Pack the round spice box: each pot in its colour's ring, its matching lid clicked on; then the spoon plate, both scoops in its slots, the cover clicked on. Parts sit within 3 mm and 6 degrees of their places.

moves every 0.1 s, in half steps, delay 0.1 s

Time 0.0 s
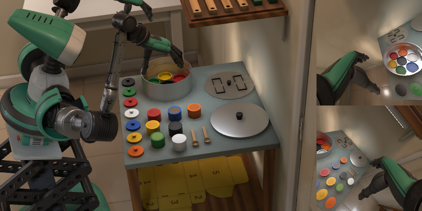C537 R483729612500600500593500537096t515488623i521606624m504606625r487607622l472604602e433752567 L457749730500600499407500464096t515512623i521394624m504394625r487393622l472396602e379738775

hold
B500497498
B501488493
R500500498 B502475485
B502462477
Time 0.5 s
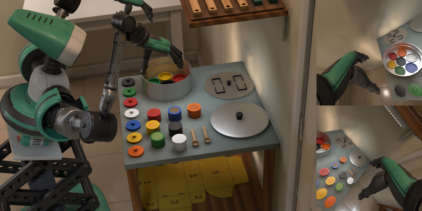C537 R483728609500600499593500536096t515488623i521606624m504606625r487607622l472604602e433752565 L458749728501600499406500465096t515512623i521394624m504394625r487393622l472396602e380738774

B502451470
B502443466
B502438463
L498498498 B502436461
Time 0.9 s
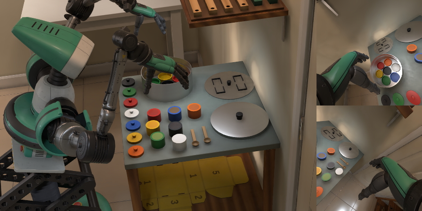C537 R487729578500600500596500528096t515488623i521606624m504606625r487607622l472604602e433752543 L472749698500600499404500473096t515512623i521394624m504394625r487393622l472396602e396738754

B502436460
B502438462
B502444466
B502452471
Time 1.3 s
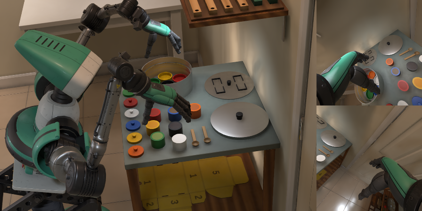C537 R487729540500600500598500518096t515488623i521606624m504606625r487607622l472604602e429752510 L485749660500600499401500483096t515512623i521394624m504394625r487393622l472396602e415738725

B502463477
B502475484
B501488492
hold
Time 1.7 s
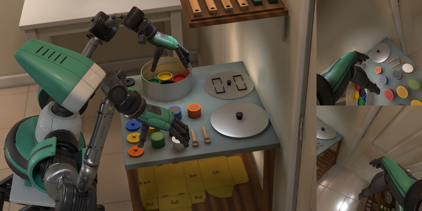C537 R485729518500600501599500512096t515488623i521606624m504606625r487607622l472604602e425752490 L490749639500600500401500489096t515512623i521394624m504394625r487393622l472396602e426738705

hold
hold
hold
hold
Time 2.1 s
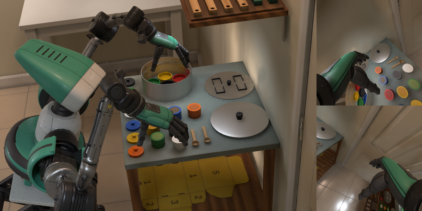C537 R484729520500600500599500512096t515488623i521606624m504606625r487607622l472604602e425752489 L490749640500600499401500489096t515512623i521394624m504394625r487393622l472396602e426738704

hold
hold
hold
hold
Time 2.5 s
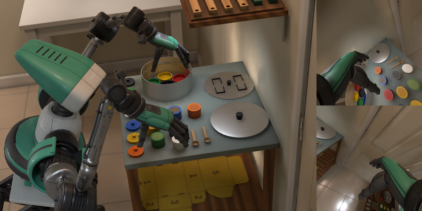C537 R484729519500600500599500512096t515488623i521606624m504606625r487607622l472604602e425752489 L490749640500600499401500489096t515512623i521394624m504394625r487393622l472396602e426738704

hold
E505500
E525499
E557497
E593495
E622493
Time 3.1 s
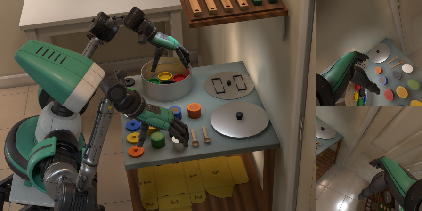C537 R484729519500600500599500512096t515488623i521606624m504606625r487607622l472604602e425752489 L490749640500600499401500489096t515512623i521394624m504394625r487393622l472396602e426738704

E638492
E636492
E617493
E584495
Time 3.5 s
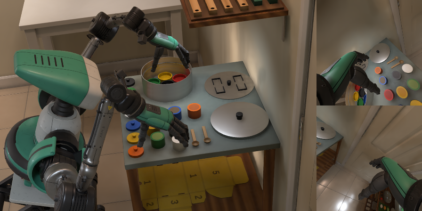C537 R484729519500600500599500512096t515488623i521606624m504606625r487607622l472604602e425752489 L490749640500600499401500489096t515512623i521394624m504394625r487393622l472396602e426738704

hold
hold
hold
hold
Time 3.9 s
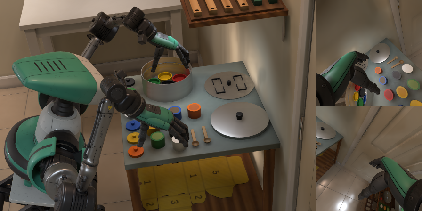C537 R484729519500600500599500512096t515488623i521606624m504606625r487607622l472604602e425752489 L490749640500600499401500489096t515512623i521394624m504394625r487393622l472396602e426738704

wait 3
Lm500501500
Li498500500m500515500r500508501l500501501
Li496500500m500547485r500538496l502520507
Li495500500m501554465r502562471l505552498
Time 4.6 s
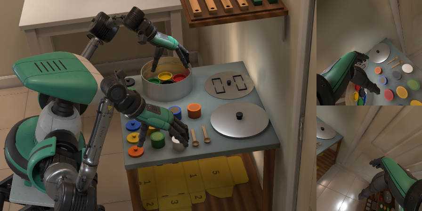C537 R484729519500600500599500512096t515488623i521606624m504606625r487607622l472604602e425752489 L490749640500600499401500489096t515512623i521394624m504398625r488395622l472396602e426738704

Lm502539454r502552451l507561471
Li498500500m502516466r503524452l505539452
Lr501504474l502512465
Ll500499484
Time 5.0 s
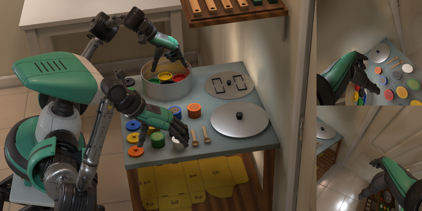C537 R484729519500600500599500512096t515488623i521606624m504606625r487607622l472604602e425752489 L490749640500600499401500489072t515512623i516396624m506455580r490460575l479462577e426738704

Lr500500498
L499512497t500495501i500505501m500500499r500500499l500499497
L500536493500502500500t500489502i500511502
L500564486t500488501i500512501
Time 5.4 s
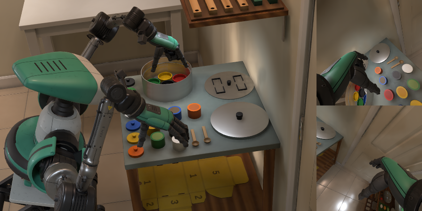C537 R484729519500600500599500512096t515488623i521606624m504606625r487607622l472604602e425752489 L490750640500600499401500489070t515511623i515396624m506456575r490460566l478461561e426738704

L500582483500504500500t500488500i500513500
L499594480500504500500t500490500i500511500e508528517
L499596480500506500500t500495500i500505500e507526514
L500596478501506498500t500495500i500504500e509526511
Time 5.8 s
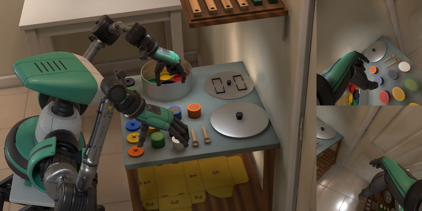C537 R484729519500600500599500512096t515488623i521606624m504606625r487607622l472604602e425752489 L490765636500600499400500491046t515495625i515413625m506456574r490460566l478461560e428744707

L502596479e514530507
L500596478500504500500t499500500i500501500e517530504
L500596478500504500500t500494500i500508500m500500499r500500499l501500499e518528502
L498586482500506500500t500499500i499500500m499500500r500499500l501500500
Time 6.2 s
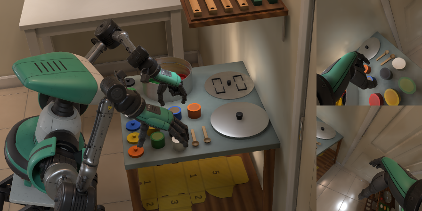C537 R484729519500600500599500512096t515488623i521606624m504606625r487607622l472604602e425752489 L489785632500600500400500495040t515491625i515417625m506456574r490460566l478461560e431749709

L498568484t500496500i500503500m499500500r500499500
L500544490500502500500t500501500i500496500m500500501r500500501
L501520496
L500504500
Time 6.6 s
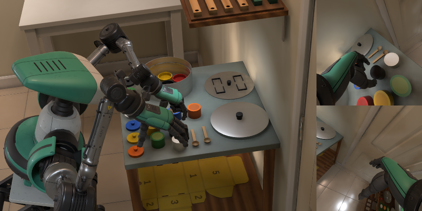C537 R484729519500600500599500512096t515488623i521606624m504606625r487607622l472604602e425752489 L489799629500600500400500498035t515488625i515419626m506456574r490459566l479460560e434754709

hold
hold
hold
hold
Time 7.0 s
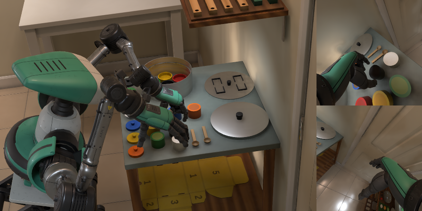C537 R484729519500600500599500512096t515488623i521606624m504606625r487607622l472604602e425752489 L489800629500600500400500498038t515489625i515417625m506456575r490460566l479461560e434754709

hold
L501514496t500504500i500496500
L500528493
L500536493
L501528498
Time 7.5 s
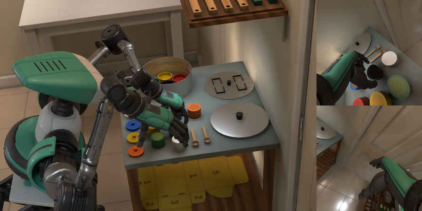C537 R484729519500600500599500512096t515488623i521606624m504606625r487607622l472604602e425752489 L489803628500600500400500498043t515493625i515413626m506456575r490460566l479461560e435755708

L500516500
hold
L498500499
hold
hold
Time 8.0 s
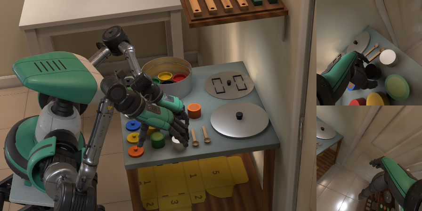C537 R484729519500600500599500512096t515488623i521606624m504606625r487607622l472604602e425752489 L489806628500600500400500498043t515493625i515413626m506456575r490460566l479461560e435756708

Lt500496500i500505500
hold
Lt500496500
Lt500497500i500505500
Lt500497500i500505500
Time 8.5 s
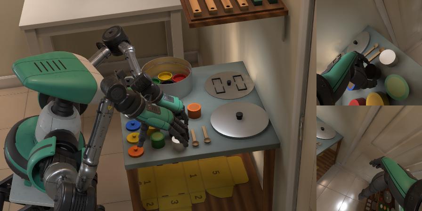C537 R484729519500600500599500512096t515488623i521606624m504606625r487607622l472604602e425752489 L489806628500600500400500498037t515490625i515418626m506456575r490460566l479461560e436756708

Lt500497500i500505500
Lt500497500i500505500
Lt500501500i500501500
Lt501494499i501507499m500500499r500500499l500500499
Lt501486498i501514498m500500497r500500497l500500497
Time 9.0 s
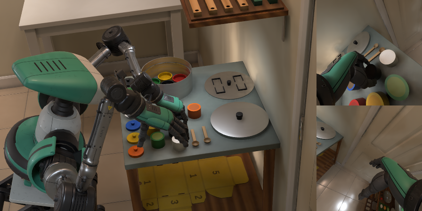C537 R484729519500600500599500512096t515488623i521606624m504606625r487607622l472604602e425752489 L489806628500600500400500498033t515487625i515423626m506456575r490460566l479461560e436756708

Lt501480497i501518496
Li502518496m500500497r500500497l501500497
L499486504t501480497i502520496m500500497r500500497
L499462509m500500497r500500497l500500498e488484504
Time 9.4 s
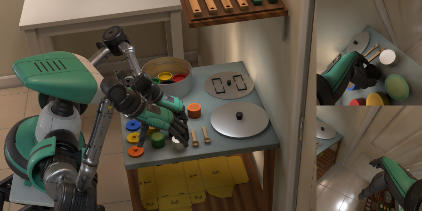C537 R484729519500600500599500512096t515488623i521606624m504606625r487607622l472604602e425752489 L489806628500600500400500498030t515486624i515425625m506456571r490460563l479460557e436756708

L498438525i502519496m500500497r500500497l500500498e474478514
L492424550e457484531
L491428578m500500497r500499497l500499498e443500548
L490440597e432512558
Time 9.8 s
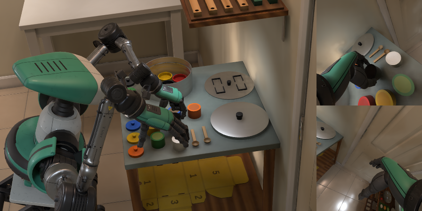C537 R485729519500600500599500512096t515488623i521606624m504606625r487607622l472604602e425752489 L489796633500600500400500498030t515486624i515425625m506456568r490460560l479460554e431754711

L489458606m500500497l500499498e430524557
L489466609m500500497r499499498l500499498e428528553
L489470609e427530547
L488470610m500499498r500499499e430532539
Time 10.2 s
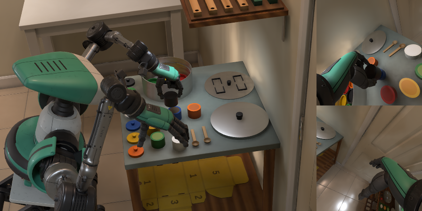C537 R485729519500600500599500512096t515488623i521606624m504606625r487607622l472604602e425752489 L487786653500600500400500498030t515486624i515425625m506456564r490459557l478459552e417757723

L488472610e434534533
L490468611t500479496r500498499e439530526
L488470610
L488470610
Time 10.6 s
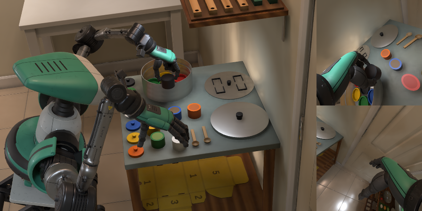C537 R485729519500600500599500512096t515488623i521606624m504606625r487607622l472604602e425752489 L485781675501600500400501498031t515486624i515425625m506455562r490458556l478459551e403764730

L489480609501500503500
L491490610
L492508591
L494526559
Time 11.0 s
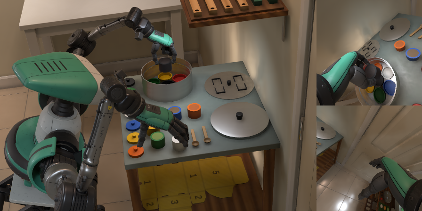C537 R484729519500600500599500512096t515488623i521606624m504606625r487607622l472604602e425752489 L483777697500600500400500497030t514485624i515425625m506455562r490457556l478458551e394770733

L496530527
L500518507
hold
hold
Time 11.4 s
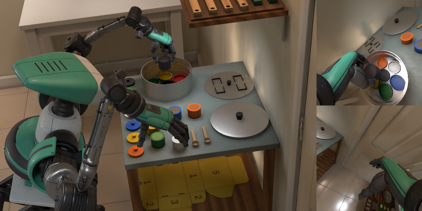C537 R484729519500600500599500512096t515488623i521606624m504606625r487607622l472604602e425752489 L482781705500600500400500497030t514485624i515425625m506455562r490457556l478458551e390773733

hold
hold
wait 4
L503518499
L507538500
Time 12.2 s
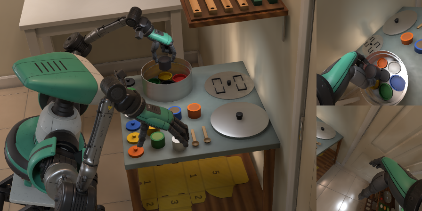C537 R484729519500600500599500512096t515488623i521606624m504606625r487607622l472604602e425752489 L482781705500600500400500497030t514485624i515425625m506455562r490457556l478458551e390773733

L507558500
L504564501
L500568500
L500566500
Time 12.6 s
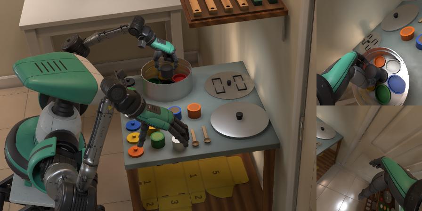C537 R484729519500600500599500512096t515488623i521606624m504606625r487607622l472604602e425752489 L484793705500600500400500497030t514485624i515425625m506455562r490457556l478458551e387776734

L500554500
L500540500
L498528499
L500522500
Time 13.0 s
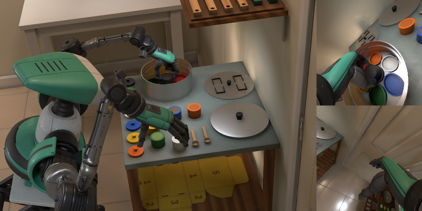C537 R484729519500600500599500512096t515488623i521606624m504606625r487607622l472604602e425752489 L483803705500600500400500497031t514486624i515425625m506455562r490457556l478458551e384779734

L501516503
hold
Lt502480497
L500500500
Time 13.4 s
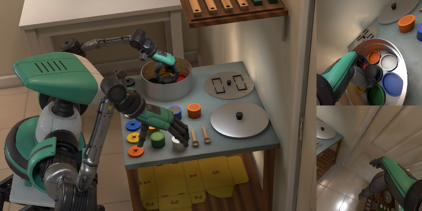C537 R484729519500600500599500512096t515488623i521606624m504606625r487607622l472604602e425752489 L483805705500600500400500497031t514486624i515425625m506455562r490457556l478458551e383779734

hold
Lt501489499i501509499
Lt499500500i500500501
L500498500t500501500i500499500
Lt500501500i500499500
L500482500t500502500i500498500
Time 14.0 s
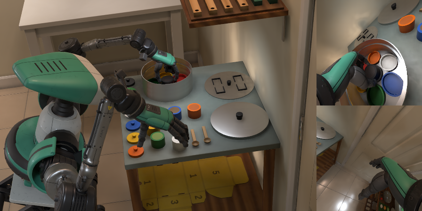C537 R484729519500600500599500512096t515488623i521606624m504606625r487607622l472604602e425752489 L483805705500600500400500497034t514488624i515423626m506455562r490457556l478458551e383779734

L498458499t500502500i500498500
L497428493501506498500t500504500i500495500m500501504r500502504l500500502
L496404485503516499500t500501500i500495500m500502507l500501503
L491406470506532499500m500502508r500502507l501502506
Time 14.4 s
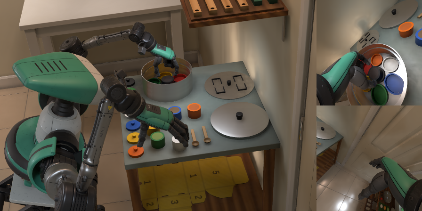C537 R484729519500600500599500512096t515488623i521606624m504606625r487607622l472604602e425752489 L483796704500600501400500500038t514491624i515419626m506456565r490458558l478459552e385778734

L487428455507550500500t501499500m500500506e525476495
L484462446508562498500m500499505r500500504l500500503e515482496
L483488443509566497500r500500502l500500502e507490497
L484508441509566497500r500500502e506496499
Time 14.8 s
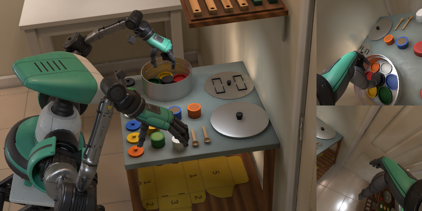C537 R484729519500600500599500512096t515488623i521606624m504606625r487607622l472604602e425752489 L481783695502600506406500534038t515490624i515417626m506457573r490459564l478460558e390773733

L486512442508566496500
L483512443506566494500r500500501l500500501
L482512444507566493500
L482510444506568492500
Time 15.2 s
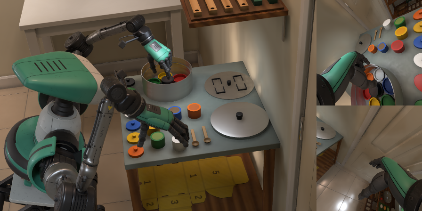C537 R484729519500600500599500512096t515488623i521606624m504606625r487607622l472604602e425752489 L478785684509599509430500572038t515490624i515417626m506456574r490459565l478460559e391773733

L483510443506568492500
L483512443504566491500
L483512443502566489500
L484512446501566491500e523488491
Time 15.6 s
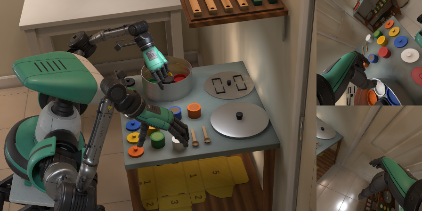C537 R484729519500600500599500512096t515488623i521606624m504606625r487607622l472604602e425752489 L475788672520598506470500595038t515490624i515417626m506456574r490459566l478460559e395772733

L484512446501566491500
L483512447500566490500
L484514446497566491500
L484518448497566491500
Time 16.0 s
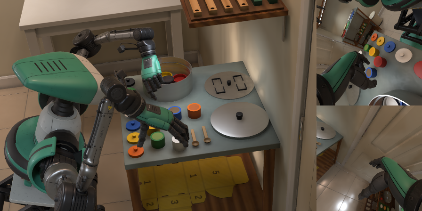C537 R484729519500600500599500512096t515488623i521606624m504606625r487607622l472604602e425752489 L472790661527596496515500599038t515490624i515417626m506456574r490459566l478460559e401770732

L486528449497564491500
L489538459496552492500
L495544472496534495500
L496538488498516499500e508506498
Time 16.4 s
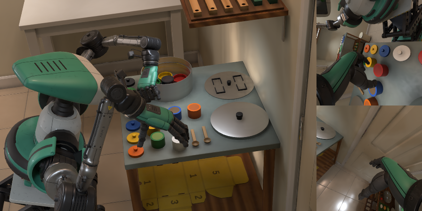C537 R484729519500600500599500512096t515488623i521606624m504606625r487607622l472604602e425752489 L469796651529594482552500586038t515490624i515417626m506456574r490459566l478460559e409770729

L498520496e500498500
hold
hold
hold
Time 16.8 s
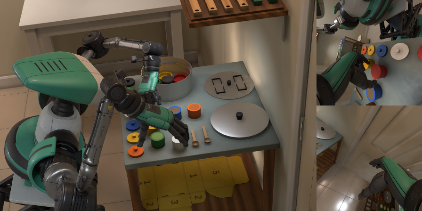C537 R484729519500600500599500512096t515488623i521606624m504606625r487607622l472604602e425752489 L469800650528594481555500583038t515490624i515417626m506456574r490459566l478460559e410770729

hold
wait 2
L497514501t500503500i500497500
L496528502i500496500
L498534503
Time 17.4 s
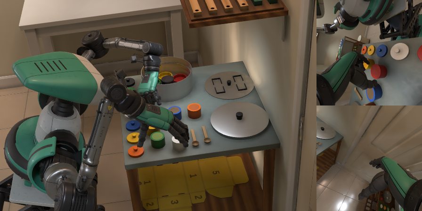C537 R484729519500600500599500512096t515488623i521606624m504606625r487607622l472604602e425752489 L469801650528594481555500583039t515491624i515416626m506456574r490459566l478460559e410771729

L499528502
L500518500
hold
hold
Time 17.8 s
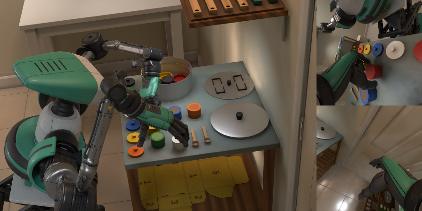C537 R484729519500600500599500512096t515488623i521606624m504606625r487607622l472604602e425752489 L469806651528594481555500583043t515493624i515413626m506456574r490459566l478460559e409773730

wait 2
Lt500497500i500501500
Lt500495500i500503500
Lt500495500i500504500
Lt500496500i500504500
Lt500497500i500504500
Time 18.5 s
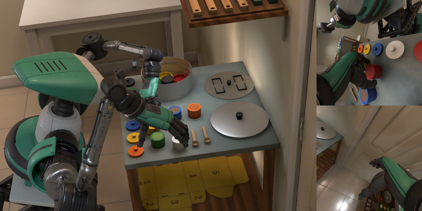C537 R484729519500600500599500512096t515488623i521606624m504606625r487607622l472604602e425752489 L469807651528594481555500583037t515488624i515416626m506456574r490459566l478460559e409773730

Lt500497500i500504500
Lt500497500i500505500
Lt500496500i500505500
Lt500501500i500501500
Lt501494499i501507499
Lt501486498i502514498m500500497r500500497l501500498
Lt501480497i502518497
L500494500m500500497r500500497l501500497
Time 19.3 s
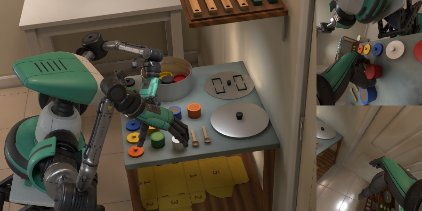C537 R484729519500600500599500512096t515488623i521606624m504606625r487607622l472604602e425752489 L469807651528594481555500583030t515484624i515423625m506456572r490459564l479460558e409773730

L500474500t501480496i502519496m500500497r500500497
L501446503m500500497l500500498
L503418509500494500500m500500497r500500497l500500498
L507404522500486500500e499474497
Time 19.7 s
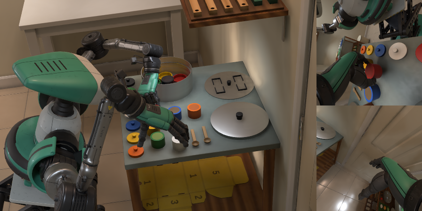C537 R484729519500600500599500512096t515488623i521606624m504606625r487607622l472604602e425752489 L469800651528594481555500583029t515483624i515423625m506456568r490460561l479460555e409772729

L516410544500474500500m500500497r500499497l500499498e484476499
L526426566500462500500
L534456586500450500500t502481497m500500497r500499498l500499498
L541476596500444500500
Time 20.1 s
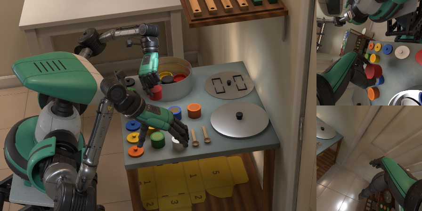C537 R484729519500600500599500512096t515488623i521606624m504606625r487607622l472604602e425752489 L473783661531594487537501593029t515483624i515423625m506456565r490459558l479459553e407768730

L541492600501442498500m500499498r499499498l500499498
L541494600501440498500
L541494600501440498500
L544494600500440500500
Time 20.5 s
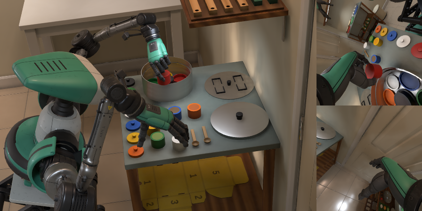C537 R484729519500600500599500512096t515488623i521606624m504606625r487607622l472604602e425752489 L482781681534594500497500600030t515484624i515423625m506455563r490458556l478458551e399770732

L544496600500442500500
L544496600501442498500
L541496596501444498500
L538498586503448499500e498496499
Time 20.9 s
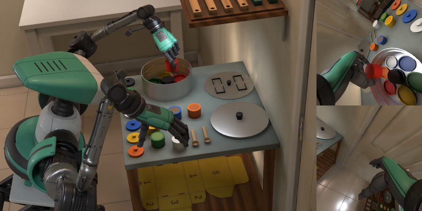C537 R484729519500600500599500512096t515488623i521606624m504606625r487607622l472604602e425752489 L490781702531594513459501591030t515484624i515423625m506455563r490458556l478458551e396772733

L530504566503460499500e498492496
L521506543501472498500
L511506522501486498500
hold
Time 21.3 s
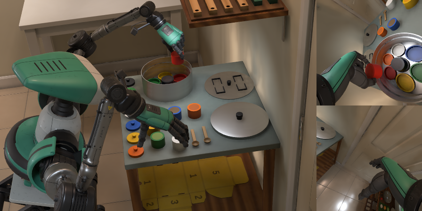C537 R484729519500600500599500512096t515488623i521606624m504606625r487607622l472604602e425752489 L495782715526594521437501578030t515484624i515423625m506455563r490458556l478458551e395771733

hold
hold
hold
hold
hold
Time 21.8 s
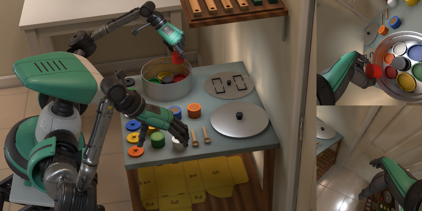C537 R484729519500600500599500512096t515488623i521606624m504606625r487607622l472604602e425752489 L496782715527594522436500577030t515484624i515423625m506455563r490458556l478458551e395771733

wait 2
L500518500
L500540500
L501560503
L501566503
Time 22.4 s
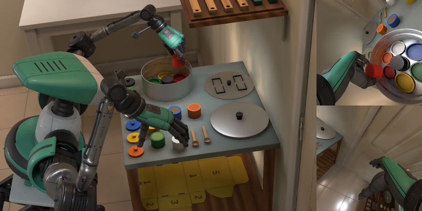C537 R484729519500600500599500512096t515488623i521606624m504606625r487607622l472604602e425752489 L496787715527594522437500577030t515484624i515423625m506455563r490458556l478458551e394772733

L500568500
L501566498
L500554500
L500540500
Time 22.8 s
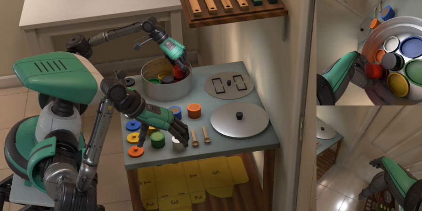C537 R484729519500600500599500512096t515488623i521606624m504606625r487607622l472604602e425752489 L496800715527594522437500577030t515484624i515423625m506455563r490458556l478458551e391776734

L498528499
L498524499
L502522501
Li501515498r500499500
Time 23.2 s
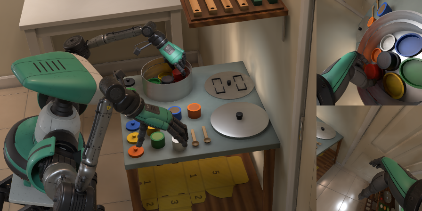C537 R484729519500600500599500512096t515488623i521606624m504606625r487607622l472604602e425752489 L495804715528594522437501577031t515486624i515425624m506455563r490458556l478458551e389777734

L505514503
hold
hold
hold
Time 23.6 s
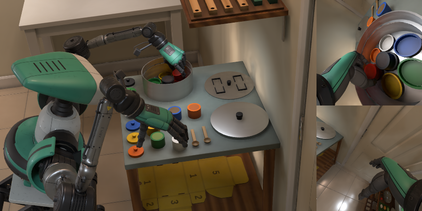C537 R484729519500600500599500512096t515488623i521606624m504606625r487607622l472604602e425752489 L495805715528594522437501577031t515486624i515425625m506455563r490457556l478458551e389777734

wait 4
L505498503
L503484502
L500480500t501477496i502516497
L494482498
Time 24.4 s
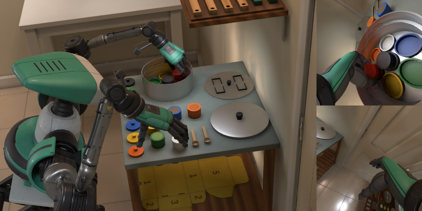C537 R484729519500600500599500512096t515488623i521606624m504606625r487607622l472604602e425752489 L495804715527594522437500577030t516485625i514424625m506455563r490457556l478458551e389777734

L491498499
L494514498t501480496i503519496
L498524499
L500524500
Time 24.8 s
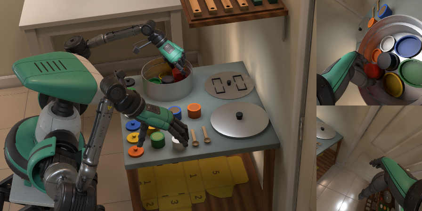C537 R484729519500600500599500512096t515488623i521606624m504606625r487607622l472604602e425752489 L495803715527594522437501577029t514483624i514423625m506455563r490457556l478458551e389777734

L498520499
L497512498501500503500
L498500499
hold
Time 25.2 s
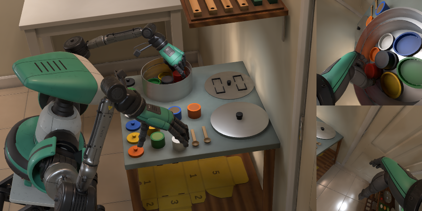C537 R484729519500600500599500512096t515488623i521606624m504606625r487607622l472604602e425752489 L495806715527594522436500577029t514484624i516423625m506455563r490457556l478458551e388778734

hold
Lt502490499i501510499
Lt500501500i500501500
L500498500i500499500
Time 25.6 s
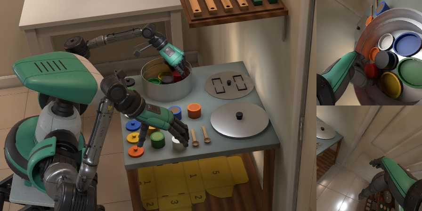C537 R484729519500600500599500512096t515488623i521606624m504606625r487607622l472604602e425752489 L495806715526594522436500577030t514484624i516423625m506455563r490457556l478458551e388778734

L500492500t500501500i500499500
L498470499t500502500i500498500
L499444494t500502500i500498500
L503418478500504500500t501505500i500496500m500501504r500501504l500501503
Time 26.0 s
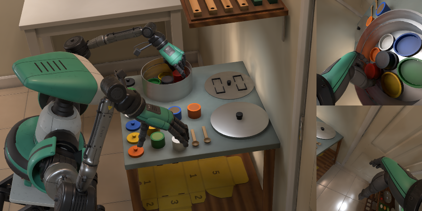C537 R484729519500600500599500512096t515488623i521606624m504606625r487607622l472604602e425752489 L494804715526594522436500577033t514486624i516420625m506455563r490457556l478458551e389777734

L509410458500508500500t501503500i500497500m500501506
L514426430500512500500m500500506r500503504l501502506e546468490
L518454409500514500500m500500506r500501505e547470488
L521482394500518500500m500500505r500501505l500500503e545474487
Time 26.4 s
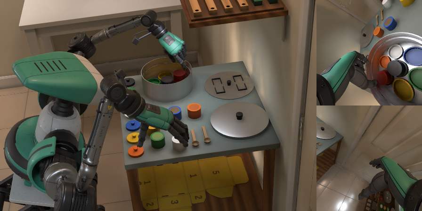C537 R484729519500600500599500512096t515488623i521606624m504606625r487607622l472604602e425752489 L496788707527594521440500580038t514490624i515417625m506456568r490459560l478460555e395773733

L525504389500518500500m500500504r500500504l500500502e548480487
L527510388500518500500m500500502e550478483
L525512389500518500500
L522514389498520499500r500500501l501500501
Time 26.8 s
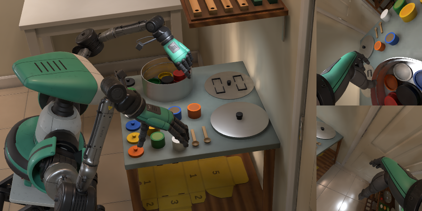C537 R485729519500600500599500512096t515488623i521606624m504606625r487607622l472604602e425752489 L501787685529594517450499587038t515490624i515417625m506456574r490460565l478460558e405768730

L524518390498520499500
L525532396498518499500e556490470
L522542406500514500500e550490473
L512550436500510500500
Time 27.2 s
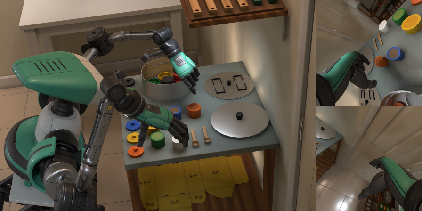C537 R484729519500600500599500512096t515488623i521606624m504606625r487607622l472604602e425752489 L506791663531594513462500592038t515490624i515417625m506456574r490460566l479461559e417765725

L505546467
L501532491498502499500
hold
hold
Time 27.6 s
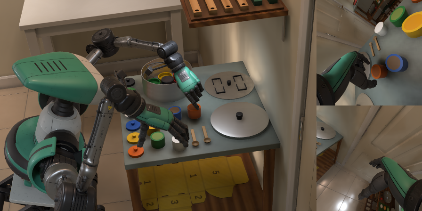C537 R484729519500600500599500512096t515488623i521606624m504606625r487607622l472604602e425752489 L508800654532594512466500594038t515490624i515417625m506456574r490460566l479461559e422766723

L498498499
hold
hold
hold
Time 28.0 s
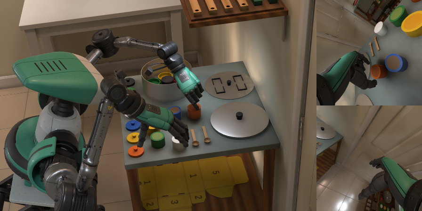C537 R484729519500600500599500512096t515488623i521606624m504606625r487607622l472604602e425752489 L508800654532594511466500594038t515490624i515417625m506456574r490460566l479461559e422766723

L498514499t500503500i499496500
L499528497
L499536497
L501530498
L498518499
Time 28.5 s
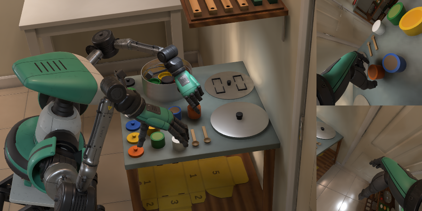C537 R484729519500600500599500512096t515488623i521606624m504606625r487607622l472604602e425752489 L508804654532594511466500594043t514492624i515413625m506456574r490460566l479461559e422768723

hold
hold
hold
Lt501497500i501502500
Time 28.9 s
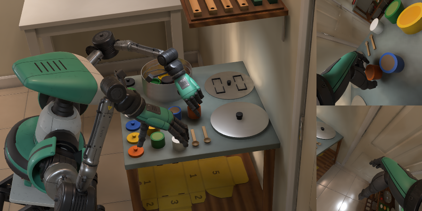C537 R484729519500600500599500512096t515488623i521606624m504606625r487607622l472604602e425752489 L508807654532594511466500594043t515492624i515413625m506456574r490460566l479461559e421769723

Lt501495500i501505500
Lt500495500
Lt500496500i500505500
Lt500497500i500505500
Lt500497500i500505500
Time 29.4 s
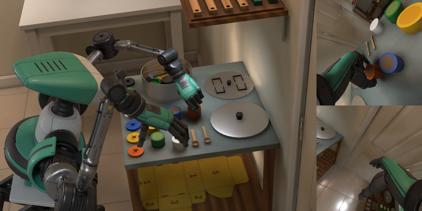C537 R484729519500600500599500512096t515488623i521606624m504606625r487607622l472604602e425752489 L508807654532594511466500594034t515487624i515419625m506456574r490460566l479461559e421769723

Lt500497500i500505500
Lt500501500i500501500
Lt500494499i500506499m500500499r500500499
Lt501486498i501513498m500500497r500500497l500500497
L500496500t501480497i501518497
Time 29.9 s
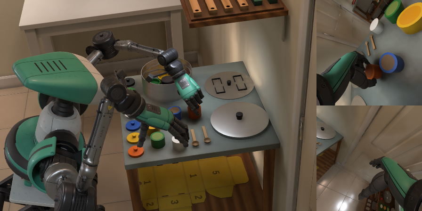C537 R484729519500600500599500512096t515488623i521606624m504606625r487607622l472604602e425752489 L508807654532594511466500594031t515486624i515423625m506456573r490460566l479461559e421769723

L500474500t501482497i502517497m500500497r500500497
L499448502501502498500t501480497i502519496m500500497r500500497l501499498
L496418509501506498500m500500497l501499498e502474494
L493404524500512500500m500500497r500500497l500499498e496474495
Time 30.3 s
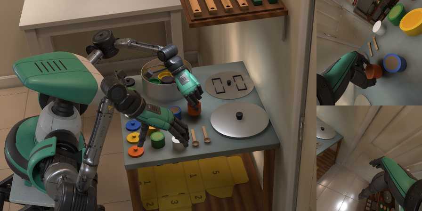C537 R485729519500600500599500512096t515488623i521606624m504606625r487607622l472604602e425752489 L508800654533594511467500595029t515484624i515424625m506456569r490460562l479460556e422767723

L487406547500524500500m500500497l500500498e491482499
L483426571499536502500m500500497r500499497l500500498e486498507
L480454593499546502500e483508510
L480474605500550500500m500499497r500499498l500499498e486510510
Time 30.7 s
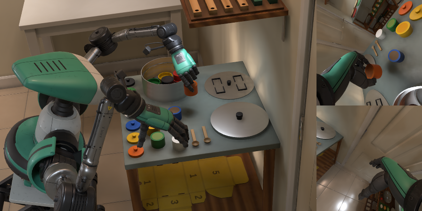C537 R484729519500600500599500512096t515488623i521606624m504606625r487607622l472604602e425752489 L505784664534594505485500599029t515484624i515424625m506456565r490459558l479459553e420764723

L478488611500554500500e494510506
L477494612500554500500
L479496606502552501500r499499499
L482500599502548501500
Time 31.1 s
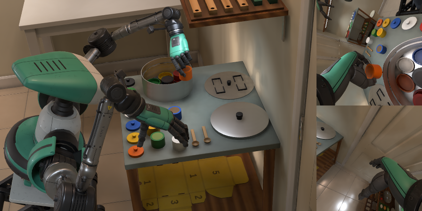C537 R484729519500600500599500512096t515488623i521606624m504606625r487607622l472604602e425752489 L501781686535594492521500598030t515484624i515424625m506455563r490459557l478458551e418766725

L486504575501538503500
L490508551501526503500t500481496r500498499
L495506525
hold
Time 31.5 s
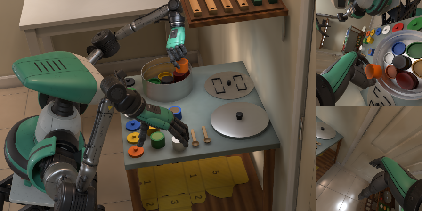C537 R484729519500600500599500512096t515488623i521606624m504606625r487607622l472604602e425752489 L498782699531594484543501590030t515484624i515424625m506455563r490457556l478458551e422767723

hold
hold
hold
hold
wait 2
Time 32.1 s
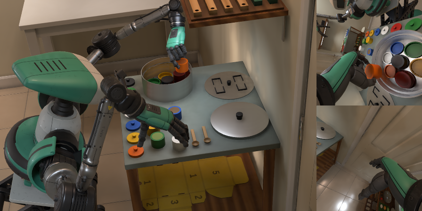C537 R484729519500600500599500512096t515488623i521606624m504606625r487607622l472604602e425752489 L498782699531594485543500590030t514484624i515424625m506455563r490457556l478458551e422767722

hold
L496520499
L491540499e483512515
L493560500e479518517
L497564501e481520514
L500568500
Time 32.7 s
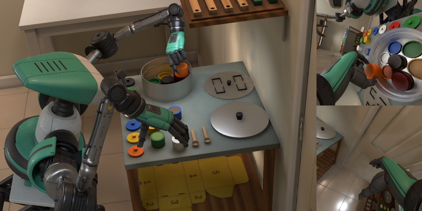C537 R484729519500600500599500512096t515488623i521606624m504606625r487607622l472604602e425752489 L497789699531594485543500590030t514484624i515424625m506455563r490457556l478458551e419769725

L500564500
L498556499
L500542500
L500528500
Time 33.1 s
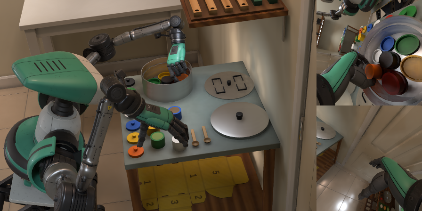C537 R484729519500600500599500512096t515488623i521606624m504606625r487607622l472604602e425752489 L497802699531594485543500590030t514484624i515424625m506455563r490457556l478458551e417773726

L500520500
L498510499
hold
hold
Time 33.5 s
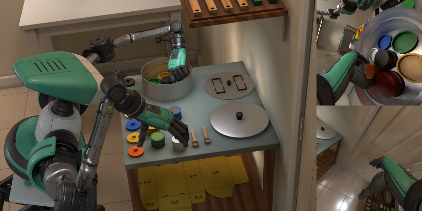C537 R484729519500600500599500512096t515488623i521606624m504606625r487607622l472604602e425752489 L497806699531594485543500590030t514484624i515424625m506455563r490457556l478458551e416775727

hold
Lt501490499i501510499
L500500500t500501500i500501500
Li500499500
L502494501t500501500i500498500
L499472502t500501500i500498500
L498444499t500502500i500498500
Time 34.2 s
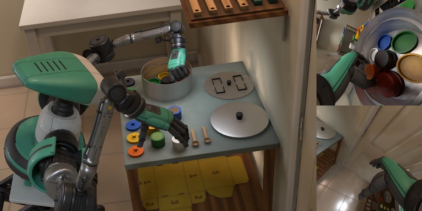C537 R484729519500600500599500512096t515488623i521606624m504606625r487607622l472604602e425752489 L497806699531594485543500590033t514487624i514421625m506455563r490457556l478458551e416775727

L493416488t500504500i500496500m500501504r500502504l500501502e510470492
L487404472t501503500m500501506r500501503l500502505e506464492
L477418445501496498500m500500506r500502507l500501504
L465444420501494498500t501500500m500500506r500501504
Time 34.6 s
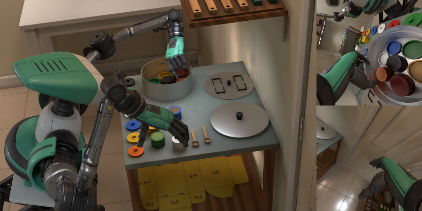C537 R484729519500600500599500512096t515488623i521606624m504606625r487607622l472604602e425752489 L496789696531594485543500590038t514490624i514418625m506456568r490458559l478460555e418770726

L456482405502492501500m500500505r500500503l501500502
L455504399500492500500r500500502
L456522398499492502500m500500502r500500502l500500502
L454526396497494501500r500500502l500500502e479504510
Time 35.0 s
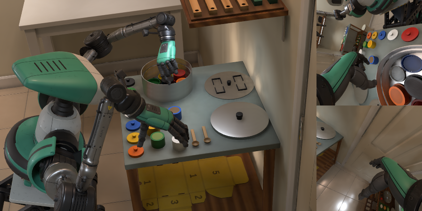C537 R484729519500600500599500512096t515488623i521606624m504606625r487607622l472604602e425752489 L488786677532594488538499593038t515490624i514417625m506456573r490459564l479460557e413769728

L455528395497492501500r500500502e484500506
L455528395498492499500r500501501
L455528395500492500500r500501501l501501501
L454530396500492500500
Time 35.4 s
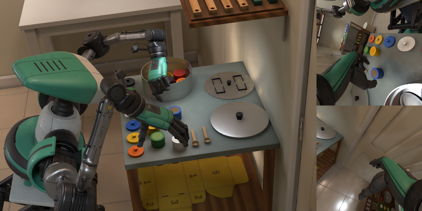C537 R484729519500600500599500512096t515488623i521606624m504606625r487607622l472604602e425752489 L479791656533594489533499594038t515490624i514417625m506456574r490460566l478460559e410770729

L456530398498492499500
L460530403498494499500e520488492
L468530423497496501500
L478528447499496502500
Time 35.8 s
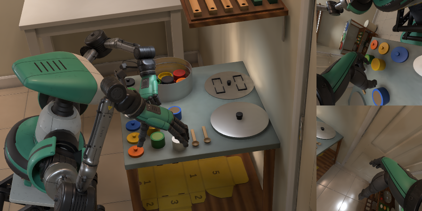C537 R484729519500600500599500512096t515488623i521606624m504606625r487607622l472604602e425752489 L470797637533594491529499596038t515490624i514417625m506456574r490460566l479461560e414769727

L489518473
L495508489498500499500
hold
hold
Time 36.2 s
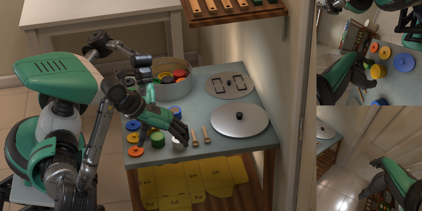C537 R484729519500600500599500512096t515488623i521606624m504606625r487607622l472604602e425752489 L468800631533594491527500596038t515490624i514417625m506456574r490460566l479461560e416768726

hold
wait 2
L500514500t500503500i500496500
L499528497
L499534497
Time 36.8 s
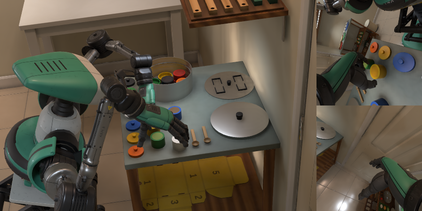C537 R484729519500600500599500512096t515488623i521606624m504606625r487607622l472604602e425752489 L468802631533594490527500596040t515491624i514415625m506456574r490460566l479461560e416769726

L499528497
L500516500
L500506500
L500500500
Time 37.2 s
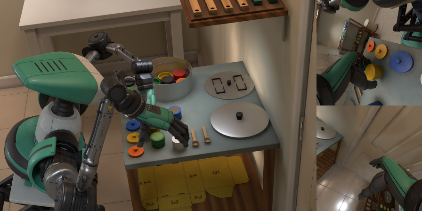C537 R484729519500600500599500512096t515488623i521606624m504606625r487607622l472604602e425752489 L468807631533594490528500596043t515492624i514413625m506456574r490460566l479461560e416771726

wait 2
Lt500494500i500505500
hold
Lt500494500i500505500
Lt500496500i500505500
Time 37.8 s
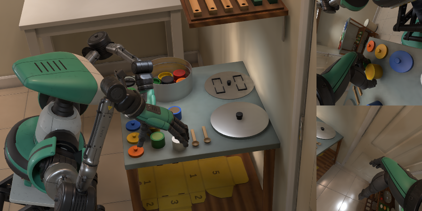C537 R484729519500600500599500512096t515488623i521606624m504606625r487607622l472604602e425752489 L468807631533594490528500596036t515488624i514418625m506456574r490460566l479461560e416771726

Lt500497500i500505500
Lt500497500i500505500
Lt501498500i501503500
Lt501491499i501509499m500500498r500500498l500500498
Lt501484498i502516498m500500497r500500497
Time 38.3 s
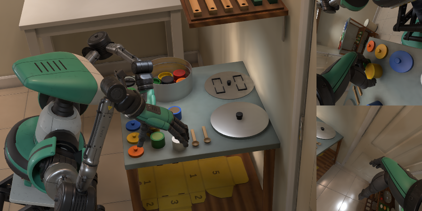C537 R484729519500600500599500512096t515488623i521606624m504606625r487607622l472604602e425752489 L468807631533594490528500596031t515485624i515422625m506456574r490460566l479461559e416771726

Lt501481497i502518497m500500497r500500497l501500497
L500486500500498500500t501480497i502519497m500500497r500500497
L500460500i502519496m500500497r500500497l501499497
L498428506500496500500m500500497r500500497
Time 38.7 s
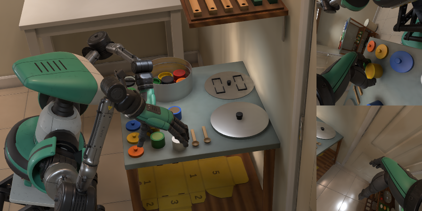C537 R484729519500600500599500512096t515488623i521606624m504606625r487607622l472604602e425752489 L468805631533594491527500596029t515484624i515424625m506456570r490460562l479461556e416771726

L499404516500490500500m500500497r500500497l500500498e494468498
L503402536500474500500m500500497r500500497l500500498e474466502
L507418558501456498500
L508448578500442500500m500500497r500499498l500499498
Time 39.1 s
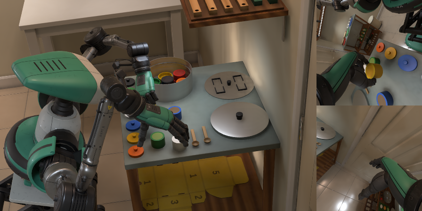C537 R484729519500600500599500512096t515488623i521606624m504606625r487607622l472604602e424751489 L469787636534594495515500599029t515484624i515424625m506456566r490460559l479460553e414765726

L513470588500436500500
L513488591500434500500
L513496591500434500500t502480496m500499499r499499499l500499499
L512498590502434501500
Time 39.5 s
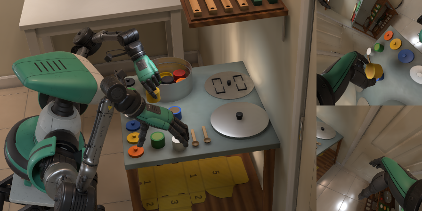C537 R484729519500600500599500512096t515488623i521606624m504606625r487607622l472604602e425752489 L471782654533594509472500596029t515484624i515424625m506456563r490459557l479459552e402767731

L513496591503432499500
L513496591501432498500r500498499
L515496592501432498500
L515496592500434500500
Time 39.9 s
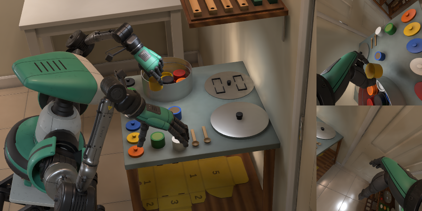C537 R484729519500600500599500512096t515488623i521606624m504606625r487607622l472604602e425752489 L474782673525594523432500573029t515484624i515424625m506455563r490458556l478459551e393771733

L515496592502434501500
L515496592502434501500
L515496592503432499500
L515496592501432498500
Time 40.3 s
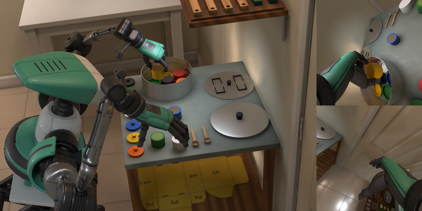C537 R484729519500600500599500512096t515488623i521606624m504606625r487607622l472604602e425752489 L476781691512594531407500536029t515484624i515424625m506455563r490457556l478459551e390772733

L515496592503434499500
L516498591502436501500e515490496
L517498589502438501500e518486495
L513500577502446501500e517488497
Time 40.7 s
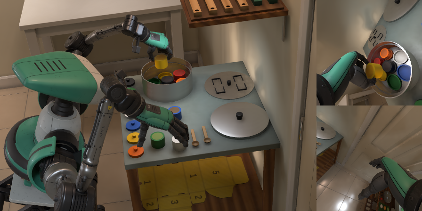C537 R484729519500600500599500512096t515488623i521606624m504606625r487607622l472604602e425752489 L479781710497594533400500491029t515484624i515424625m506455563r490457556l478459551e391772733

L510506557502460501500
L508508532503476499500
hold
L499500502502496501500
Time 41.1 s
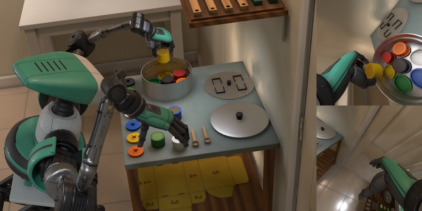C537 R484729519500600500599500512096t515488623i521606624m504606625r487607622l472604602e425752489 L480782720489594532406500467029t515484624i515424625m506455563r490457556l478459551e394771733

hold
L500498500500500500500
hold
L500500500
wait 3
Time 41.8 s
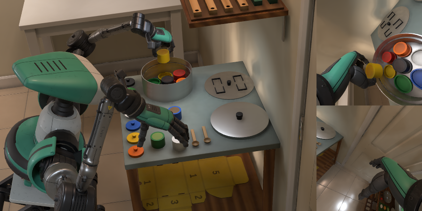C537 R484729519500600500599500512096t515488623i521606624m504606625r487607622l472604602e425752489 L480782720488594532406500466029t515484624i515424625m506455563r490457556l478459551e394771733

L499518504
L499538509
L497558508
L499564502
L500568500
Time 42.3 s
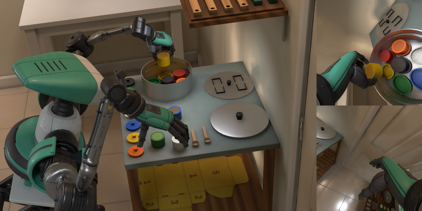C537 R484729519500600500599500512096t515488623i521606624m504606625r487607622l472604602e425752489 L480789721488594532406500466029t515484624i515424625m506455563r490457556l478459551e392773733

L500566500
L500554500
L500540500
L500526500
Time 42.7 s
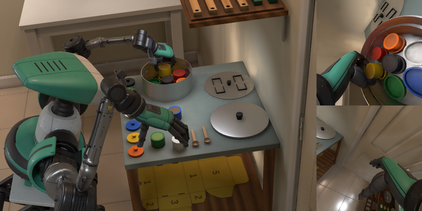C537 R484729519500600500599500512096t515488623i521606624m504606625r487607622l472604602e425752489 L480802721488594532406499466029t515484624i515424625m506455563r490457556l478459551e388777734

L500520500
L500510500
L500504500
hold
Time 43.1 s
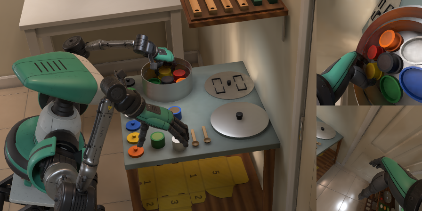C537 R484729519500600500599500512096t515488623i521606624m504606625r487607622l472604602e425752489 L480806721488594532406500466029t515484624i515424625m506455563r490457556l478459551e387778734

hold
Lt501490499i501510499
L500498500t501500500i500501500
Lt500501500i500499500
L500492500t500501500i500499500
L498472499500502500500t500502500i500498500
L498448492498504499500t500502500i500498500
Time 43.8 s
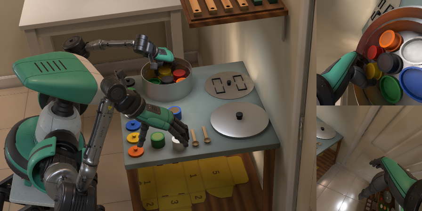C537 R484729519500600500599500512096t515488623i521606624m504606625r487607622l472604602e425752489 L480806721488594532406499466033t515486624i515421625m506455563r490457556l478459551e388777734

L500428471497514498500t500504500i500495500m500501504r500501504l500500502
L504420447494526498500i500496500m500501506l500501503
L508438424489540498500t500502500m500500506r500503504l501502506
L511462406487550498500m500500506r500501505l500501504
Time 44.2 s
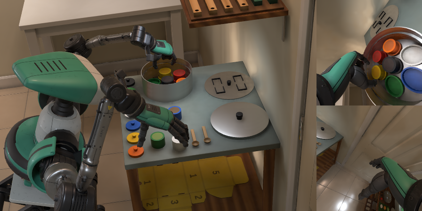C537 R484729519500600500599500512096t515488623i521606624m504606625r487607622l472604602e425752489 L481793716492595531403500475038t515489624i515417625m506456566r490458559l478459553e390775734

L511484394486554500500m500500505r500501505l500500503e513486495
L512492390484556502500r500500504l500500502e517484497
L514496391482556502500m500500502e523482494
L514498391482556505500l500500501e531484494
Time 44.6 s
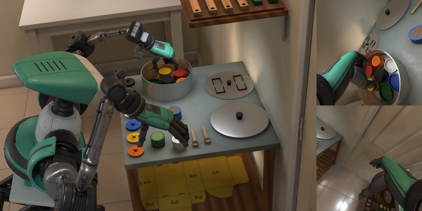C537 R484729519500600500599500512096t515488623i521606624m504606625r487607622l472604602e425752489 L483788696502597523401500510039t515490624i515417625m506456573r490460565l478460557e394772733

L515498392482556505500r500500501l501500501e538480490
L515500392484556506500
L515502392484556509500
L515508392486556510500l500501501
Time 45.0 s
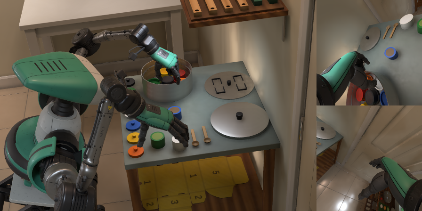C537 R484729519500600500599500512096t515488623i521606624m504606625r487607622l472604602e425752489 L486788674505599511412499547039t515490624i515417625m506456574r490460566l479460559e401768731

L515532404487550508500
L512552421490540508500
L508562452494524506500
L503554478496512502500
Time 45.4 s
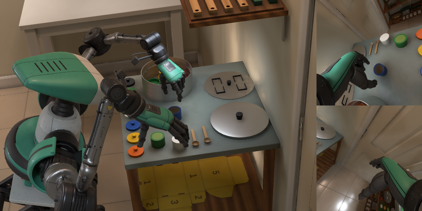C537 R484729519500600500599500512096t515488623i521606624m504606625r487607622l472604602e425752489 L489793654501600502433499574039t515490624i515417625m506456574r490460566l479461560e413767727

L499532494e499506502
L500512500e497498501
hold
hold
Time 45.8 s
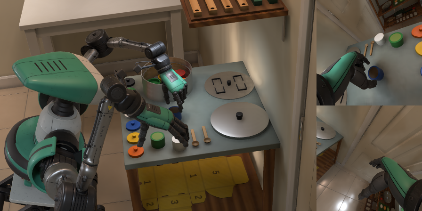C537 R484729519500600500599500512096t515488623i521606624m504606625r487607622l472604602e425752489 L489800651500600500437500577039t515490624i515417625m506456574r490460566l479461560e415768727

hold
hold
hold
hold
L500514500t500503500i500497500
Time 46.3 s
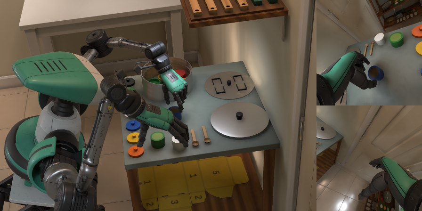C537 R484729519500600500599500512096t515488623i521606624m504606625r487607622l472604602e425752489 L489800651500600500436500577039t515490624i515417625m506456574r490460566l479461560e415768727

L502528501
L502536501
L500528500
L498516499
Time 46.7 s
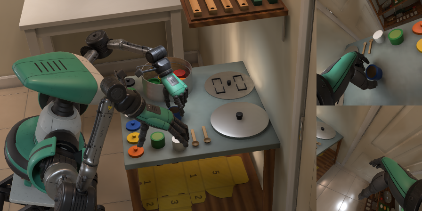C537 R484729519500600500599500512096t515488623i521606624m504606625r487607622l472604602e425752489 L490805652500600500436500577043t515493624i515414625m506456574r490460566l479461560e414770727

hold
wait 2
L500500500t500495500i500505500
hold
Lt500495500i500505500
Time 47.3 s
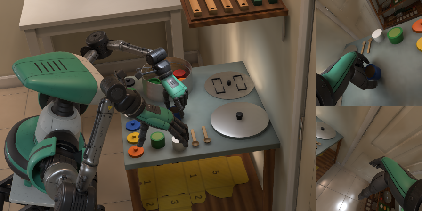C537 R484729519500600500599500512096t515488623i521606624m504606625r487607622l472604602e425752489 L489807651500600500436500577041t515492624i515415625m506456574r490460566l479461560e414770727

Lt500496500i500505500
Li500505500
Lt500497500i500505500
Lt500501500i500501500
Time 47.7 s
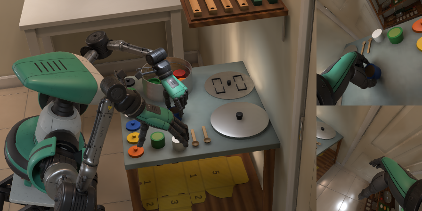C537 R484729519500600500599500512096t515488623i521606624m504606625r487607622l472604602e425752489 L489807651500600500436500577032t515486624i515422626m506456574r490460566l479461560e414770727

Lt501494499i501507499m500500499r500500499l500499499
Lt501486498i502514498m500500497r500500497l501500497
Lt501480497i502518496l501500497
L499486502t501482497m500500497r500500497l501500497
L499464502t501480497i502519496m500500497r500500497l501500497
L496434507m500500497r500500497
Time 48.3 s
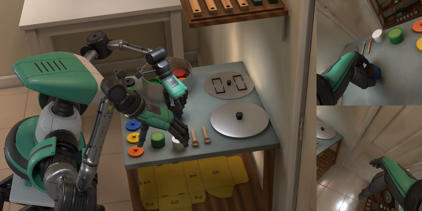C537 R484729519500600500599500512096t515488623i521606624m504606625r487607622l472604602e425752489 L489805652500600500436500577030t515485624i515424625m506456570r490460563l479461556e414770727

L491412513m500500497r500500497l500500498
L483406532e483474500
L476418554m500500497r500499497l500499498
L466438576
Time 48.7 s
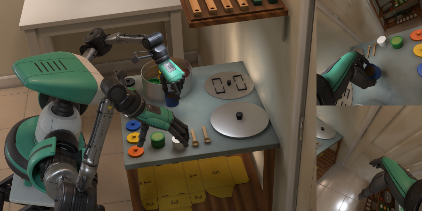C537 R485729519500600500599500512096t515488623i521606624m504606625r487607622l472604602e425752489 L488789656500600500436500577030t515485624i515424625m506456567r490460559l479461553e413766727

L459462588499502502500m500500497
L457478596m500499498r499499499l500499499
L457488599
L455494598502502501500
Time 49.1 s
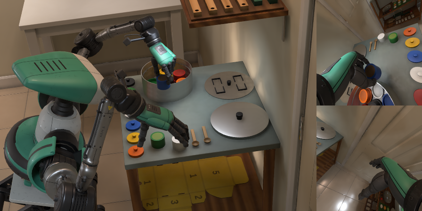C537 R485729519500600500599500512096t515488623i521606624m504606625r487607622l472604602e425752489 L480782673500600499437501578030t515485624i515424625m506455563r490459557l479459552e403768731

L457496596m500500499r500499499l500499499
L463500583
L472504563
L481506538
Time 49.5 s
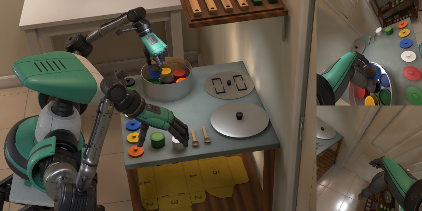C537 R484729519500600500599500512096t515488623i521606624m504606625r487607622l472604602e425752489 L472781691500600500437500578030t515485624i515424625m506455563r490458556l478458551e391773733

hold
L499500504
hold
L500500500
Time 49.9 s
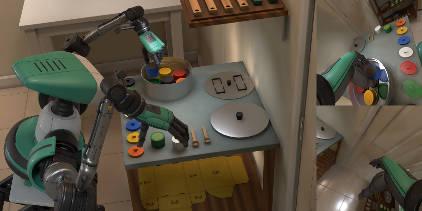C537 R484729519500600500599500512096t515488623i521606624m504606625r487607622l472604602e425752489 L470782695500600500437500578030t515485624i515424625m506455562r490458556l478458551e388775734

hold
hold
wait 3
L499518497
L499538494
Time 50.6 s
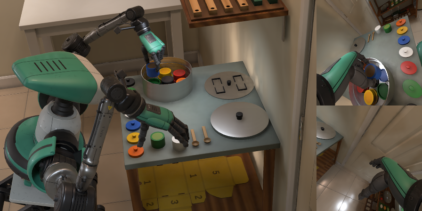C537 R484729519500600500599500512096t515488623i521606624m504606625r487607622l472604602e425752489 L470782695500600500437500578030t515485624i515424625m506455562r490458556l478458551e388775734

L501558496
L501562498
L500566500
L500564500
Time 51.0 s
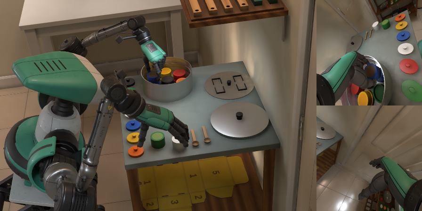C537 R484729519500600500599500512096t515488623i521606624m504606625r487607622l472604602e425752489 L470794694500600500437500578030t515485624i515424625m506455562r490458556l478458551e384777734

L500554500t502480497r500499499
L500540500
L500526500
L500520500
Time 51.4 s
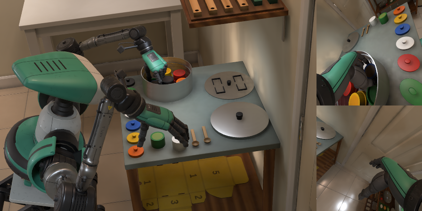C537 R484729519500600500599500512096t515488623i521606624m504606625r487607622l472604602e425752489 L470804694500600500437500578030t515485624i515424625m506455562r490457556l478458551e381779734

hold
hold
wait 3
L498502499t501490499i501509499
Lt500501500i500501500
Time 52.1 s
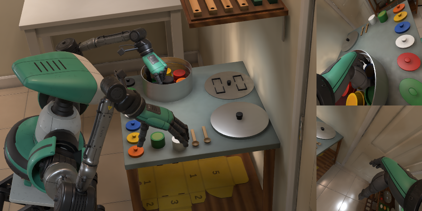C537 R484729519500600500599500512096t515488623i521606624m504606625r487607622l472604602e425752489 L470806694500600500437500578030t515485624i515424625m506455562r490457556l478458551e380779734

L500502500i500499500
L500502500t500501500i500499500
Lt500501500i500498500
L500496500t500502500i500497500
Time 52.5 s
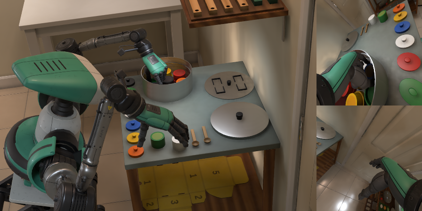C537 R484729519500600500599500512096t515488623i521606624m504606625r487607622l472604602e425752489 L470806694500600500437500578034t515487624i515422625m506455562r490457556l478458551e380779734

L500470500t500504500i500495500m500501504r500501504l500501503
L498440499t500502500m500501506r500501503
L501412491m500500507r500502506l501502506
L504398476m500500506r500501504l500501503
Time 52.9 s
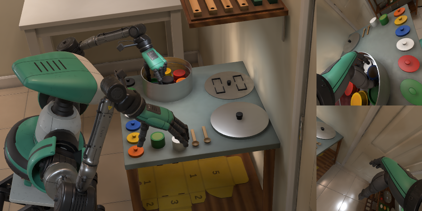C537 R484729519500600500599500512096t515488623i521606624m504606625r487607622l472604602e425752489 L470799694500600500437500578038t515490624i515417625m506456567r490458559l478459553e381779734

L513410446499498502500m500500505
L520436417500496500500m500500504r500500502l500500502
L527474395500494500500m500500502r500500502
L530502388500492500500r500500502e563478489
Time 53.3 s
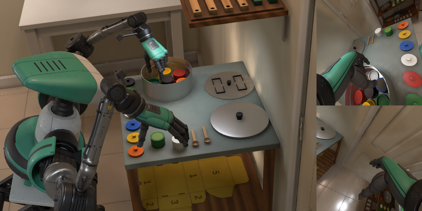C537 R484729519500600500599500512096t515488623i521606624m504606625r487607622l472604602e425752489 L473783682500600500436500577038t515490624i515417625m506456574r490459563l478460557e392774733

L531520386500492500500r500500502l501500502e562478487
L530522388498492499500e566478482
L529526387498492499500e572480476
L529526387498492499500r500500501e575478468
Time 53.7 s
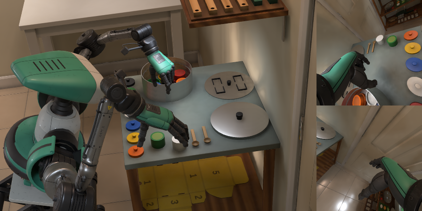C537 R484729519500600500599500512096t515488623i521606624m504606625r487607622l472604602e424751489 L479786659499600500432500574038t515490624i515417625m506456574r490459565l479460559e405770730

L531524386499494497500e576476462
L531522386499494497500e580474453
L529526386499492497500e581476444
L529526387498492499500e579476437
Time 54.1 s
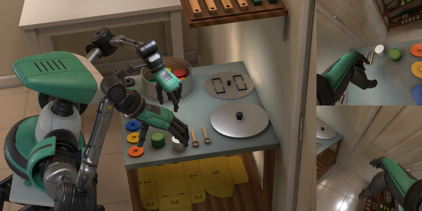C537 R484729519500600500599500512096t515488623i521606624m504606625r487607622l472604602e425752489 L485791636500600500429500571038t515490624i515417625m506456574r490459566l479460559e421765723

L530528388498494499500
L531528393500494500500
L524530415499494497500
L516528441
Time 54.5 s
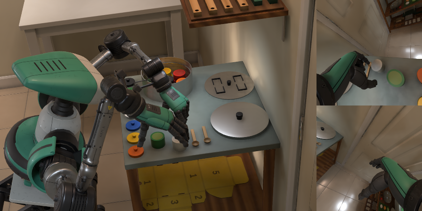C537 R484729519500600500599500512096t515488623i521606624m504606625r487607622l472604602e425752489 L491797614499600500426499567038t515490624i515417625m506456574r490459566l479460559e437761709

L507518471498498499500
hold
hold
hold
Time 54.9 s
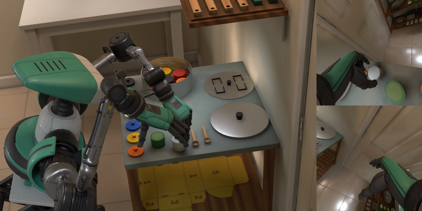C537 R484729519500600500599500512096t515488623i521606624m504606625r487607622l472604602e425752489 L492800609500600500425500566038t515490624i515417625m506456574r490459566l479460559e442761703

hold
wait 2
L502516501t500503500i500496500
L503530499
L503536499
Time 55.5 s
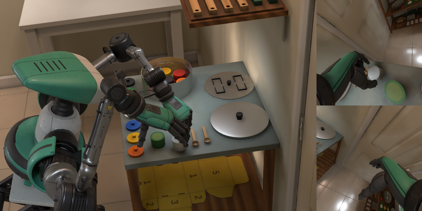C537 R484729519500600500599500512096t515488623i521606624m504606625r487607622l472604602e425752489 L493802609500600500425500566041t515491624i515415625m506456574r490459566l479460559e442761704

L500528500501500498500e500502500
L498518499
hold
hold
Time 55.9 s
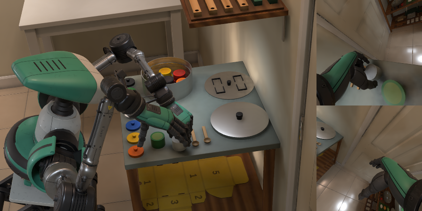C537 R484729519500600500599500512096t515488623i521606624m504606625r487607622l472604602e424751489 L493807609500600500425500566043t515493624i515413625m506456574r490459566l479460559e442763704

hold
Lt500497500i500503500
L499498502t500495500i500505500
Li500505500
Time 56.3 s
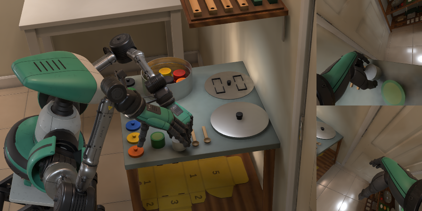C537 R485729519500600500599500512096t515488623i521606624m504606625r487607622l472604602e424752489 L493807609500600500425500566041t515491624i515415625m506456574r490459566l479460559e442763704

Lt500496500i500505500
Lt500497500i500505500
Lt500497500i500505500
Lt500497500i500505500
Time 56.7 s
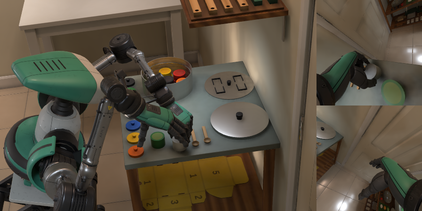C537 R484729519500600500599500512096t515488623i521606624m504606625r487607622l472604602e424752489 L493807609500600500425500566033t515487624i515422625m506456574r490459566l479460559e442763704

Lt500499500i500501500
Lt501493499i501507499m500500499r500500499l500500499
Lt501485498i501514498m500500497r500500497l500500497
L499496502500498500500t501481497i502518497
L499480512500496500500m500500497r500500497l501500497
L496460527500492500500t501480497i502519496m500500497r500500497
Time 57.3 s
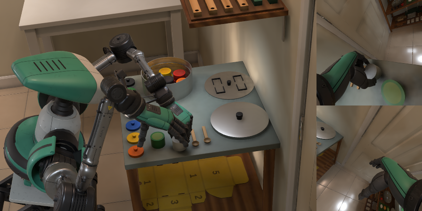C537 R484729519500600500599500512096t515488623i521606624m504606625r487607622l472604602e424752489 L493806609500600500425500566030t515485624i516424625m506456571r490459563l479460557e442763704

L493448556500482500500m500500497l501499498
L491450581500474500500m500500497r500500497l500500498
L490456600500468500500e443492556
L491462605500466500500m500500497r500500497l500500498e435490553
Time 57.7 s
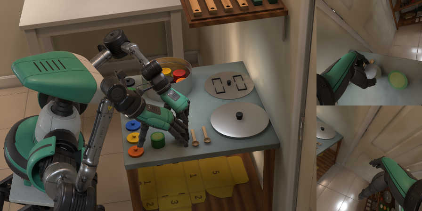C537 R484729519500600500599500512096t515488623i521606624m504606625r487607622l472604602e424752489 L492797621500600500417500555030t515485624i515424625m506456567r491460560l479460554e436761710

L490466607500466500500
L489468606502466501500m500500497r499499498l500499498
L490466604502466501500
L489466606500466500500
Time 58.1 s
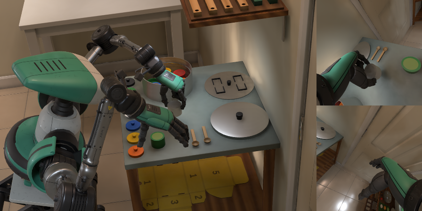C537 R484729519500600500599500512096t515488623i521606624m504606625r487607622l472604602e425752489 L490790642500600500406500534030t515485624i515424625m506456564r490459557l479459552e423761720

L489468606500466500500m500499499r500499499l500499499
L490468607502466501500
L491466605502466501500e449506521
L491468605502466501500e450508520
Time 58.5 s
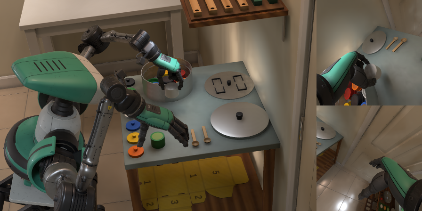C537 R484729519500600500599500512096t515488623i521606624m504606625r487607622l472604602e424752489 L488784664500600500401500511030t515485624i515424625m506455563r490458556l478458551e412763727

L490472604500466500500e456510516
L489482599502468501500e459512514
L493498575502476501500e469512510
L495514547502484501500
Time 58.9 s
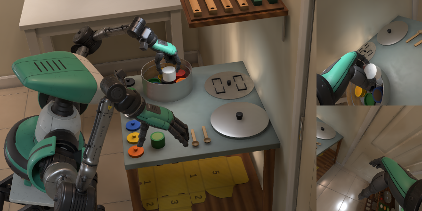C537 R484729519500600500599500512096t515488623i521606624m504606625r487607622l472604602e424752489 L486780684500600500401500489030t515485624i515424625m506455563r490458556l478458551e402765730

L498514521
hold
hold
hold
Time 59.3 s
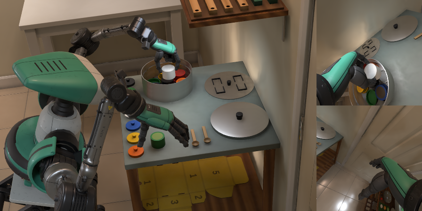C537 R484729519500600500599500512096t515488623i521606624m504606625r487607622l472604602e425752489 L486782688500600500401500484030t515485624i515424625m506455563r490458556l478458551e399767731

hold
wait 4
L501520503
L499540504
L499558504
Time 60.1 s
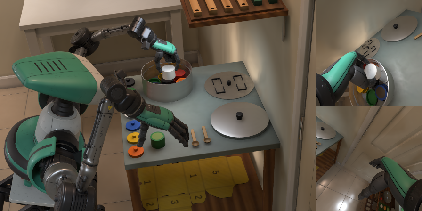C537 R484729519500600500599500512096t515488623i521606624m504606625r487607622l472604602e425752489 L486783688500600500401500484030t515485624i515424625m506455563r490458556l478458551e399768732

L499564502
L500568500
L500566500
L500554500
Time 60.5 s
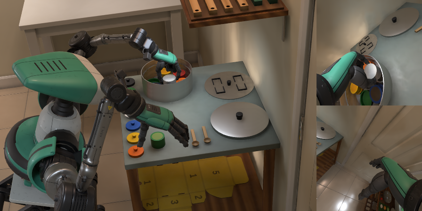C537 R484729519500600500599500512096t515488623i521606624m504606625r487607622l472604602e425752489 L486795689500600500401500484030t515485624i515424625m506455563r490458556l478458551e395772733

L500540500
L500528500
L500522500
L502516501t502479496r500499499
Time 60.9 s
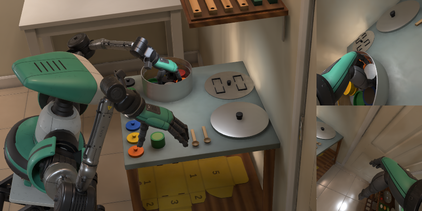C537 R484729519500600500599500512096t515488623i521606624m504606625r487607622l472604602e425752489 L486804688500600500401500484031t515486624i516425625m506455563r490458556l478458551e394775733

hold
hold
Lt502485498i501513498
Lt500495500i500505500
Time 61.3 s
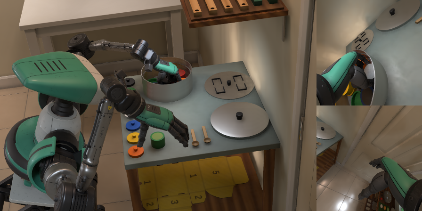C537 R484729519500600500599500512096t515488623i521606624m504606625r487607622l472604602e425752489 L486806688500600500401500484031t515486624i515424625m506455563r490457556l478458551e393775733

L500498500t500501500i500499500
L500492500t500501500
L499470502t500502500i500499500
L498440499t500502500i500498500
L496410488500506500500t500504500i500495500m500501502r500501502l500501501
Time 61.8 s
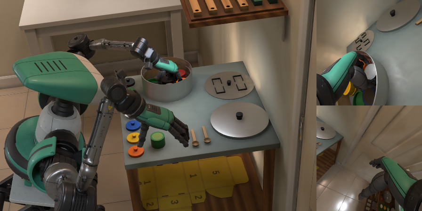C537 R485729519500600500599500512096t515488623i521606624m504606625r487607622l472604602e425752489 L486802689500600500401500484034t515488625i515422625m506455563r490457556l478458551e394775733

L494398469500514500500t500502500i500495500m500501506r500501504e528464490
L488416439500532500500m500502507l501502505e528464490
L484448409500548500500m500501507r500501506l501501504e528470490
L482488391500560500500t500499500i500499500m500500505e527484492
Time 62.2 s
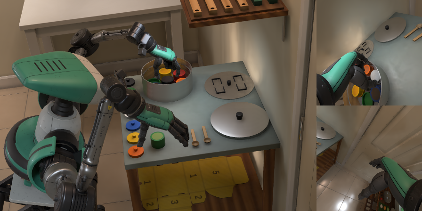C537 R484729519500600500599500512096t515488623i521606624m504606625r487607622l472604602e425752489 L484785680500600500400500499038t515491624i515418625m506457569r490459559l479460554e399769732

L481514386500562500500m500499504r500500503l501502503e531488490
L481528386499564502500r500500502l501501503e538492487
L480528383499564502500r500500502l500501502e543490486
L480528383498564499500l500500501e552492480
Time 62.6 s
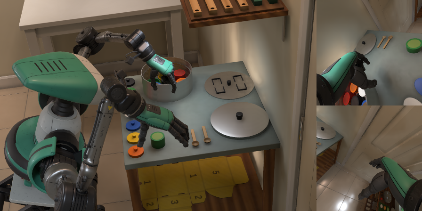C537 R484729519500600500599500512096t515488623i521606624m504606625r487607622l472604602e425752489 L481787658500600501408500540038t515490624i515417625m506456574r490459564l479462558e405766730

L480530383498564499500r500500502l500500501e560490473
L480532383499564502500e567492468
L482532384499562502500l500499501e575496461
L483530387497560501500e575496454
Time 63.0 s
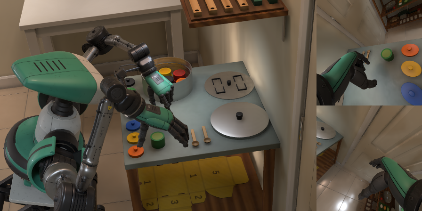C537 R484729519500600500599500512096t515488623i521606624m504606625r487607622l472604602e425752489 L477793635500600501434499575038t515490624i515417625m506456574r490459566l479462559e417763725

L481532396497556501500
L486530421498544499500
L492528448498528499500
L495518475497514501500
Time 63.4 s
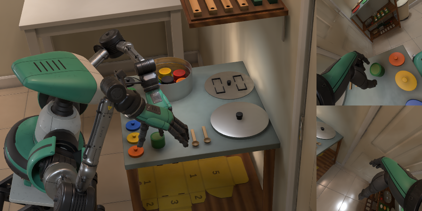C537 R484729519500600500599500512096t515488623i521606624m504606625r487607622l472604602e424752489 L474799616500600500463500593038t515490624i515417625m506456574r490459566l479461559e431763715

hold
L500500500500500500500
hold
hold
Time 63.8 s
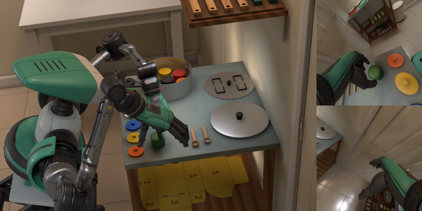C537 R484729519500600500599500512096t515488623i521606624m504606625r487607622l472604602e424752489 L473800614500600500467500594038t515490624i515417625m506456574r490459566l479461559e433764714

L500500500
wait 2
L498514499t500504500i500496500
L499528497
L499534497t500503500
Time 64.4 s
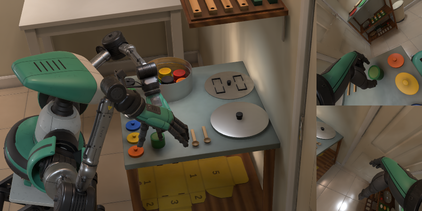C537 R484729519500600500599500512096t515488623i521606624m504606625r487607622l472604602e424752489 L473801614500600500467500594039t515490625i515416625m506456574r490459566l479461559e433765714

L500528500
L499516502
hold
hold
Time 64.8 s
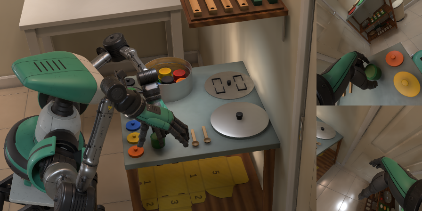C537 R484729519500600500599500512096t515488623i521606624m504606625r487607622l472604602e424752489 L473807614500600500467500594043t515493625i515413625m506456574r490459566l479461559e434767714

Lt500498500i500503500
Lt500496500i500505500
Lt500496500i500505500
Lt500496500i500505500
Lt500497500i500505500
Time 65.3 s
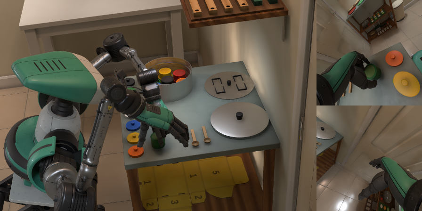C537 R484729519500600500599500512096t515488623i521606624m504606625r487607622l472604602e424752489 L473807614500600500467500594038t515490625i515418625m506456574r490459566l479461559e434767714

Lt500497500i500505500
Lt500497500i500505500
Lt500496500i500505500
Lt500497500i500503500
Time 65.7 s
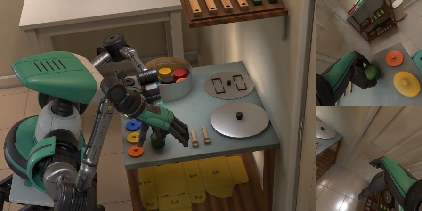C537 R484729519500600500599500512096t515488623i521606624m504606625r487607622l472604602e424752489 L473807614500600500467500594032t515487625i515423625m506456574r490459566l479461559e434767714

Lt501490499i501509499m500500498r500500497l500500498
Lt502482498i502516497m500500497
Lt502481497i502518496m500500497r500500497l501500497
L499496502500502500500t501480497i502520496m500500497r500500497
L498478513500504500500m500500497l501499498
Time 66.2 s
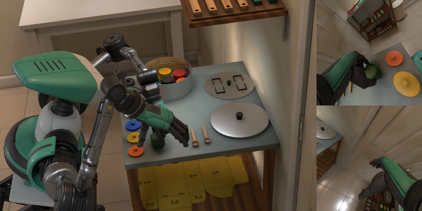C537 R484729519500600500599500512096t515488623i521606624m504606625r487607622l472604602e424752489 L473807614500600500467500594030t515485625i515425625m506456571r490459563l479461557e434767714

L498456532500508500500m500500497r500500497l500499498
L497444565500514500500m500500497l500500498e461498532
L495446593500520500500m500500497r500500497l500500498e444502544
L493452611500524500500
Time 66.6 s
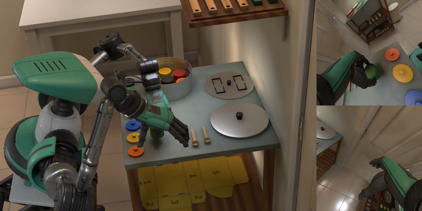C537 R484729519500600500599500512096t515488623i521606624m504606625r487607622l472604602e425752489 L473799623500600500473500596030t515486625i515425625m506456567r491459560l479460554e430767717

L492456615499524502500m500500497r499499497l500499498
L491462617501526503500
L494462616502526501500
L494462616502526501500m500499499r500499499l500499499
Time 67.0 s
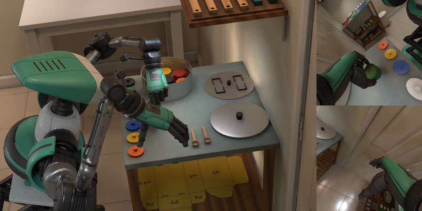C537 R484729519500600500599500512096t515488623i521606624m504606625r487607622l472604602e424752489 L472790645500600499490501599030t515486625i515425625m506456564r490459557l478459552e418770725

L494462616502524501500e465500515
L492462618502524501500e471494511
L492462618502526501500
L494462616502526501500
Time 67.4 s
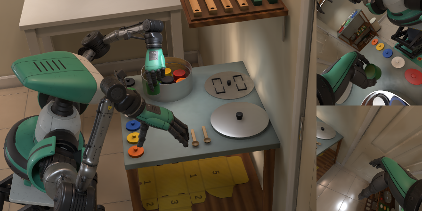C537 R484729519500600500599500512096t515488623i521606624m504606625r487607622l472604602e424752489 L470783669501600499506501600030t515486625i515425625m506455563r490458556l478458551e410770729

L494464612502524501500
L494472590502520501500
L494480566502514501500
L498484549502512501500
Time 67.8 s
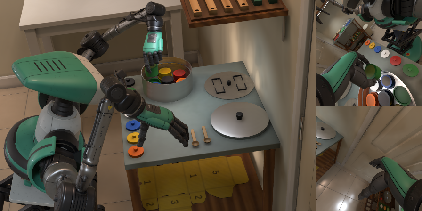C537 R484729519500600500599500512096t515488623i521606624m504606625r487607622l472604602e425752489 L469777689501600499521501598031t515486625i515425625m506455563r490458556l478458551e409770729

Re500500500 L499486545502510501500e501480496
L499488545502510501500e487458494
L497494551502510501500e475442495
L496502555502512501500e474438492
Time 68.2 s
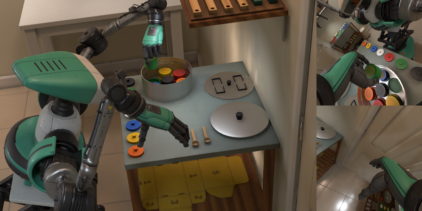C537 R485729519500600500599500512096t515488623i521606624m504606625r487607622l472604602e424752489 L469774698500600499528501596030t515486625i515425625m506455563r490458556l478458551e408767729

L496510555502512501500e475438488
L497514551500510500500e477446487
L496530538500506500500
L497540522500504500500
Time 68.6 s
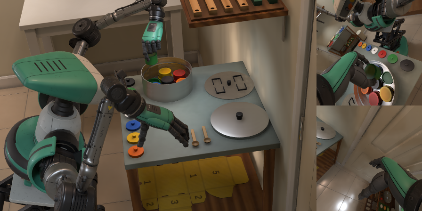C537 R484729519500600500599500512096t515488623i521606624m504606625r487607622l472604602e425752489 L468777709500600499535501594030t515486625i515425625m506455563r490458556l478458551e403755727

L500532510
hold
hold
hold
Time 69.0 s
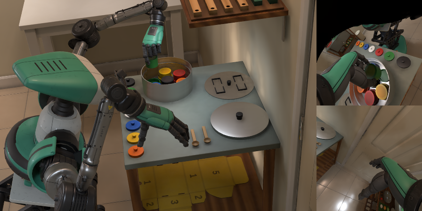C537 R485729519500600500599500512096t515488623i521606624m504606625r487607622l472604602e425752489 L468782711500600499536501593030t515486625i515425625m506455563r490458556l478458551e402756728

L498498499
hold
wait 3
L497520501e497518508
L494540498e491534513
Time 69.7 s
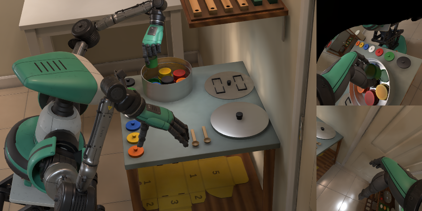C537 R484729519500600500599500512096t515488623i521606624m504606625r487607622l472604602e425752489 L468782710500600499536501593030t515486625i515425625m506455563r490458556l478458551e402756728

L494560501e492544516
L497566501e488544514
L500568500e492538512
L500564500
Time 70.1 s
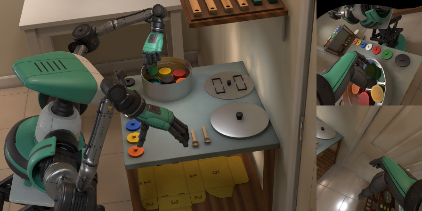C537 R484729519500600500599500512096t515488623i521606624m504606625r487607622l472604602e425752489 L467792710500600499536501593030t515486625i515425625m506455563r490458556l478458551e401764730

L500554500
L500540500
L500528500
L500520500
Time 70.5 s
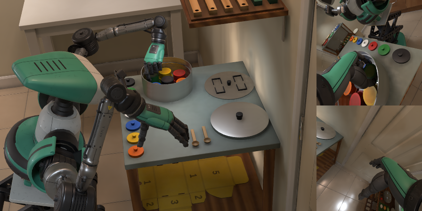C537 R484729519500600500599500512096t515488623i521606624m504606625r487607622l472604602e425752489 L467803710500600500536501593030t515486625i515425625m506455563r490458556l478458551e399768732

L498512499
hold
Lt502480497r500499499
L500500500
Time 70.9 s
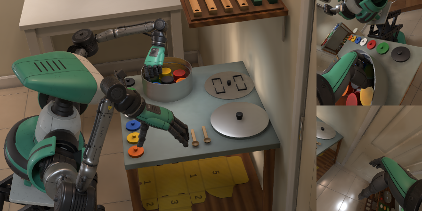C537 R484729519500600500599500512096t515488623i521606624m504606625r487607622l472604602e425752489 L467806710500600500536500593030t515486625i515425625m506455563r490458556l478458551e399769732

hold
Lt501490499i501510499
Lt499500500i500501500
L500498500t500501500i500499500
Lt500502500i500499500
L500486500t500502500i500498500
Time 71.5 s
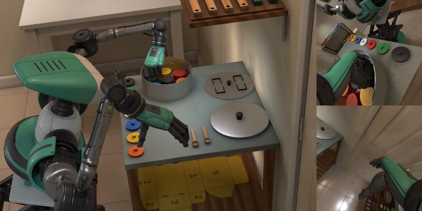C537 R484729519500600500599500512096t515488623i521606624m504606625r487607622l472604602e425752489 L467806710500600500536500593033t515487625i515423626m506455563r490457556l478458551e399769732

L499466502t500502500i500498500
L500442500t500504500i500494500m500501504r500500503l500501503
L498428499t500501500m500502507r500501504
L498428499m500502507r500502507l501502506
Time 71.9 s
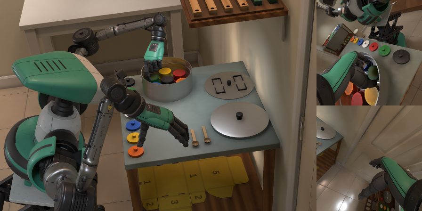C537 R484729519500600500599500512096t515488623i521606624m504606625r487607622l472604602e425752489 L467798710500600499536501593038t515491625i515418626m506456565r490457557l478459553e400768731

L498442499m500500506l500501503
L500462500502500501500m500499504r500499503l500500503
L499482502m500499503r500500502l500500502
Lr500500502
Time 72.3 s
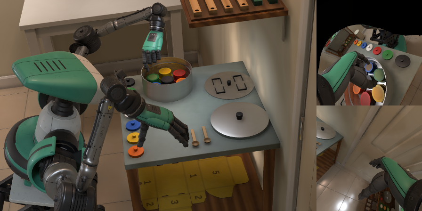C537 R484729519500600500599500512096t515488623i521606624m504606625r487607622l472604602e425752489 L467788710500600500536500593038t515490625i515416626m506457573r490458563l478460557e402765730

hold
Lr500501501l501500501
Lr500501501
hold
Ll500501501
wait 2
Li500499500m500500501
Lt500505501i502493501m499499512
Lt500513501i505487501m498488533
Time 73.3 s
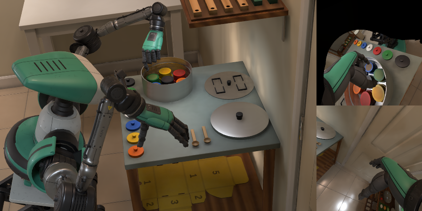C537 R484729519500600500599500512096t515488623i521606624m504606625r487607622l472604602e425752489 L467788711500600500536500593039t515490625i515416626m506456574r490460566l479461560e402764730

Lt501519499i506482499m499459546
Lt501516497i506486497m501446535
Li504492498m502457516
Lm501474502
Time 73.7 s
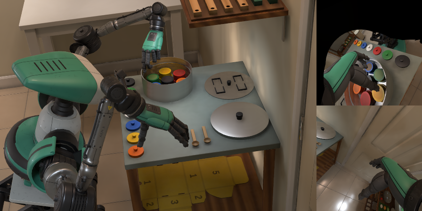C537 R484729519500600500599500512096t515488623i521606624m504606625r487607622l472604602e425752489 L467788711500600500536500593084t515508624i522397625m505420623r490460566l479461560e402764730

hold
hold
Lm500498500
hold
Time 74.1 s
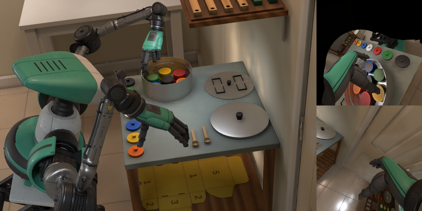C537 R484729519500600500599500512096t515488623i521606624m504606625r487607622l472604602e425752489 L467788711500600500536500593096t516512623i524394624m506393625r490460566l479461560e402764730

hold
L492480502500494500500t499489502i500505501m500506500e493492500
L479462505500486500500t499484502i500511501m500512500e479492503
L457470510501470498500t500485501i500512501m500512500e452520514
L438498516501458498500t500489500i500511500m500512500e431556523
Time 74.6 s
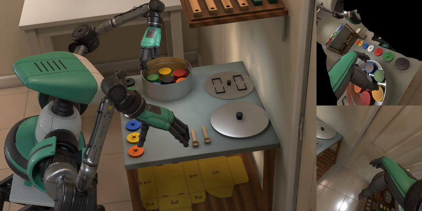C537 R485729519500600500599500512096t515488623i521606624m504606625r487607622l472604602e425752489 L465783711500600500530500595082t515500625i524403626m506402625r490460566l479461560e400763730

L432524522500452500500t500490500i500511500m500512500
L435534521498452499500t500488500i500511500m500512500
L437540518500454500500t500488500i500511500m500512500
L438542516500456500500t500490500i500511500m500512500e414564495
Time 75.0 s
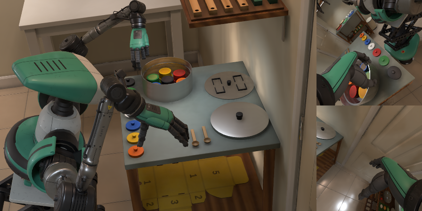C537 R484729519500600500599500512096t515488623i521606624m504606625r487607622l472604602e425752489 L452788715501600500498500600053t515486625i524417626m506417625r490460566l479461560e385776734

L444548515499460502500t500491500i500512500m500512500e414556488
L449552514499464502500t500500499i500502499m500501499
L464556510499474502500t501492498i500505499m500504499r500500499l500499498
L481546507500486500500t500497500i500504500m501504500r500500501l501500500
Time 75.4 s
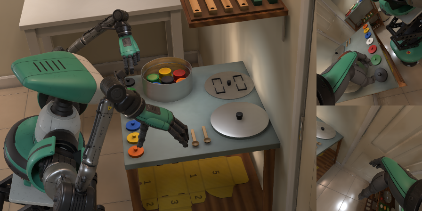C537 R484729519500600500599500512096t515488623i521606624m504606625r487607622l472604602e424752489 L441798718500600500471500596035t515478624i524428625m506427625r490460566l479461560e368788732

L492530502i500504500m500504500
L497510501i499500500m500501500r500500501l500500501
L500500500t501491498i500504499m500504499r500500498l500499498
Lt500497499i500501500m500501500r500500499l500500499
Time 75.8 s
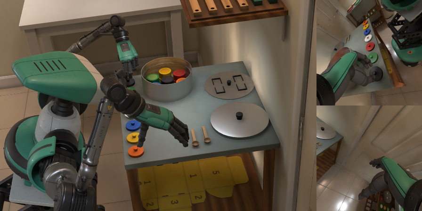C537 R484729519500600500599500512096t515488623i521606624m504606625r487607622l472604602e425752489 L439803718500600500468500595028t515474624i523431625m506432625r490460566l479461560e363791730

Lt500492498i500504499m500504499r500500498l500500499
Lt499504501i500499501m500499501r500500501l500500501
Ll500500501
hold
hold
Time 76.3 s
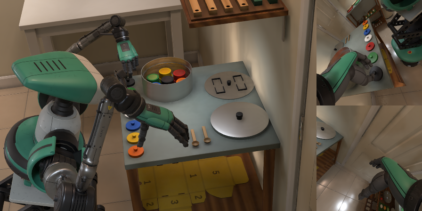C537 R484729519500600500599500512096t515488623i521606624m504606625r487607622l472604602e425752489 L439803718500600500468500595023t515471624i523433625m506433625r490460566l479461559e363791730

Lt500501500
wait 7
L503516499
L506532499
L504538498
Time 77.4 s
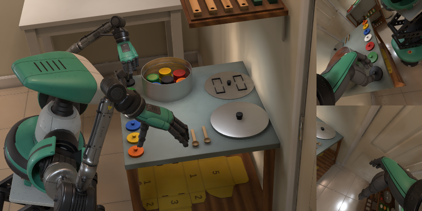C537 R484729519500600500599500512096t515488623i521606624m504606625r487607622l472604602e425752489 L440805718500600500468500595025t515473624i524433626m506433625r490460566l479461560e363791730

L501532498
L500520500499498497500
L500508500
hold
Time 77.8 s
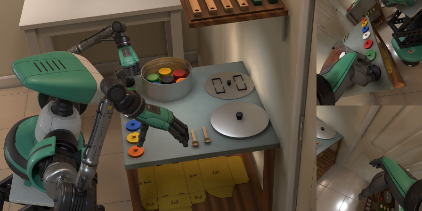C537 R484729519500600500599500512096t515488623i521606624m504606625r487607622l472604602e424752489 L440810718501600500468500595025t514473624i523433625m506433625r490460566l479461560e361792729

Lt501500500
hold
L500502500t501496500i500505500m500505500
L500498500
L499494502t500496500i500506500m500505500
Lt500501500i500506500m500505500
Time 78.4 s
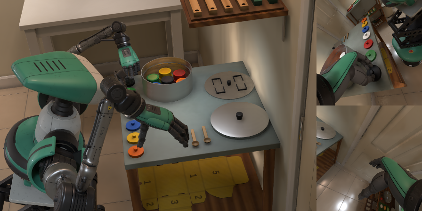C537 R484729519500600500599500512096t515488623i521606624m504606625r487607622l472604602e425752489 L440810718501600500467500595020t515471624i524436626m506437626r490460566l479461560e361792729

L500496500i500506500m500505500
Li500506500m500506500
Li500506500m500506500
Li500506499m500506499
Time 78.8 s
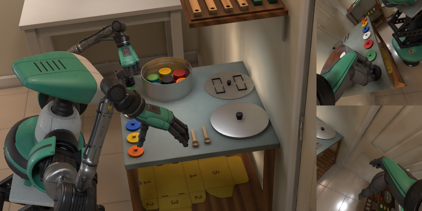C537 R484729519500600500599500512096t515488623i521606624m504606625r487607622l472604602e425752489 L440809718501600500467500595014t515472624i524443626m506443626r490460566l479461560e361792729

Lt500497500i500502499m500501499
Lt501492499i499503499m500502499r500500499l500500499
Lt501488497i499504498m500503498r500500497l501500497
Lt501494499i499504499m500502499
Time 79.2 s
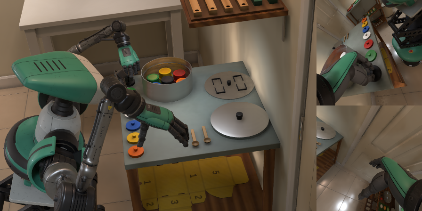C537 R484729519500600500599500512096t515488623i521606624m504606625r487607622l472604602e425752489 L440809718501600500467500595008t515470624i524447625m506447625r490460566l479461559e361792729

Lt500494499i499505498m500503499r500500497l501500497
Lr500500497
Lt501492498i499506498m499504499r500500497l500500498
Lr500500497l500500498
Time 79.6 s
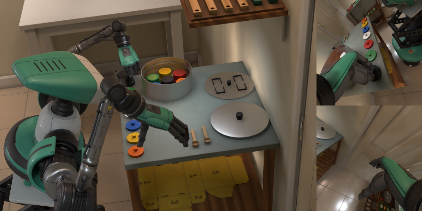C537 R484729519500600500599500512096t515488623i521606624m504606625r487607622l472604602e425752489 L440809718501600500467500595006t514469624i524448625m507448625r491460562l479461556e361792729

hold
L500496500r500499498l500499498
L500476500
L500450500
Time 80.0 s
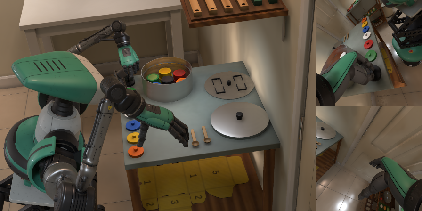C537 R484729519500600500599500512096t515488623i521606624m504606625r487607622l472604602e425752489 L440809718501600500467500595005t515469624i524449625m506449625r491460559l479460553e361792729

L504420498r499499498l500499499e534480514
L513404495e546472517
L535404488e564460519
L557418480502498501500t502491498i498506498r500498499l500499499
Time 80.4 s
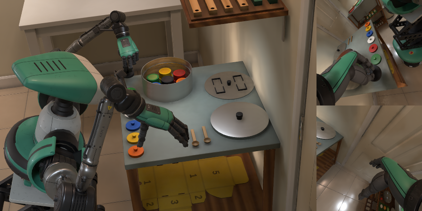C537 R484729519500600500599500512096t515488623i521606624m504606625r487607622l472604602e425752489 L442795718501600500467500595005t515469624i524448625m506449625r490459557l478459552e367788731

L578444473t502490498m500504498
L593466469500496500500t502489497i497507497
L602488467
L603498466500496500500t501489497
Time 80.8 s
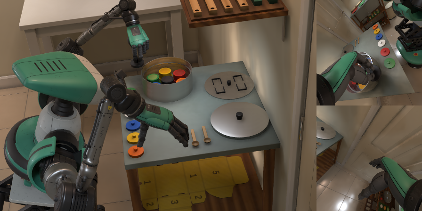C537 R484729519500600500599500512096t515488623i521606624m504606625r487607622l472604602e425752489 L456782713500600500466500594005t515469624i524448626m506449625r490457556l478458551e382778734

L603504466i498508497
L597506467e572462486
L578512473499498497500e552470487
L554512484
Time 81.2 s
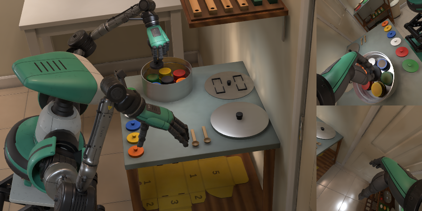C537 R484729519500600500599500512096t515488623i521606624m504606625r487607622l472604602e425752489 L476783706499600500465499594005t515468624i523448626m506449625r490457556l478458551e397770732

L529508493
hold
L500500500
hold
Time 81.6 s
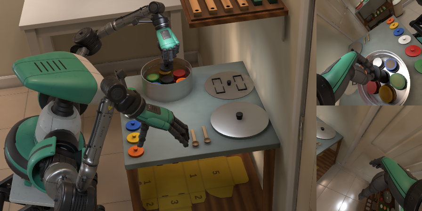C537 R484729519500600500599500512096t515488623i521606624m504606625r487607622l472604602e425752489 L484784704500600500464500593005t515468624i524448626m506449625r490457556l478458551e402767731

hold
hold
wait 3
L500518500
L499538502500498500500
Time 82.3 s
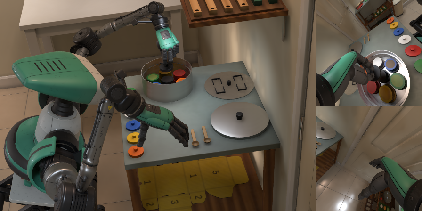C537 R484729519500600500599500512096t515488623i521606624m504606625r487607622l472604602e425752489 L483784704500600500464500593005t515468624i524448626m506449625r490457556l478458551e402767731

L501554503
L501554503
L500546500
L498534499
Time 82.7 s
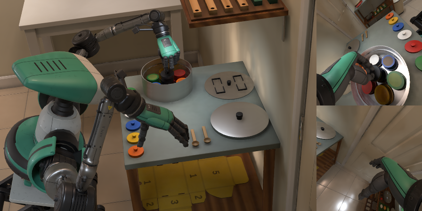C537 R484729519500600500599500512096t515488623i521606624m504606625r487607622l472604602e425752489 L484795704500600500463500593005t515468624i524448626m506449625r490457556l478458551e399770732

L499524497
L500520500
hold
hold
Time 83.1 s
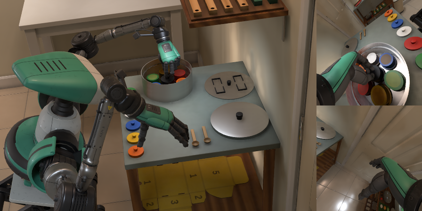C537 R484729519500600500599500512096t515488623i521606624m504606625r487607622l472604602e425752489 L483800704500600500463500593005t515468624i524448626m506449625r490457556l478458551e398772732

L500502500
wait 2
L500508500
L500514500
L500520500
L501524503
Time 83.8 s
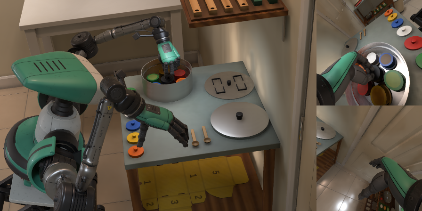C537 R484729519500600500599500512096t515488623i521606624m504606625r487607622l472604602e425752489 L483800704501600500463500593005t514469624i523449625m506450624r490457556l478458551e398773732

L501524503
Lt502487497i499505498
hold
hold
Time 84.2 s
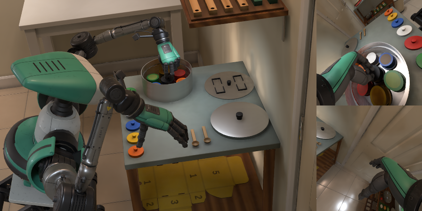C537 R484729519500600500599500512096t515488623i521606624m504606625r487607622l472604602e425752489 L483800704501600500463500593005t514469624i524449625m506450624r490457556l478458551e398773733

L501530503
L501536503
L501538503
hold
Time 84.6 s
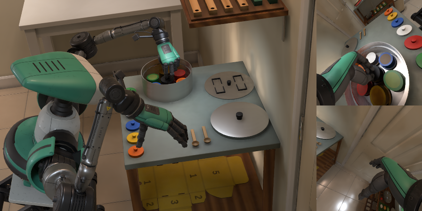C537 R484729519500600500599500512096t515488623i521606624m504606625r487607622l472604602e425752489 L483801704502600501463500593005t514469624i524449625m506450624r490457556l478458551e397773733

hold
hold
hold
L502526504t501493498i499502499m500501499
L502514504t501500500i500501500m500501500
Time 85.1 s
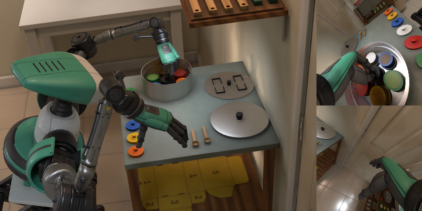C537 R484729519500600500599500512096t515488623i521606624m504606625r487607622l472604602e425752489 L483801704502600501463500593005t514470624i524450625m506450624r490457556l478458551e397773733

L502506504t500501500i500499500m500499500
L501498503t500502500i500498500m500498500
L499494502499500502500t500502500i500497500m500497500
L499486502t500502500i500497500m500497501
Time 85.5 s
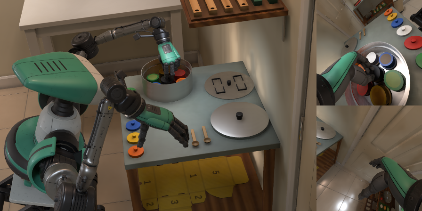C537 R484729519500600500599500512096t515488623i521606624m504606625r487607622l472604602e425752489 L483800704500600500463500593009t514472624i524447625m506448623r490457556l478458551e398773732

L500466500t500507500i501486500m500485501r500502503l501502502
L497444498t501505500i500487500m500486501r500503504l500501503
L485422490t501501500r500502506l500502506e506478494
L467414480t501497500r500500504l500501504e492478497
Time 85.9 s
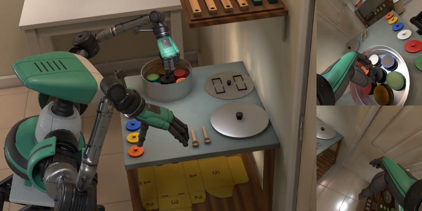C537 R484728519500600500599500512096t515488623i521606624m504606625r487607622l472604602e425752489 L483793704500600500463500593028t515477624i524435625m506435625r490459559l478459553e399771732

L441436465r500500503
L420474453t500498500r500500502l501500502
L409512448r500500502
L411532447r500500502l500500502
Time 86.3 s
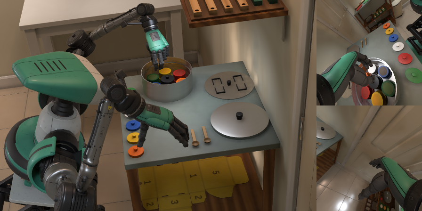C537 R484729519500600500599500512096t515488623i521606624m504606625r487607622l472604602e425752489 L471782696500600500463500593026t515474624i524433625m506433625r490460564l479461558e394770733

L411544447r500500502
L412550448
L417558451
L427564455
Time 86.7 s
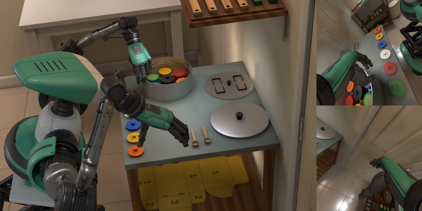C537 R484729519500600500599500512096t515488623i521606624m504606625r487607622l472604602e425752489 L453791686500600500463500593026t515474624i524433625m506433625r490460566l478461559e380779734

L449560468e449540487
L472550481500500500500
L490530493
L497514498
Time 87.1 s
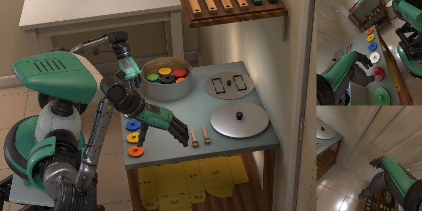C537 R484729519500600500599500512096t515488623i521606624m504606625r487607622l472604602e425752489 L444801680500600500463500593026t515474624i524433625m506433625r490460566l478461559e369787732

hold
hold
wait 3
L500516500
L500530500
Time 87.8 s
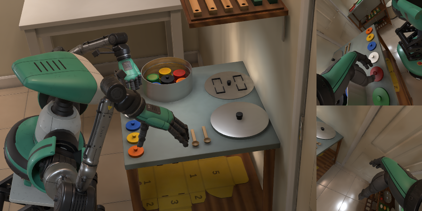C537 R484729519500600500599500512096t515488623i521606624m504606625r487607622l472604602e425752489 L444802680500600500463500593026t515474624i524433625m506433625r490460566l478461559e368788732

L499536502
L499530502
L500518500
hold
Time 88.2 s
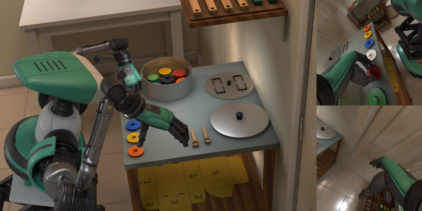C537 R484729519500600500599500512096t515488623i521606624m504606625r487607622l472604602e425752489 L444809680500600500463500593026t515474624i524433625m506433625r490460566l478461559e365789731

L500500500
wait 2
Lt500495500i500504500m501504500
hold
Lt500495500i500504500m500504500
Lt500496500i500505500m500504500
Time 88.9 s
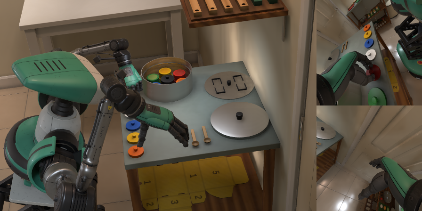C537 R484729519500600500599500512096t515488623i521606624m504606625r487607622l472604602e425752489 L444809680500600500463500593019t515470624i524436625m507436625r490460566l478461559e365789731

Lt500496500m500504500
Lt500496500i500505500m500504500
Lt500496500i500505500m500504500
Li500505500m500504500
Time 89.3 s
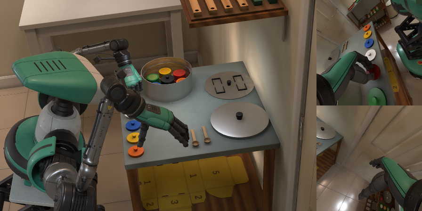C537 R484729519500600500599500512096t515488623i521606624m504606625r487607622l472604602e425752489 L444809680500600500463500593010t515466624i524441625m506441625r490460566l478461559e365789731

Lt499500500m500499500
Lt500494498i499501499m500501499
Lt501489496i499502498m500503498r500500497l501500498
Lt502490497
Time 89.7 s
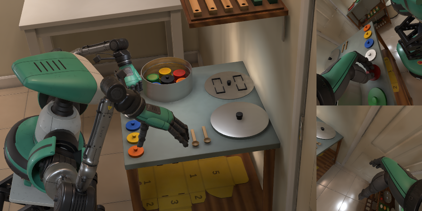C537 R484729519500600500599500512096t515488623i521606624m504606625r487607622l472604602e425752489 L444809680500600500463500593008t515466625i524444626m506441625r490460566l478461559e365789731

L500484500t501492498i499504499r500500497l501499497
L500458500t501493498m499505498r500500497
L502426501r500500497l500500498
L507402504r500500497l500500498
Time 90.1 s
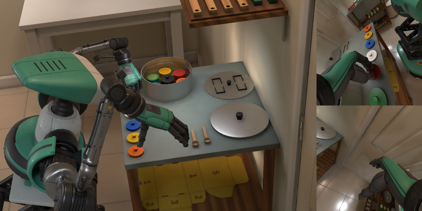C537 R484729519500600500599500512096t515488623i521606624m504606625r487607622l472604602e425752489 L444806680500600500463500593006t515464624i524443625m506441625r490460562l479460556e366788731

L522396515500504500500
L543404529499506502500t501491497i499505498r500499497l500499498
L566428545499508502500t501490497m500505498l500499498
L584458557500510500500t501489497r500499498l500499498
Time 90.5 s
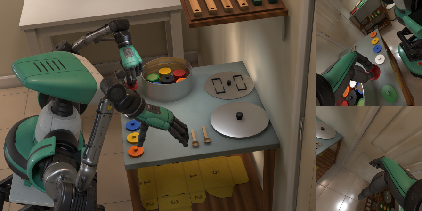C537 R484729519500600500599500512096t515488623i521606624m504606625r487607622l472604602e425752489 L449786683500600500465500594006t515464624i524444625m506442625r490459559l479459554e377780734

L593484566502512501500r499499498l500499498
L597498568502512501500
L599504567500512500500r500499499e575462486
L599506567501512498500e576460481
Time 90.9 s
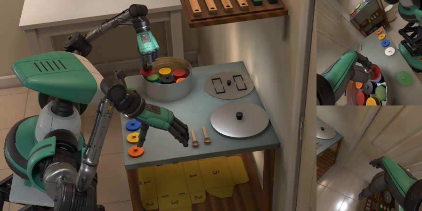C537 R484729519500600500599500512096t515488623i521606624m504606625r487607622l472604602e425752489 L466781695499600500472500596005t515463624i524444625m506442625r490458556l478458551e392772733

L597506568501512498500e580460475
L597508568501512498500
L585510560501510498500
L566514545501508498500
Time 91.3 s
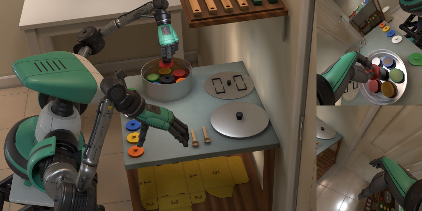C537 R484729519500600500599500512096t515488623i521606624m504606625r487607622l472604602e425752489 L486782709499600499480501598005t515463624i524444625m506442625r490458556l478458551e409764728

L540512527
L517508514
hold
L499500502
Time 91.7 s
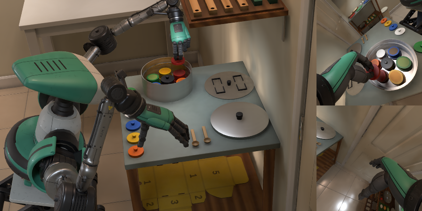C537 R485729519500600500599500512096t515488623i521606624m504606625r487607622l472604602e425752489 L495784715499600499483501599005t515463624i524444625m506442625r490458556l478458551e419762723

hold
hold
hold
Lt500490496r499499500
hold
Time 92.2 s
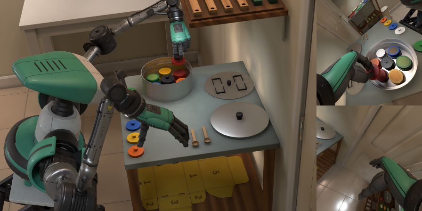C537 R484729519500600500599500512096t515488623i521606624m504606625r487607622l472604602e425752489 L495784716500600500483500599005t515463624i524444625m506442625r490458556l478458551e419762723

hold
L499518502
L499538502
L499554504
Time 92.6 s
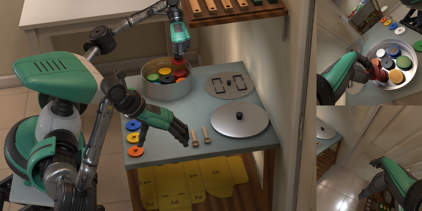C537 R484729519500600500599500512096t515488623i521606624m504606625r487607622l472604602e425752489 L495785716500600500483500599005t515463624i524444625m506442625r490457556l478458551e419763723

L501556503
L500548500
L499536497e490504508
L500524500e493500503
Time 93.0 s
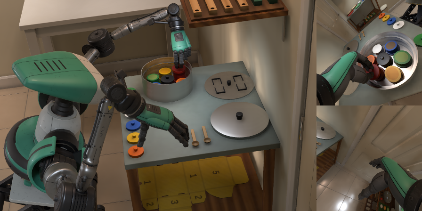C537 R484729519500600500599500512096t515488623i521606624m504606625r487607622l472604602e425752489 L495796716500600500483500599005t515463624i524444625m506442625r490457556l478458551e417767726

L499516502
L500510500
hold
hold
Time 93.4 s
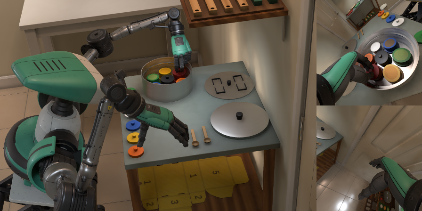C537 R484729519500600500599500512096t515488623i521606624m504606625r487607622l472604602e424752489 L495800716500600500483500599005t515463624i524444625m506442625r490457556l478458551e416768726

hold
hold
L498510499
L500520500
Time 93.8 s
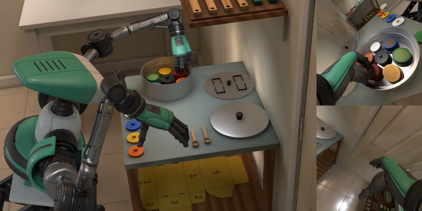C537 R484729519500600500599500512096t515488623i521606624m504606625r487607622l472604602e424752489 L495800716500600500483500599006t515463624i524444625m506442625r490457556l478458551e416768726

L500528500
L501536503
L502536501
hold
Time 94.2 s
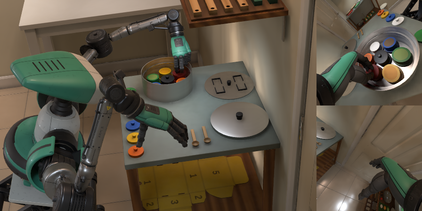C537 R484729519500600500599500512096t515488623i521606624m504606625r487607622l472604602e424752489 L495801716501600500483500599006t514464624i524445625m506443624r490457556l478458551e415768727

hold
hold
hold
L502524504t501494499i500502500m500502500
L502514504t500499500i500499500m500500501
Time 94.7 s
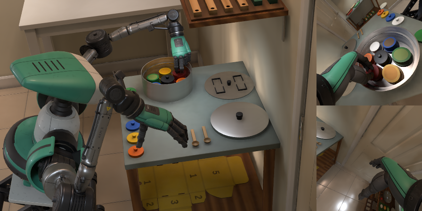C537 R484729519500600500599500512096t515488623i521606624m504606625r487607622l472604602e424752489 L495801716501600500483500599006t514465624i524446624m506443624r490457556l478458551e415769727

L501506503t500501500m500499500
L501500503t500502500i500498500m500498500
L501496503t500503500i500498500m500497500
L499488502t500503500i500497500m500497500
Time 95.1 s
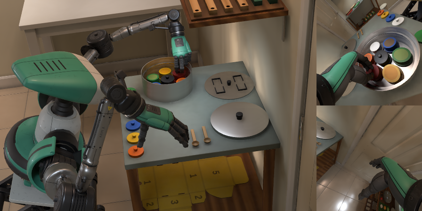C537 R484729519500600500599500512096t515488623i521606624m504606625r487607622l472604602e425752489 L495801716500600500484500599009t515466624i524444625m506441625r490457556l478458551e415769726

L498466499t500506500i500490500m500493500r500502503l501502502
L496440495r500503504l500501503
L490416483r500502507l501502506
L478408468502502501500i500498501m500498501l500501504e496464492
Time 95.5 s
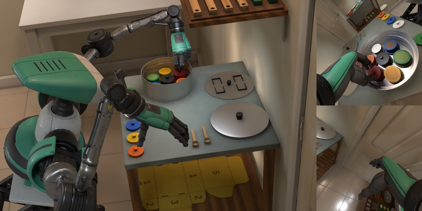C537 R484728519500600500599500512096t515488623i521606624m504606625r487607622l472604602e424752489 L495795716500600500484500599022t515472624i524435625m506435625r490459559l478459553e416767726

L461428440r500500504
L447460418500504500500l500500502
L437496407t500501501r500500502
L437516404500502500500
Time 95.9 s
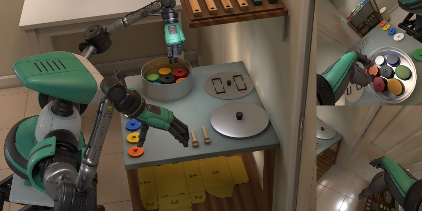C537 R484729519500600500599500512096t515488623i521606624m504606625r487607622l472604602e425752489 L488781705500600501485499599025t515473624i524433626m506433626r490460564l478460557e412763727

L438526402500502500500l501500501
L439528401499504502500
L438530402499504502500
L438530402l500500501
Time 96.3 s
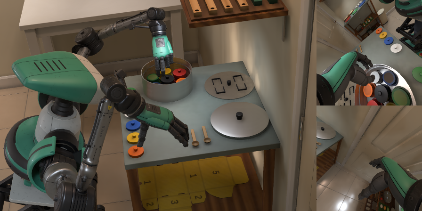C537 R484729519500600500599500512096t515488623i521606624m504606625r487607622l472604602e425752489 L476784686500600501487499599026t514474625i524433626m506433626r490460566l479461559e403767731

L438530402498502499500e472506505
L439528401497504501500
L439528401
L438532402499504502500
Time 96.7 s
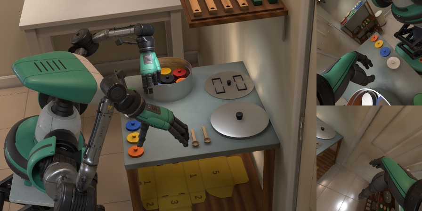C537 R484729519500600500599500512096t515488623i521606624m504606625r487607622l472604602e425752489 L464790666500600501489499599026t514474625i524433626m506433626r490460566l478461560e398769732

L440538406
L444542411498502499500
L460546434
L475544459497502501500
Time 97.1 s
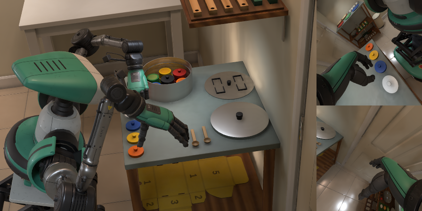C537 R484729519500600500599500512096t515488623i521606624m504606625r487607622l472604602e425752489 L452796648500600501491499600026t514474625i524433626m506433626r490460566l478461560e400769732

L491528482
L496512492
hold
hold
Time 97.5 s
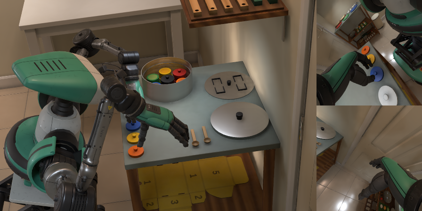C537 R484729519500600500599500512096t515488623i521606624m504606625r487607622l472604602e425752489 L449802642499600500492500600026t514474625i524433626m506433626r490460566l478461560e401769731

hold
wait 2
L499514502
L498528503
L498534503
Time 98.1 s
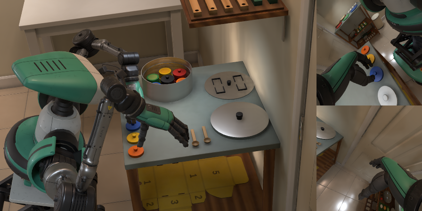C537 R484729519500600500599500512096t515488623i521606624m504606625r487607622l472604602e425752489 L448804642500600500492500600026t514474625i524433626m506433626r490460566l478461560e400770732

L499528502
L499518502
hold
L500500500
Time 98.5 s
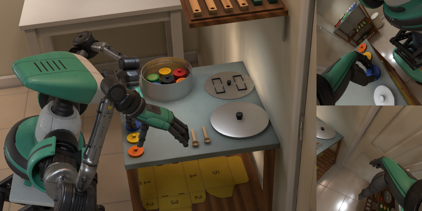C537 R484729519500600500599500512096t515488623i521606624m504606625r487607622l472604602e425752489 L448809642499600500492500600026t514474625i524433626m506433626r490460566l478461560e399772732

hold
hold
Lt501494500i500506500m500506500
hold
Lt500494500i500507500m500506500
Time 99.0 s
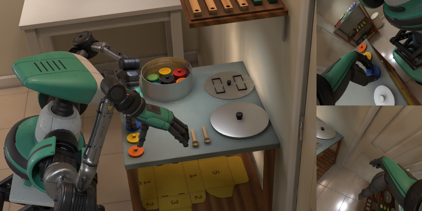C537 R484729519500600500599500512096t515488623i521606624m504606625r487607622l472604602e425752489 L448809642500600500492500600023t515473625i524435626m506434626r490460566l478461560e399772732

Lt500495500i500507500m500506500
Lt500495500i500507500m500506500
Lt500494500i500507500m500506500
Lt500497499i499502499m500502499
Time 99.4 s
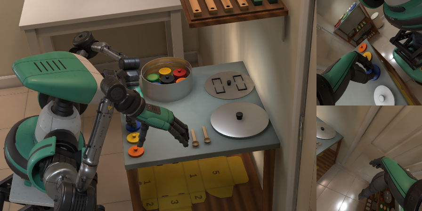C537 R484729519500600500599500512096t515488623i521606624m504606625r487607622l472604602e425752489 L448809642500600500492500600009t515466625i524443626m506442626r490460566l478461560e399772732

Lt501492497i499503498m500503498r500500499l501500499
Lt501488496i499504498m500505497r500500497l501500497
Lt501487496i499506498m500506497
L503486507501498498500t501487496i498507498m500507497r500500497l501500497
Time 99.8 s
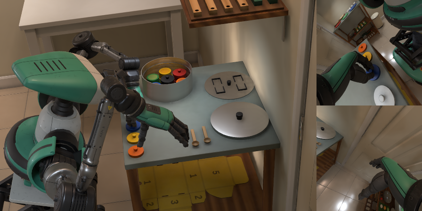C537 R484729519500600500599500512096t515488623i521606624m504606625r487607622l472604602e425752489 L448809642500600500492500600006t515465625i524445626m506443626r490460565l479461558e399772732

L506466516501494498500r500500497e487490498
L516446537500488500500l500500498
L523436562500482500500r500500497l500500498
L533434583500476500500t501489496i499505498m499506497l500500498
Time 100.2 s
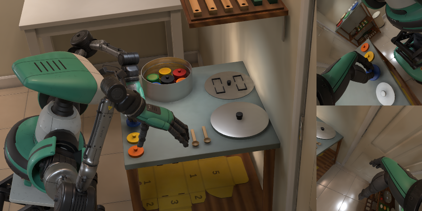C537 R484729519500600500599500512096t515488623i521606624m504606625r487607622l472604602e425752489 L450803646500600501488499599006t515465625i524445626m506443626r490460561l479460555e397771732

L536438592500474500500t501488496r500499497l500499498
L539442596500472500500i499506498m500507497l500499498
L539446596500472500500r500499498
L539446596500472500500r500499499l500499499
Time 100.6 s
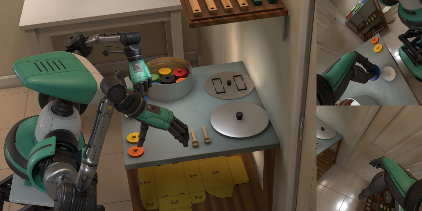C537 R484729519500600500599500512096t515488623i521606624m504606625r487607622l472604602e425752489 L457791663500600500471500596005t515464624i524445626m506443626r490459558l478460553e391773733

L539446596500472500500
L540454597502472501500
L540470597502472501500m499507497r500499499l500499499
L534496581502476501500
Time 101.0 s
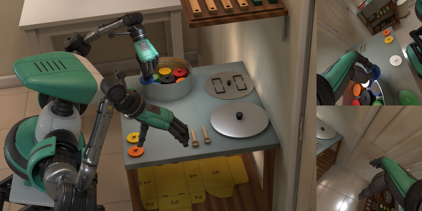C537 R484729519500600500599500512096t515488623i521606624m504606625r487607622l472604602e425752489 L465781683500600499453501589005t515465624i524446626m507443626r490459557l478459552e389773733

L523524552503484499500
L511532522
L503520507501498498500
L500506500
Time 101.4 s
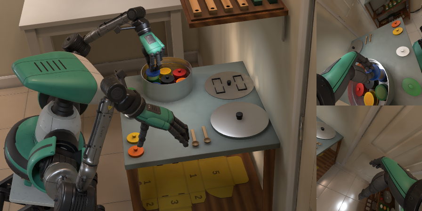C537 R484729519500600500599500512096t515488623i521606624m504606625r487607622l472604602e425752489 L470783694500600500443500582005t515464624i524446626m506443626r490458556l478458551e388774734

hold
hold
hold
hold
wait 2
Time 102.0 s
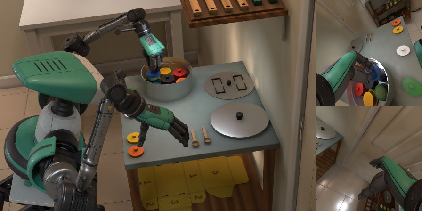C537 R484729519500600500599500512096t515488623i521606624m504606625r487607622l472604602e425752489 L470784694500600500443500582005t515464624i524446626m506443626r490458556l478458551e387775734

hold
L498518499
L498536496
L498552499
L500554500
L500548500
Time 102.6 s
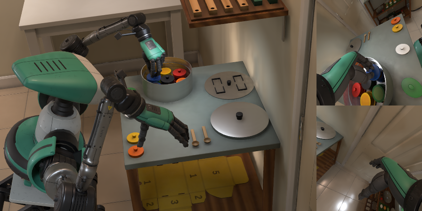C537 R484729519500600500599500512096t515488623i521606624m504606625r487607622l472604602e425752489 L470790694500600500443500582005t515464624i524446626m506443626r490458556l478458551e385776734

L500536500
L500524500
L500518500
L498510499
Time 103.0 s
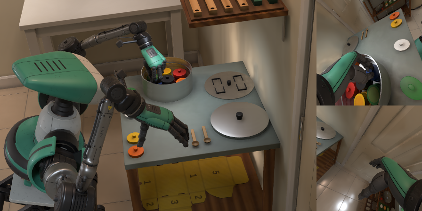C537 R484729519500600500599500512096t515488623i521606624m504606625r487607622l472604602e425752489 L470798694500600500443500582005t515464624i524446626m506443626r490458556l478458551e383778734

hold
L500500500
hold
hold
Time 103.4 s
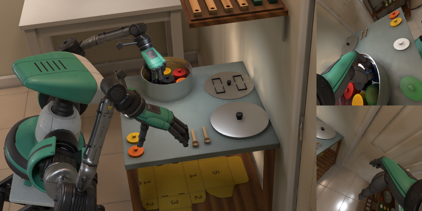C537 R484729519500600500599500512096t515488623i521606624m504606625r487607622l472604602e425752489 L470800694500600500443500582005t515465624i524446626m506443626r490458556l478458551e382779734

L500510500
L500520500
L500530500
L499538502
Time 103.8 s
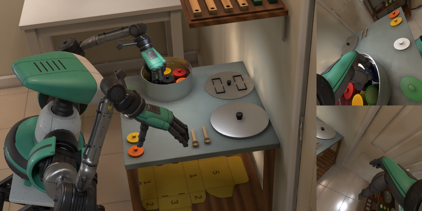C537 R484729519500600500599500512096t515488623i521606624m504606625r487607622l472604602e425752489 L470800694501600500443501582005t515465624i524446626m506443625r490458556l478458551e382779734

L501538503
hold
hold
hold
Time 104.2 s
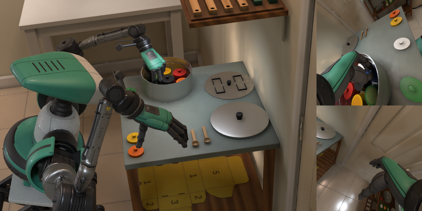C537 R484729519500600500599500512096t515488623i521606624m504606625r487607622l472604602e425752489 L470801694502600500443501582005t515466624i524447625m506444625r490458556l478458551e381779734

hold
L501524503t501493498i499502499m500503499
L501514503t500499500i500499500m500501500
L501504503t500501500m500499500
L501496503t500502500i500498500m500498500
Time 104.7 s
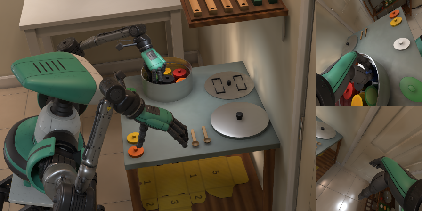C537 R484729519500600500599500512096t515488623i521606624m504606625r487607622l472604602e425752489 L470801694501600500443500582006t515466624i524447625m506444625r490458556l478458551e382779734

L499490502t500503500i500498500m500498500
L499484502t500503500i500497500m500497500
L497466501t500507500i500489500m500492500r500500503l501502502
L497446501i500489500m500492500r500501504l500501502
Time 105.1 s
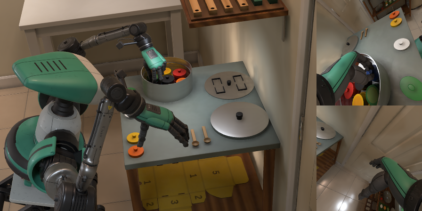C537 R484729519500600500599500512096t515488623i521606624m504606625r487607622l472604602e425752489 L470799694500600500443500582012t515469624i524444625m506441625r490458556l478458551e382779734

L492422502500506500500t500503500r500502507l500501504
L479412503500512500500l500501503
L448442508500528500500r500501504l501502504
L422486515501542503500l501501503
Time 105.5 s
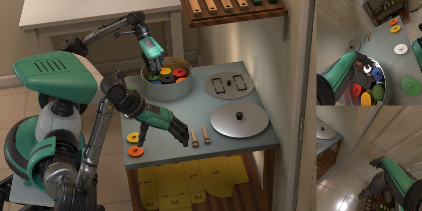C537 R484729519500600500599500512096t515488623i521606624m504606625r487607622l472604602e425752489 L468785694501600500446500584026t515474624i524433625m506433625r490460563l478460555e386776734

L412534520501548503500r500500502l501501504
L416560518499546502500l500500502
L422576515499542502500l500500502e436536495
L433576513499536502500e442534492
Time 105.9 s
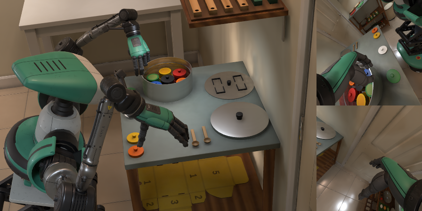C537 R484729519500600500599500512096t515488623i521606624m504606625r487607622l472604602e425752489 L452788697500600500473500596026t515474624i524433625m506433626r490460565l479461559e377779734

L454568507501526503500e457526492
L473552504500514500500e470514494
L489530502500506500500e485506497
L497512501e494502501
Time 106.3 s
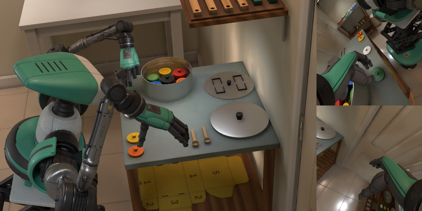C537 R484729519500600500599500512096t515488623i521606624m504606625r487607622l472604602e425752489 L442801699500600500491500600026t515474624i524433625m506433626r490460566l479461560e368785732

Le504500501
hold
hold
hold
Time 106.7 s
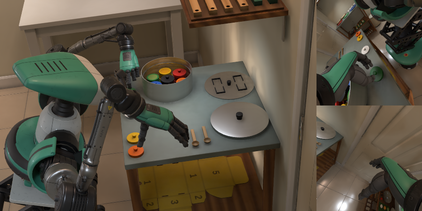C537 R484729519500600500599500512096t515488623i521606624m504606625r487607622l472604602e425752489 L442803699500600500492500600026t515474624i524433625m506433626r490460566l479461560e368785732

hold
L499514502
L501528503
L502534501
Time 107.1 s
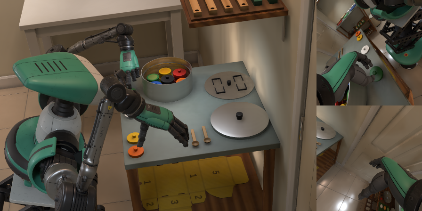C537 R484729519500600500599500512096t515488623i521606624m504606625r487607622l472604602e425752489 L442804699500600500492500600026t515474624i524433625m506433626r490460566l479461560e367785732

L500528500
L500518500
hold
L500500500
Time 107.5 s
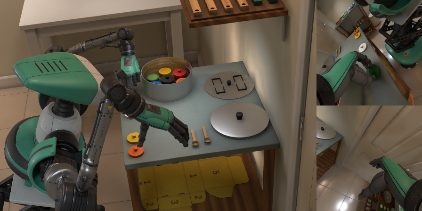C537 R484729519500600500599500512096t515488623i521606624m504606625r487607622l472604602e425752489 L442809699500600500492500600026t515474624i524433625m506433626r490460566l479461560e365786731

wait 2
Lt500494500i500505500m500505500
hold
Lt500495500i500505500m500506500
Lt500495500i500505500m500506500
Lt500495500i500505500m500506500
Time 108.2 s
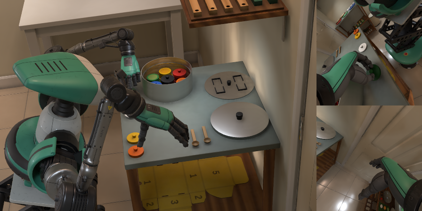C537 R484729519500600500599500512096t515488623i521606624m504606625r487607622l472604602e425752489 L442809699500600500492500600016t515469624i524438625m506438626r490460566l479461560e365786731

Lt500495500i500505500m500506500
Lt500500499i500506500m500501500
Li500506500m500500499
Lt501494498i499501499m500503498
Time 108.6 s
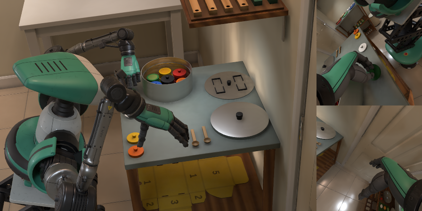C537 R484729519500600500599500512096t515488623i521606624m504606625r487607622l472604602e425752489 L442809699500600500492500600008t515466625i524443626m506443626r490460566l479461560e365786731

Lt501488497i499501498m500506498r500499498l500500498
Lt501489498i499500499m500504499r500500497l501500497
Lt501491498i499503499m500504499
L500486500i499505499m500505498r500500497l501499497
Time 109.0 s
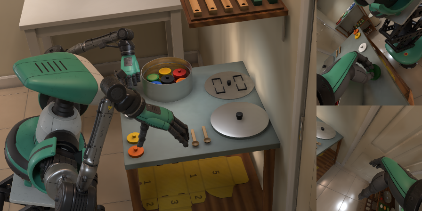C537 R484729519500600500599500512096t515488623i521606624m504606625r487607622l472604602e425752489 L442809699500600500492500600006t515464624i524443625m506444626r490460564l479461558e365786731

L498466499r500500497
L500438500t501491497i499505498m499506497l500500498
L500414500r500500497l500500498
L509400504500502500500l500500498
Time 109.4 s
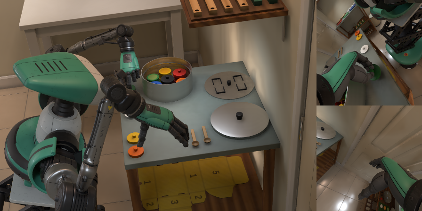C537 R484729519500600500599500512096t515488623i521606624m504606625r487607622l472604602e425752489 L442803699500600500492500600006t515464624i524444626m506444626r491460560l479460555e367785732

L520400509500506500500t501489497i499505498r499499497l500499498
L543416519501510503500t501488497i498506498m500506497l500499498
L567444529501514503500
L586476537500518500500r500499499l500499499e589458497
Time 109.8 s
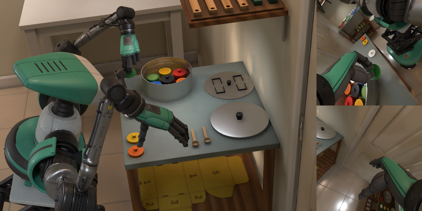C537 R484729519500600500599500512096t515488623i521606624m504606625r487607622l472604602e425752489 L446784701500600500495500600005t515464624i524443625m506444625r490459557l479459552e379779734

L591500540500518500500r500498499l500499499e582462490
L579514534500516500500e568470488
L558520525500512500500e551482489
L538516516501508498500
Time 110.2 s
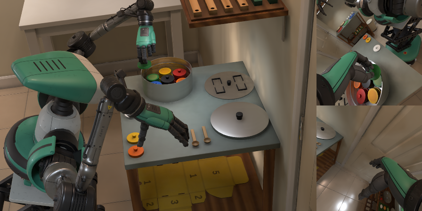C537 R484729519500600500599500512096t515488623i521606624m504606625r487607622l472604602e424752489 L463782709499600499506501600005t515464625i523443626m506444625r490458556l478458551e396772733

L516508508
hold
Lt500489496
hold
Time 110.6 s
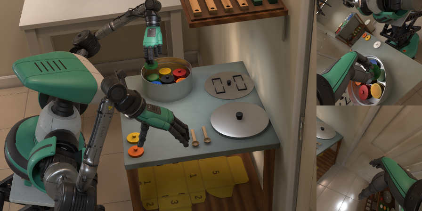C537 R484729519500600500599500512096t515488623i521606624m504606625r487607622l472604602e425752489 L467784711500600500510500599005t515464625i523443626m506444625r490457556l478458551e400770732

hold
hold
hold
hold
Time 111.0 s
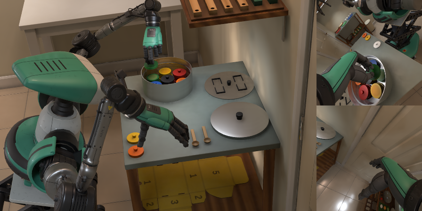C537 R484729519500600500599500512096t515488623i521606624m504606625r487607622l472604602e425752489 L467784711500600500510500600005t515464624i523443626m506444625r490457556l478458551e400770732

hold
L502518501
L502538501
L502556501
L502558501
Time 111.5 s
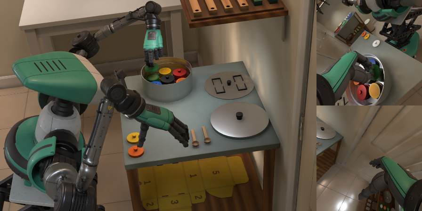C537 R484729519500600500599500512096t515488623i521606624m504606625r487607622l472604602e425752489 L468789711500600500510500600005t515464624i523443626m506444625r490457556l478458551e399772732

L500550500
L500536500
L500524500t499489496i499506498
L500518500
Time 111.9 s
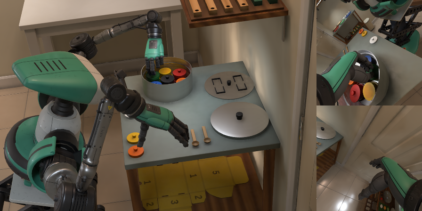C537 R484729519500600500599500512096t515488623i521606624m504606625r487607622l472604602e425752489 L468798711500600500510500599005t515464624i523443626m506444625r490457556l478458551e396774733

L500512500
hold
hold
hold
L500512500
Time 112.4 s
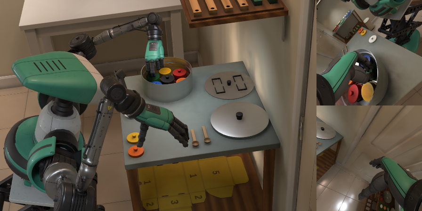C537 R484729519500600500599500512096t515488623i521606624m504606625r487607622l472604602e425752489 L468800711500600500510500600005t514464624i524444625m506444625r490457556l478458551e395775733

L500520500
L500528500
L502536501
Lt502487496
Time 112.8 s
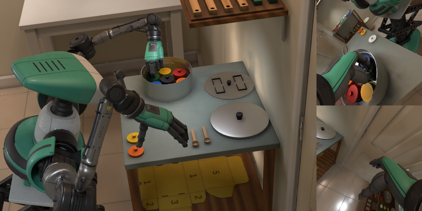C537 R484729519500600500599500512096t515488623i521606624m504606625r487607622l472604602e425752489 L467801711501600500510500600005t514465624i523445625m506445624r490457556l478458551e395775733

L502536504
hold
hold
hold
L502522504t501493498i500502499m500502499
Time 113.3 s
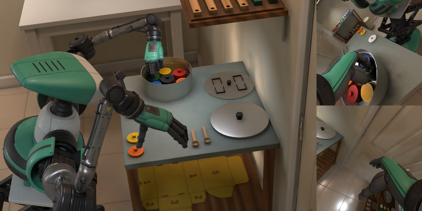C537 R484729519500600500599500512096t515488623i521606624m504606625r487607622l472604602e425752489 L467801710501600501510499600005t514466624i523445625m506446624r490457556l478458551e395775733

L502512504t500500501i500501500m500501500
L502502504t500501500i500499500m500499500
L501494503t500502500i500498500m500498500
L501490503t500503500i500498500m500498500
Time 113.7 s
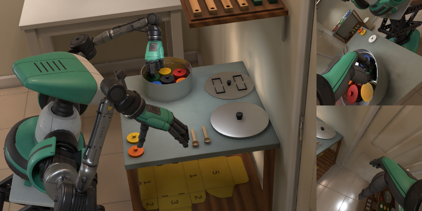C537 R484729519500600500599500512096t515488623i521606624m504606625r487607622l472604602e425752489 L468801711500600500510500600008t514467624i524444625m506444624r490457556l478458551e395775733

L500484500t500503500i500497500m500497500
L499466497t500507500i500491500m500491500r500500503l501502502
L497446491t500505500m500491501r500501504l501503503
L492430468500498500500t501503500i500494500r500502507l500502505
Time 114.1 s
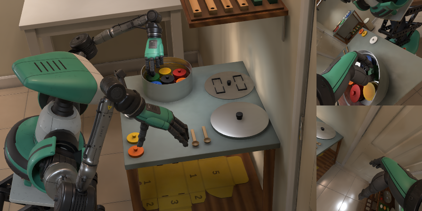C537 R484729519500600500599500512096t515488623i521606624m504606625r487607622l472604602e425752489 L468796711500600500510500600020t514472624i524437625m506437624r490458558l479460552e396775733

L489430442500496500500e508480496
L482452416502492501500m500499500r500499503l501500503e498486496
L479482399500490500500r500500502l501500502e491494499
L479512392500490500500r500500502e486504503
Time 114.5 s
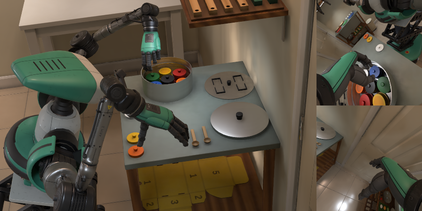C537 R484728519500600500599500512096t515488623i521606624m504606625r487607622l472604602e424751489 L465784698500600501506499600025t515474624i524433625m506433625r490459564l479461557e398771732

L479522392500490500500l500500502
L479524392499490502500r500501501
L478526391497490501500r500501501
L480526390498490499500
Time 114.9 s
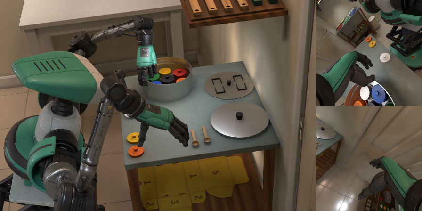C537 R484729519500600500599500512096t515488623i521606624m504606625r487607622l472604602e424752489 L461788676499600501500499600026t515474624i524433625m506433625r490460566l479461559e396772733

L480528390498490499500
L479526392498490499500e522488493
L479526392498490499500e528482490
L479526392498490499500e540476484
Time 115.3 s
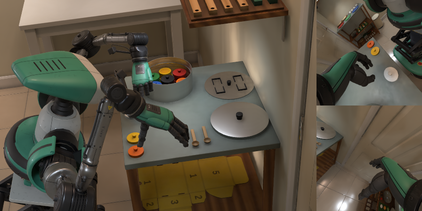C537 R485729519500600500599500512096t515488623i521606624m504606625r487607622l472604602e424751489 L457793655500600501493499600026t515474624i524433625m506433625r490460566l479461559e400771732

L480530390498492499500e551478482
L482530391498492499500e556474478
L480528397498490499500
L483528418
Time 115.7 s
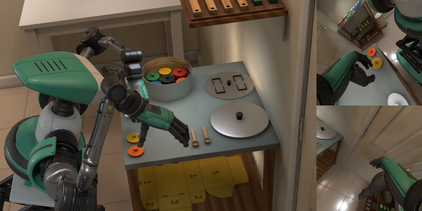C537 R485729519500600500599500512096t515488623i521606624m504606625r487607622l472604602e425752489 L453798633500600501487499599026t515474624i524433625m506433625r490460566l479461559e409766728

L489528444498494499500
L496518473
L498508492
hold
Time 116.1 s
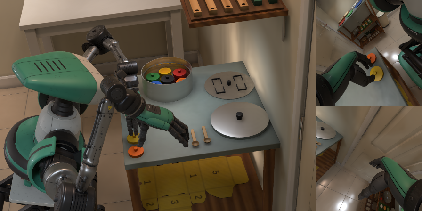C537 R485729519500600500599500512096t515488623i521606624m504606625r487607622l472604602e425752489 L451802623500600501484499599026t515474624i524433625m506433625r490460566l479461559e417762724

L500500500
hold
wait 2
L497514501
L497528501
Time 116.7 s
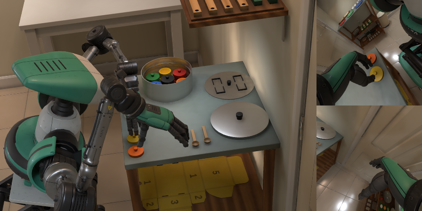C537 R484729519500600500599500512096t515488623i521606624m504606625r487607622l472604602e425752489 L451802623500600500484500599026t515474624i524433625m506433625r490460566l479461559e417763724

L497534501
L499528502
L500516500
hold
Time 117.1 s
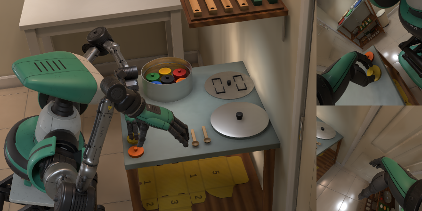C537 R484729519500600500599500512096t515488623i521606624m504606625r487607622l472604602e425752489 L450808623500600500484500599026t515474624i524433625m506433625r490460566l479461559e417765725

hold
hold
Lt500495500i500504500m500505500
hold
Li500504500m500505500
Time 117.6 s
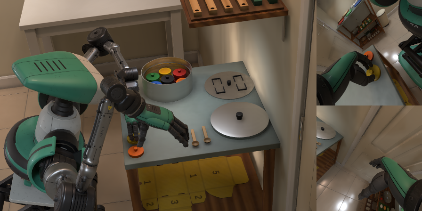C537 R484729519500600500599500512096t515488623i521606624m504606625r487607622l472604602e425752489 L450809623500600500484500599021t515471624i524435625m506436625r490460566l479461559e417765725

Lt500496500i500504500m500505500
Li500504500m500505500
Lt500496500i500504500m500505500
Lt500496500i500504500m500505500
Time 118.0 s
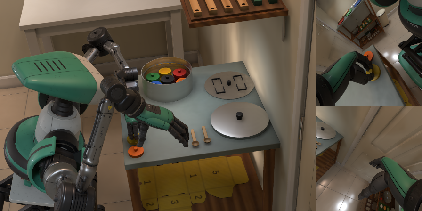C537 R484729519500600500599500512096t515488623i521606624m504606625r487607622l472604602e425752489 L450809623500600500484500599011t515467624i524440625m506442625r490460566l479461559e417765725

Lt500501500i500504500m500501500
Li500505500
Li500505500
Lt500498500i500501500m500501500
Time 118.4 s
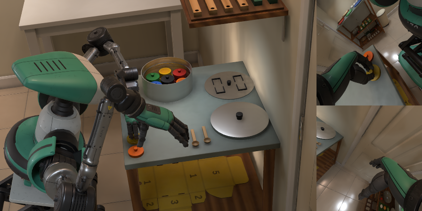C537 R484729519500600500599500512096t515488623i521606624m504606625r487607622l472604602e425752489 L450809623500600500484500599009t515468625i524445626m506443626r490460566l479461559e417765725

Lt500492498i499501499m500503499r500500499
Lt501492498i499500499r500500497l500500498
Li499502499l501500497
L499486502t501493498i499503499m500504498r500500497
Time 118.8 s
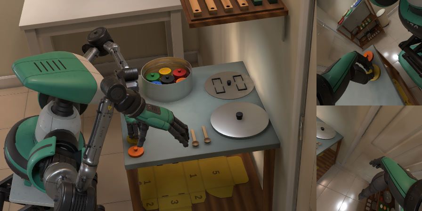C537 R484729519500600500599500512096t515488623i521606624m504606625r487607622l472604602e425752489 L450809623500600500484500599007t515466624i524444625m506444626r490460564l479461558e417765725

L499458502t501492498i499504499r500500497l501499497e495480497
L502428508500498500500r500500497
L505404521500494500500r500500497l500500498
L510406546499486502500t500493498i499504498r500500497l500500498
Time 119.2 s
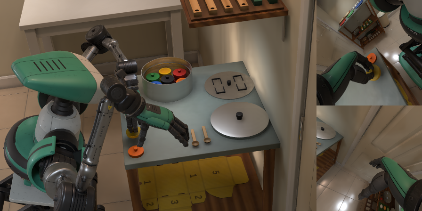C537 R484729519500600500599500512096t515488623i521606624m504606625r487607622l472604602e424751489 L451799624500600500483500599006t516466624i524445626m506444625r490460561l479460555e416762725

L521420572499478502500t500492498i499505498m500505498l500499498
L527446596500470500500t500490497r500499498l500499498
L531470608500466500500t501489497i499505498m500506497
L532488613502464501500l500499499
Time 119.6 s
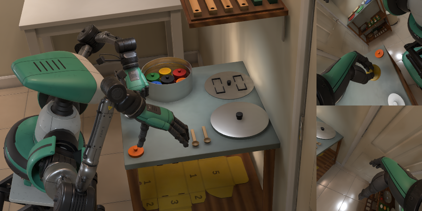C537 R485729519500600500599500512096t515488623i521606624m504606625r487607622l472604602e424752489 L455785639500600499467501595006t515466624i524445625m506444625r490460558l479459552e407763728

L535496616502464501500r499499499
L536498614502466501500l500499499
L535498613500466500500
L533496615501464498500r500498499
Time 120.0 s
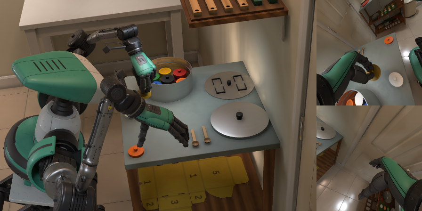C537 R484729519500600500599500512096t515488623i521606624m504606625r487607622l472604602e424752489 L462784662499600499446500584006t515466624i524445625m507444625r490459557l478458551e395770733

L533496615503464499500
L533496615502464501500
L536496614500464500500
L536496614501464498500
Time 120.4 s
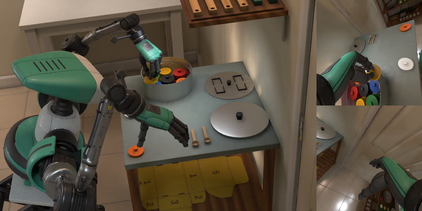C537 R484729519500600500599500512096t515488623i521606624m504606625r487607622l472604602e424752489 L469783685499600499427500568006t515466624i524445625m507444625r490457556l478458551e387774734

L535498613503464499500
L533498612502466501500
L534498610500466500500
L531500596501470498500
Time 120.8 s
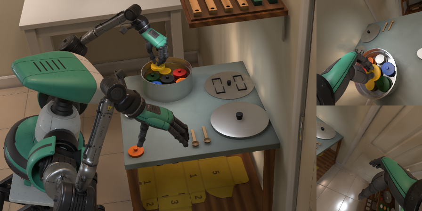C537 R484729519500600500599500512096t515488623i521606624m504606625r487607622l472604602e424752489 L475783708499600499413500549006t515466624i524445625m507444625r490457556l478458551e384776734

L523506573503476499500
L514508543503486499500
L507504519t501490497i499504499m499505498
Lt501493498i499503499m499504498
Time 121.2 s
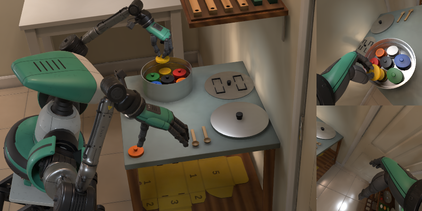C537 R484729519500600500599500512096t515488623i521606624m504606625r487607622l472604602e424752489 L480784721500600499407500536006t515466624i524445625m507444625r490457556l478458551e385776734

hold
hold
Lt500493498
hold
hold
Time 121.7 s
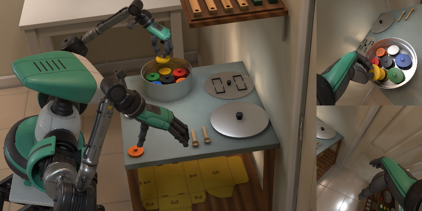C537 R484729519500600500599500512096t515488623i521606624m504606625r487607622l472604602e424752489 L480784721500600500407500536006t516466624i524445625m506445625r490457556l478458551e385776734

hold
hold
L504516498
L507536497500498500500
L506554499
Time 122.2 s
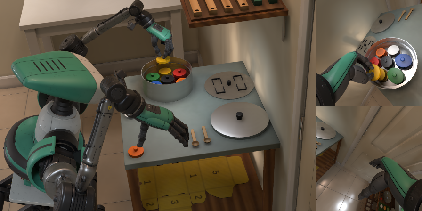C537 R484729519500600500599500512096t515488623i521606624m504606625r487607622l472604602e424752489 L480786721500600500407500536006t516466624i524445625m506444625r490457556l478458551e385776734

L503556499
L500548500
L500534500
L500524500
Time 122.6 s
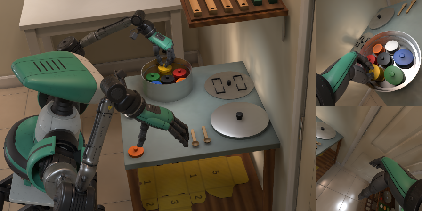C537 R484729519500600500599500512096t515488623i521606624m504606625r487607622l472604602e424752489 L481796721500600500406500535006t516466624i524445625m506444625r490457556l478458551e382778734

L500518500
hold
L499504502
Lt499492497
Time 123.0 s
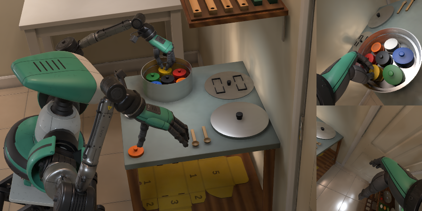C537 R484729519500600500599500512096t515488623i521606624m504606625r487607622l472604602e424751489 L481799721500600500406500535006t516465624i524444625m506444625r490457556l478458551e380778734

Lt500491497i499505498m500505498
Lt500490497i499506498m500506497
Lt500492498i499505499m500505498
Lt500494498i499503499m500504498
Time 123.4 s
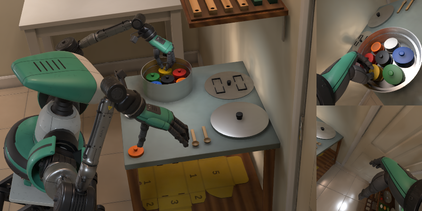C537 R484729519500600500599500512096t515488623i521606624m504606625r487607622l472604602e424752489 L481800721500600500406500535006t515465624i524445625m506444625r490457556l478458551e380778734

hold
L500506500t500493498
L500516500
L500524500
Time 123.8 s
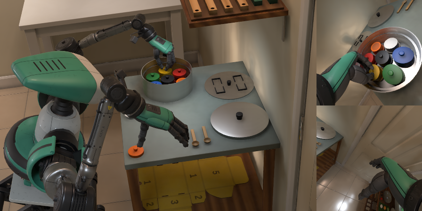C537 R484729519500600500599500512096t515488623i521606624m504606625r487607622l472604602e424752489 L481800721500600500406500535006t515466624i523445625m506445625r490457556l478458551e380778734

L500530500t500491498i500503499
L500534500t501490497
Lt501488497i499504499m500505499
hold
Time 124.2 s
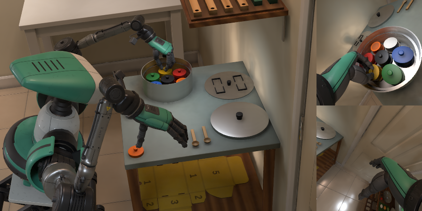C537 R484729519500600500599500512096t515488623i521606624m504606625r487607622l472604602e424751489 L480801721501600500406501534006t515466624i524446625m506444625r490457556l478458551e379779734

Lm500505498
hold
L502530501t501492498i499503499m500503499
L502522501t500498500i500501500m500501500
L502514501t500501500i500499500m500499500
L502506501t500502500i500498500
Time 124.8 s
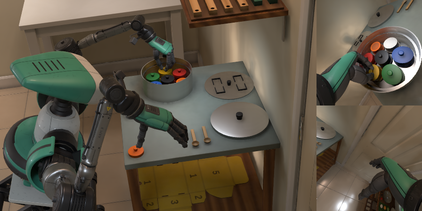C537 R484729519500600500599500512096t515488623i521606624m504606625r487607622l472604602e424752489 L480801721501600500406501535006t515466624i524446625m506445625r490457556l478458551e380779734

L502500501t500502500i500497500m500498500
L500496500t500503500i500497500m500497500
L500488500t500507500i500491500m500490500r500501502l500501501
L498466499t500508500i500490500m500490500r500503503l500502504
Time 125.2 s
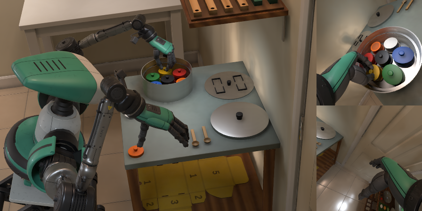C537 R484729519500600500599500512096t515488623i521606624m504606625r487607622l472604602e424752489 L481800721500600500406500535012t515470624i524442625m506442625r490457556l478458551e380779734

L497440498500502500500t500504500r500502506l500501503
L490416486500508500500t500500501m500497501r500500504l501501505
L482408469500516500500r500500503
L466430443500528500500t500499500r500500502l500500503
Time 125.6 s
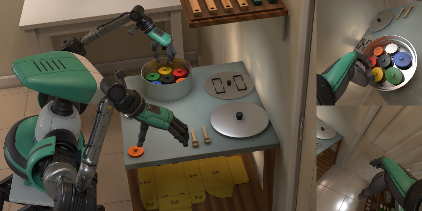C537 R484729519500600500599500512096t515488623i521606624m504606625r487607622l472604602e424751489 L480788719500600500407500538027t515475625i524433625m506432625r490459562l478460556e383777734

L452462421500540500500r500500502l500500502
L444498409500548500500r500500502l500500502
L444520404500550500500r500500502
L444532404499548502500
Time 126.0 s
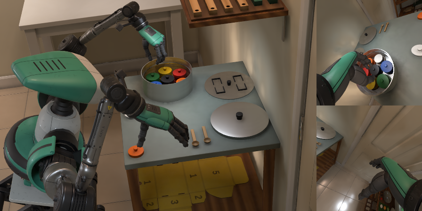C537 R484729519500600500599500512096t515488623i521606624m504606625r487607622l472604602e424751489 L470781704501600500421500561026t515474624i524433625m506432625r490459564l478460559e384776734

L444532404499548502500r500501501
L444532404499548502500l501501501
L444534404499550502500r500500501
L444534404499550502500
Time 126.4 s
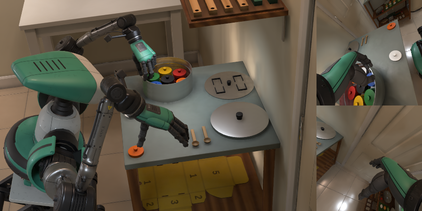C537 R484729519500600500599500512096t515488623i521606624m504606625r487607622l472604602e424751489 L459787685500600501445500584026t515474624i524433625m506432625r490460566l479461560e380777734

L445536407499548502500
L449544412499544502500
L455554424499538502500
L468556447497526501500
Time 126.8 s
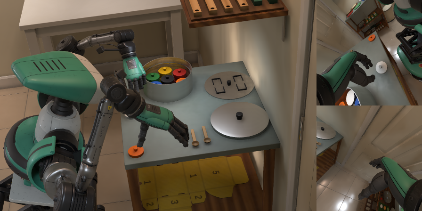C537 R484729519500600500599500512096t515488623i521606624m504606625r487607622l472604602e424751489 L449795667500600501474499597026t515474624i524433625m506432625r490460566l479461560e381777734

L483548472497514501500
L495528489
L499510497500502500500
hold
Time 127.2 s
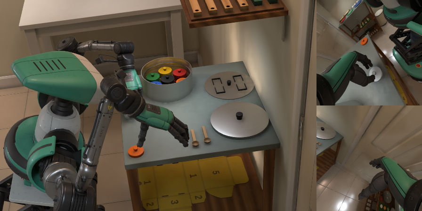C537 R484729519500600500599500512096t515488623i521606624m504606625r487607622l472604602e424752489 L446803661500600500483500599026t515474624i524433625m506432625r490460566l479461560e381778734

hold
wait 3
L502514501
L503528499
L502534501
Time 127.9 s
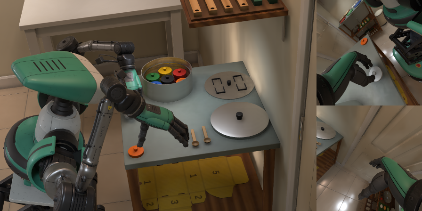C537 R484729519500600500599500512096t515488623i521606624m504606625r487607622l472604602e424752489 L446803661500600500483500599026t515474624i524433625m506432625r490460566l479461560e381778734

L502526501
L500516500
hold
L500500500
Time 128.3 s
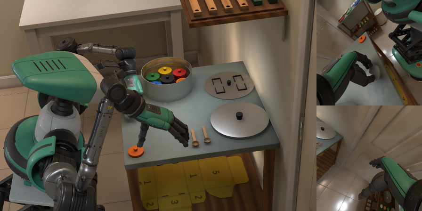C537 R484729519500600500599500512096t515488623i521606624m504606625r487607622l472604602e424752489 L446809661500600500484500599026t515474624i524433625m506432625r490460566l479461560e380778734

hold
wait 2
Lt500497500i500501500m500503500
Lt500495500i500504500m500505500
Lt500495500m500505500
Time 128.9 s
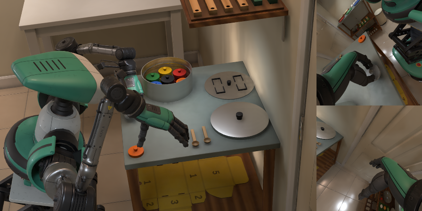C537 R484729519500600500599500512096t515488623i521606624m504606625r487607622l472604602e424752489 L446809661500600500483500599024t515472624i524434625m506434625r490460566l479461560e380778734

Lt500496500i500504500m500505500
Lt500496500i500504500m500505500
Lt500496500i500504500m500505500
Lt500496500i500504500m500506500
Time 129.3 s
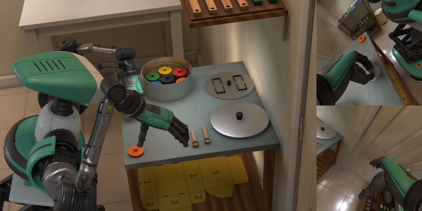C537 R484729519500600500599500512096t515488623i521606624m504606625r487607622l472604602e424752489 L446809661500600500483500599012t515467624i524439625m506441626r490460566l479461560e380778734

Lt500499500i500504500m500503500
Lt500501499i500504500m500500499
Li500504500
Li500504500
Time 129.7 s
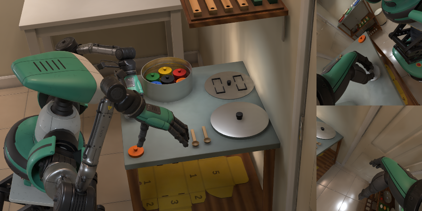C537 R484729519500600500599500512096t515488623i521606624m504606625r487607622l472604602e424752489 L446809661500600500483500599009t515467624i524444625m506442626r490460566l479461560e380778734

Lt500498500i499500500m500501500
Lt501493499i499501499m500503499r500500499l500499499
Lr500500497l500500497
L500496500
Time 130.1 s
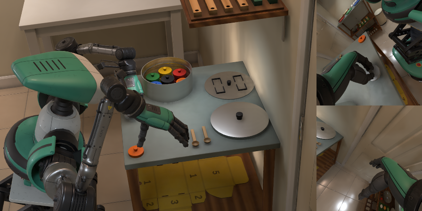C537 R484729519500600500599500512096t515488623i521606624m504606625r487607622l472604602e424752489 L446809661500600500483500599008t515466624i523445625m506443625r490460566l479461559e380778734

L500474500i500503499m500503499r500500497l501500497
L502448501500498500500t500494498i500504499m500504498r500500497
L507420507500490500500r500500497l501499498
L517406514500480500500t500493498i499504499r500500497l500500498
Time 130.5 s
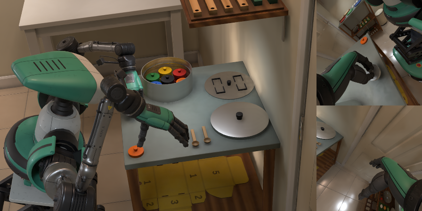C537 R484729519500600500599500512096t515488623i521606624m504606625r487607622l472604602e424752489 L446802662500600500482500598007t515466624i524445625m507443625r490460562l479461556e381778734

L533412522500462500500m499504499r500500497l500500498
L546432531500448500500t501491498l500500498
L556458538498438499500t501490497i499504498m499505498r500499498l500499498
L560476540498436499500t501489497i499505498m500506497
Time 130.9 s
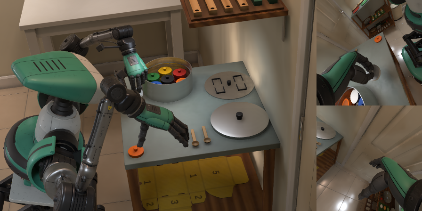C537 R484729519500600500599500512096t515488623i521606624m504606625r487607622l472604602e424752489 L454787667500600500456500590006t515465624i524445625m506443625r490460559l479460553e386776734

L560488540500436500500r500499498l500499499
L558490539500436500500t501490497r499499499l500499499
L558492539501436498500r499499499
L560490540501434498500
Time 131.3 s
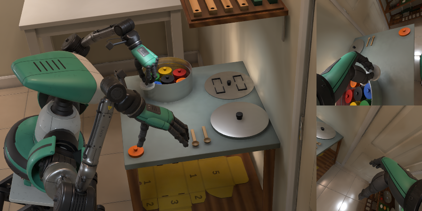C537 R484729519500600500599500512096t515488623i521606624m504606625r487607622l472604602e424752489 L466784675499600499422500562006t515465624i524445625m506444625r490459557l478459552e387775734

L560490540501434498500
L560492540501436498500r500499499l500499499e534490496
L558496539501438498500e537488496
L553498536503440499500e538488494
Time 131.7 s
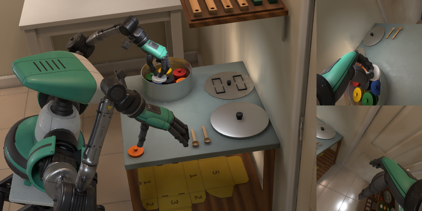C537 R484729519500600500599500512096t515488623i521606624m504606625r487607622l472604602e424751489 L478782683500600499403500523006t515465624i524445625m506444625r490458556l478458551e393774733

L541508528503452499500e531494497
L529514517503468499500e518498498
L515514510e506500502
L505504503501496498500t501493498i499503499m500504498
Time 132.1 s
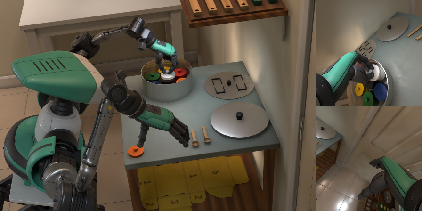C537 R485729519500600500599500512096t515488623i521606624m504606625r487607622l472604602e424752489 L485784688500600500400500494006t515465624i524445625m506444625r490457556l478458551e399772732

hold
L498500499
Lt500493498
hold
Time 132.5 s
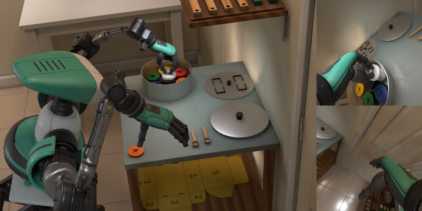C537 R484729519500600500599500512096t515488623i521606624m504606625r487607622l472604602e424751489 L486784688501600500400501493006t515466624i524445625m507443625r490457556l478458551e399772732

hold
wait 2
L500518500
L500538500
L500554500
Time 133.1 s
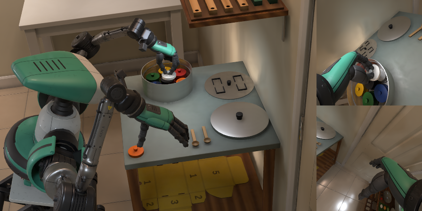C537 R484729519500600500599500512096t515488623i521606624m504606625r487607622l472604602e424752489 L486785688501600500400501493006t515466624i524445625m507443625r490457556l478458551e398773732

L499556502500498500500
L500548500
L500536500
L500524500
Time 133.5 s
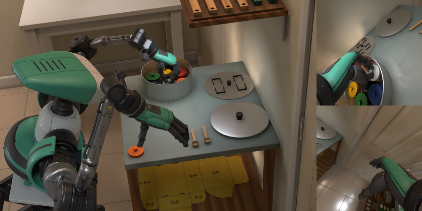C537 R484729519500600500599500512096t515488623i521606624m504606625r487607622l472604602e424752489 L485796688500600500400500493006t515466624i524445625m507443625r490457556l478458551e395775733

L500520500
hold
hold
hold
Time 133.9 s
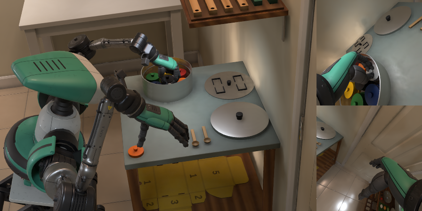C537 R484729519500600500599500512096t515488623i521606624m504606625r487607622l472604602e424752489 L486800688500600500400500493006t515466624i524445625m507443625r490457556l478458551e394776733

L500512500
L500522500
L499530502
L499538502t501491498i499504499m499504499
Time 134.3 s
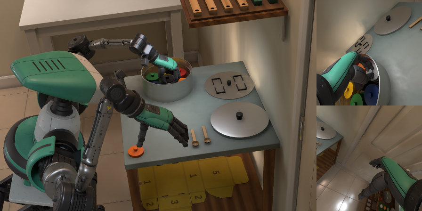C537 R484729519500600500599500512096t515488623i521606624m504606625r487607622l472604602e424751489 L485800688501600500400501493006t515466624i524446625m507444625r490457556l478458551e393776733

L499538502t501490497m499505499
L502538501t501489497i499505498
Lm500505498
Lm500505498
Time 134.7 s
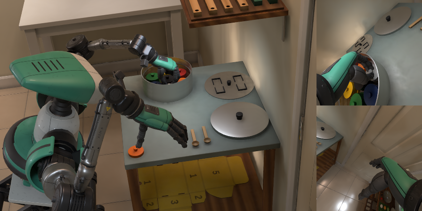C537 R484729519500600500599500512096t515488623i521606624m504606625r487607622l472604602e424752489 L485801688502600500400502492006t515465624i523446625m506444625r490457556l478458551e393776733

hold
L501532503t501495499i499502499m500503499
L501520503t500501500i500501500m500501500
L501512503i500499500m500499500
L501504503t500502500i500498500m500498500
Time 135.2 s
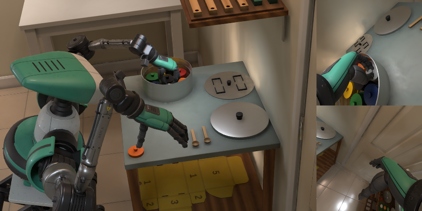C537 R484729519500600500599500512096t515488623i521606624m504606625r487607622l472604602e424752489 L485801688501600500400501493006t515466624i524446625m506443625r490457556l478458551e393777733

L499498502t500502500i500497500m500497500
L499492502t500503500i500496500m500497500
L500476500t500509500i500488500m500491500r500500503l500502503
L499452497500502500500t500507501i500490501r500501504l500501503
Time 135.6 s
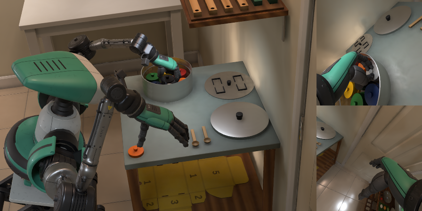C537 R484729519500600500599500512096t515488623i521606624m504606625r487607622l472604602e424752489 L485800688500600500400500493013t515469624i524441625m506440625r490457556l478458551e394777733

L493428486500506500500t500503501r500502507l500501503
L486412467500514500500l501502504e529472496
L476422443500526500500r500500504
L468456415500538500500r500500502l501501503
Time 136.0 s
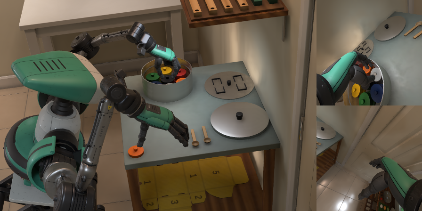C537 R484729519500600500599500512096t515488623i521606624m504606625r487607622l472604602e424751489 L484785684501600500400501499026t515474625i524433626m506433625r490460563l478461556e398774733

L460494398501546503500r500500502
L459518393501550503500l500500502
L459528393500550500500r500500501
L458530391498548499500
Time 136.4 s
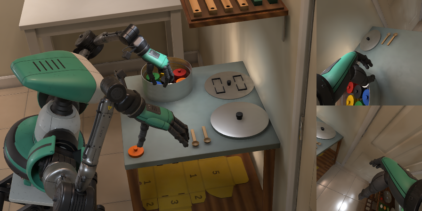C537 R484729519500600500599500512096t515488623i521606624m504606625r487607622l472604602e424751489 L476784664500600501405499530026t515474625i524433626m506432625r490459565l478461558e403771731

L458530391499548502500e536494490
L458530391499548502500l501500501e542490485
L459532393499550502500
L458530391498550499500
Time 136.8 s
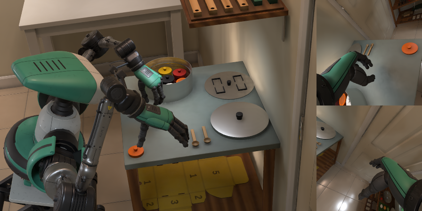C537 R484729519500600500599500512096t515488623i521606624m504606625r487607622l472604602e424752489 L468790643500600501420500559026t515474625i524433626m506432625r490459566l479461559e410770729

L458530391500548500500
L458530391500548500500
L459532393499548502500e576496448
L461534397499546502500
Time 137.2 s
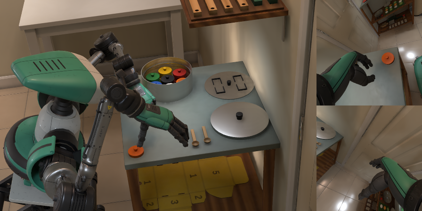C537 R484729519500600500599500512096t515488623i521606624m504606625r487607622l472604602e424751489 L459796621500600501444499583026t515474625i524433626m506432625r490459566l479461560e424769722

L467532413497538501500
L475530437497528501500
L486522464498516499500
L493512486500508500500
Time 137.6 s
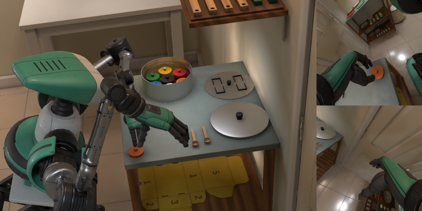C537 R484729519500600500599500512096t515488623i521606624m504606625r487607622l472604602e424752489 L453802605500600500466500594026t515474625i524433626m506432625r490459566l479461560e437770711

hold
hold
hold
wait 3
L499514502
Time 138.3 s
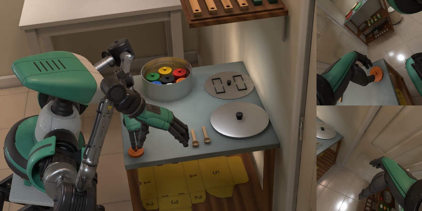C537 R484729519500600500599500512096t515488623i521606624m504606625r487607622l472604602e424752489 L452803604500600500468500595026t515474625i524433626m506432625r490459566l479461560e439771710

L499526502
L499532502
L501528503
L499518502
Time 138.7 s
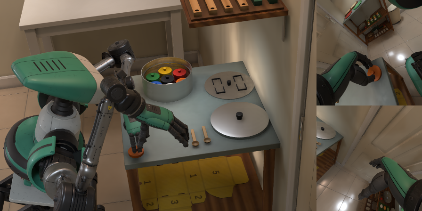C537 R484729519500600500599500512096t515488623i521606624m504606625r487607622l472604602e424752489 L452807605500600500468500595026t515474625i524433626m506432625r490459566l479461560e438773710

hold
hold
Lt500497500i500504500m500502501
Lt500494500i500506500m500504501
Li500506500m500505500
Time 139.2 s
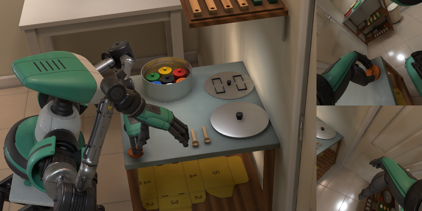C537 R484729519500600500599500512096t515488623i521606624m504606625r487607622l472604602e424752489 L452809605500600500468500595025t515473625i524433626m506433625r490459566l479461560e438774711

Lt500495500i500506500m500506500
Lt500495500i500506500m500506500
Lt500495500i500506500m500505500
Lt500495500i500507500m500506500
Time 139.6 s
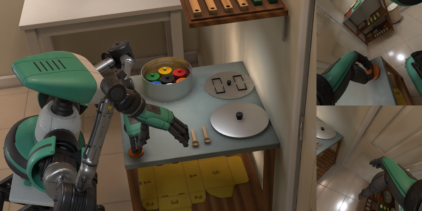C537 R484729519500600500599500512096t515488623i521606624m504606625r487607622l472604602e424752489 L452809605500600500467500595010t515466625i524441626m506440626r490459566l479461560e438774711

Lt500497499i500502499m500502499
Lt501493497i499503498m500503498r500500499l500500499
Lt501488496i499504498m500504497r500500497l500500497
L502496501498498499500t501487496i499505498m500505497l501500497
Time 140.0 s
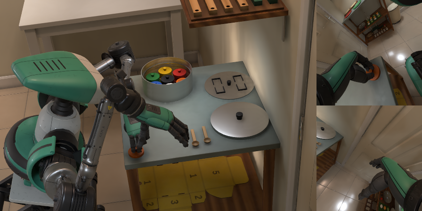C537 R484729519500600500599500512096t515488623i521606624m504606625r487607622l472604602e424752489 L452809605500600500467500595007t515465625i524444626m506442626r490459566l479461559e438774711

L505478511498492499500i499506498m500506497r500500497
L513460523500484500500r500500497l501499497
L528452551500466500500i498506498e463472530
L543454575500450500500r500500497l500500498
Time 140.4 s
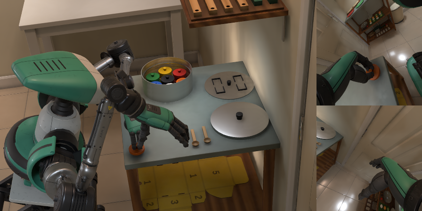C537 R484729519500600500599500512096t515488623i521606624m504606625r487607622l472604602e424752489 L454805607500600500463500593006t515464624i524445626m507442625r490460562l479461556e437773712

L551460592500438500500r500499497l500500498
L555466598500434500500
L558468600501432498500
L558468600501430498500r500499498l500499499
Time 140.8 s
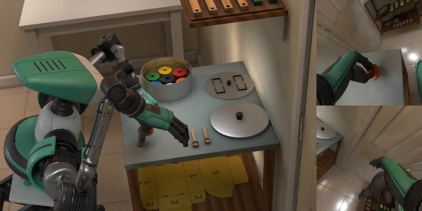C537 R484729519500600500599500512096t515488623i521606624m504606625r487607622l472604602e424752489 L463797623500600499430500572006t515464624i524445626m507442625r490459558l479460553e425769721

L555468600500430500500e460490519
L554470602500432500500e464490517
L551470602501432498500r499499499l500499499e474488509
L550470601503430499500e485490504
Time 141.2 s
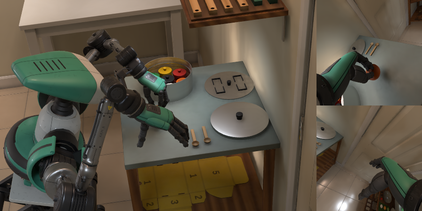C537 R484729519500600500599500512096t515488623i521606624m504606625r487607622l472604602e424751489 L475791643500600499405500532006t515464624i524445626m507442625r490458557l479459552e416768726

L548470600502430501500e494490501
L547468602502432501500e497488498
L544470602503432499500
L544470602503430499500
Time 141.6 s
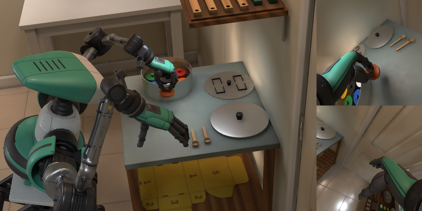C537 R484729519500600500599500512096t515488623i521606624m504606625r487607622l472604602e424751489 L484785664500600499401500485006t515464624i524445626m507442625r490457556l478458551e414766727

L542470601501430498500
L541472600501432498500
L540484597502434501500
L537500588502440501500
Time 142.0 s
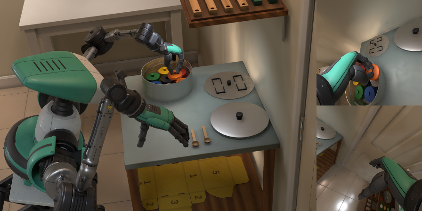C537 R484729519500600500599500512096t515488623i521606624m504606625r487607622l472604602e424752489 L493780684501600499419500442006t515464624i524445626m507442625r490457556l478458551e416764725

L528522562502458501500e513498492
L515534535503476499500
L505528513
hold
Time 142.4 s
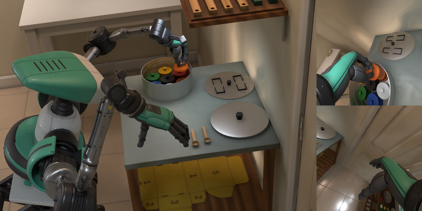C537 R485729519500600500599500512096t515488623i521606624m504606625r487607622l472604602e424751489 L498782698500600499440500420006t515464624i524445626m507442625r490457556l478458551e418764724

hold
hold
hold
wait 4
L500518500
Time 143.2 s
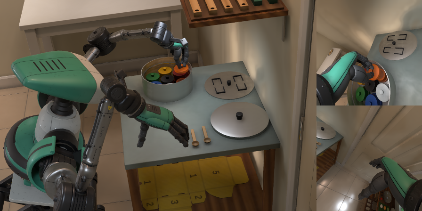C537 R484729519500600500599500512096t515488623i521606624m504606625r487607622l472604602e424751489 L499784698500600500441500419006t515464624i524445626m507442625r490457556l478458551e418765724

L501538503
L499556504
L501558503
L500550500
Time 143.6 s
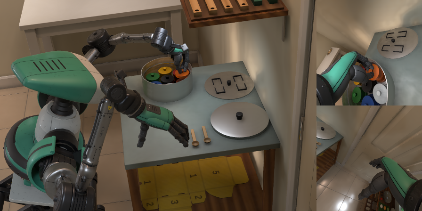C537 R484729519500600500599500512096t515488623i521606624m504606625r487607622l472604602e424752489 L499792698500600500441500419006t515464624i524445626m507442625r490457556l478458551e417767725

L500536500
L500524500
L500518500
L500512500
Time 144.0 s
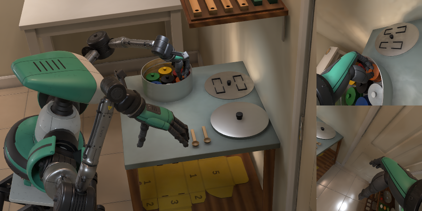C537 R484729519500600500599500512096t515488623i521606624m504606625r487607622l472604602e424751489 L499799698500600500441500419006t515464624i524445626m507442625r490457556l478458551e416770726

hold
hold
L500510500
L500520500
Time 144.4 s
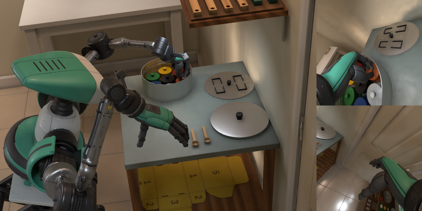C537 R484729519500600500599500512096t515488623i521606624m504606625r487607622l472604602e424751489 L499800698500600500441500419006t515464624i524445626m507442625r490457556l478458551e416771727

L500530500
L500538500
L500538500
L502538501499500504500
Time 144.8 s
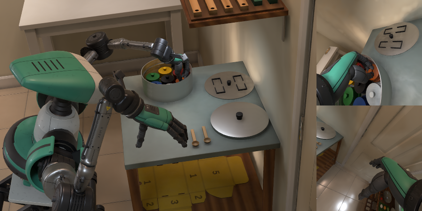C537 R484729519500600500599500512096t515488623i521606624m504606625r487607622l472604602e424751489 L498801698502600500441502419005t515463624i524445626m507441625r490457556l478458551e415771727

hold
hold
L502526501t501492497i499504498m500505498e500498500
L502516501t500497499i500501499m500502499
L502508501t500501500i500499500m500499500
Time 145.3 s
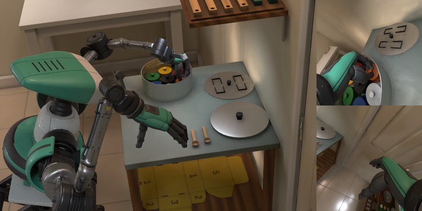C537 R484729519500600500599500512096t515488623i521606624m504606625r487607622l472604602e424752489 L498801698502600500441501419006t515464624i524445625m507441625r490457556l478458551e415771727

L500500500t500501500
L500496500t500502500i500498500m500498500
L500490500t500503500i500497500m500497500
L500468500t500506500i500492500m500494500r500501501l500501501
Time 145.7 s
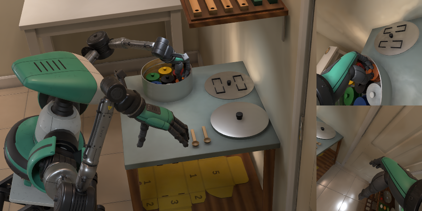C537 R484729519500600500599500512096t515488623i521606624m504606625r487607622l472604602e425752489 L499801698500600500441500419010t514466624i524443625m506439625r490457556l478458551e415770727

L503444499500502500500t501507500i500490500m500492500r500501504l500501504
L519422501500510500500m500496500l500501503
L538420501500520500500r500501507l501501506
L567448504500536500500l501501504e527478482
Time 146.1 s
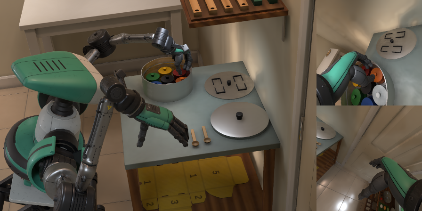C537 R484728519500600500599500512096t515488623i521606624m504606625r487607622l472604602e424752489 L501789699500600500438500422025t515473624i524433625m506432625r490459560l478460555e417768725

L592490507500548500500r500501505l501501504e530494481
L604526507500554500500r500500502e531506482
L605544506500556500500r500500501e535514480
L602550506499556497500
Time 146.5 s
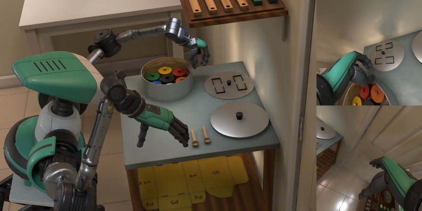C537 R484729519500600500599500512096t515488623i521606624m504606625r487607622l472604602e424752489 L519787700499600500416499446026t515473624i524433625m506433625r490460566l479461559e424765721

L599552507499554497500
L595554506499552497500
L589552505499546497500
L567546504499536497500
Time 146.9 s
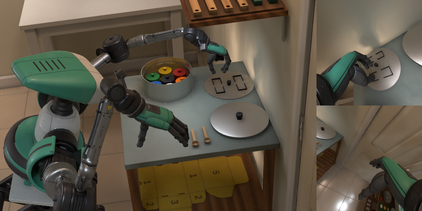C537 R484729519500600500599500512096t515488623i521606624m504606625r487607622l472604602e424751489 L538797701499600500402499479026t515473624i524432625m506433625r490460566l479461559e433769715

L544536503499522497500
L521522502499512497500
hold
hold
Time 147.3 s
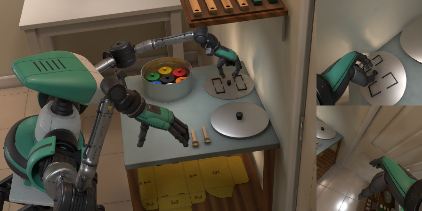C537 R484729519500600500599500512096t515488623i521606624m504606625r487607622l472604602e424751489 L546803702500600500400500493026t515473624i524432625m506433625r490460566l479461559e440772709

hold
hold
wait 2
L500514500t500501500i500499500m500499500
L501530498
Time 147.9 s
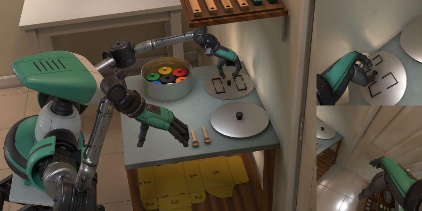C537 R484729519500600500599500512096t515488623i521606624m504606625r487607622l472604602e424751489 L546803702500600500400500493026t515473624i524432625m506433625r490460566l479461559e439773709

L501538498
L501532498
L500516500
L500506500
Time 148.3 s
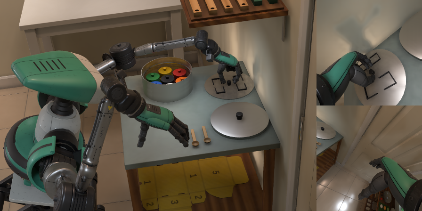C537 R485729519500600500599500512096t515488623i521606624m504606625r487607622l472604602e424751489 L546810701500600500400500493027t515474624i524432625m507432625r490460566l479461559e439775710

hold
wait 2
Lt500496500i500504500m500504500
hold
Li500504500m500504500
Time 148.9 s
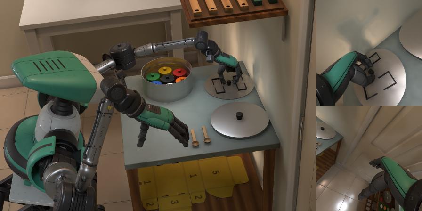C537 R484729519500600500599500512096t515488623i521606624m504606625r487607622l472604602e424751489 L546810701500600500400500493023t515472624i524434625m506434625r490460566l479461559e439776710

Lt500497500i500504500m500504500
Lt500497500i500504500m500504500
Li500505500m500504500
Lt500501500i500505500m500504500
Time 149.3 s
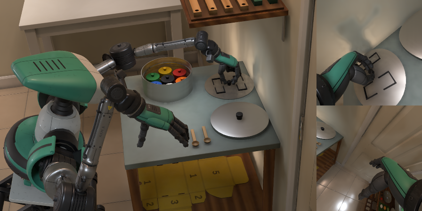C537 R484729519500600500599500512096t515488623i521606624m504606625r487607622l472604602e424751489 L546810701500600500400500493015t515469624i524439625m506439625r490460566l479461559e439776710

Li500505500m500504500
Li500505500m500499500
Li500505500
Li500505500
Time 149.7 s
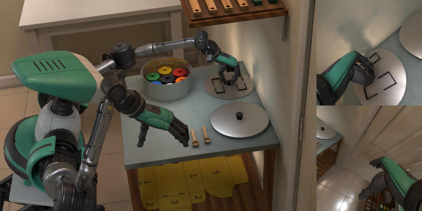C537 R484729519500600500599500512096t515488623i521606624m504606625r487607622l472604602e424751489 L546810701500600500400500493013t515471624i524444626m507441625r490460566l479461559e439776710

Lt500496499i499502499m500503499
Lt501491498i499503498m500505498r500500498l500499498
Lt501492499i499501499r500500497l501500497
L499486502t501493499i499502499r500500497l501500497e500486500
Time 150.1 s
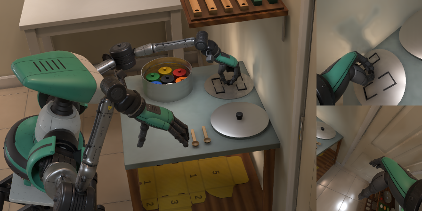C537 R484729519500600500599500512096t515488623i521606624m504606625r487607622l472604602e424751489 L546810701500600500400500493010t515469624i524446625m507442624r490459565l479461558e439776710

L498462499t501492498i499503499m499504499r500500497l501499498
L496432499t501491497i499505498m499505498r500500497l501500498
L490406500500500500500t501490497m499506498l500500498
L474396506t501489496i499506497m500507497r500500497l500500498
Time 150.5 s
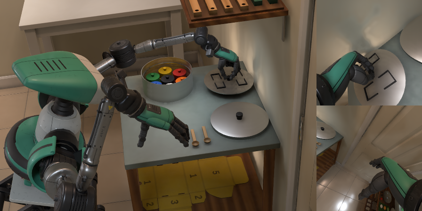C537 R485729519500600500599500512096t515488623i521606624m504606625r487607622l472604602e424752489 L546802701500600500400500493009t515468624i524446625m506442625r490460561l479460555e439772709

L451402512t501487496m500508497l500500498
L426426520502498501500r500499497l500499498
L410450526i498506498m500509496l500499498e432488558
L399474528
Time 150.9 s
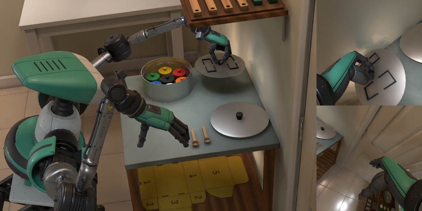C537 R485729519500600500599500512096t515488623i521606624m504606625r487607622l472604602e424752489 L536785704500600501400500492008t515467624i524447624m506442625r490459558l478460552e435766713

L394488527499498502500t500487496r500499499l500499499
L392498528499498502500
L392500528499498502500
L392500528i499505498r499499499
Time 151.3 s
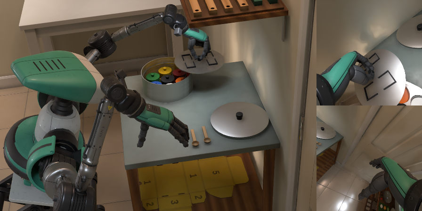C537 R485729519500600500599500512096t515488623i521606624m504606625r487607622l472604602e424751489 L515782710501600500400501491008t515468624i523448625m507442625r490458557l478459551e418768725

L394502527499498502500
L407504524
L430508518
L457508510
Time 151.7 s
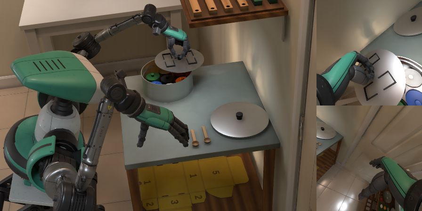C537 R484729519500600500599500512096t515488623i521606624m504606625r487607622l472604602e424751489 L495783714501600500400501490008t515468624i524448625m507442625r489457556l478458551e400772732

L481504504
L494500501
hold
hold
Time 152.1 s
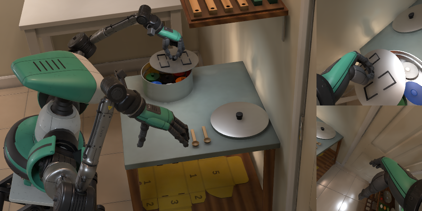C537 R485729519500600500599500512096t515488623i521606624m504606625r487607622l472604602e424751489 L492784716500600500400500490008t515468624i524448625m507442625r489457556l478458551e395774733

Lt501486496i499504499
hold
hold
Lm499510495
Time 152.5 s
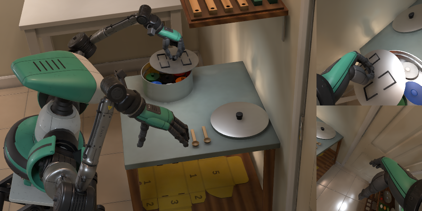C537 R484729519500600500599500512096t515488623i521606624m504606625r487607622l472604602e424751489 L492784716500600500400500490008t515467624i524447625m507442625r489457556l478458551e395774733

hold
hold
L487498484501500498500
L475498469501502498500
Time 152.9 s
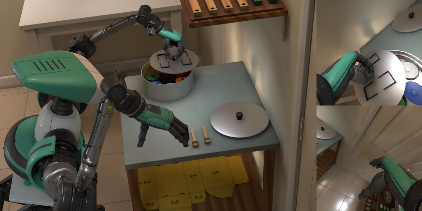C537 R484729519500600500599500512096t515488623i521606624m504606625r487607622l472604602e424751489 L492784715500600500400500490008t515467624i524447625m507442625r489457556l478458551e395774733

L466498458502504497500
L465498455
L469506460501502498500
L479512471501502498500
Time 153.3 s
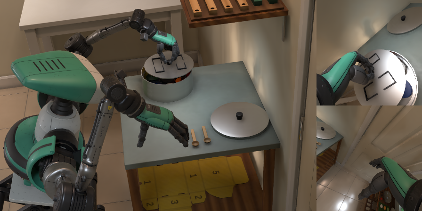C537 R484729519500600500599500512096t515488623i521606624m504606625r487607622l472604602e424751489 L485784707502600501400502492008t515467624i524447625m507442625r489457556l478458551e391774734

L488510485
hold
hold
hold
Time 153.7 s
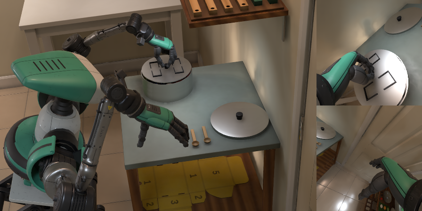C537 R484729519500600500599500512096t515488623i521606624m504606625r487607622l472604602e424751489 L483786704503600501400503493008t515467624i524447625m507442625r489457556l478458551e388775734

hold
hold
Li499503499
hold
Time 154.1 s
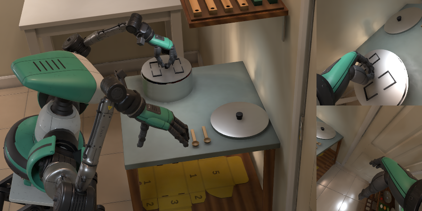C537 R484729519500600500599500512096t515488623i521606624m504606625r487607622l472604602e424751489 L483786704502600501400502493008t515467624i524447625m507442625r489457556l478458551e388775734

hold
L498504499
L498510496498500499500
L498516499
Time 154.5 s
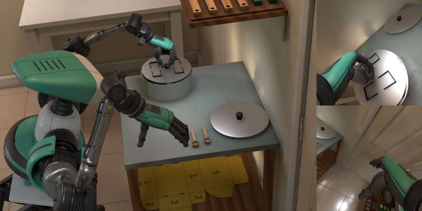C537 R484729519500600500599500512096t515488623i521606624m504606625r487607622l472604602e424751489 L483787704502600501400502493008t515467624i524447625m507442625r489457556l478458551e388775734

L498516499
L500512500m498511495
hold
hold
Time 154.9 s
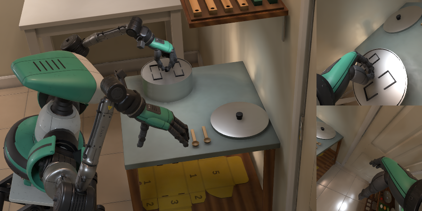C537 R484729519500600500599500512096t515488623i521606624m504606625r487607622l472604602e424751489 L483790704503600501400503493007t515467624i524447625m506442625r489457556l478458551e386776734

hold
hold
hold
Lt499487496
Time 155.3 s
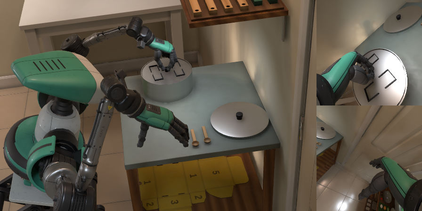C537 R484729519500600500599500512096t515488623i521606624m504606625r487607622l472604602e424751489 L483790704503600501400503493007t516467624i524447625m505443625r489457556l478458551e386776734

hold
hold
L498506499500506500500
L497516501500512500500
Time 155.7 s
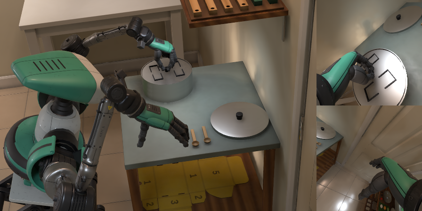C537 R484729519500600500599500512096t515488623i521606624m504606625r487607622l472604602e424751489 L483790704503600501400503493007t515467624i524447625m505443625r489457556l478458551e386776734

L499522502500514500500
L500520500500512500500
L500512500500508500500
Lt498486496i499503499
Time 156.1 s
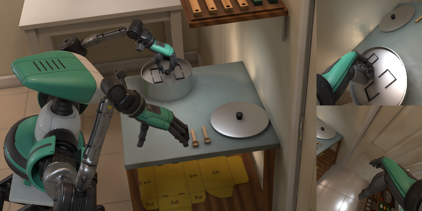C537 R484729519500600500599500512096t515488623i521606624m504606625r487607622l472604602e424751489 L483794704503600500400503502007t515467624i524447625m505443625r489457556l478458551e384777734

hold
hold
hold
hold
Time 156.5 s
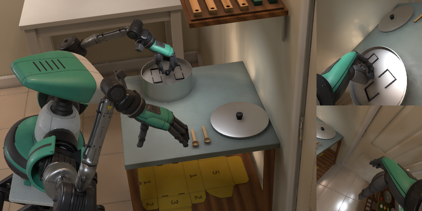C537 R484729519500600500599500512096t515488623i521606624m504606625r487607622l472604602e424751489 L483794704503600500400503503007t515467624i524447625m505443625r489457556l478458551e384777734

hold
L500498500
hold
hold
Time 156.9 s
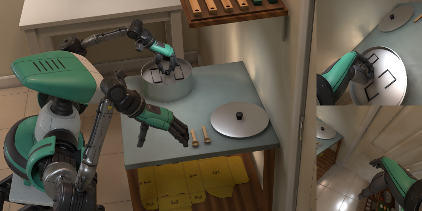C537 R484729519500600500599500512096t515488623i521606624m504606625r487607622l472604602e424751489 L483794704503600500400503503007t515467624i524447625m505443625r489457556l478458551e384777734

hold
Lt497486495m501510494
hold
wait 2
Lt498490497i500502499m499508496
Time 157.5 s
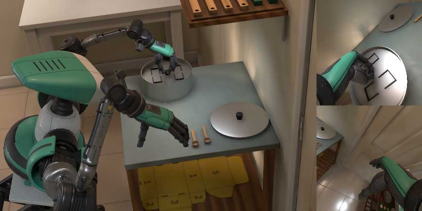C537 R484729519500600500599500512096t515488623i521606624m504606625r487607622l472604602e424751489 L483794704503600500400503503008t515467624i524447625m507442625r489457556l478458551e384777734

Lt500497499i500501500m499502499
Lt500501500i500499500m500499500
Lt500501500i500498500
Lt500502500i500497500m500499500
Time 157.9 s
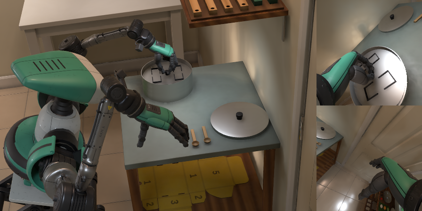C537 R484729519500600500599500512096t515488623i521606624m504606625r487607622l472604602e424751489 L483794704503600500400503503010t515469624i524447625m507441625r489457556l478458551e384777734

Lt500502500i500497500m500498500
Lt500506500i500492500m500494500r500501502l500500501
Lt500504500i500490500m500494500r500501504
Lt500501500l501502505
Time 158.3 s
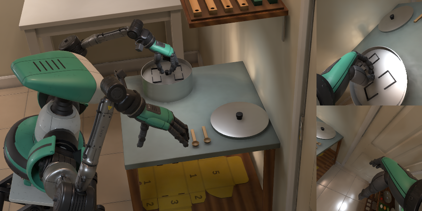C537 R484729519500600500599500512096t515488623i521606624m504606625r487607622l472604602e424751489 L483794704503600500400503503020t515473624i524440625m507436625r490458557l478458552e384777734

Lr500501506l501501503
L500496500i500498500l501502505
L498484499r500501505l501501504
L498470499r500500502
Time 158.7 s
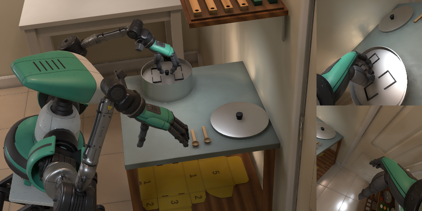C537 R484729519500600500599500512096t515488623i521606624m504606625r487607622l472604602e424751489 L483793704503600500400503503024t515473624i524434625m507434625r490460564l479461557e384777734

L498464499r500500502l500500502
L500468500
L500480500
hold
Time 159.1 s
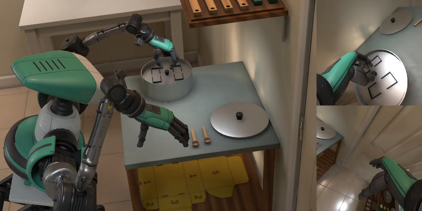C537 R484729519500600500599500512096t515488623i521606624m504606625r487607622l472604602e424751489 L483787704503600500400503503024t515473624i524434625m507434625r490460566l478461560e386776734

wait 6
Lt500505501i499493502m499504497
Lt500517502i497480502m498517484
Lt500530501i495469500m499522467
Lt500532498i495470497m501515462
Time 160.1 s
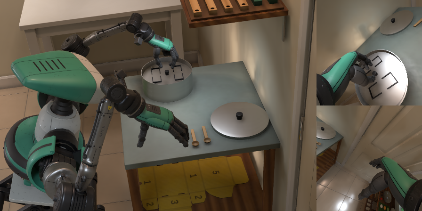C537 R484729519500600500599500512096t515488623i521606624m504606625r487607622l472604602e424751489 L483787704503600500400503503031t515479626i523425627m505441619r490460566l478461560e387776734

Lt500522496i494482496m501503471
Lm501501486
Lt501504499i498498499m500501493
Lm500501496
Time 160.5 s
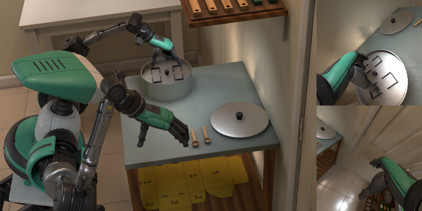C537 R484729519500600500599500512096t515488623i521606624m504606625r487607622l472604602e424751489 L483787704503600500400503503070t515511623i516395624m506456579r490460566l478461560e387776734

hold
hold
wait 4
L504486483t500498501i500508502
L509474462500498500500t500493502i500513502
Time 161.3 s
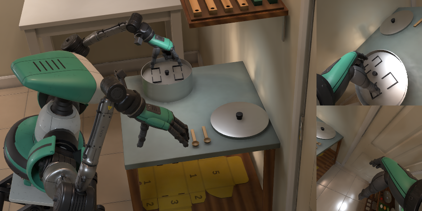C537 R484729519500600500599500512096t515488623i521606624m504606625r487607622l472604602e424751489 L483787704503600500400503503071t515512623i515395624m506457575r490460566l478461560e387776734

L516480441t500488501i500516501
L519496429501496503500t500488501i500512500
L521510423501496503500t500490500i500511500
L522516421500496500500t500491500i500512500
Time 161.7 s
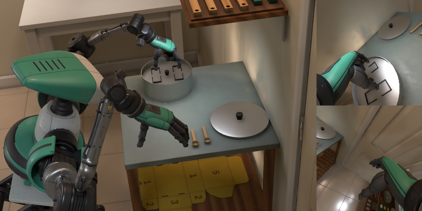C537 R484729519500600500599500512096t515488623i521606624m504606625r487607622l472604602e424751489 L486784694502600500400502501051t516500625i515412625m506457575r490460566l478461560e395774733

L521520423500496500500t500490500i500511500
L520518424500496500500t500491500i500512500e554488484
L521518423500496500500t500491500i500511500e553484483
L521518423500496500500t500491500i500506500e555486479
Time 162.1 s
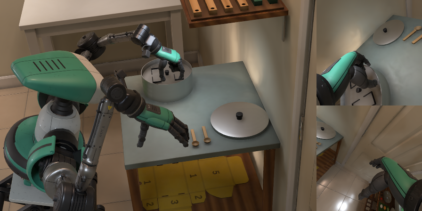C537 R484729519500600500599500512096t515488623i521606624m504606625r487607622l472604602e424751489 L490788678501600501400501498032t515489625i515426626m506457575r490460566l478461560e406772730

L521520423500496500500t500491500i500504500e561492474
L523520424500496500500t500489500
L521520423t500496499i500506499m500500499r500500499
L520520424500496500500t499498499i499500499m500500499r501500500
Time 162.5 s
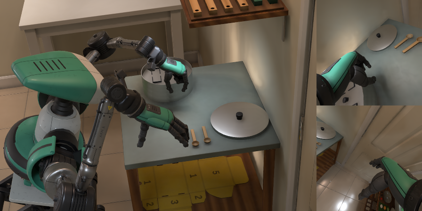C537 R484729519500600500599500512096t515488623i521606624m504606625r487607622l472604602e424751489 L495792663501600501400501496017t516478625i516433626m506457575r490460566l478461560e419770725

L520520424498496499500t499498500i499499500m500499500
L521520423498496499500m500500501
L521520423499496502500
L521518423500496500500t500499500r499500500e556492446
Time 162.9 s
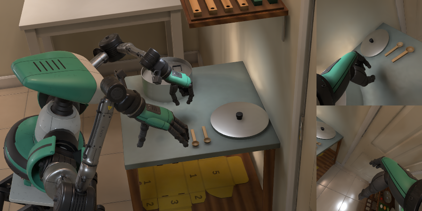C537 R484729519500600500599500512096t515488623i521606624m504606625r487607622l472604602e424751489 L499796648501600500400501493014t515474625i515434625m506456574r491460566l479461560e431769717

L521520423500496500500e551492445
L520520424e547494445
L520524424500496500500e546498439
L521522427e542498439
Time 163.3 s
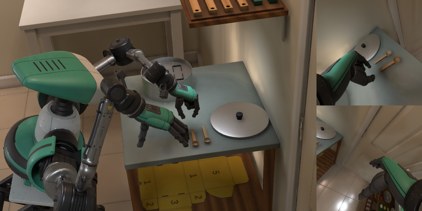C537 R484729519500600500599500512096t515488623i521606624m504606625r487607622l472604602e424752489 L503800632500600500400500491013t515473625i515434626m506457575r490460566l479461560e442768706

L515526438500496500500
L513526453
L508516474
L502506489498500499500
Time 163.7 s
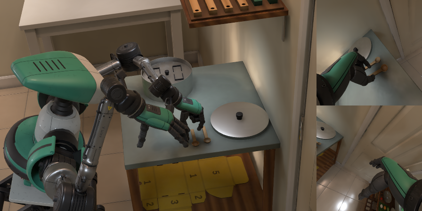C537 R484729519500600500599500512096t515488623i521606624m504606625r487607622l472604602e424752489 L506805619499600501401500488013t515473625i515434626m506457575r490460566l479461560e449768695

hold
hold
hold
hold
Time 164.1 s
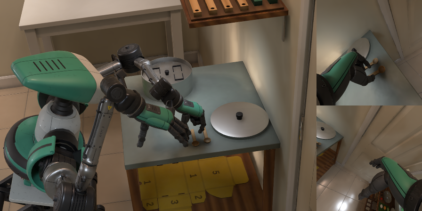C537 R484729519500600500599500512096t515488623i521606624m504606625r487607622l472604602e424751489 L507806618500600500401500488013t515473625i515434626m506457575r490460566l479461560e450769694

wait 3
L497514501500502500500
L496526502500504500500
L496534502
L497526501500502500500
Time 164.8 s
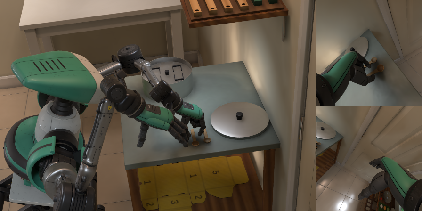C537 R484729519500600500599500512096t515488623i521606624m504606625r487607622l472604602e424751489 L506809618500600500401500490013t515473625i515434626m506457575r490460566l479461560e449770695

L498516499
hold
L500500500
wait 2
Lt500494500i500506500
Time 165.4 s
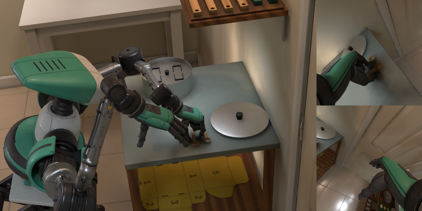C537 R484729519500600500599500512096t515488623i521606624m504606625r487607622l472604602e424751489 L506812618500600500400500490013t515473625i515434626m506457575r490460566l479461560e449772695

hold
Lt500494500i501507500
Lt500494500i501507500
Lt500495500i501507500
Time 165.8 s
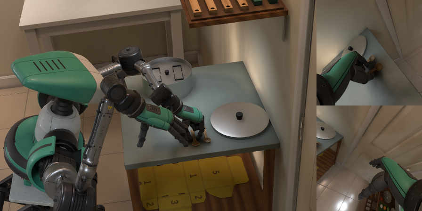C537 R484729519500600500599500512096t515488623i521606624m504606625r487607622l472604602e424751489 L506812618500600500400500490003t515467625i516440626m506457575r490460566l479461560e449772695

L500502500t500498499
Lt501495498i501507497m500500499r500500499l500500499
Lt501491497i502509496m500500497r500500497l501500497
L497502501
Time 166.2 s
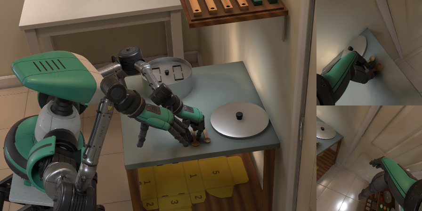C537 R484729519500600500599500512096t515488623i521606624m504606625r487607622l472604602e424751489 L506812618500600500400500490001t515466625i516443626m506457574r490460566l478461559e449772695

L497500501t501490497m500500497r500500497l501499497
Lt501491498i501509498m500500497r500500497
Lm500500497l500500498
Lm500500497r500500497l500500498
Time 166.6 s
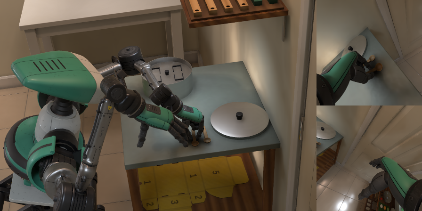C537 R484729519500600500599500512096t515488623i521606624m504606625r487607622l472604602e424751489 L506812618500600500400500490001t515465625i516443626m506456570r490460562l479460556e449772695

L499496502
L494478513i501509497m500500497r500499498l500499498
L487456530
L477442559
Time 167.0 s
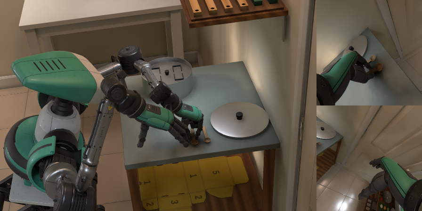C537 R485729519500600500599500512096t515488623i521606624m504606625r487607622l472604602e424752489 L505810620500600500400500490001t515465625i516443626m506456567r490459559l478460553e449772696

L467442581500498500500m500499498r500499499l500499499
L460448598e438486577
L458454602500498500500e430490578
L458456604e423494574
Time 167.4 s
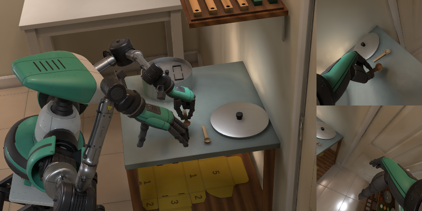C537 R484729519500600500599500512096t515488623i521606624m504606625r487607622l472604602e424751489 L499799636500600500401500489001t515465625i516443626m506455565r490458558l478459552e440769707

L456458603499498502500e421502567
L458456605e415500561
L456460603502498501500
L456456603502498501500
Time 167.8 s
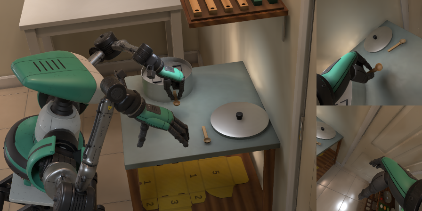C537 R484729519500600500599500512096t515488623i521606624m504606625r487607622l472604602e424751489 L491791657500600499401500488001t515465625i516443626m506455564r490458558l478459552e424769722

L456458603
L458458604499498502500
L458460602
L456462603502498501500
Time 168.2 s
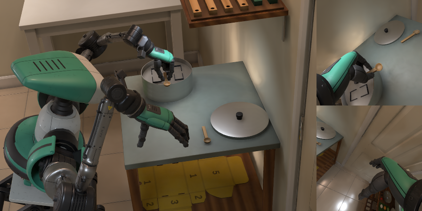C537 R484729519500600500599500512096t515488623i521606624m504606625r487607622l472604602e424751489 L482782677500600499401500487001t515465625i516443626m506455564r490458558l478459552e407771730

L456470603502498501500
L460498598
L466530586500498500500
L479550556
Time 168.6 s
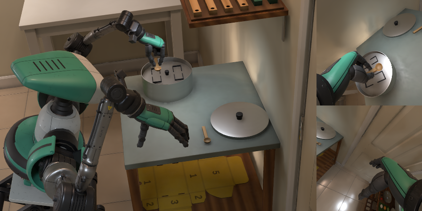C537 R484729519500600500599500512096t515488623i521606624m504606625r487607622l472604602e424751489 L474779697500600500401500486001t515465625i516443626m506455564r490458558l478459552e390774733

L490552525
L497534505
hold
L500500500
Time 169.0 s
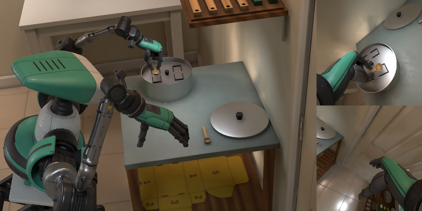C537 R484729519500600500599500512096t515488623i521606624m504606625r487607622l472604602e424751489 L472787703500600500401500485001t515465625i516443626m506455564r490458558l478459552e379776734

hold
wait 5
L502514501t501492498i501507498r500499500
L503528502499498502500t501493498i501506498m500501501l501501501
L501534503m500501502r500500501
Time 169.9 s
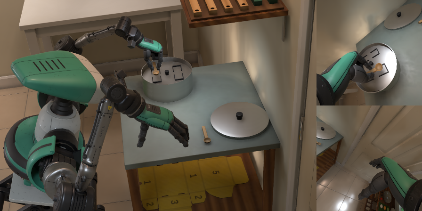C537 R484729519500600500599500512096t515488623i521606624m504606625r487607622l472604602e424751489 L472788703501600500401501485001t515466625i516443626m506455564r490458558l478459552e379776734

L500526500t501494498i501505498m500501502r500501502l501501502
L500520500m500500502
L500516500m500500502r500500502l500500502
L500510500t501495499m500500502
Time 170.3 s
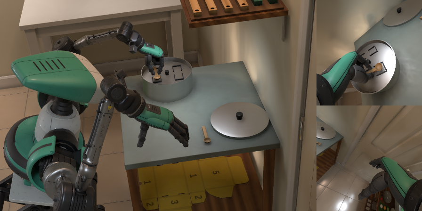C537 R484729519500600500599500512096t515488623i521606624m504606625r487607622l472604602e424751489 L472794703500600500401500484001t515465625i516442626m506456567r490459560l479460554e377777733

Lr500500501
Lm500500501
Lr500501501l500501501
Lm500500501
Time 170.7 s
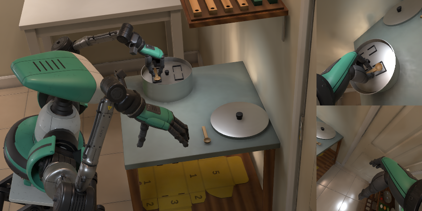C537 R484729519500600500599500512096t515488623i521606624m504606625r487607622l472604602e424751489 L472795703500600500401500484001t515466625i516442626m506456569r490459561l478460555e376777733

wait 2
L500498500
L500496500
L497494501501502498500
L497496501
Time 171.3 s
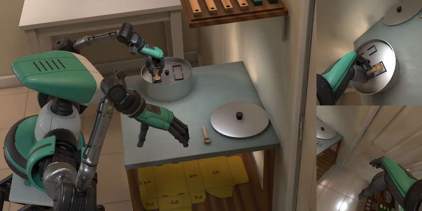C537 R484729519500600500599500512096t515488623i521606624m504606625r487607622l472604602e424751489 L472795703500600500401500484001t515466625i516442626m506456570r490459562l478461556e376777733

L497502501500502500500
L500506500
hold
hold
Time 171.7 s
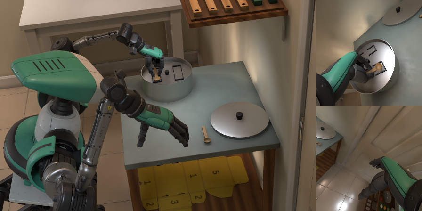C537 R484729519500600500599500512096t515488623i521606624m504606625r487607622l472604602e424751489 L472795703500600500401500485001t515466625i516443626m506456570r490459562l478461556e376777733

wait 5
Lt500497499i500502499
Lt499500500i500501500
Lt500501500i500499500
Lt500502500i500498500
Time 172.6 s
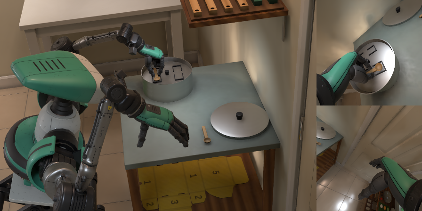C537 R484729519500600500599500512096t515488623i521606624m504606625r487607622l472604602e424751489 L472795703500600500401500485002t515466625i516442626m506456570r490459562l478461556e376777733

Lt501502500i500497500
Lt500503500i499496500
Lt500505500i499493500m500500502r500500502l500500501
Li499493500l500500502
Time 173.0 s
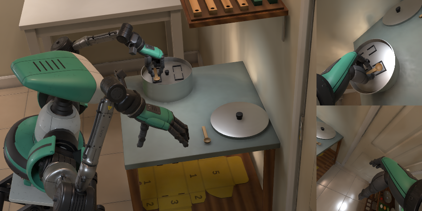C537 R484729519500600500599500512096t515488623i521606624m504606625r487607622l472604602e424751489 L472795703500600500401500485005t515468625i516440626m506456570r490459562l478461556e376777733

Lt500503499m500500502r500500502
Lm500500502r500500502l501500502
L499486497t500499500
L502460494t500498500m500500502r500500502
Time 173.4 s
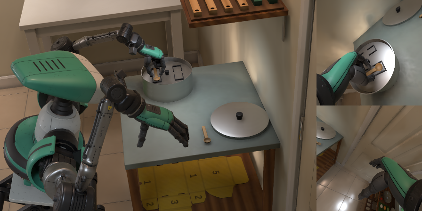C537 R484729519500600500599500512096t515488623i521606624m504606625r487607622l472604602e424751489 L472795703500600500401500485012t515472624i515435625m507456573r490459564l478461558e376777733

L514444476503500499500i500501500l500500501
L530444445504500501500i500502500
L545464417508502503500e612478496
Re496498499 L553488403509502501500e613474487
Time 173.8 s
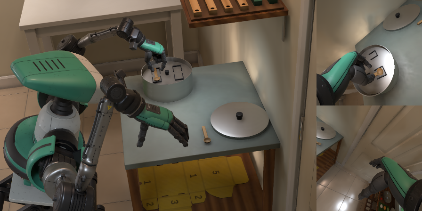C537 R484729519500600500599500512096t515488623i521606624m504606625r487607622l472604602e424751489 L475787698500600501401500486010t515471624i515435626m507456574r490459566l479461560e385776734

L556512400510502500500i500501500
L555526402509500501500
L557526401507500500500
L556528400507500500500
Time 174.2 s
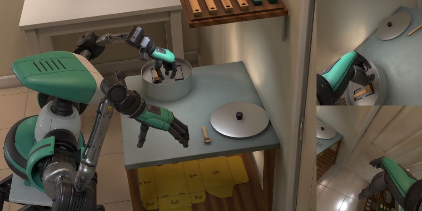C537 R484729519500600500599500512096t515488623i521606624m504606625r487607622l472604602e424751489 L485787679499600507401500487010t515471624i515436626m507456574r490459566l479461560e408771730

L554526399508502498500e599482444
L553526401509502501500
L555526402509500501500
L555528402507500500500
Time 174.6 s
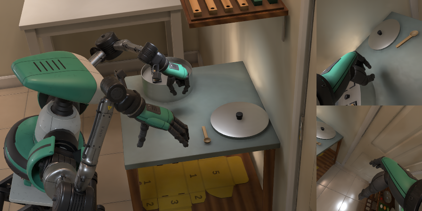C537 R484729519500600500599500512096t515488623i521606624m504606625r487607622l472604602e424751489 L497793659498599513401500487009t515471624i515436626m507456574r490459566l479461560e428768719

L553528401508502498500
L553526401508502498500e569490409
L553528401507502500500e562488402
L553528403507502500500
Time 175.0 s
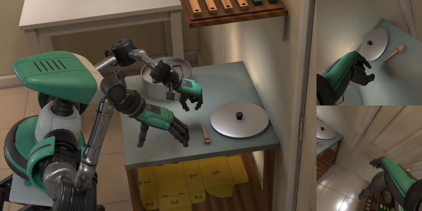C537 R484729519500600500599500512096t515488623i521606624m504606625r487607622l472604602e424751489 L507798640497598519401499488009t515471624i515436626m507456574r490459566l479461560e444767702

L545532417506502499500
L534530439506500499500
L521524466
L510510485
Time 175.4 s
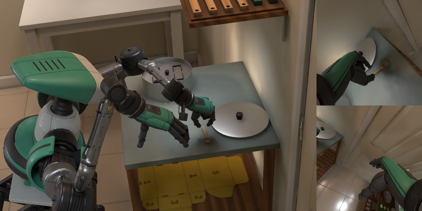C537 R485729519500600500599500512096t515488623i521606624m504606625r487607622l472604602e424751488 L516805623497597524401499489009t515471624i515436626m507456574r490459566l479461560e453767684

hold
hold
hold
hold
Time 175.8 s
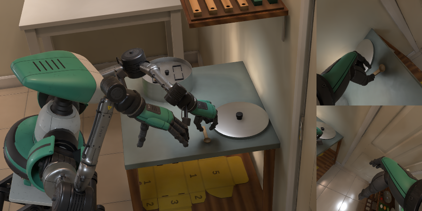C537 R484729519500600500599500512096t515488623i521606624m504606625r487607622l472604602e424751489 L518806621497597524401500488009t515471624i515436626m507456574r490459566l479461560e454767682

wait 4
L496514502500502500500t500502500i500498500
L493528503500504500500
L494534501500504500500
L497528501
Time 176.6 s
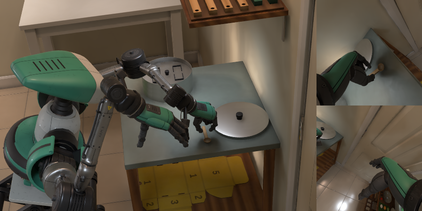C537 R484729519500600500599500512096t515488623i521606624m504606625r487607622l472604602e424751488 L517809621497597524401500490011t515472624i515435626m507456574r490459566l479461560e454769683

L500516500
hold
hold
hold
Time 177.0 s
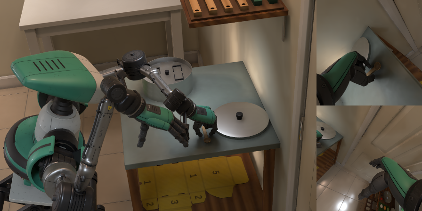C537 R484729519500600500599500512096t515488623i521606624m504606625r487607622l472604602e424751488 L517812621498597524400500491012t515473624i515434626m507456574r490459566l479461560e454771684

Lt500495500i500506500
hold
Lt500495500i500506500
Lt500496500i501506500
Lt500496500i501506500
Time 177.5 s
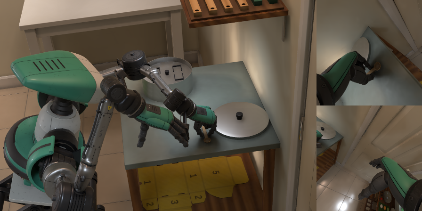C537 R484729519500600500599500512096t515488623i521606624m504606625r487607622l472604602e424751488 L517812621498597524400500491004t515467624i516440626m507456574r490459566l479461560e454771683

Lt500496500i501507499
Lt501497499i501505498m500500499r500500499
Lt501493498i501508497m500500497r500500497l500500497
L500502500t501493497l501500497
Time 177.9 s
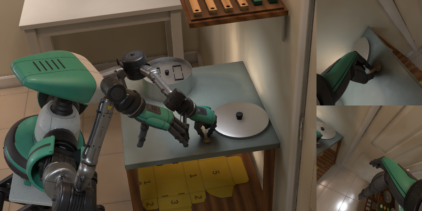C537 R484729519500600500599500512096t515488623i521606624m504606625r487607622l472604602e424751488 L517812621498597524400500491002t515467625i516443626m507456574r490459566l479461560e454771683

Lt500491498i501508498m500500497r500500497
L499502502m500500497r500500497l501499498
Lt501492498m500500497l500500498
Lm500500497r500500497l500500498
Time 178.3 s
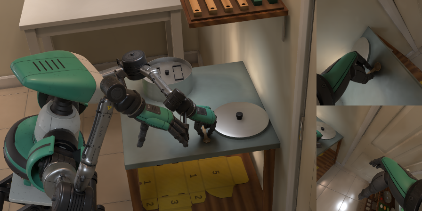C537 R484729519500600500599500512096t515488623i521606624m504606625r487607622l472604602e424751488 L517812621498597524400500491001t515466625i516444626m507456570r490459562l479460556e454771683

Lm500500497l500500498
hold
Lm500500497r499499498l500499498
hold
L499496502
L497480512r500499499l500499499
L493460529
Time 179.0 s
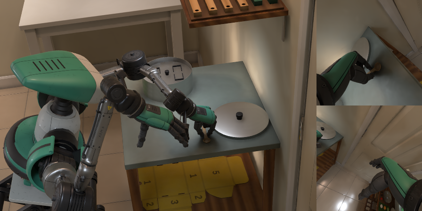C537 R484729519500600500599500512096t515488623i521606624m504606625r487607622l472604602e424751488 L517812621498597524400500491001t515466624i516444626m507456565r490459558l478459552e454771684

L483448556
L477444581
L474448596e457480577
L473454600
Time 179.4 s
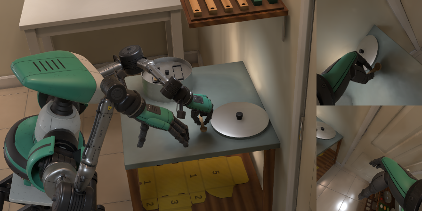C537 R484729519500600500599500512096t515488623i521606624m504606625r487607622l472604602e424751489 L514803631498597524400500491001t515466624i516444626m507456565r490458557l478459552e450768692

L472458602
L472460602
L472460602
L472460602e436494563
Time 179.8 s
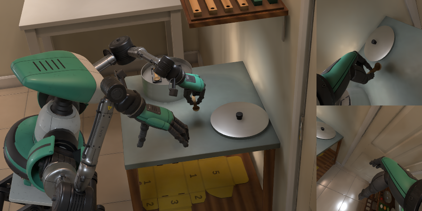C537 R484729519500600500599500512096t515488623i521606624m504606625r487607622l472604602e424751488 L509795651498597524400500491001t515466624i516444626m507456565r490458557l478459552e440766708

L472460602
L472458602
L472460602
L474460603
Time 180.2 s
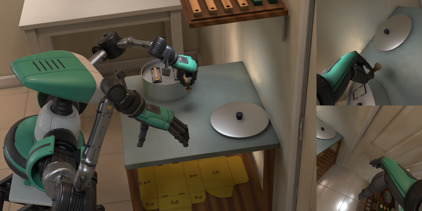C537 R484729519500600500599500512096t515488623i521606624m504606625r487607622l472604602e423751488 L503787672498597524400500491001t515466624i516444626m507456565r490458557l478459552e427766719

L474464603
L472470602499498502500
L471496599
L477522588e435516528
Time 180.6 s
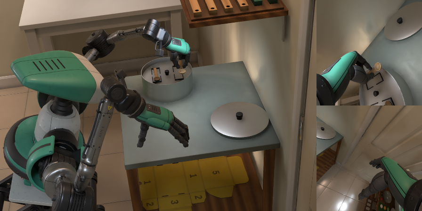C537 R484729519500600500599500512096t515488623i521606624m504606625r487607622l472604602e423751488 L498780692498597524400500490001t515466624i516444626m507456565r490458557l478459552e415768727

L484542559
L494544527
L498532506
hold
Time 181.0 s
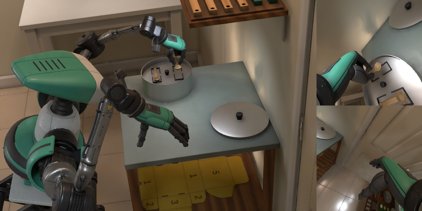C537 R484729519500600500599500512096t515488623i521606624m504606625r487607622l472604602e424751489 L495786705497597524401500490001t515466624i516444626m507456565r490458557l478459552e404771731

hold
hold
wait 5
L500514500500498500500t501493498i501507498l500500501
L502528501500494500500t501494498i501506498m500500501r500500501
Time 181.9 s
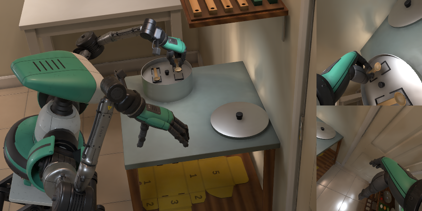C537 R484729519500600500599500512096t515488623i521606624m504606625r487607622l472604602e424751489 L495788705497597524401500490001t515466624i516444626m507456565r490458557l478459552e404772731

L502534501t501495499m500500502l501501502
L500528500i501505498r500500502
L500522500t501495499m500500502l501501502
L500516500t501495499i500504499m500500502r500501502
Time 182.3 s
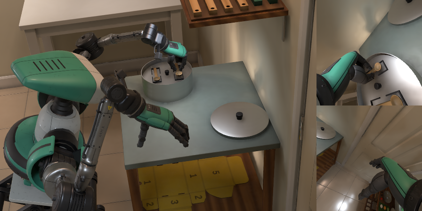C537 R484729519500600500599500512096t515488623i521606624m504606625r487607622l472604602e424751489 L495793705497597524401500487002t515467625i516444626m507456566r490458559l479459554e403773731

L500508500
Lm500500502l500500501
Lt501496499r500500501
hold
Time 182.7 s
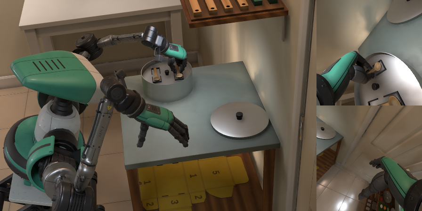C537 R484729519500600500599500512096t515488623i521606624m504606625r487607622l472604602e424751489 L495795705497597524401500487002t515466625i516443626m507456569r490459561l479460555e402774732

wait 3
L500500500
L500496500
L497496501500498500500
hold
L497500501501498498500
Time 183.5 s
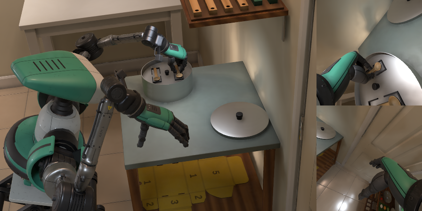C537 R484729519500600500599500512096t515488623i521606624m504606625r487607622l472604602e424751489 L495795705496597524401500486002t516467625i516443626m507456569r490459561l479460556e402774732

L500504500
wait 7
Lt500498499i500502499
Lt500499500i500501500
Lt500501500i500499500
Lt500502500i500498500
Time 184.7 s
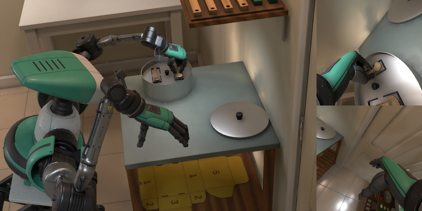C537 R484729519500600500599500512096t515488623i521606624m504606625r487607622l472604602e424751489 L495795705497597524401501486003t515468625i516443626m507456569r490459561l479460556e402774732

L499502502t500502500i499497500
Lt500503500i499496500
Lt500505500i499491500m500500502r500500502l500500501
L500502500t500505499i499491499m500501503l500501502
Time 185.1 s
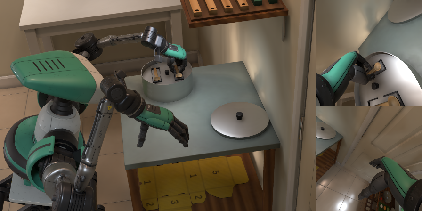C537 R484729519500600500599500512096t515488623i521606624m504606625r487607622l472604602e424751489 L495795705497597524401500486007t515470625i516441626m507456570r490459562l478460556e402774732

Li499492499m500501503r500500502l501501503
Lt500503500m499500502r500500502
L500490500t500497500i500501500r500501502
L498472499i501504500m500500499r500501500
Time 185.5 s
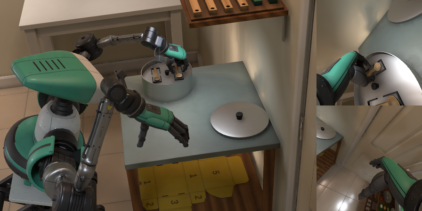C537 R484729519500600500599500512096t515488623i521606624m504606625r487607622l472604602e424751489 L495796705497597524401500486014t515474624i515433625m506456573r490459565l479461559e402774732

L498460499t501496500m500500498r500500499l500500499
L498458499m500500498r500500498l500500498
L500470500t500502501i499498501m500500502r500500502l500500501
L500484500t500499500i499500500m500500502r500500501l500500501
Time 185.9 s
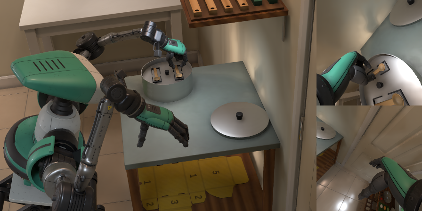C537 R484729519500600500599500512096t515488623i521606624m504606625r487607622l472604602e424751489 L495789705497597524401500486008t515470624i516436625m506456571r490460564l479461557e404773731

Lt499500500m500500503r500500502l500500502
Lt500497499i500503499m500500501
Lm500500499r500500499l500500499
Lt500499500i500499500m500499500r499500500l501500500
Lt500499500i500499500m500500499r500500499l500500499
Lm500500498r500500499l500500499
Li500501500r500499498l500500498
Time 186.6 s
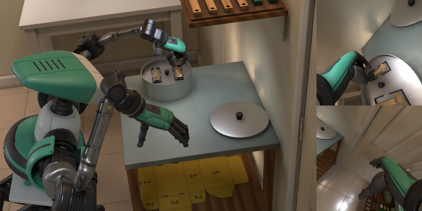C537 R484729519500600500599500512096t515488623i521606624m504606625r487607622l472604602e424751489 L495788705497597524401500486007t515468624i515436625m506456573r490460565l479461558e404772731

Lm500500498
Lr500500499
Lr500500499l500499499
Lt500504501i500494501m500501503
Lt500517503i501483503m499499520
Lt500530502i504469502m498474546r500500502l501500501
Lt500534499i505469499m498446547l501501502
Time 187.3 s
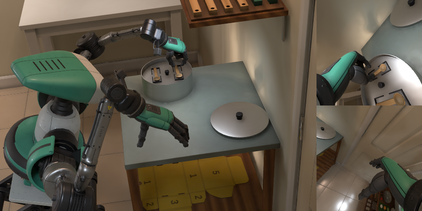C537 R484729519500600500599500512096t515488623i521606624m504606625r487607622l472604602e424751489 L495788705497597524401500486015t515474625i516430626m506458578r490459563l478460556e404772731

Lt500528496i506479497m501447529r500500502l500501503
Lt500515497i505489498r500500502
Lt500507498i503495499m502485500
Li501497499m501491499
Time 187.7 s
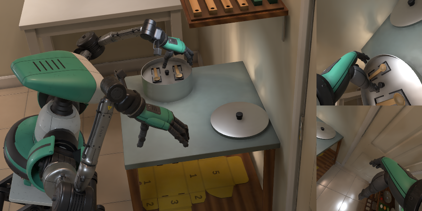C537 R484729519500600500599500512096t515488623i521606624m504606625r487607622l472604602e424751489 L495788705497597524401500486094t515510624i522397625m506403625r490459565l478461559e404772731

Lm500494500
hold
hold
hold
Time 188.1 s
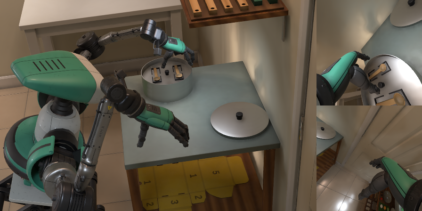C537 R484729519500600500599500512096t515488623i521606624m504606625r487607622l472604602e424751489 L495788705497597524401500486096t515512623i523398626m506394625r490459566l478461559e404772731

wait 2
L512484486497502501500t500492502i501500500m500503500
L527472467497504501500t500486502i500506500m500508500
L548476443494508501500t500484501i500509500m500512500e555482479
L561496428493512500500t500488500i500508499m500512500e562480472
L569512419491512499500t500490500i500508499m500512500
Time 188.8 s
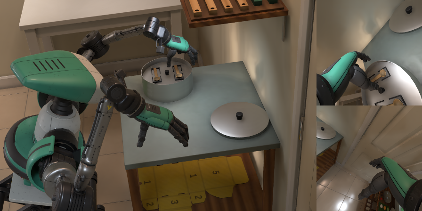C537 R484729519500600500599500512096t515488623i521606624m504606625r487607622l472604602e424751489 L500784700497597522401500488080t515499625i523405626m506402625r490459566l478461560e411770728

L569518419491512499500t500488500i500510500m500512500
L569522419491512499500t500487500i500511500m500512500
L571520420491514499500t500490500i500511500m500512500
L569520419489514498500t500498500i500510500m500507500
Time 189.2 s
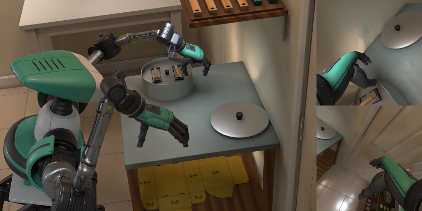C537 R484729519500600500599500512096t515488623i521606624m504606625r487607622l472604602e423751488 L513787683498599516400499497052t515484625i523418626m506418625r490459566l478461560e425769721

L568520421491514499500t500498500i500505500m500505500
L568520421491512499500t500500499i500501500m500501500e556500446
L569522419491512499500t500497499i500500499m500502499r500500498l501500499e555498441
L569522419491512499500t500499500i500502500m500501500r500501500l501500500
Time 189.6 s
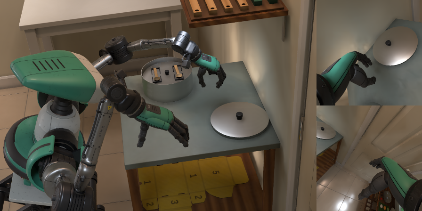C537 R484729519500600500599500512096t515488623i521606624m504606625r487607622l472604602e423751488 L528791667500599510400499506039t515480624i523426626m506426625r490459566l478461560e437769711

L569522419490514500500t500499500m500501500r500500499l500500499
L568522421490514500500t500499500i500502500r500500499l500500499
L566524424491512499500r500500501l500500501
L554526438494510498500t500500501i501500500m500501500
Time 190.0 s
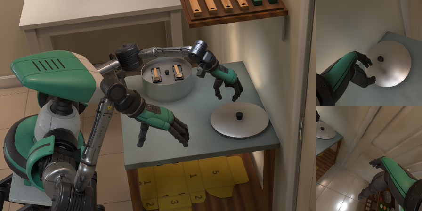C537 R484729519500600500599500512096t515488623i521606624m504606625r487607622l472604602e423751488 L542796651499600504401499515036t515479624i523428625m506427625r490460565l479461559e448770696

L539526457494506498500i500499500
L519516479
L506506495
Lt500500499
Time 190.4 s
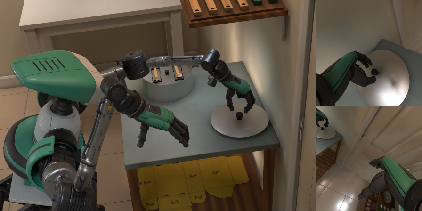C537 R485729519500600500599500512096t515488623i521606624m504606625r487607622l472604602e423751488 L550801641499600500402499520036t515479625i523428625m506427625r490460566l479461560e454772685

hold
hold
L500500500
hold
hold
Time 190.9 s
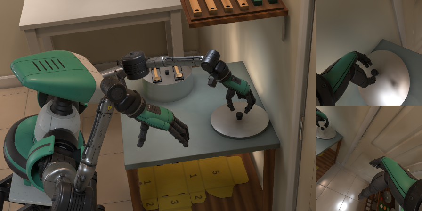C537 R484729519500600500599500512096t515488623i521606624m504606625r487607622l472604602e423751488 L550801641500600500402500520036t515479624i523428625m506428625r490460566l479461560e454772685

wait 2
L500514500500502500500
L501530498
L502536501
L500530500
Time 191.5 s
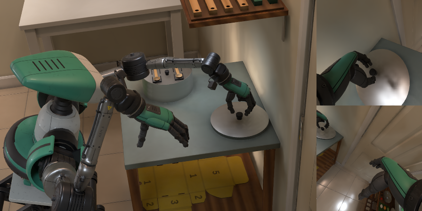C537 R484729519500600500599500512096t515488623i521606624m504606625r487607622l472604602e423751488 L550805641500600500402500521036t515479624i523428625m506428625r490460566l479461560e454773685

L500518500
hold
hold
hold
Lt500496500i500504500m500505500
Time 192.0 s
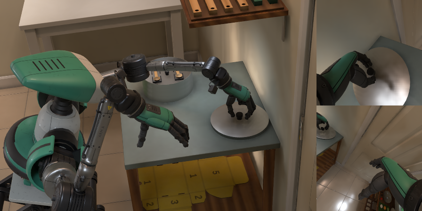C537 R484729519500600500599500512096t515488623i521606624m504606625r487607622l472604602e423751488 L550808641500600500402500521036t515479624i523428625m506428625r490460566l479461560e454776686

hold
Lt500496500i500504500m500505500
Lt500497500i500504500m500505500
Lt500497500i500504500m500505500
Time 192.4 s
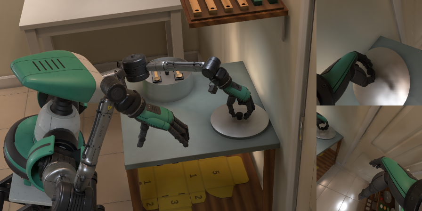C537 R484729519500600500599500512096t515488623i521606624m504606625r487607622l472604602e423751488 L550808641500600500402500521027t515475624i523432625m506433625r490460566l479461560e454776686

Lt500502500i500505500m500505500
Li500505500m500505500
Li500505500m501500500
Li500505500m500499500
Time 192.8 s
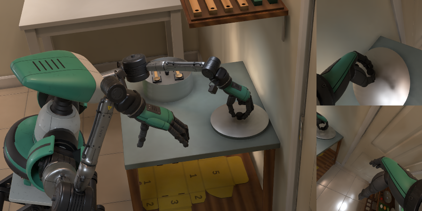C537 R484729519500600500599500512096t515488623i521606624m504606625r487607622l472604602e423751488 L550808641500600500402500521023t515476624i523438625m506438626r490460566l479461560e454776686

Li500503500
Lt500493499i500502499m500504499r500500499l500500499
Lt501488498i499504498m500507498r500500497l501500497
L499484502t501492499i499502499m500505499
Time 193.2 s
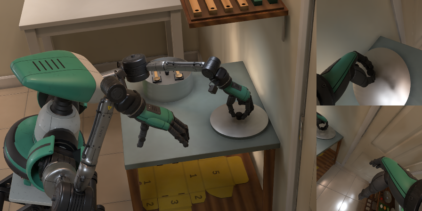C537 R484729519500600500599500512096t515488623i521606624m504606625r487607622l472604602e423751488 L550808641500600500402500521021t515475624i524440625m506439625r490460566l479461559e454776686

L498456503t501493499i499503499r500500497l501499497e499472497
L490422510500504500500t501491498i499505498m500505498r500500497l501500497
L477398523500508500500t500489497r500500497l500500498
L458402544500514500500t500488497i499506498m499506497r500500497l500500498
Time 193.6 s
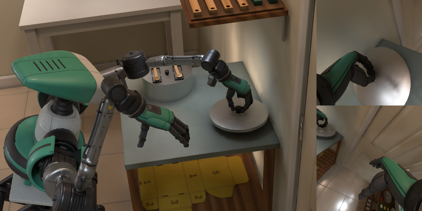C537 R485729519500600500599500512096t515488623i521606624m504606625r487607622l472604602e424751488 L549799642500600500402500522019t515474624i523440625m507440625r490460561l479461555e453771686

L442422564500520500500t501486497i499507498m499507497r500500497l500500498
L429452583500526500500t501485496m499508496l500499498
L424474591500530500500r500499498l500499498e444510593
L420486593499530502500t501483495i499509497m500510496e440514588
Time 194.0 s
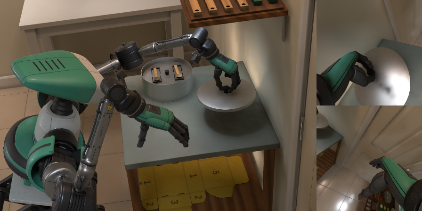C537 R484729519500600500599500512096t515488623i521606624m504606625r487607622l472604602e423751488 L538785655501600500407500536019t515474624i523440625m506440625r491460558l479460553e447768697

L418490592499530502500r499499499l500499499e436516580
L418492592499530502500e434518572
L419492595502532501500r500499499l500499499
L419492595501532503500
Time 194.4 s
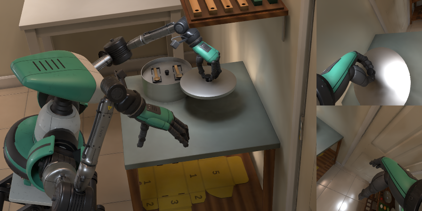C537 R484729519500600500599500512096t515488623i521606624m504606625r487607622l472604602e423751488 L522783673501600500416501554018t515474624i524441625m507440625r490459557l478459552e435771714

L418492592499532502500
L418492592499530502500r499499499
L420492593500530500500
L431496581501526503500
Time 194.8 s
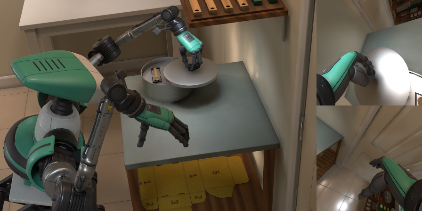C537 R484729519500600500599500512096t515488623i521606624m504606625r487607622l472604602e423751488 L506781692501600500429500570018t515474624i524441625m507440625r490458556l478458551e422774724

L446502562501520503500
L467506538501514503500
hold
L496500502
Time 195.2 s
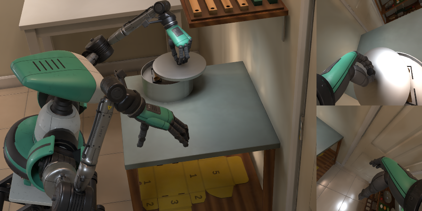C537 R484729519500600500599500512096t515488623i521606624m504606625r487607622l472604602e423751488 L497782703500600500438500579018t515474624i524441625m507440625r490458556l478458551e414776728

L498498499
hold
hold
hold
hold
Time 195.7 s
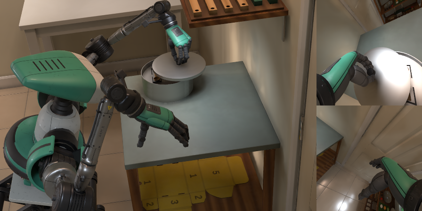C537 R484729519500600500599500512096t515488623i521606624m504606625r487607622l472604602e423751488 L497782703500600500438499579018t515474624i524441625m507440625r490458556l478458551e413776728

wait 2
L479498503e474496509
L457498502
L441498506501500498500
L439500504
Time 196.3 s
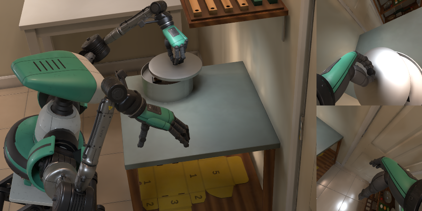C537 R485729519500600500599500512096t515488623i521606624m504606625r487607622l472604602e424751488 L492782703500600501438499579018t515474624i524441625m507440625r490458556l478458551e409775730

L453514505
L472526503500500500500
L490530500
L496522499
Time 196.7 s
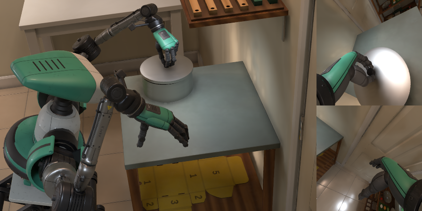C537 R484729519500600500599500512096t515488623i521606624m504606625r487607622l472604602e423751488 L483786704501600501438500579018t515474624i524441625m507440625r490458556l478458551e399777732

L498512499
hold
L500500500i499507498r500499500
hold
hold
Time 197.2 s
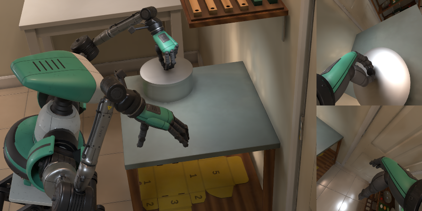C537 R484729519500600500599500512096t515488623i521606624m504606625r487607622l472604602e423751488 L483788704501600501438500579018t515474624i524441625m507440625r490457556l478458551e397777733

L500506500
L500514500
L500520500
L500524500
L502524501
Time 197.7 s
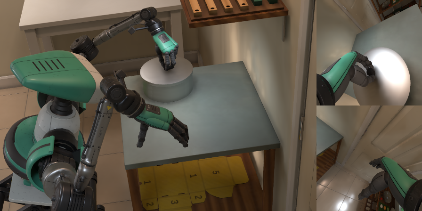C537 R484729519500600500599500512096t515488623i521606624m504606625r487607622l472604602e423751488 L483788704501600501438500579018t515474624i524441625m506441625r490457556l478458551e397777733

hold
L502516501499500502500i499507498m499508497
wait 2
L501512503t501491498i499503499m500504498
L502506501t499500500i499500500m501500500
L502502501t500501500i500499500m500499500
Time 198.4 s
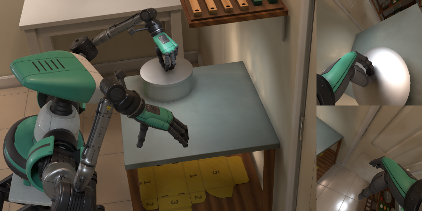C537 R484729519500600500599500512096t515488623i521606624m504606625r487607622l472604602e424751488 L483789704501600501438500578017t515474624i524443625m506441625r490457556l478458551e396777733

L502498501t500502500i500498500m500498500
L501494503t500502500i500497500m500497500
L500488500t500503500i500496500m500497500
L500466500t500508500i500486500m500488500r500502503l500501503
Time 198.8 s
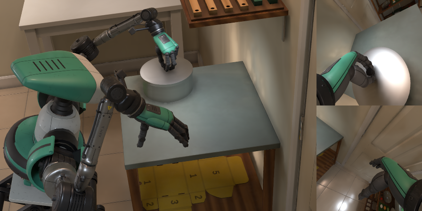C537 R484729519500600500599500512096t515488623i521606624m504606625r487607622l472604602e424751489 L483789704500600501438500579022t515477624i524440625m506439625r490457556l478458551e397778733

L498442499t500506500i500485500m500488500r500503504
L497418501t500503500i500490500r500502507l501502506
L495406504t500498500
L489404517499500502500r500500504l500500503e538470487
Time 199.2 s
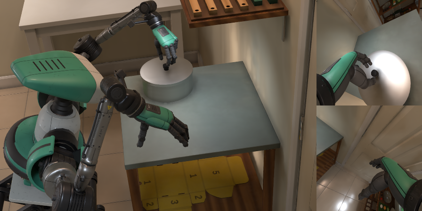C537 R484729519500600500599500512096t515488623i521606624m504606625r487607622l472604602e424751489 L483779704501600500438500579042t515483624i524425625m506427625r490460561l478460555e402776732

L476412532l500500502
L460432552r500500502
L448454566
L452474564l501500501
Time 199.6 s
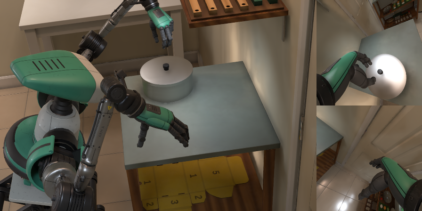C537 R484729519500600500599500512096t515488623i521606624m504606625r487607622l472604602e423751488 L479761710500600500438500579040t515481624i524425625m506426625r490460565l478461558e407770730

L463486550
L481494528
hold
hold
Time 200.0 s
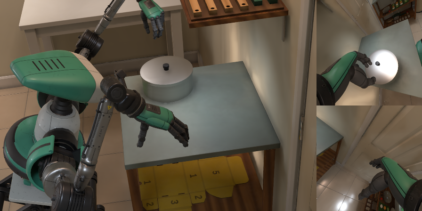C537 R484729519500600500599500512096t515488623i521606624m504606625r487607622l472604602e423751488 L471758720500600500438500578040t515481624i524425625m506426625r490460566l479461559e404769731

hold
L498500499
hold
hold
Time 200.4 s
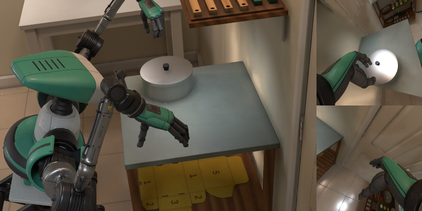C537 R484729519500600500599500512096t515488623i521606624m504606625r487607622l472604602e423751488 L471758720500600500438500578040t515481624i524425625m506426625r490460566l479461559e404769731

hold
hold
hold
hold
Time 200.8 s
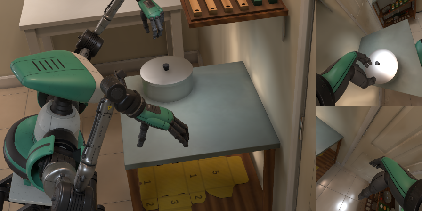C537 R484729519500600500599500512096t515488623i521606624m504606625r487607622l472604602e423751488 L471758720500600500438500578040t515481624i524425625m506426625r490460566l479461559e404769731

hold
hold
hold
hold
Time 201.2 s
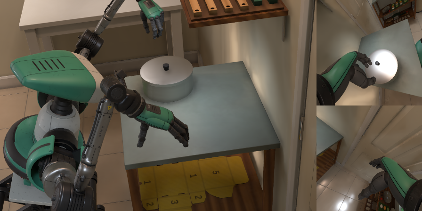C537 R484729519500600500599500512096t515488623i521606624m504606625r487607622l472604602e423751488 L471758720500600500438500578040t515481624i524425625m506426625r490460566l479461559e404769731

done
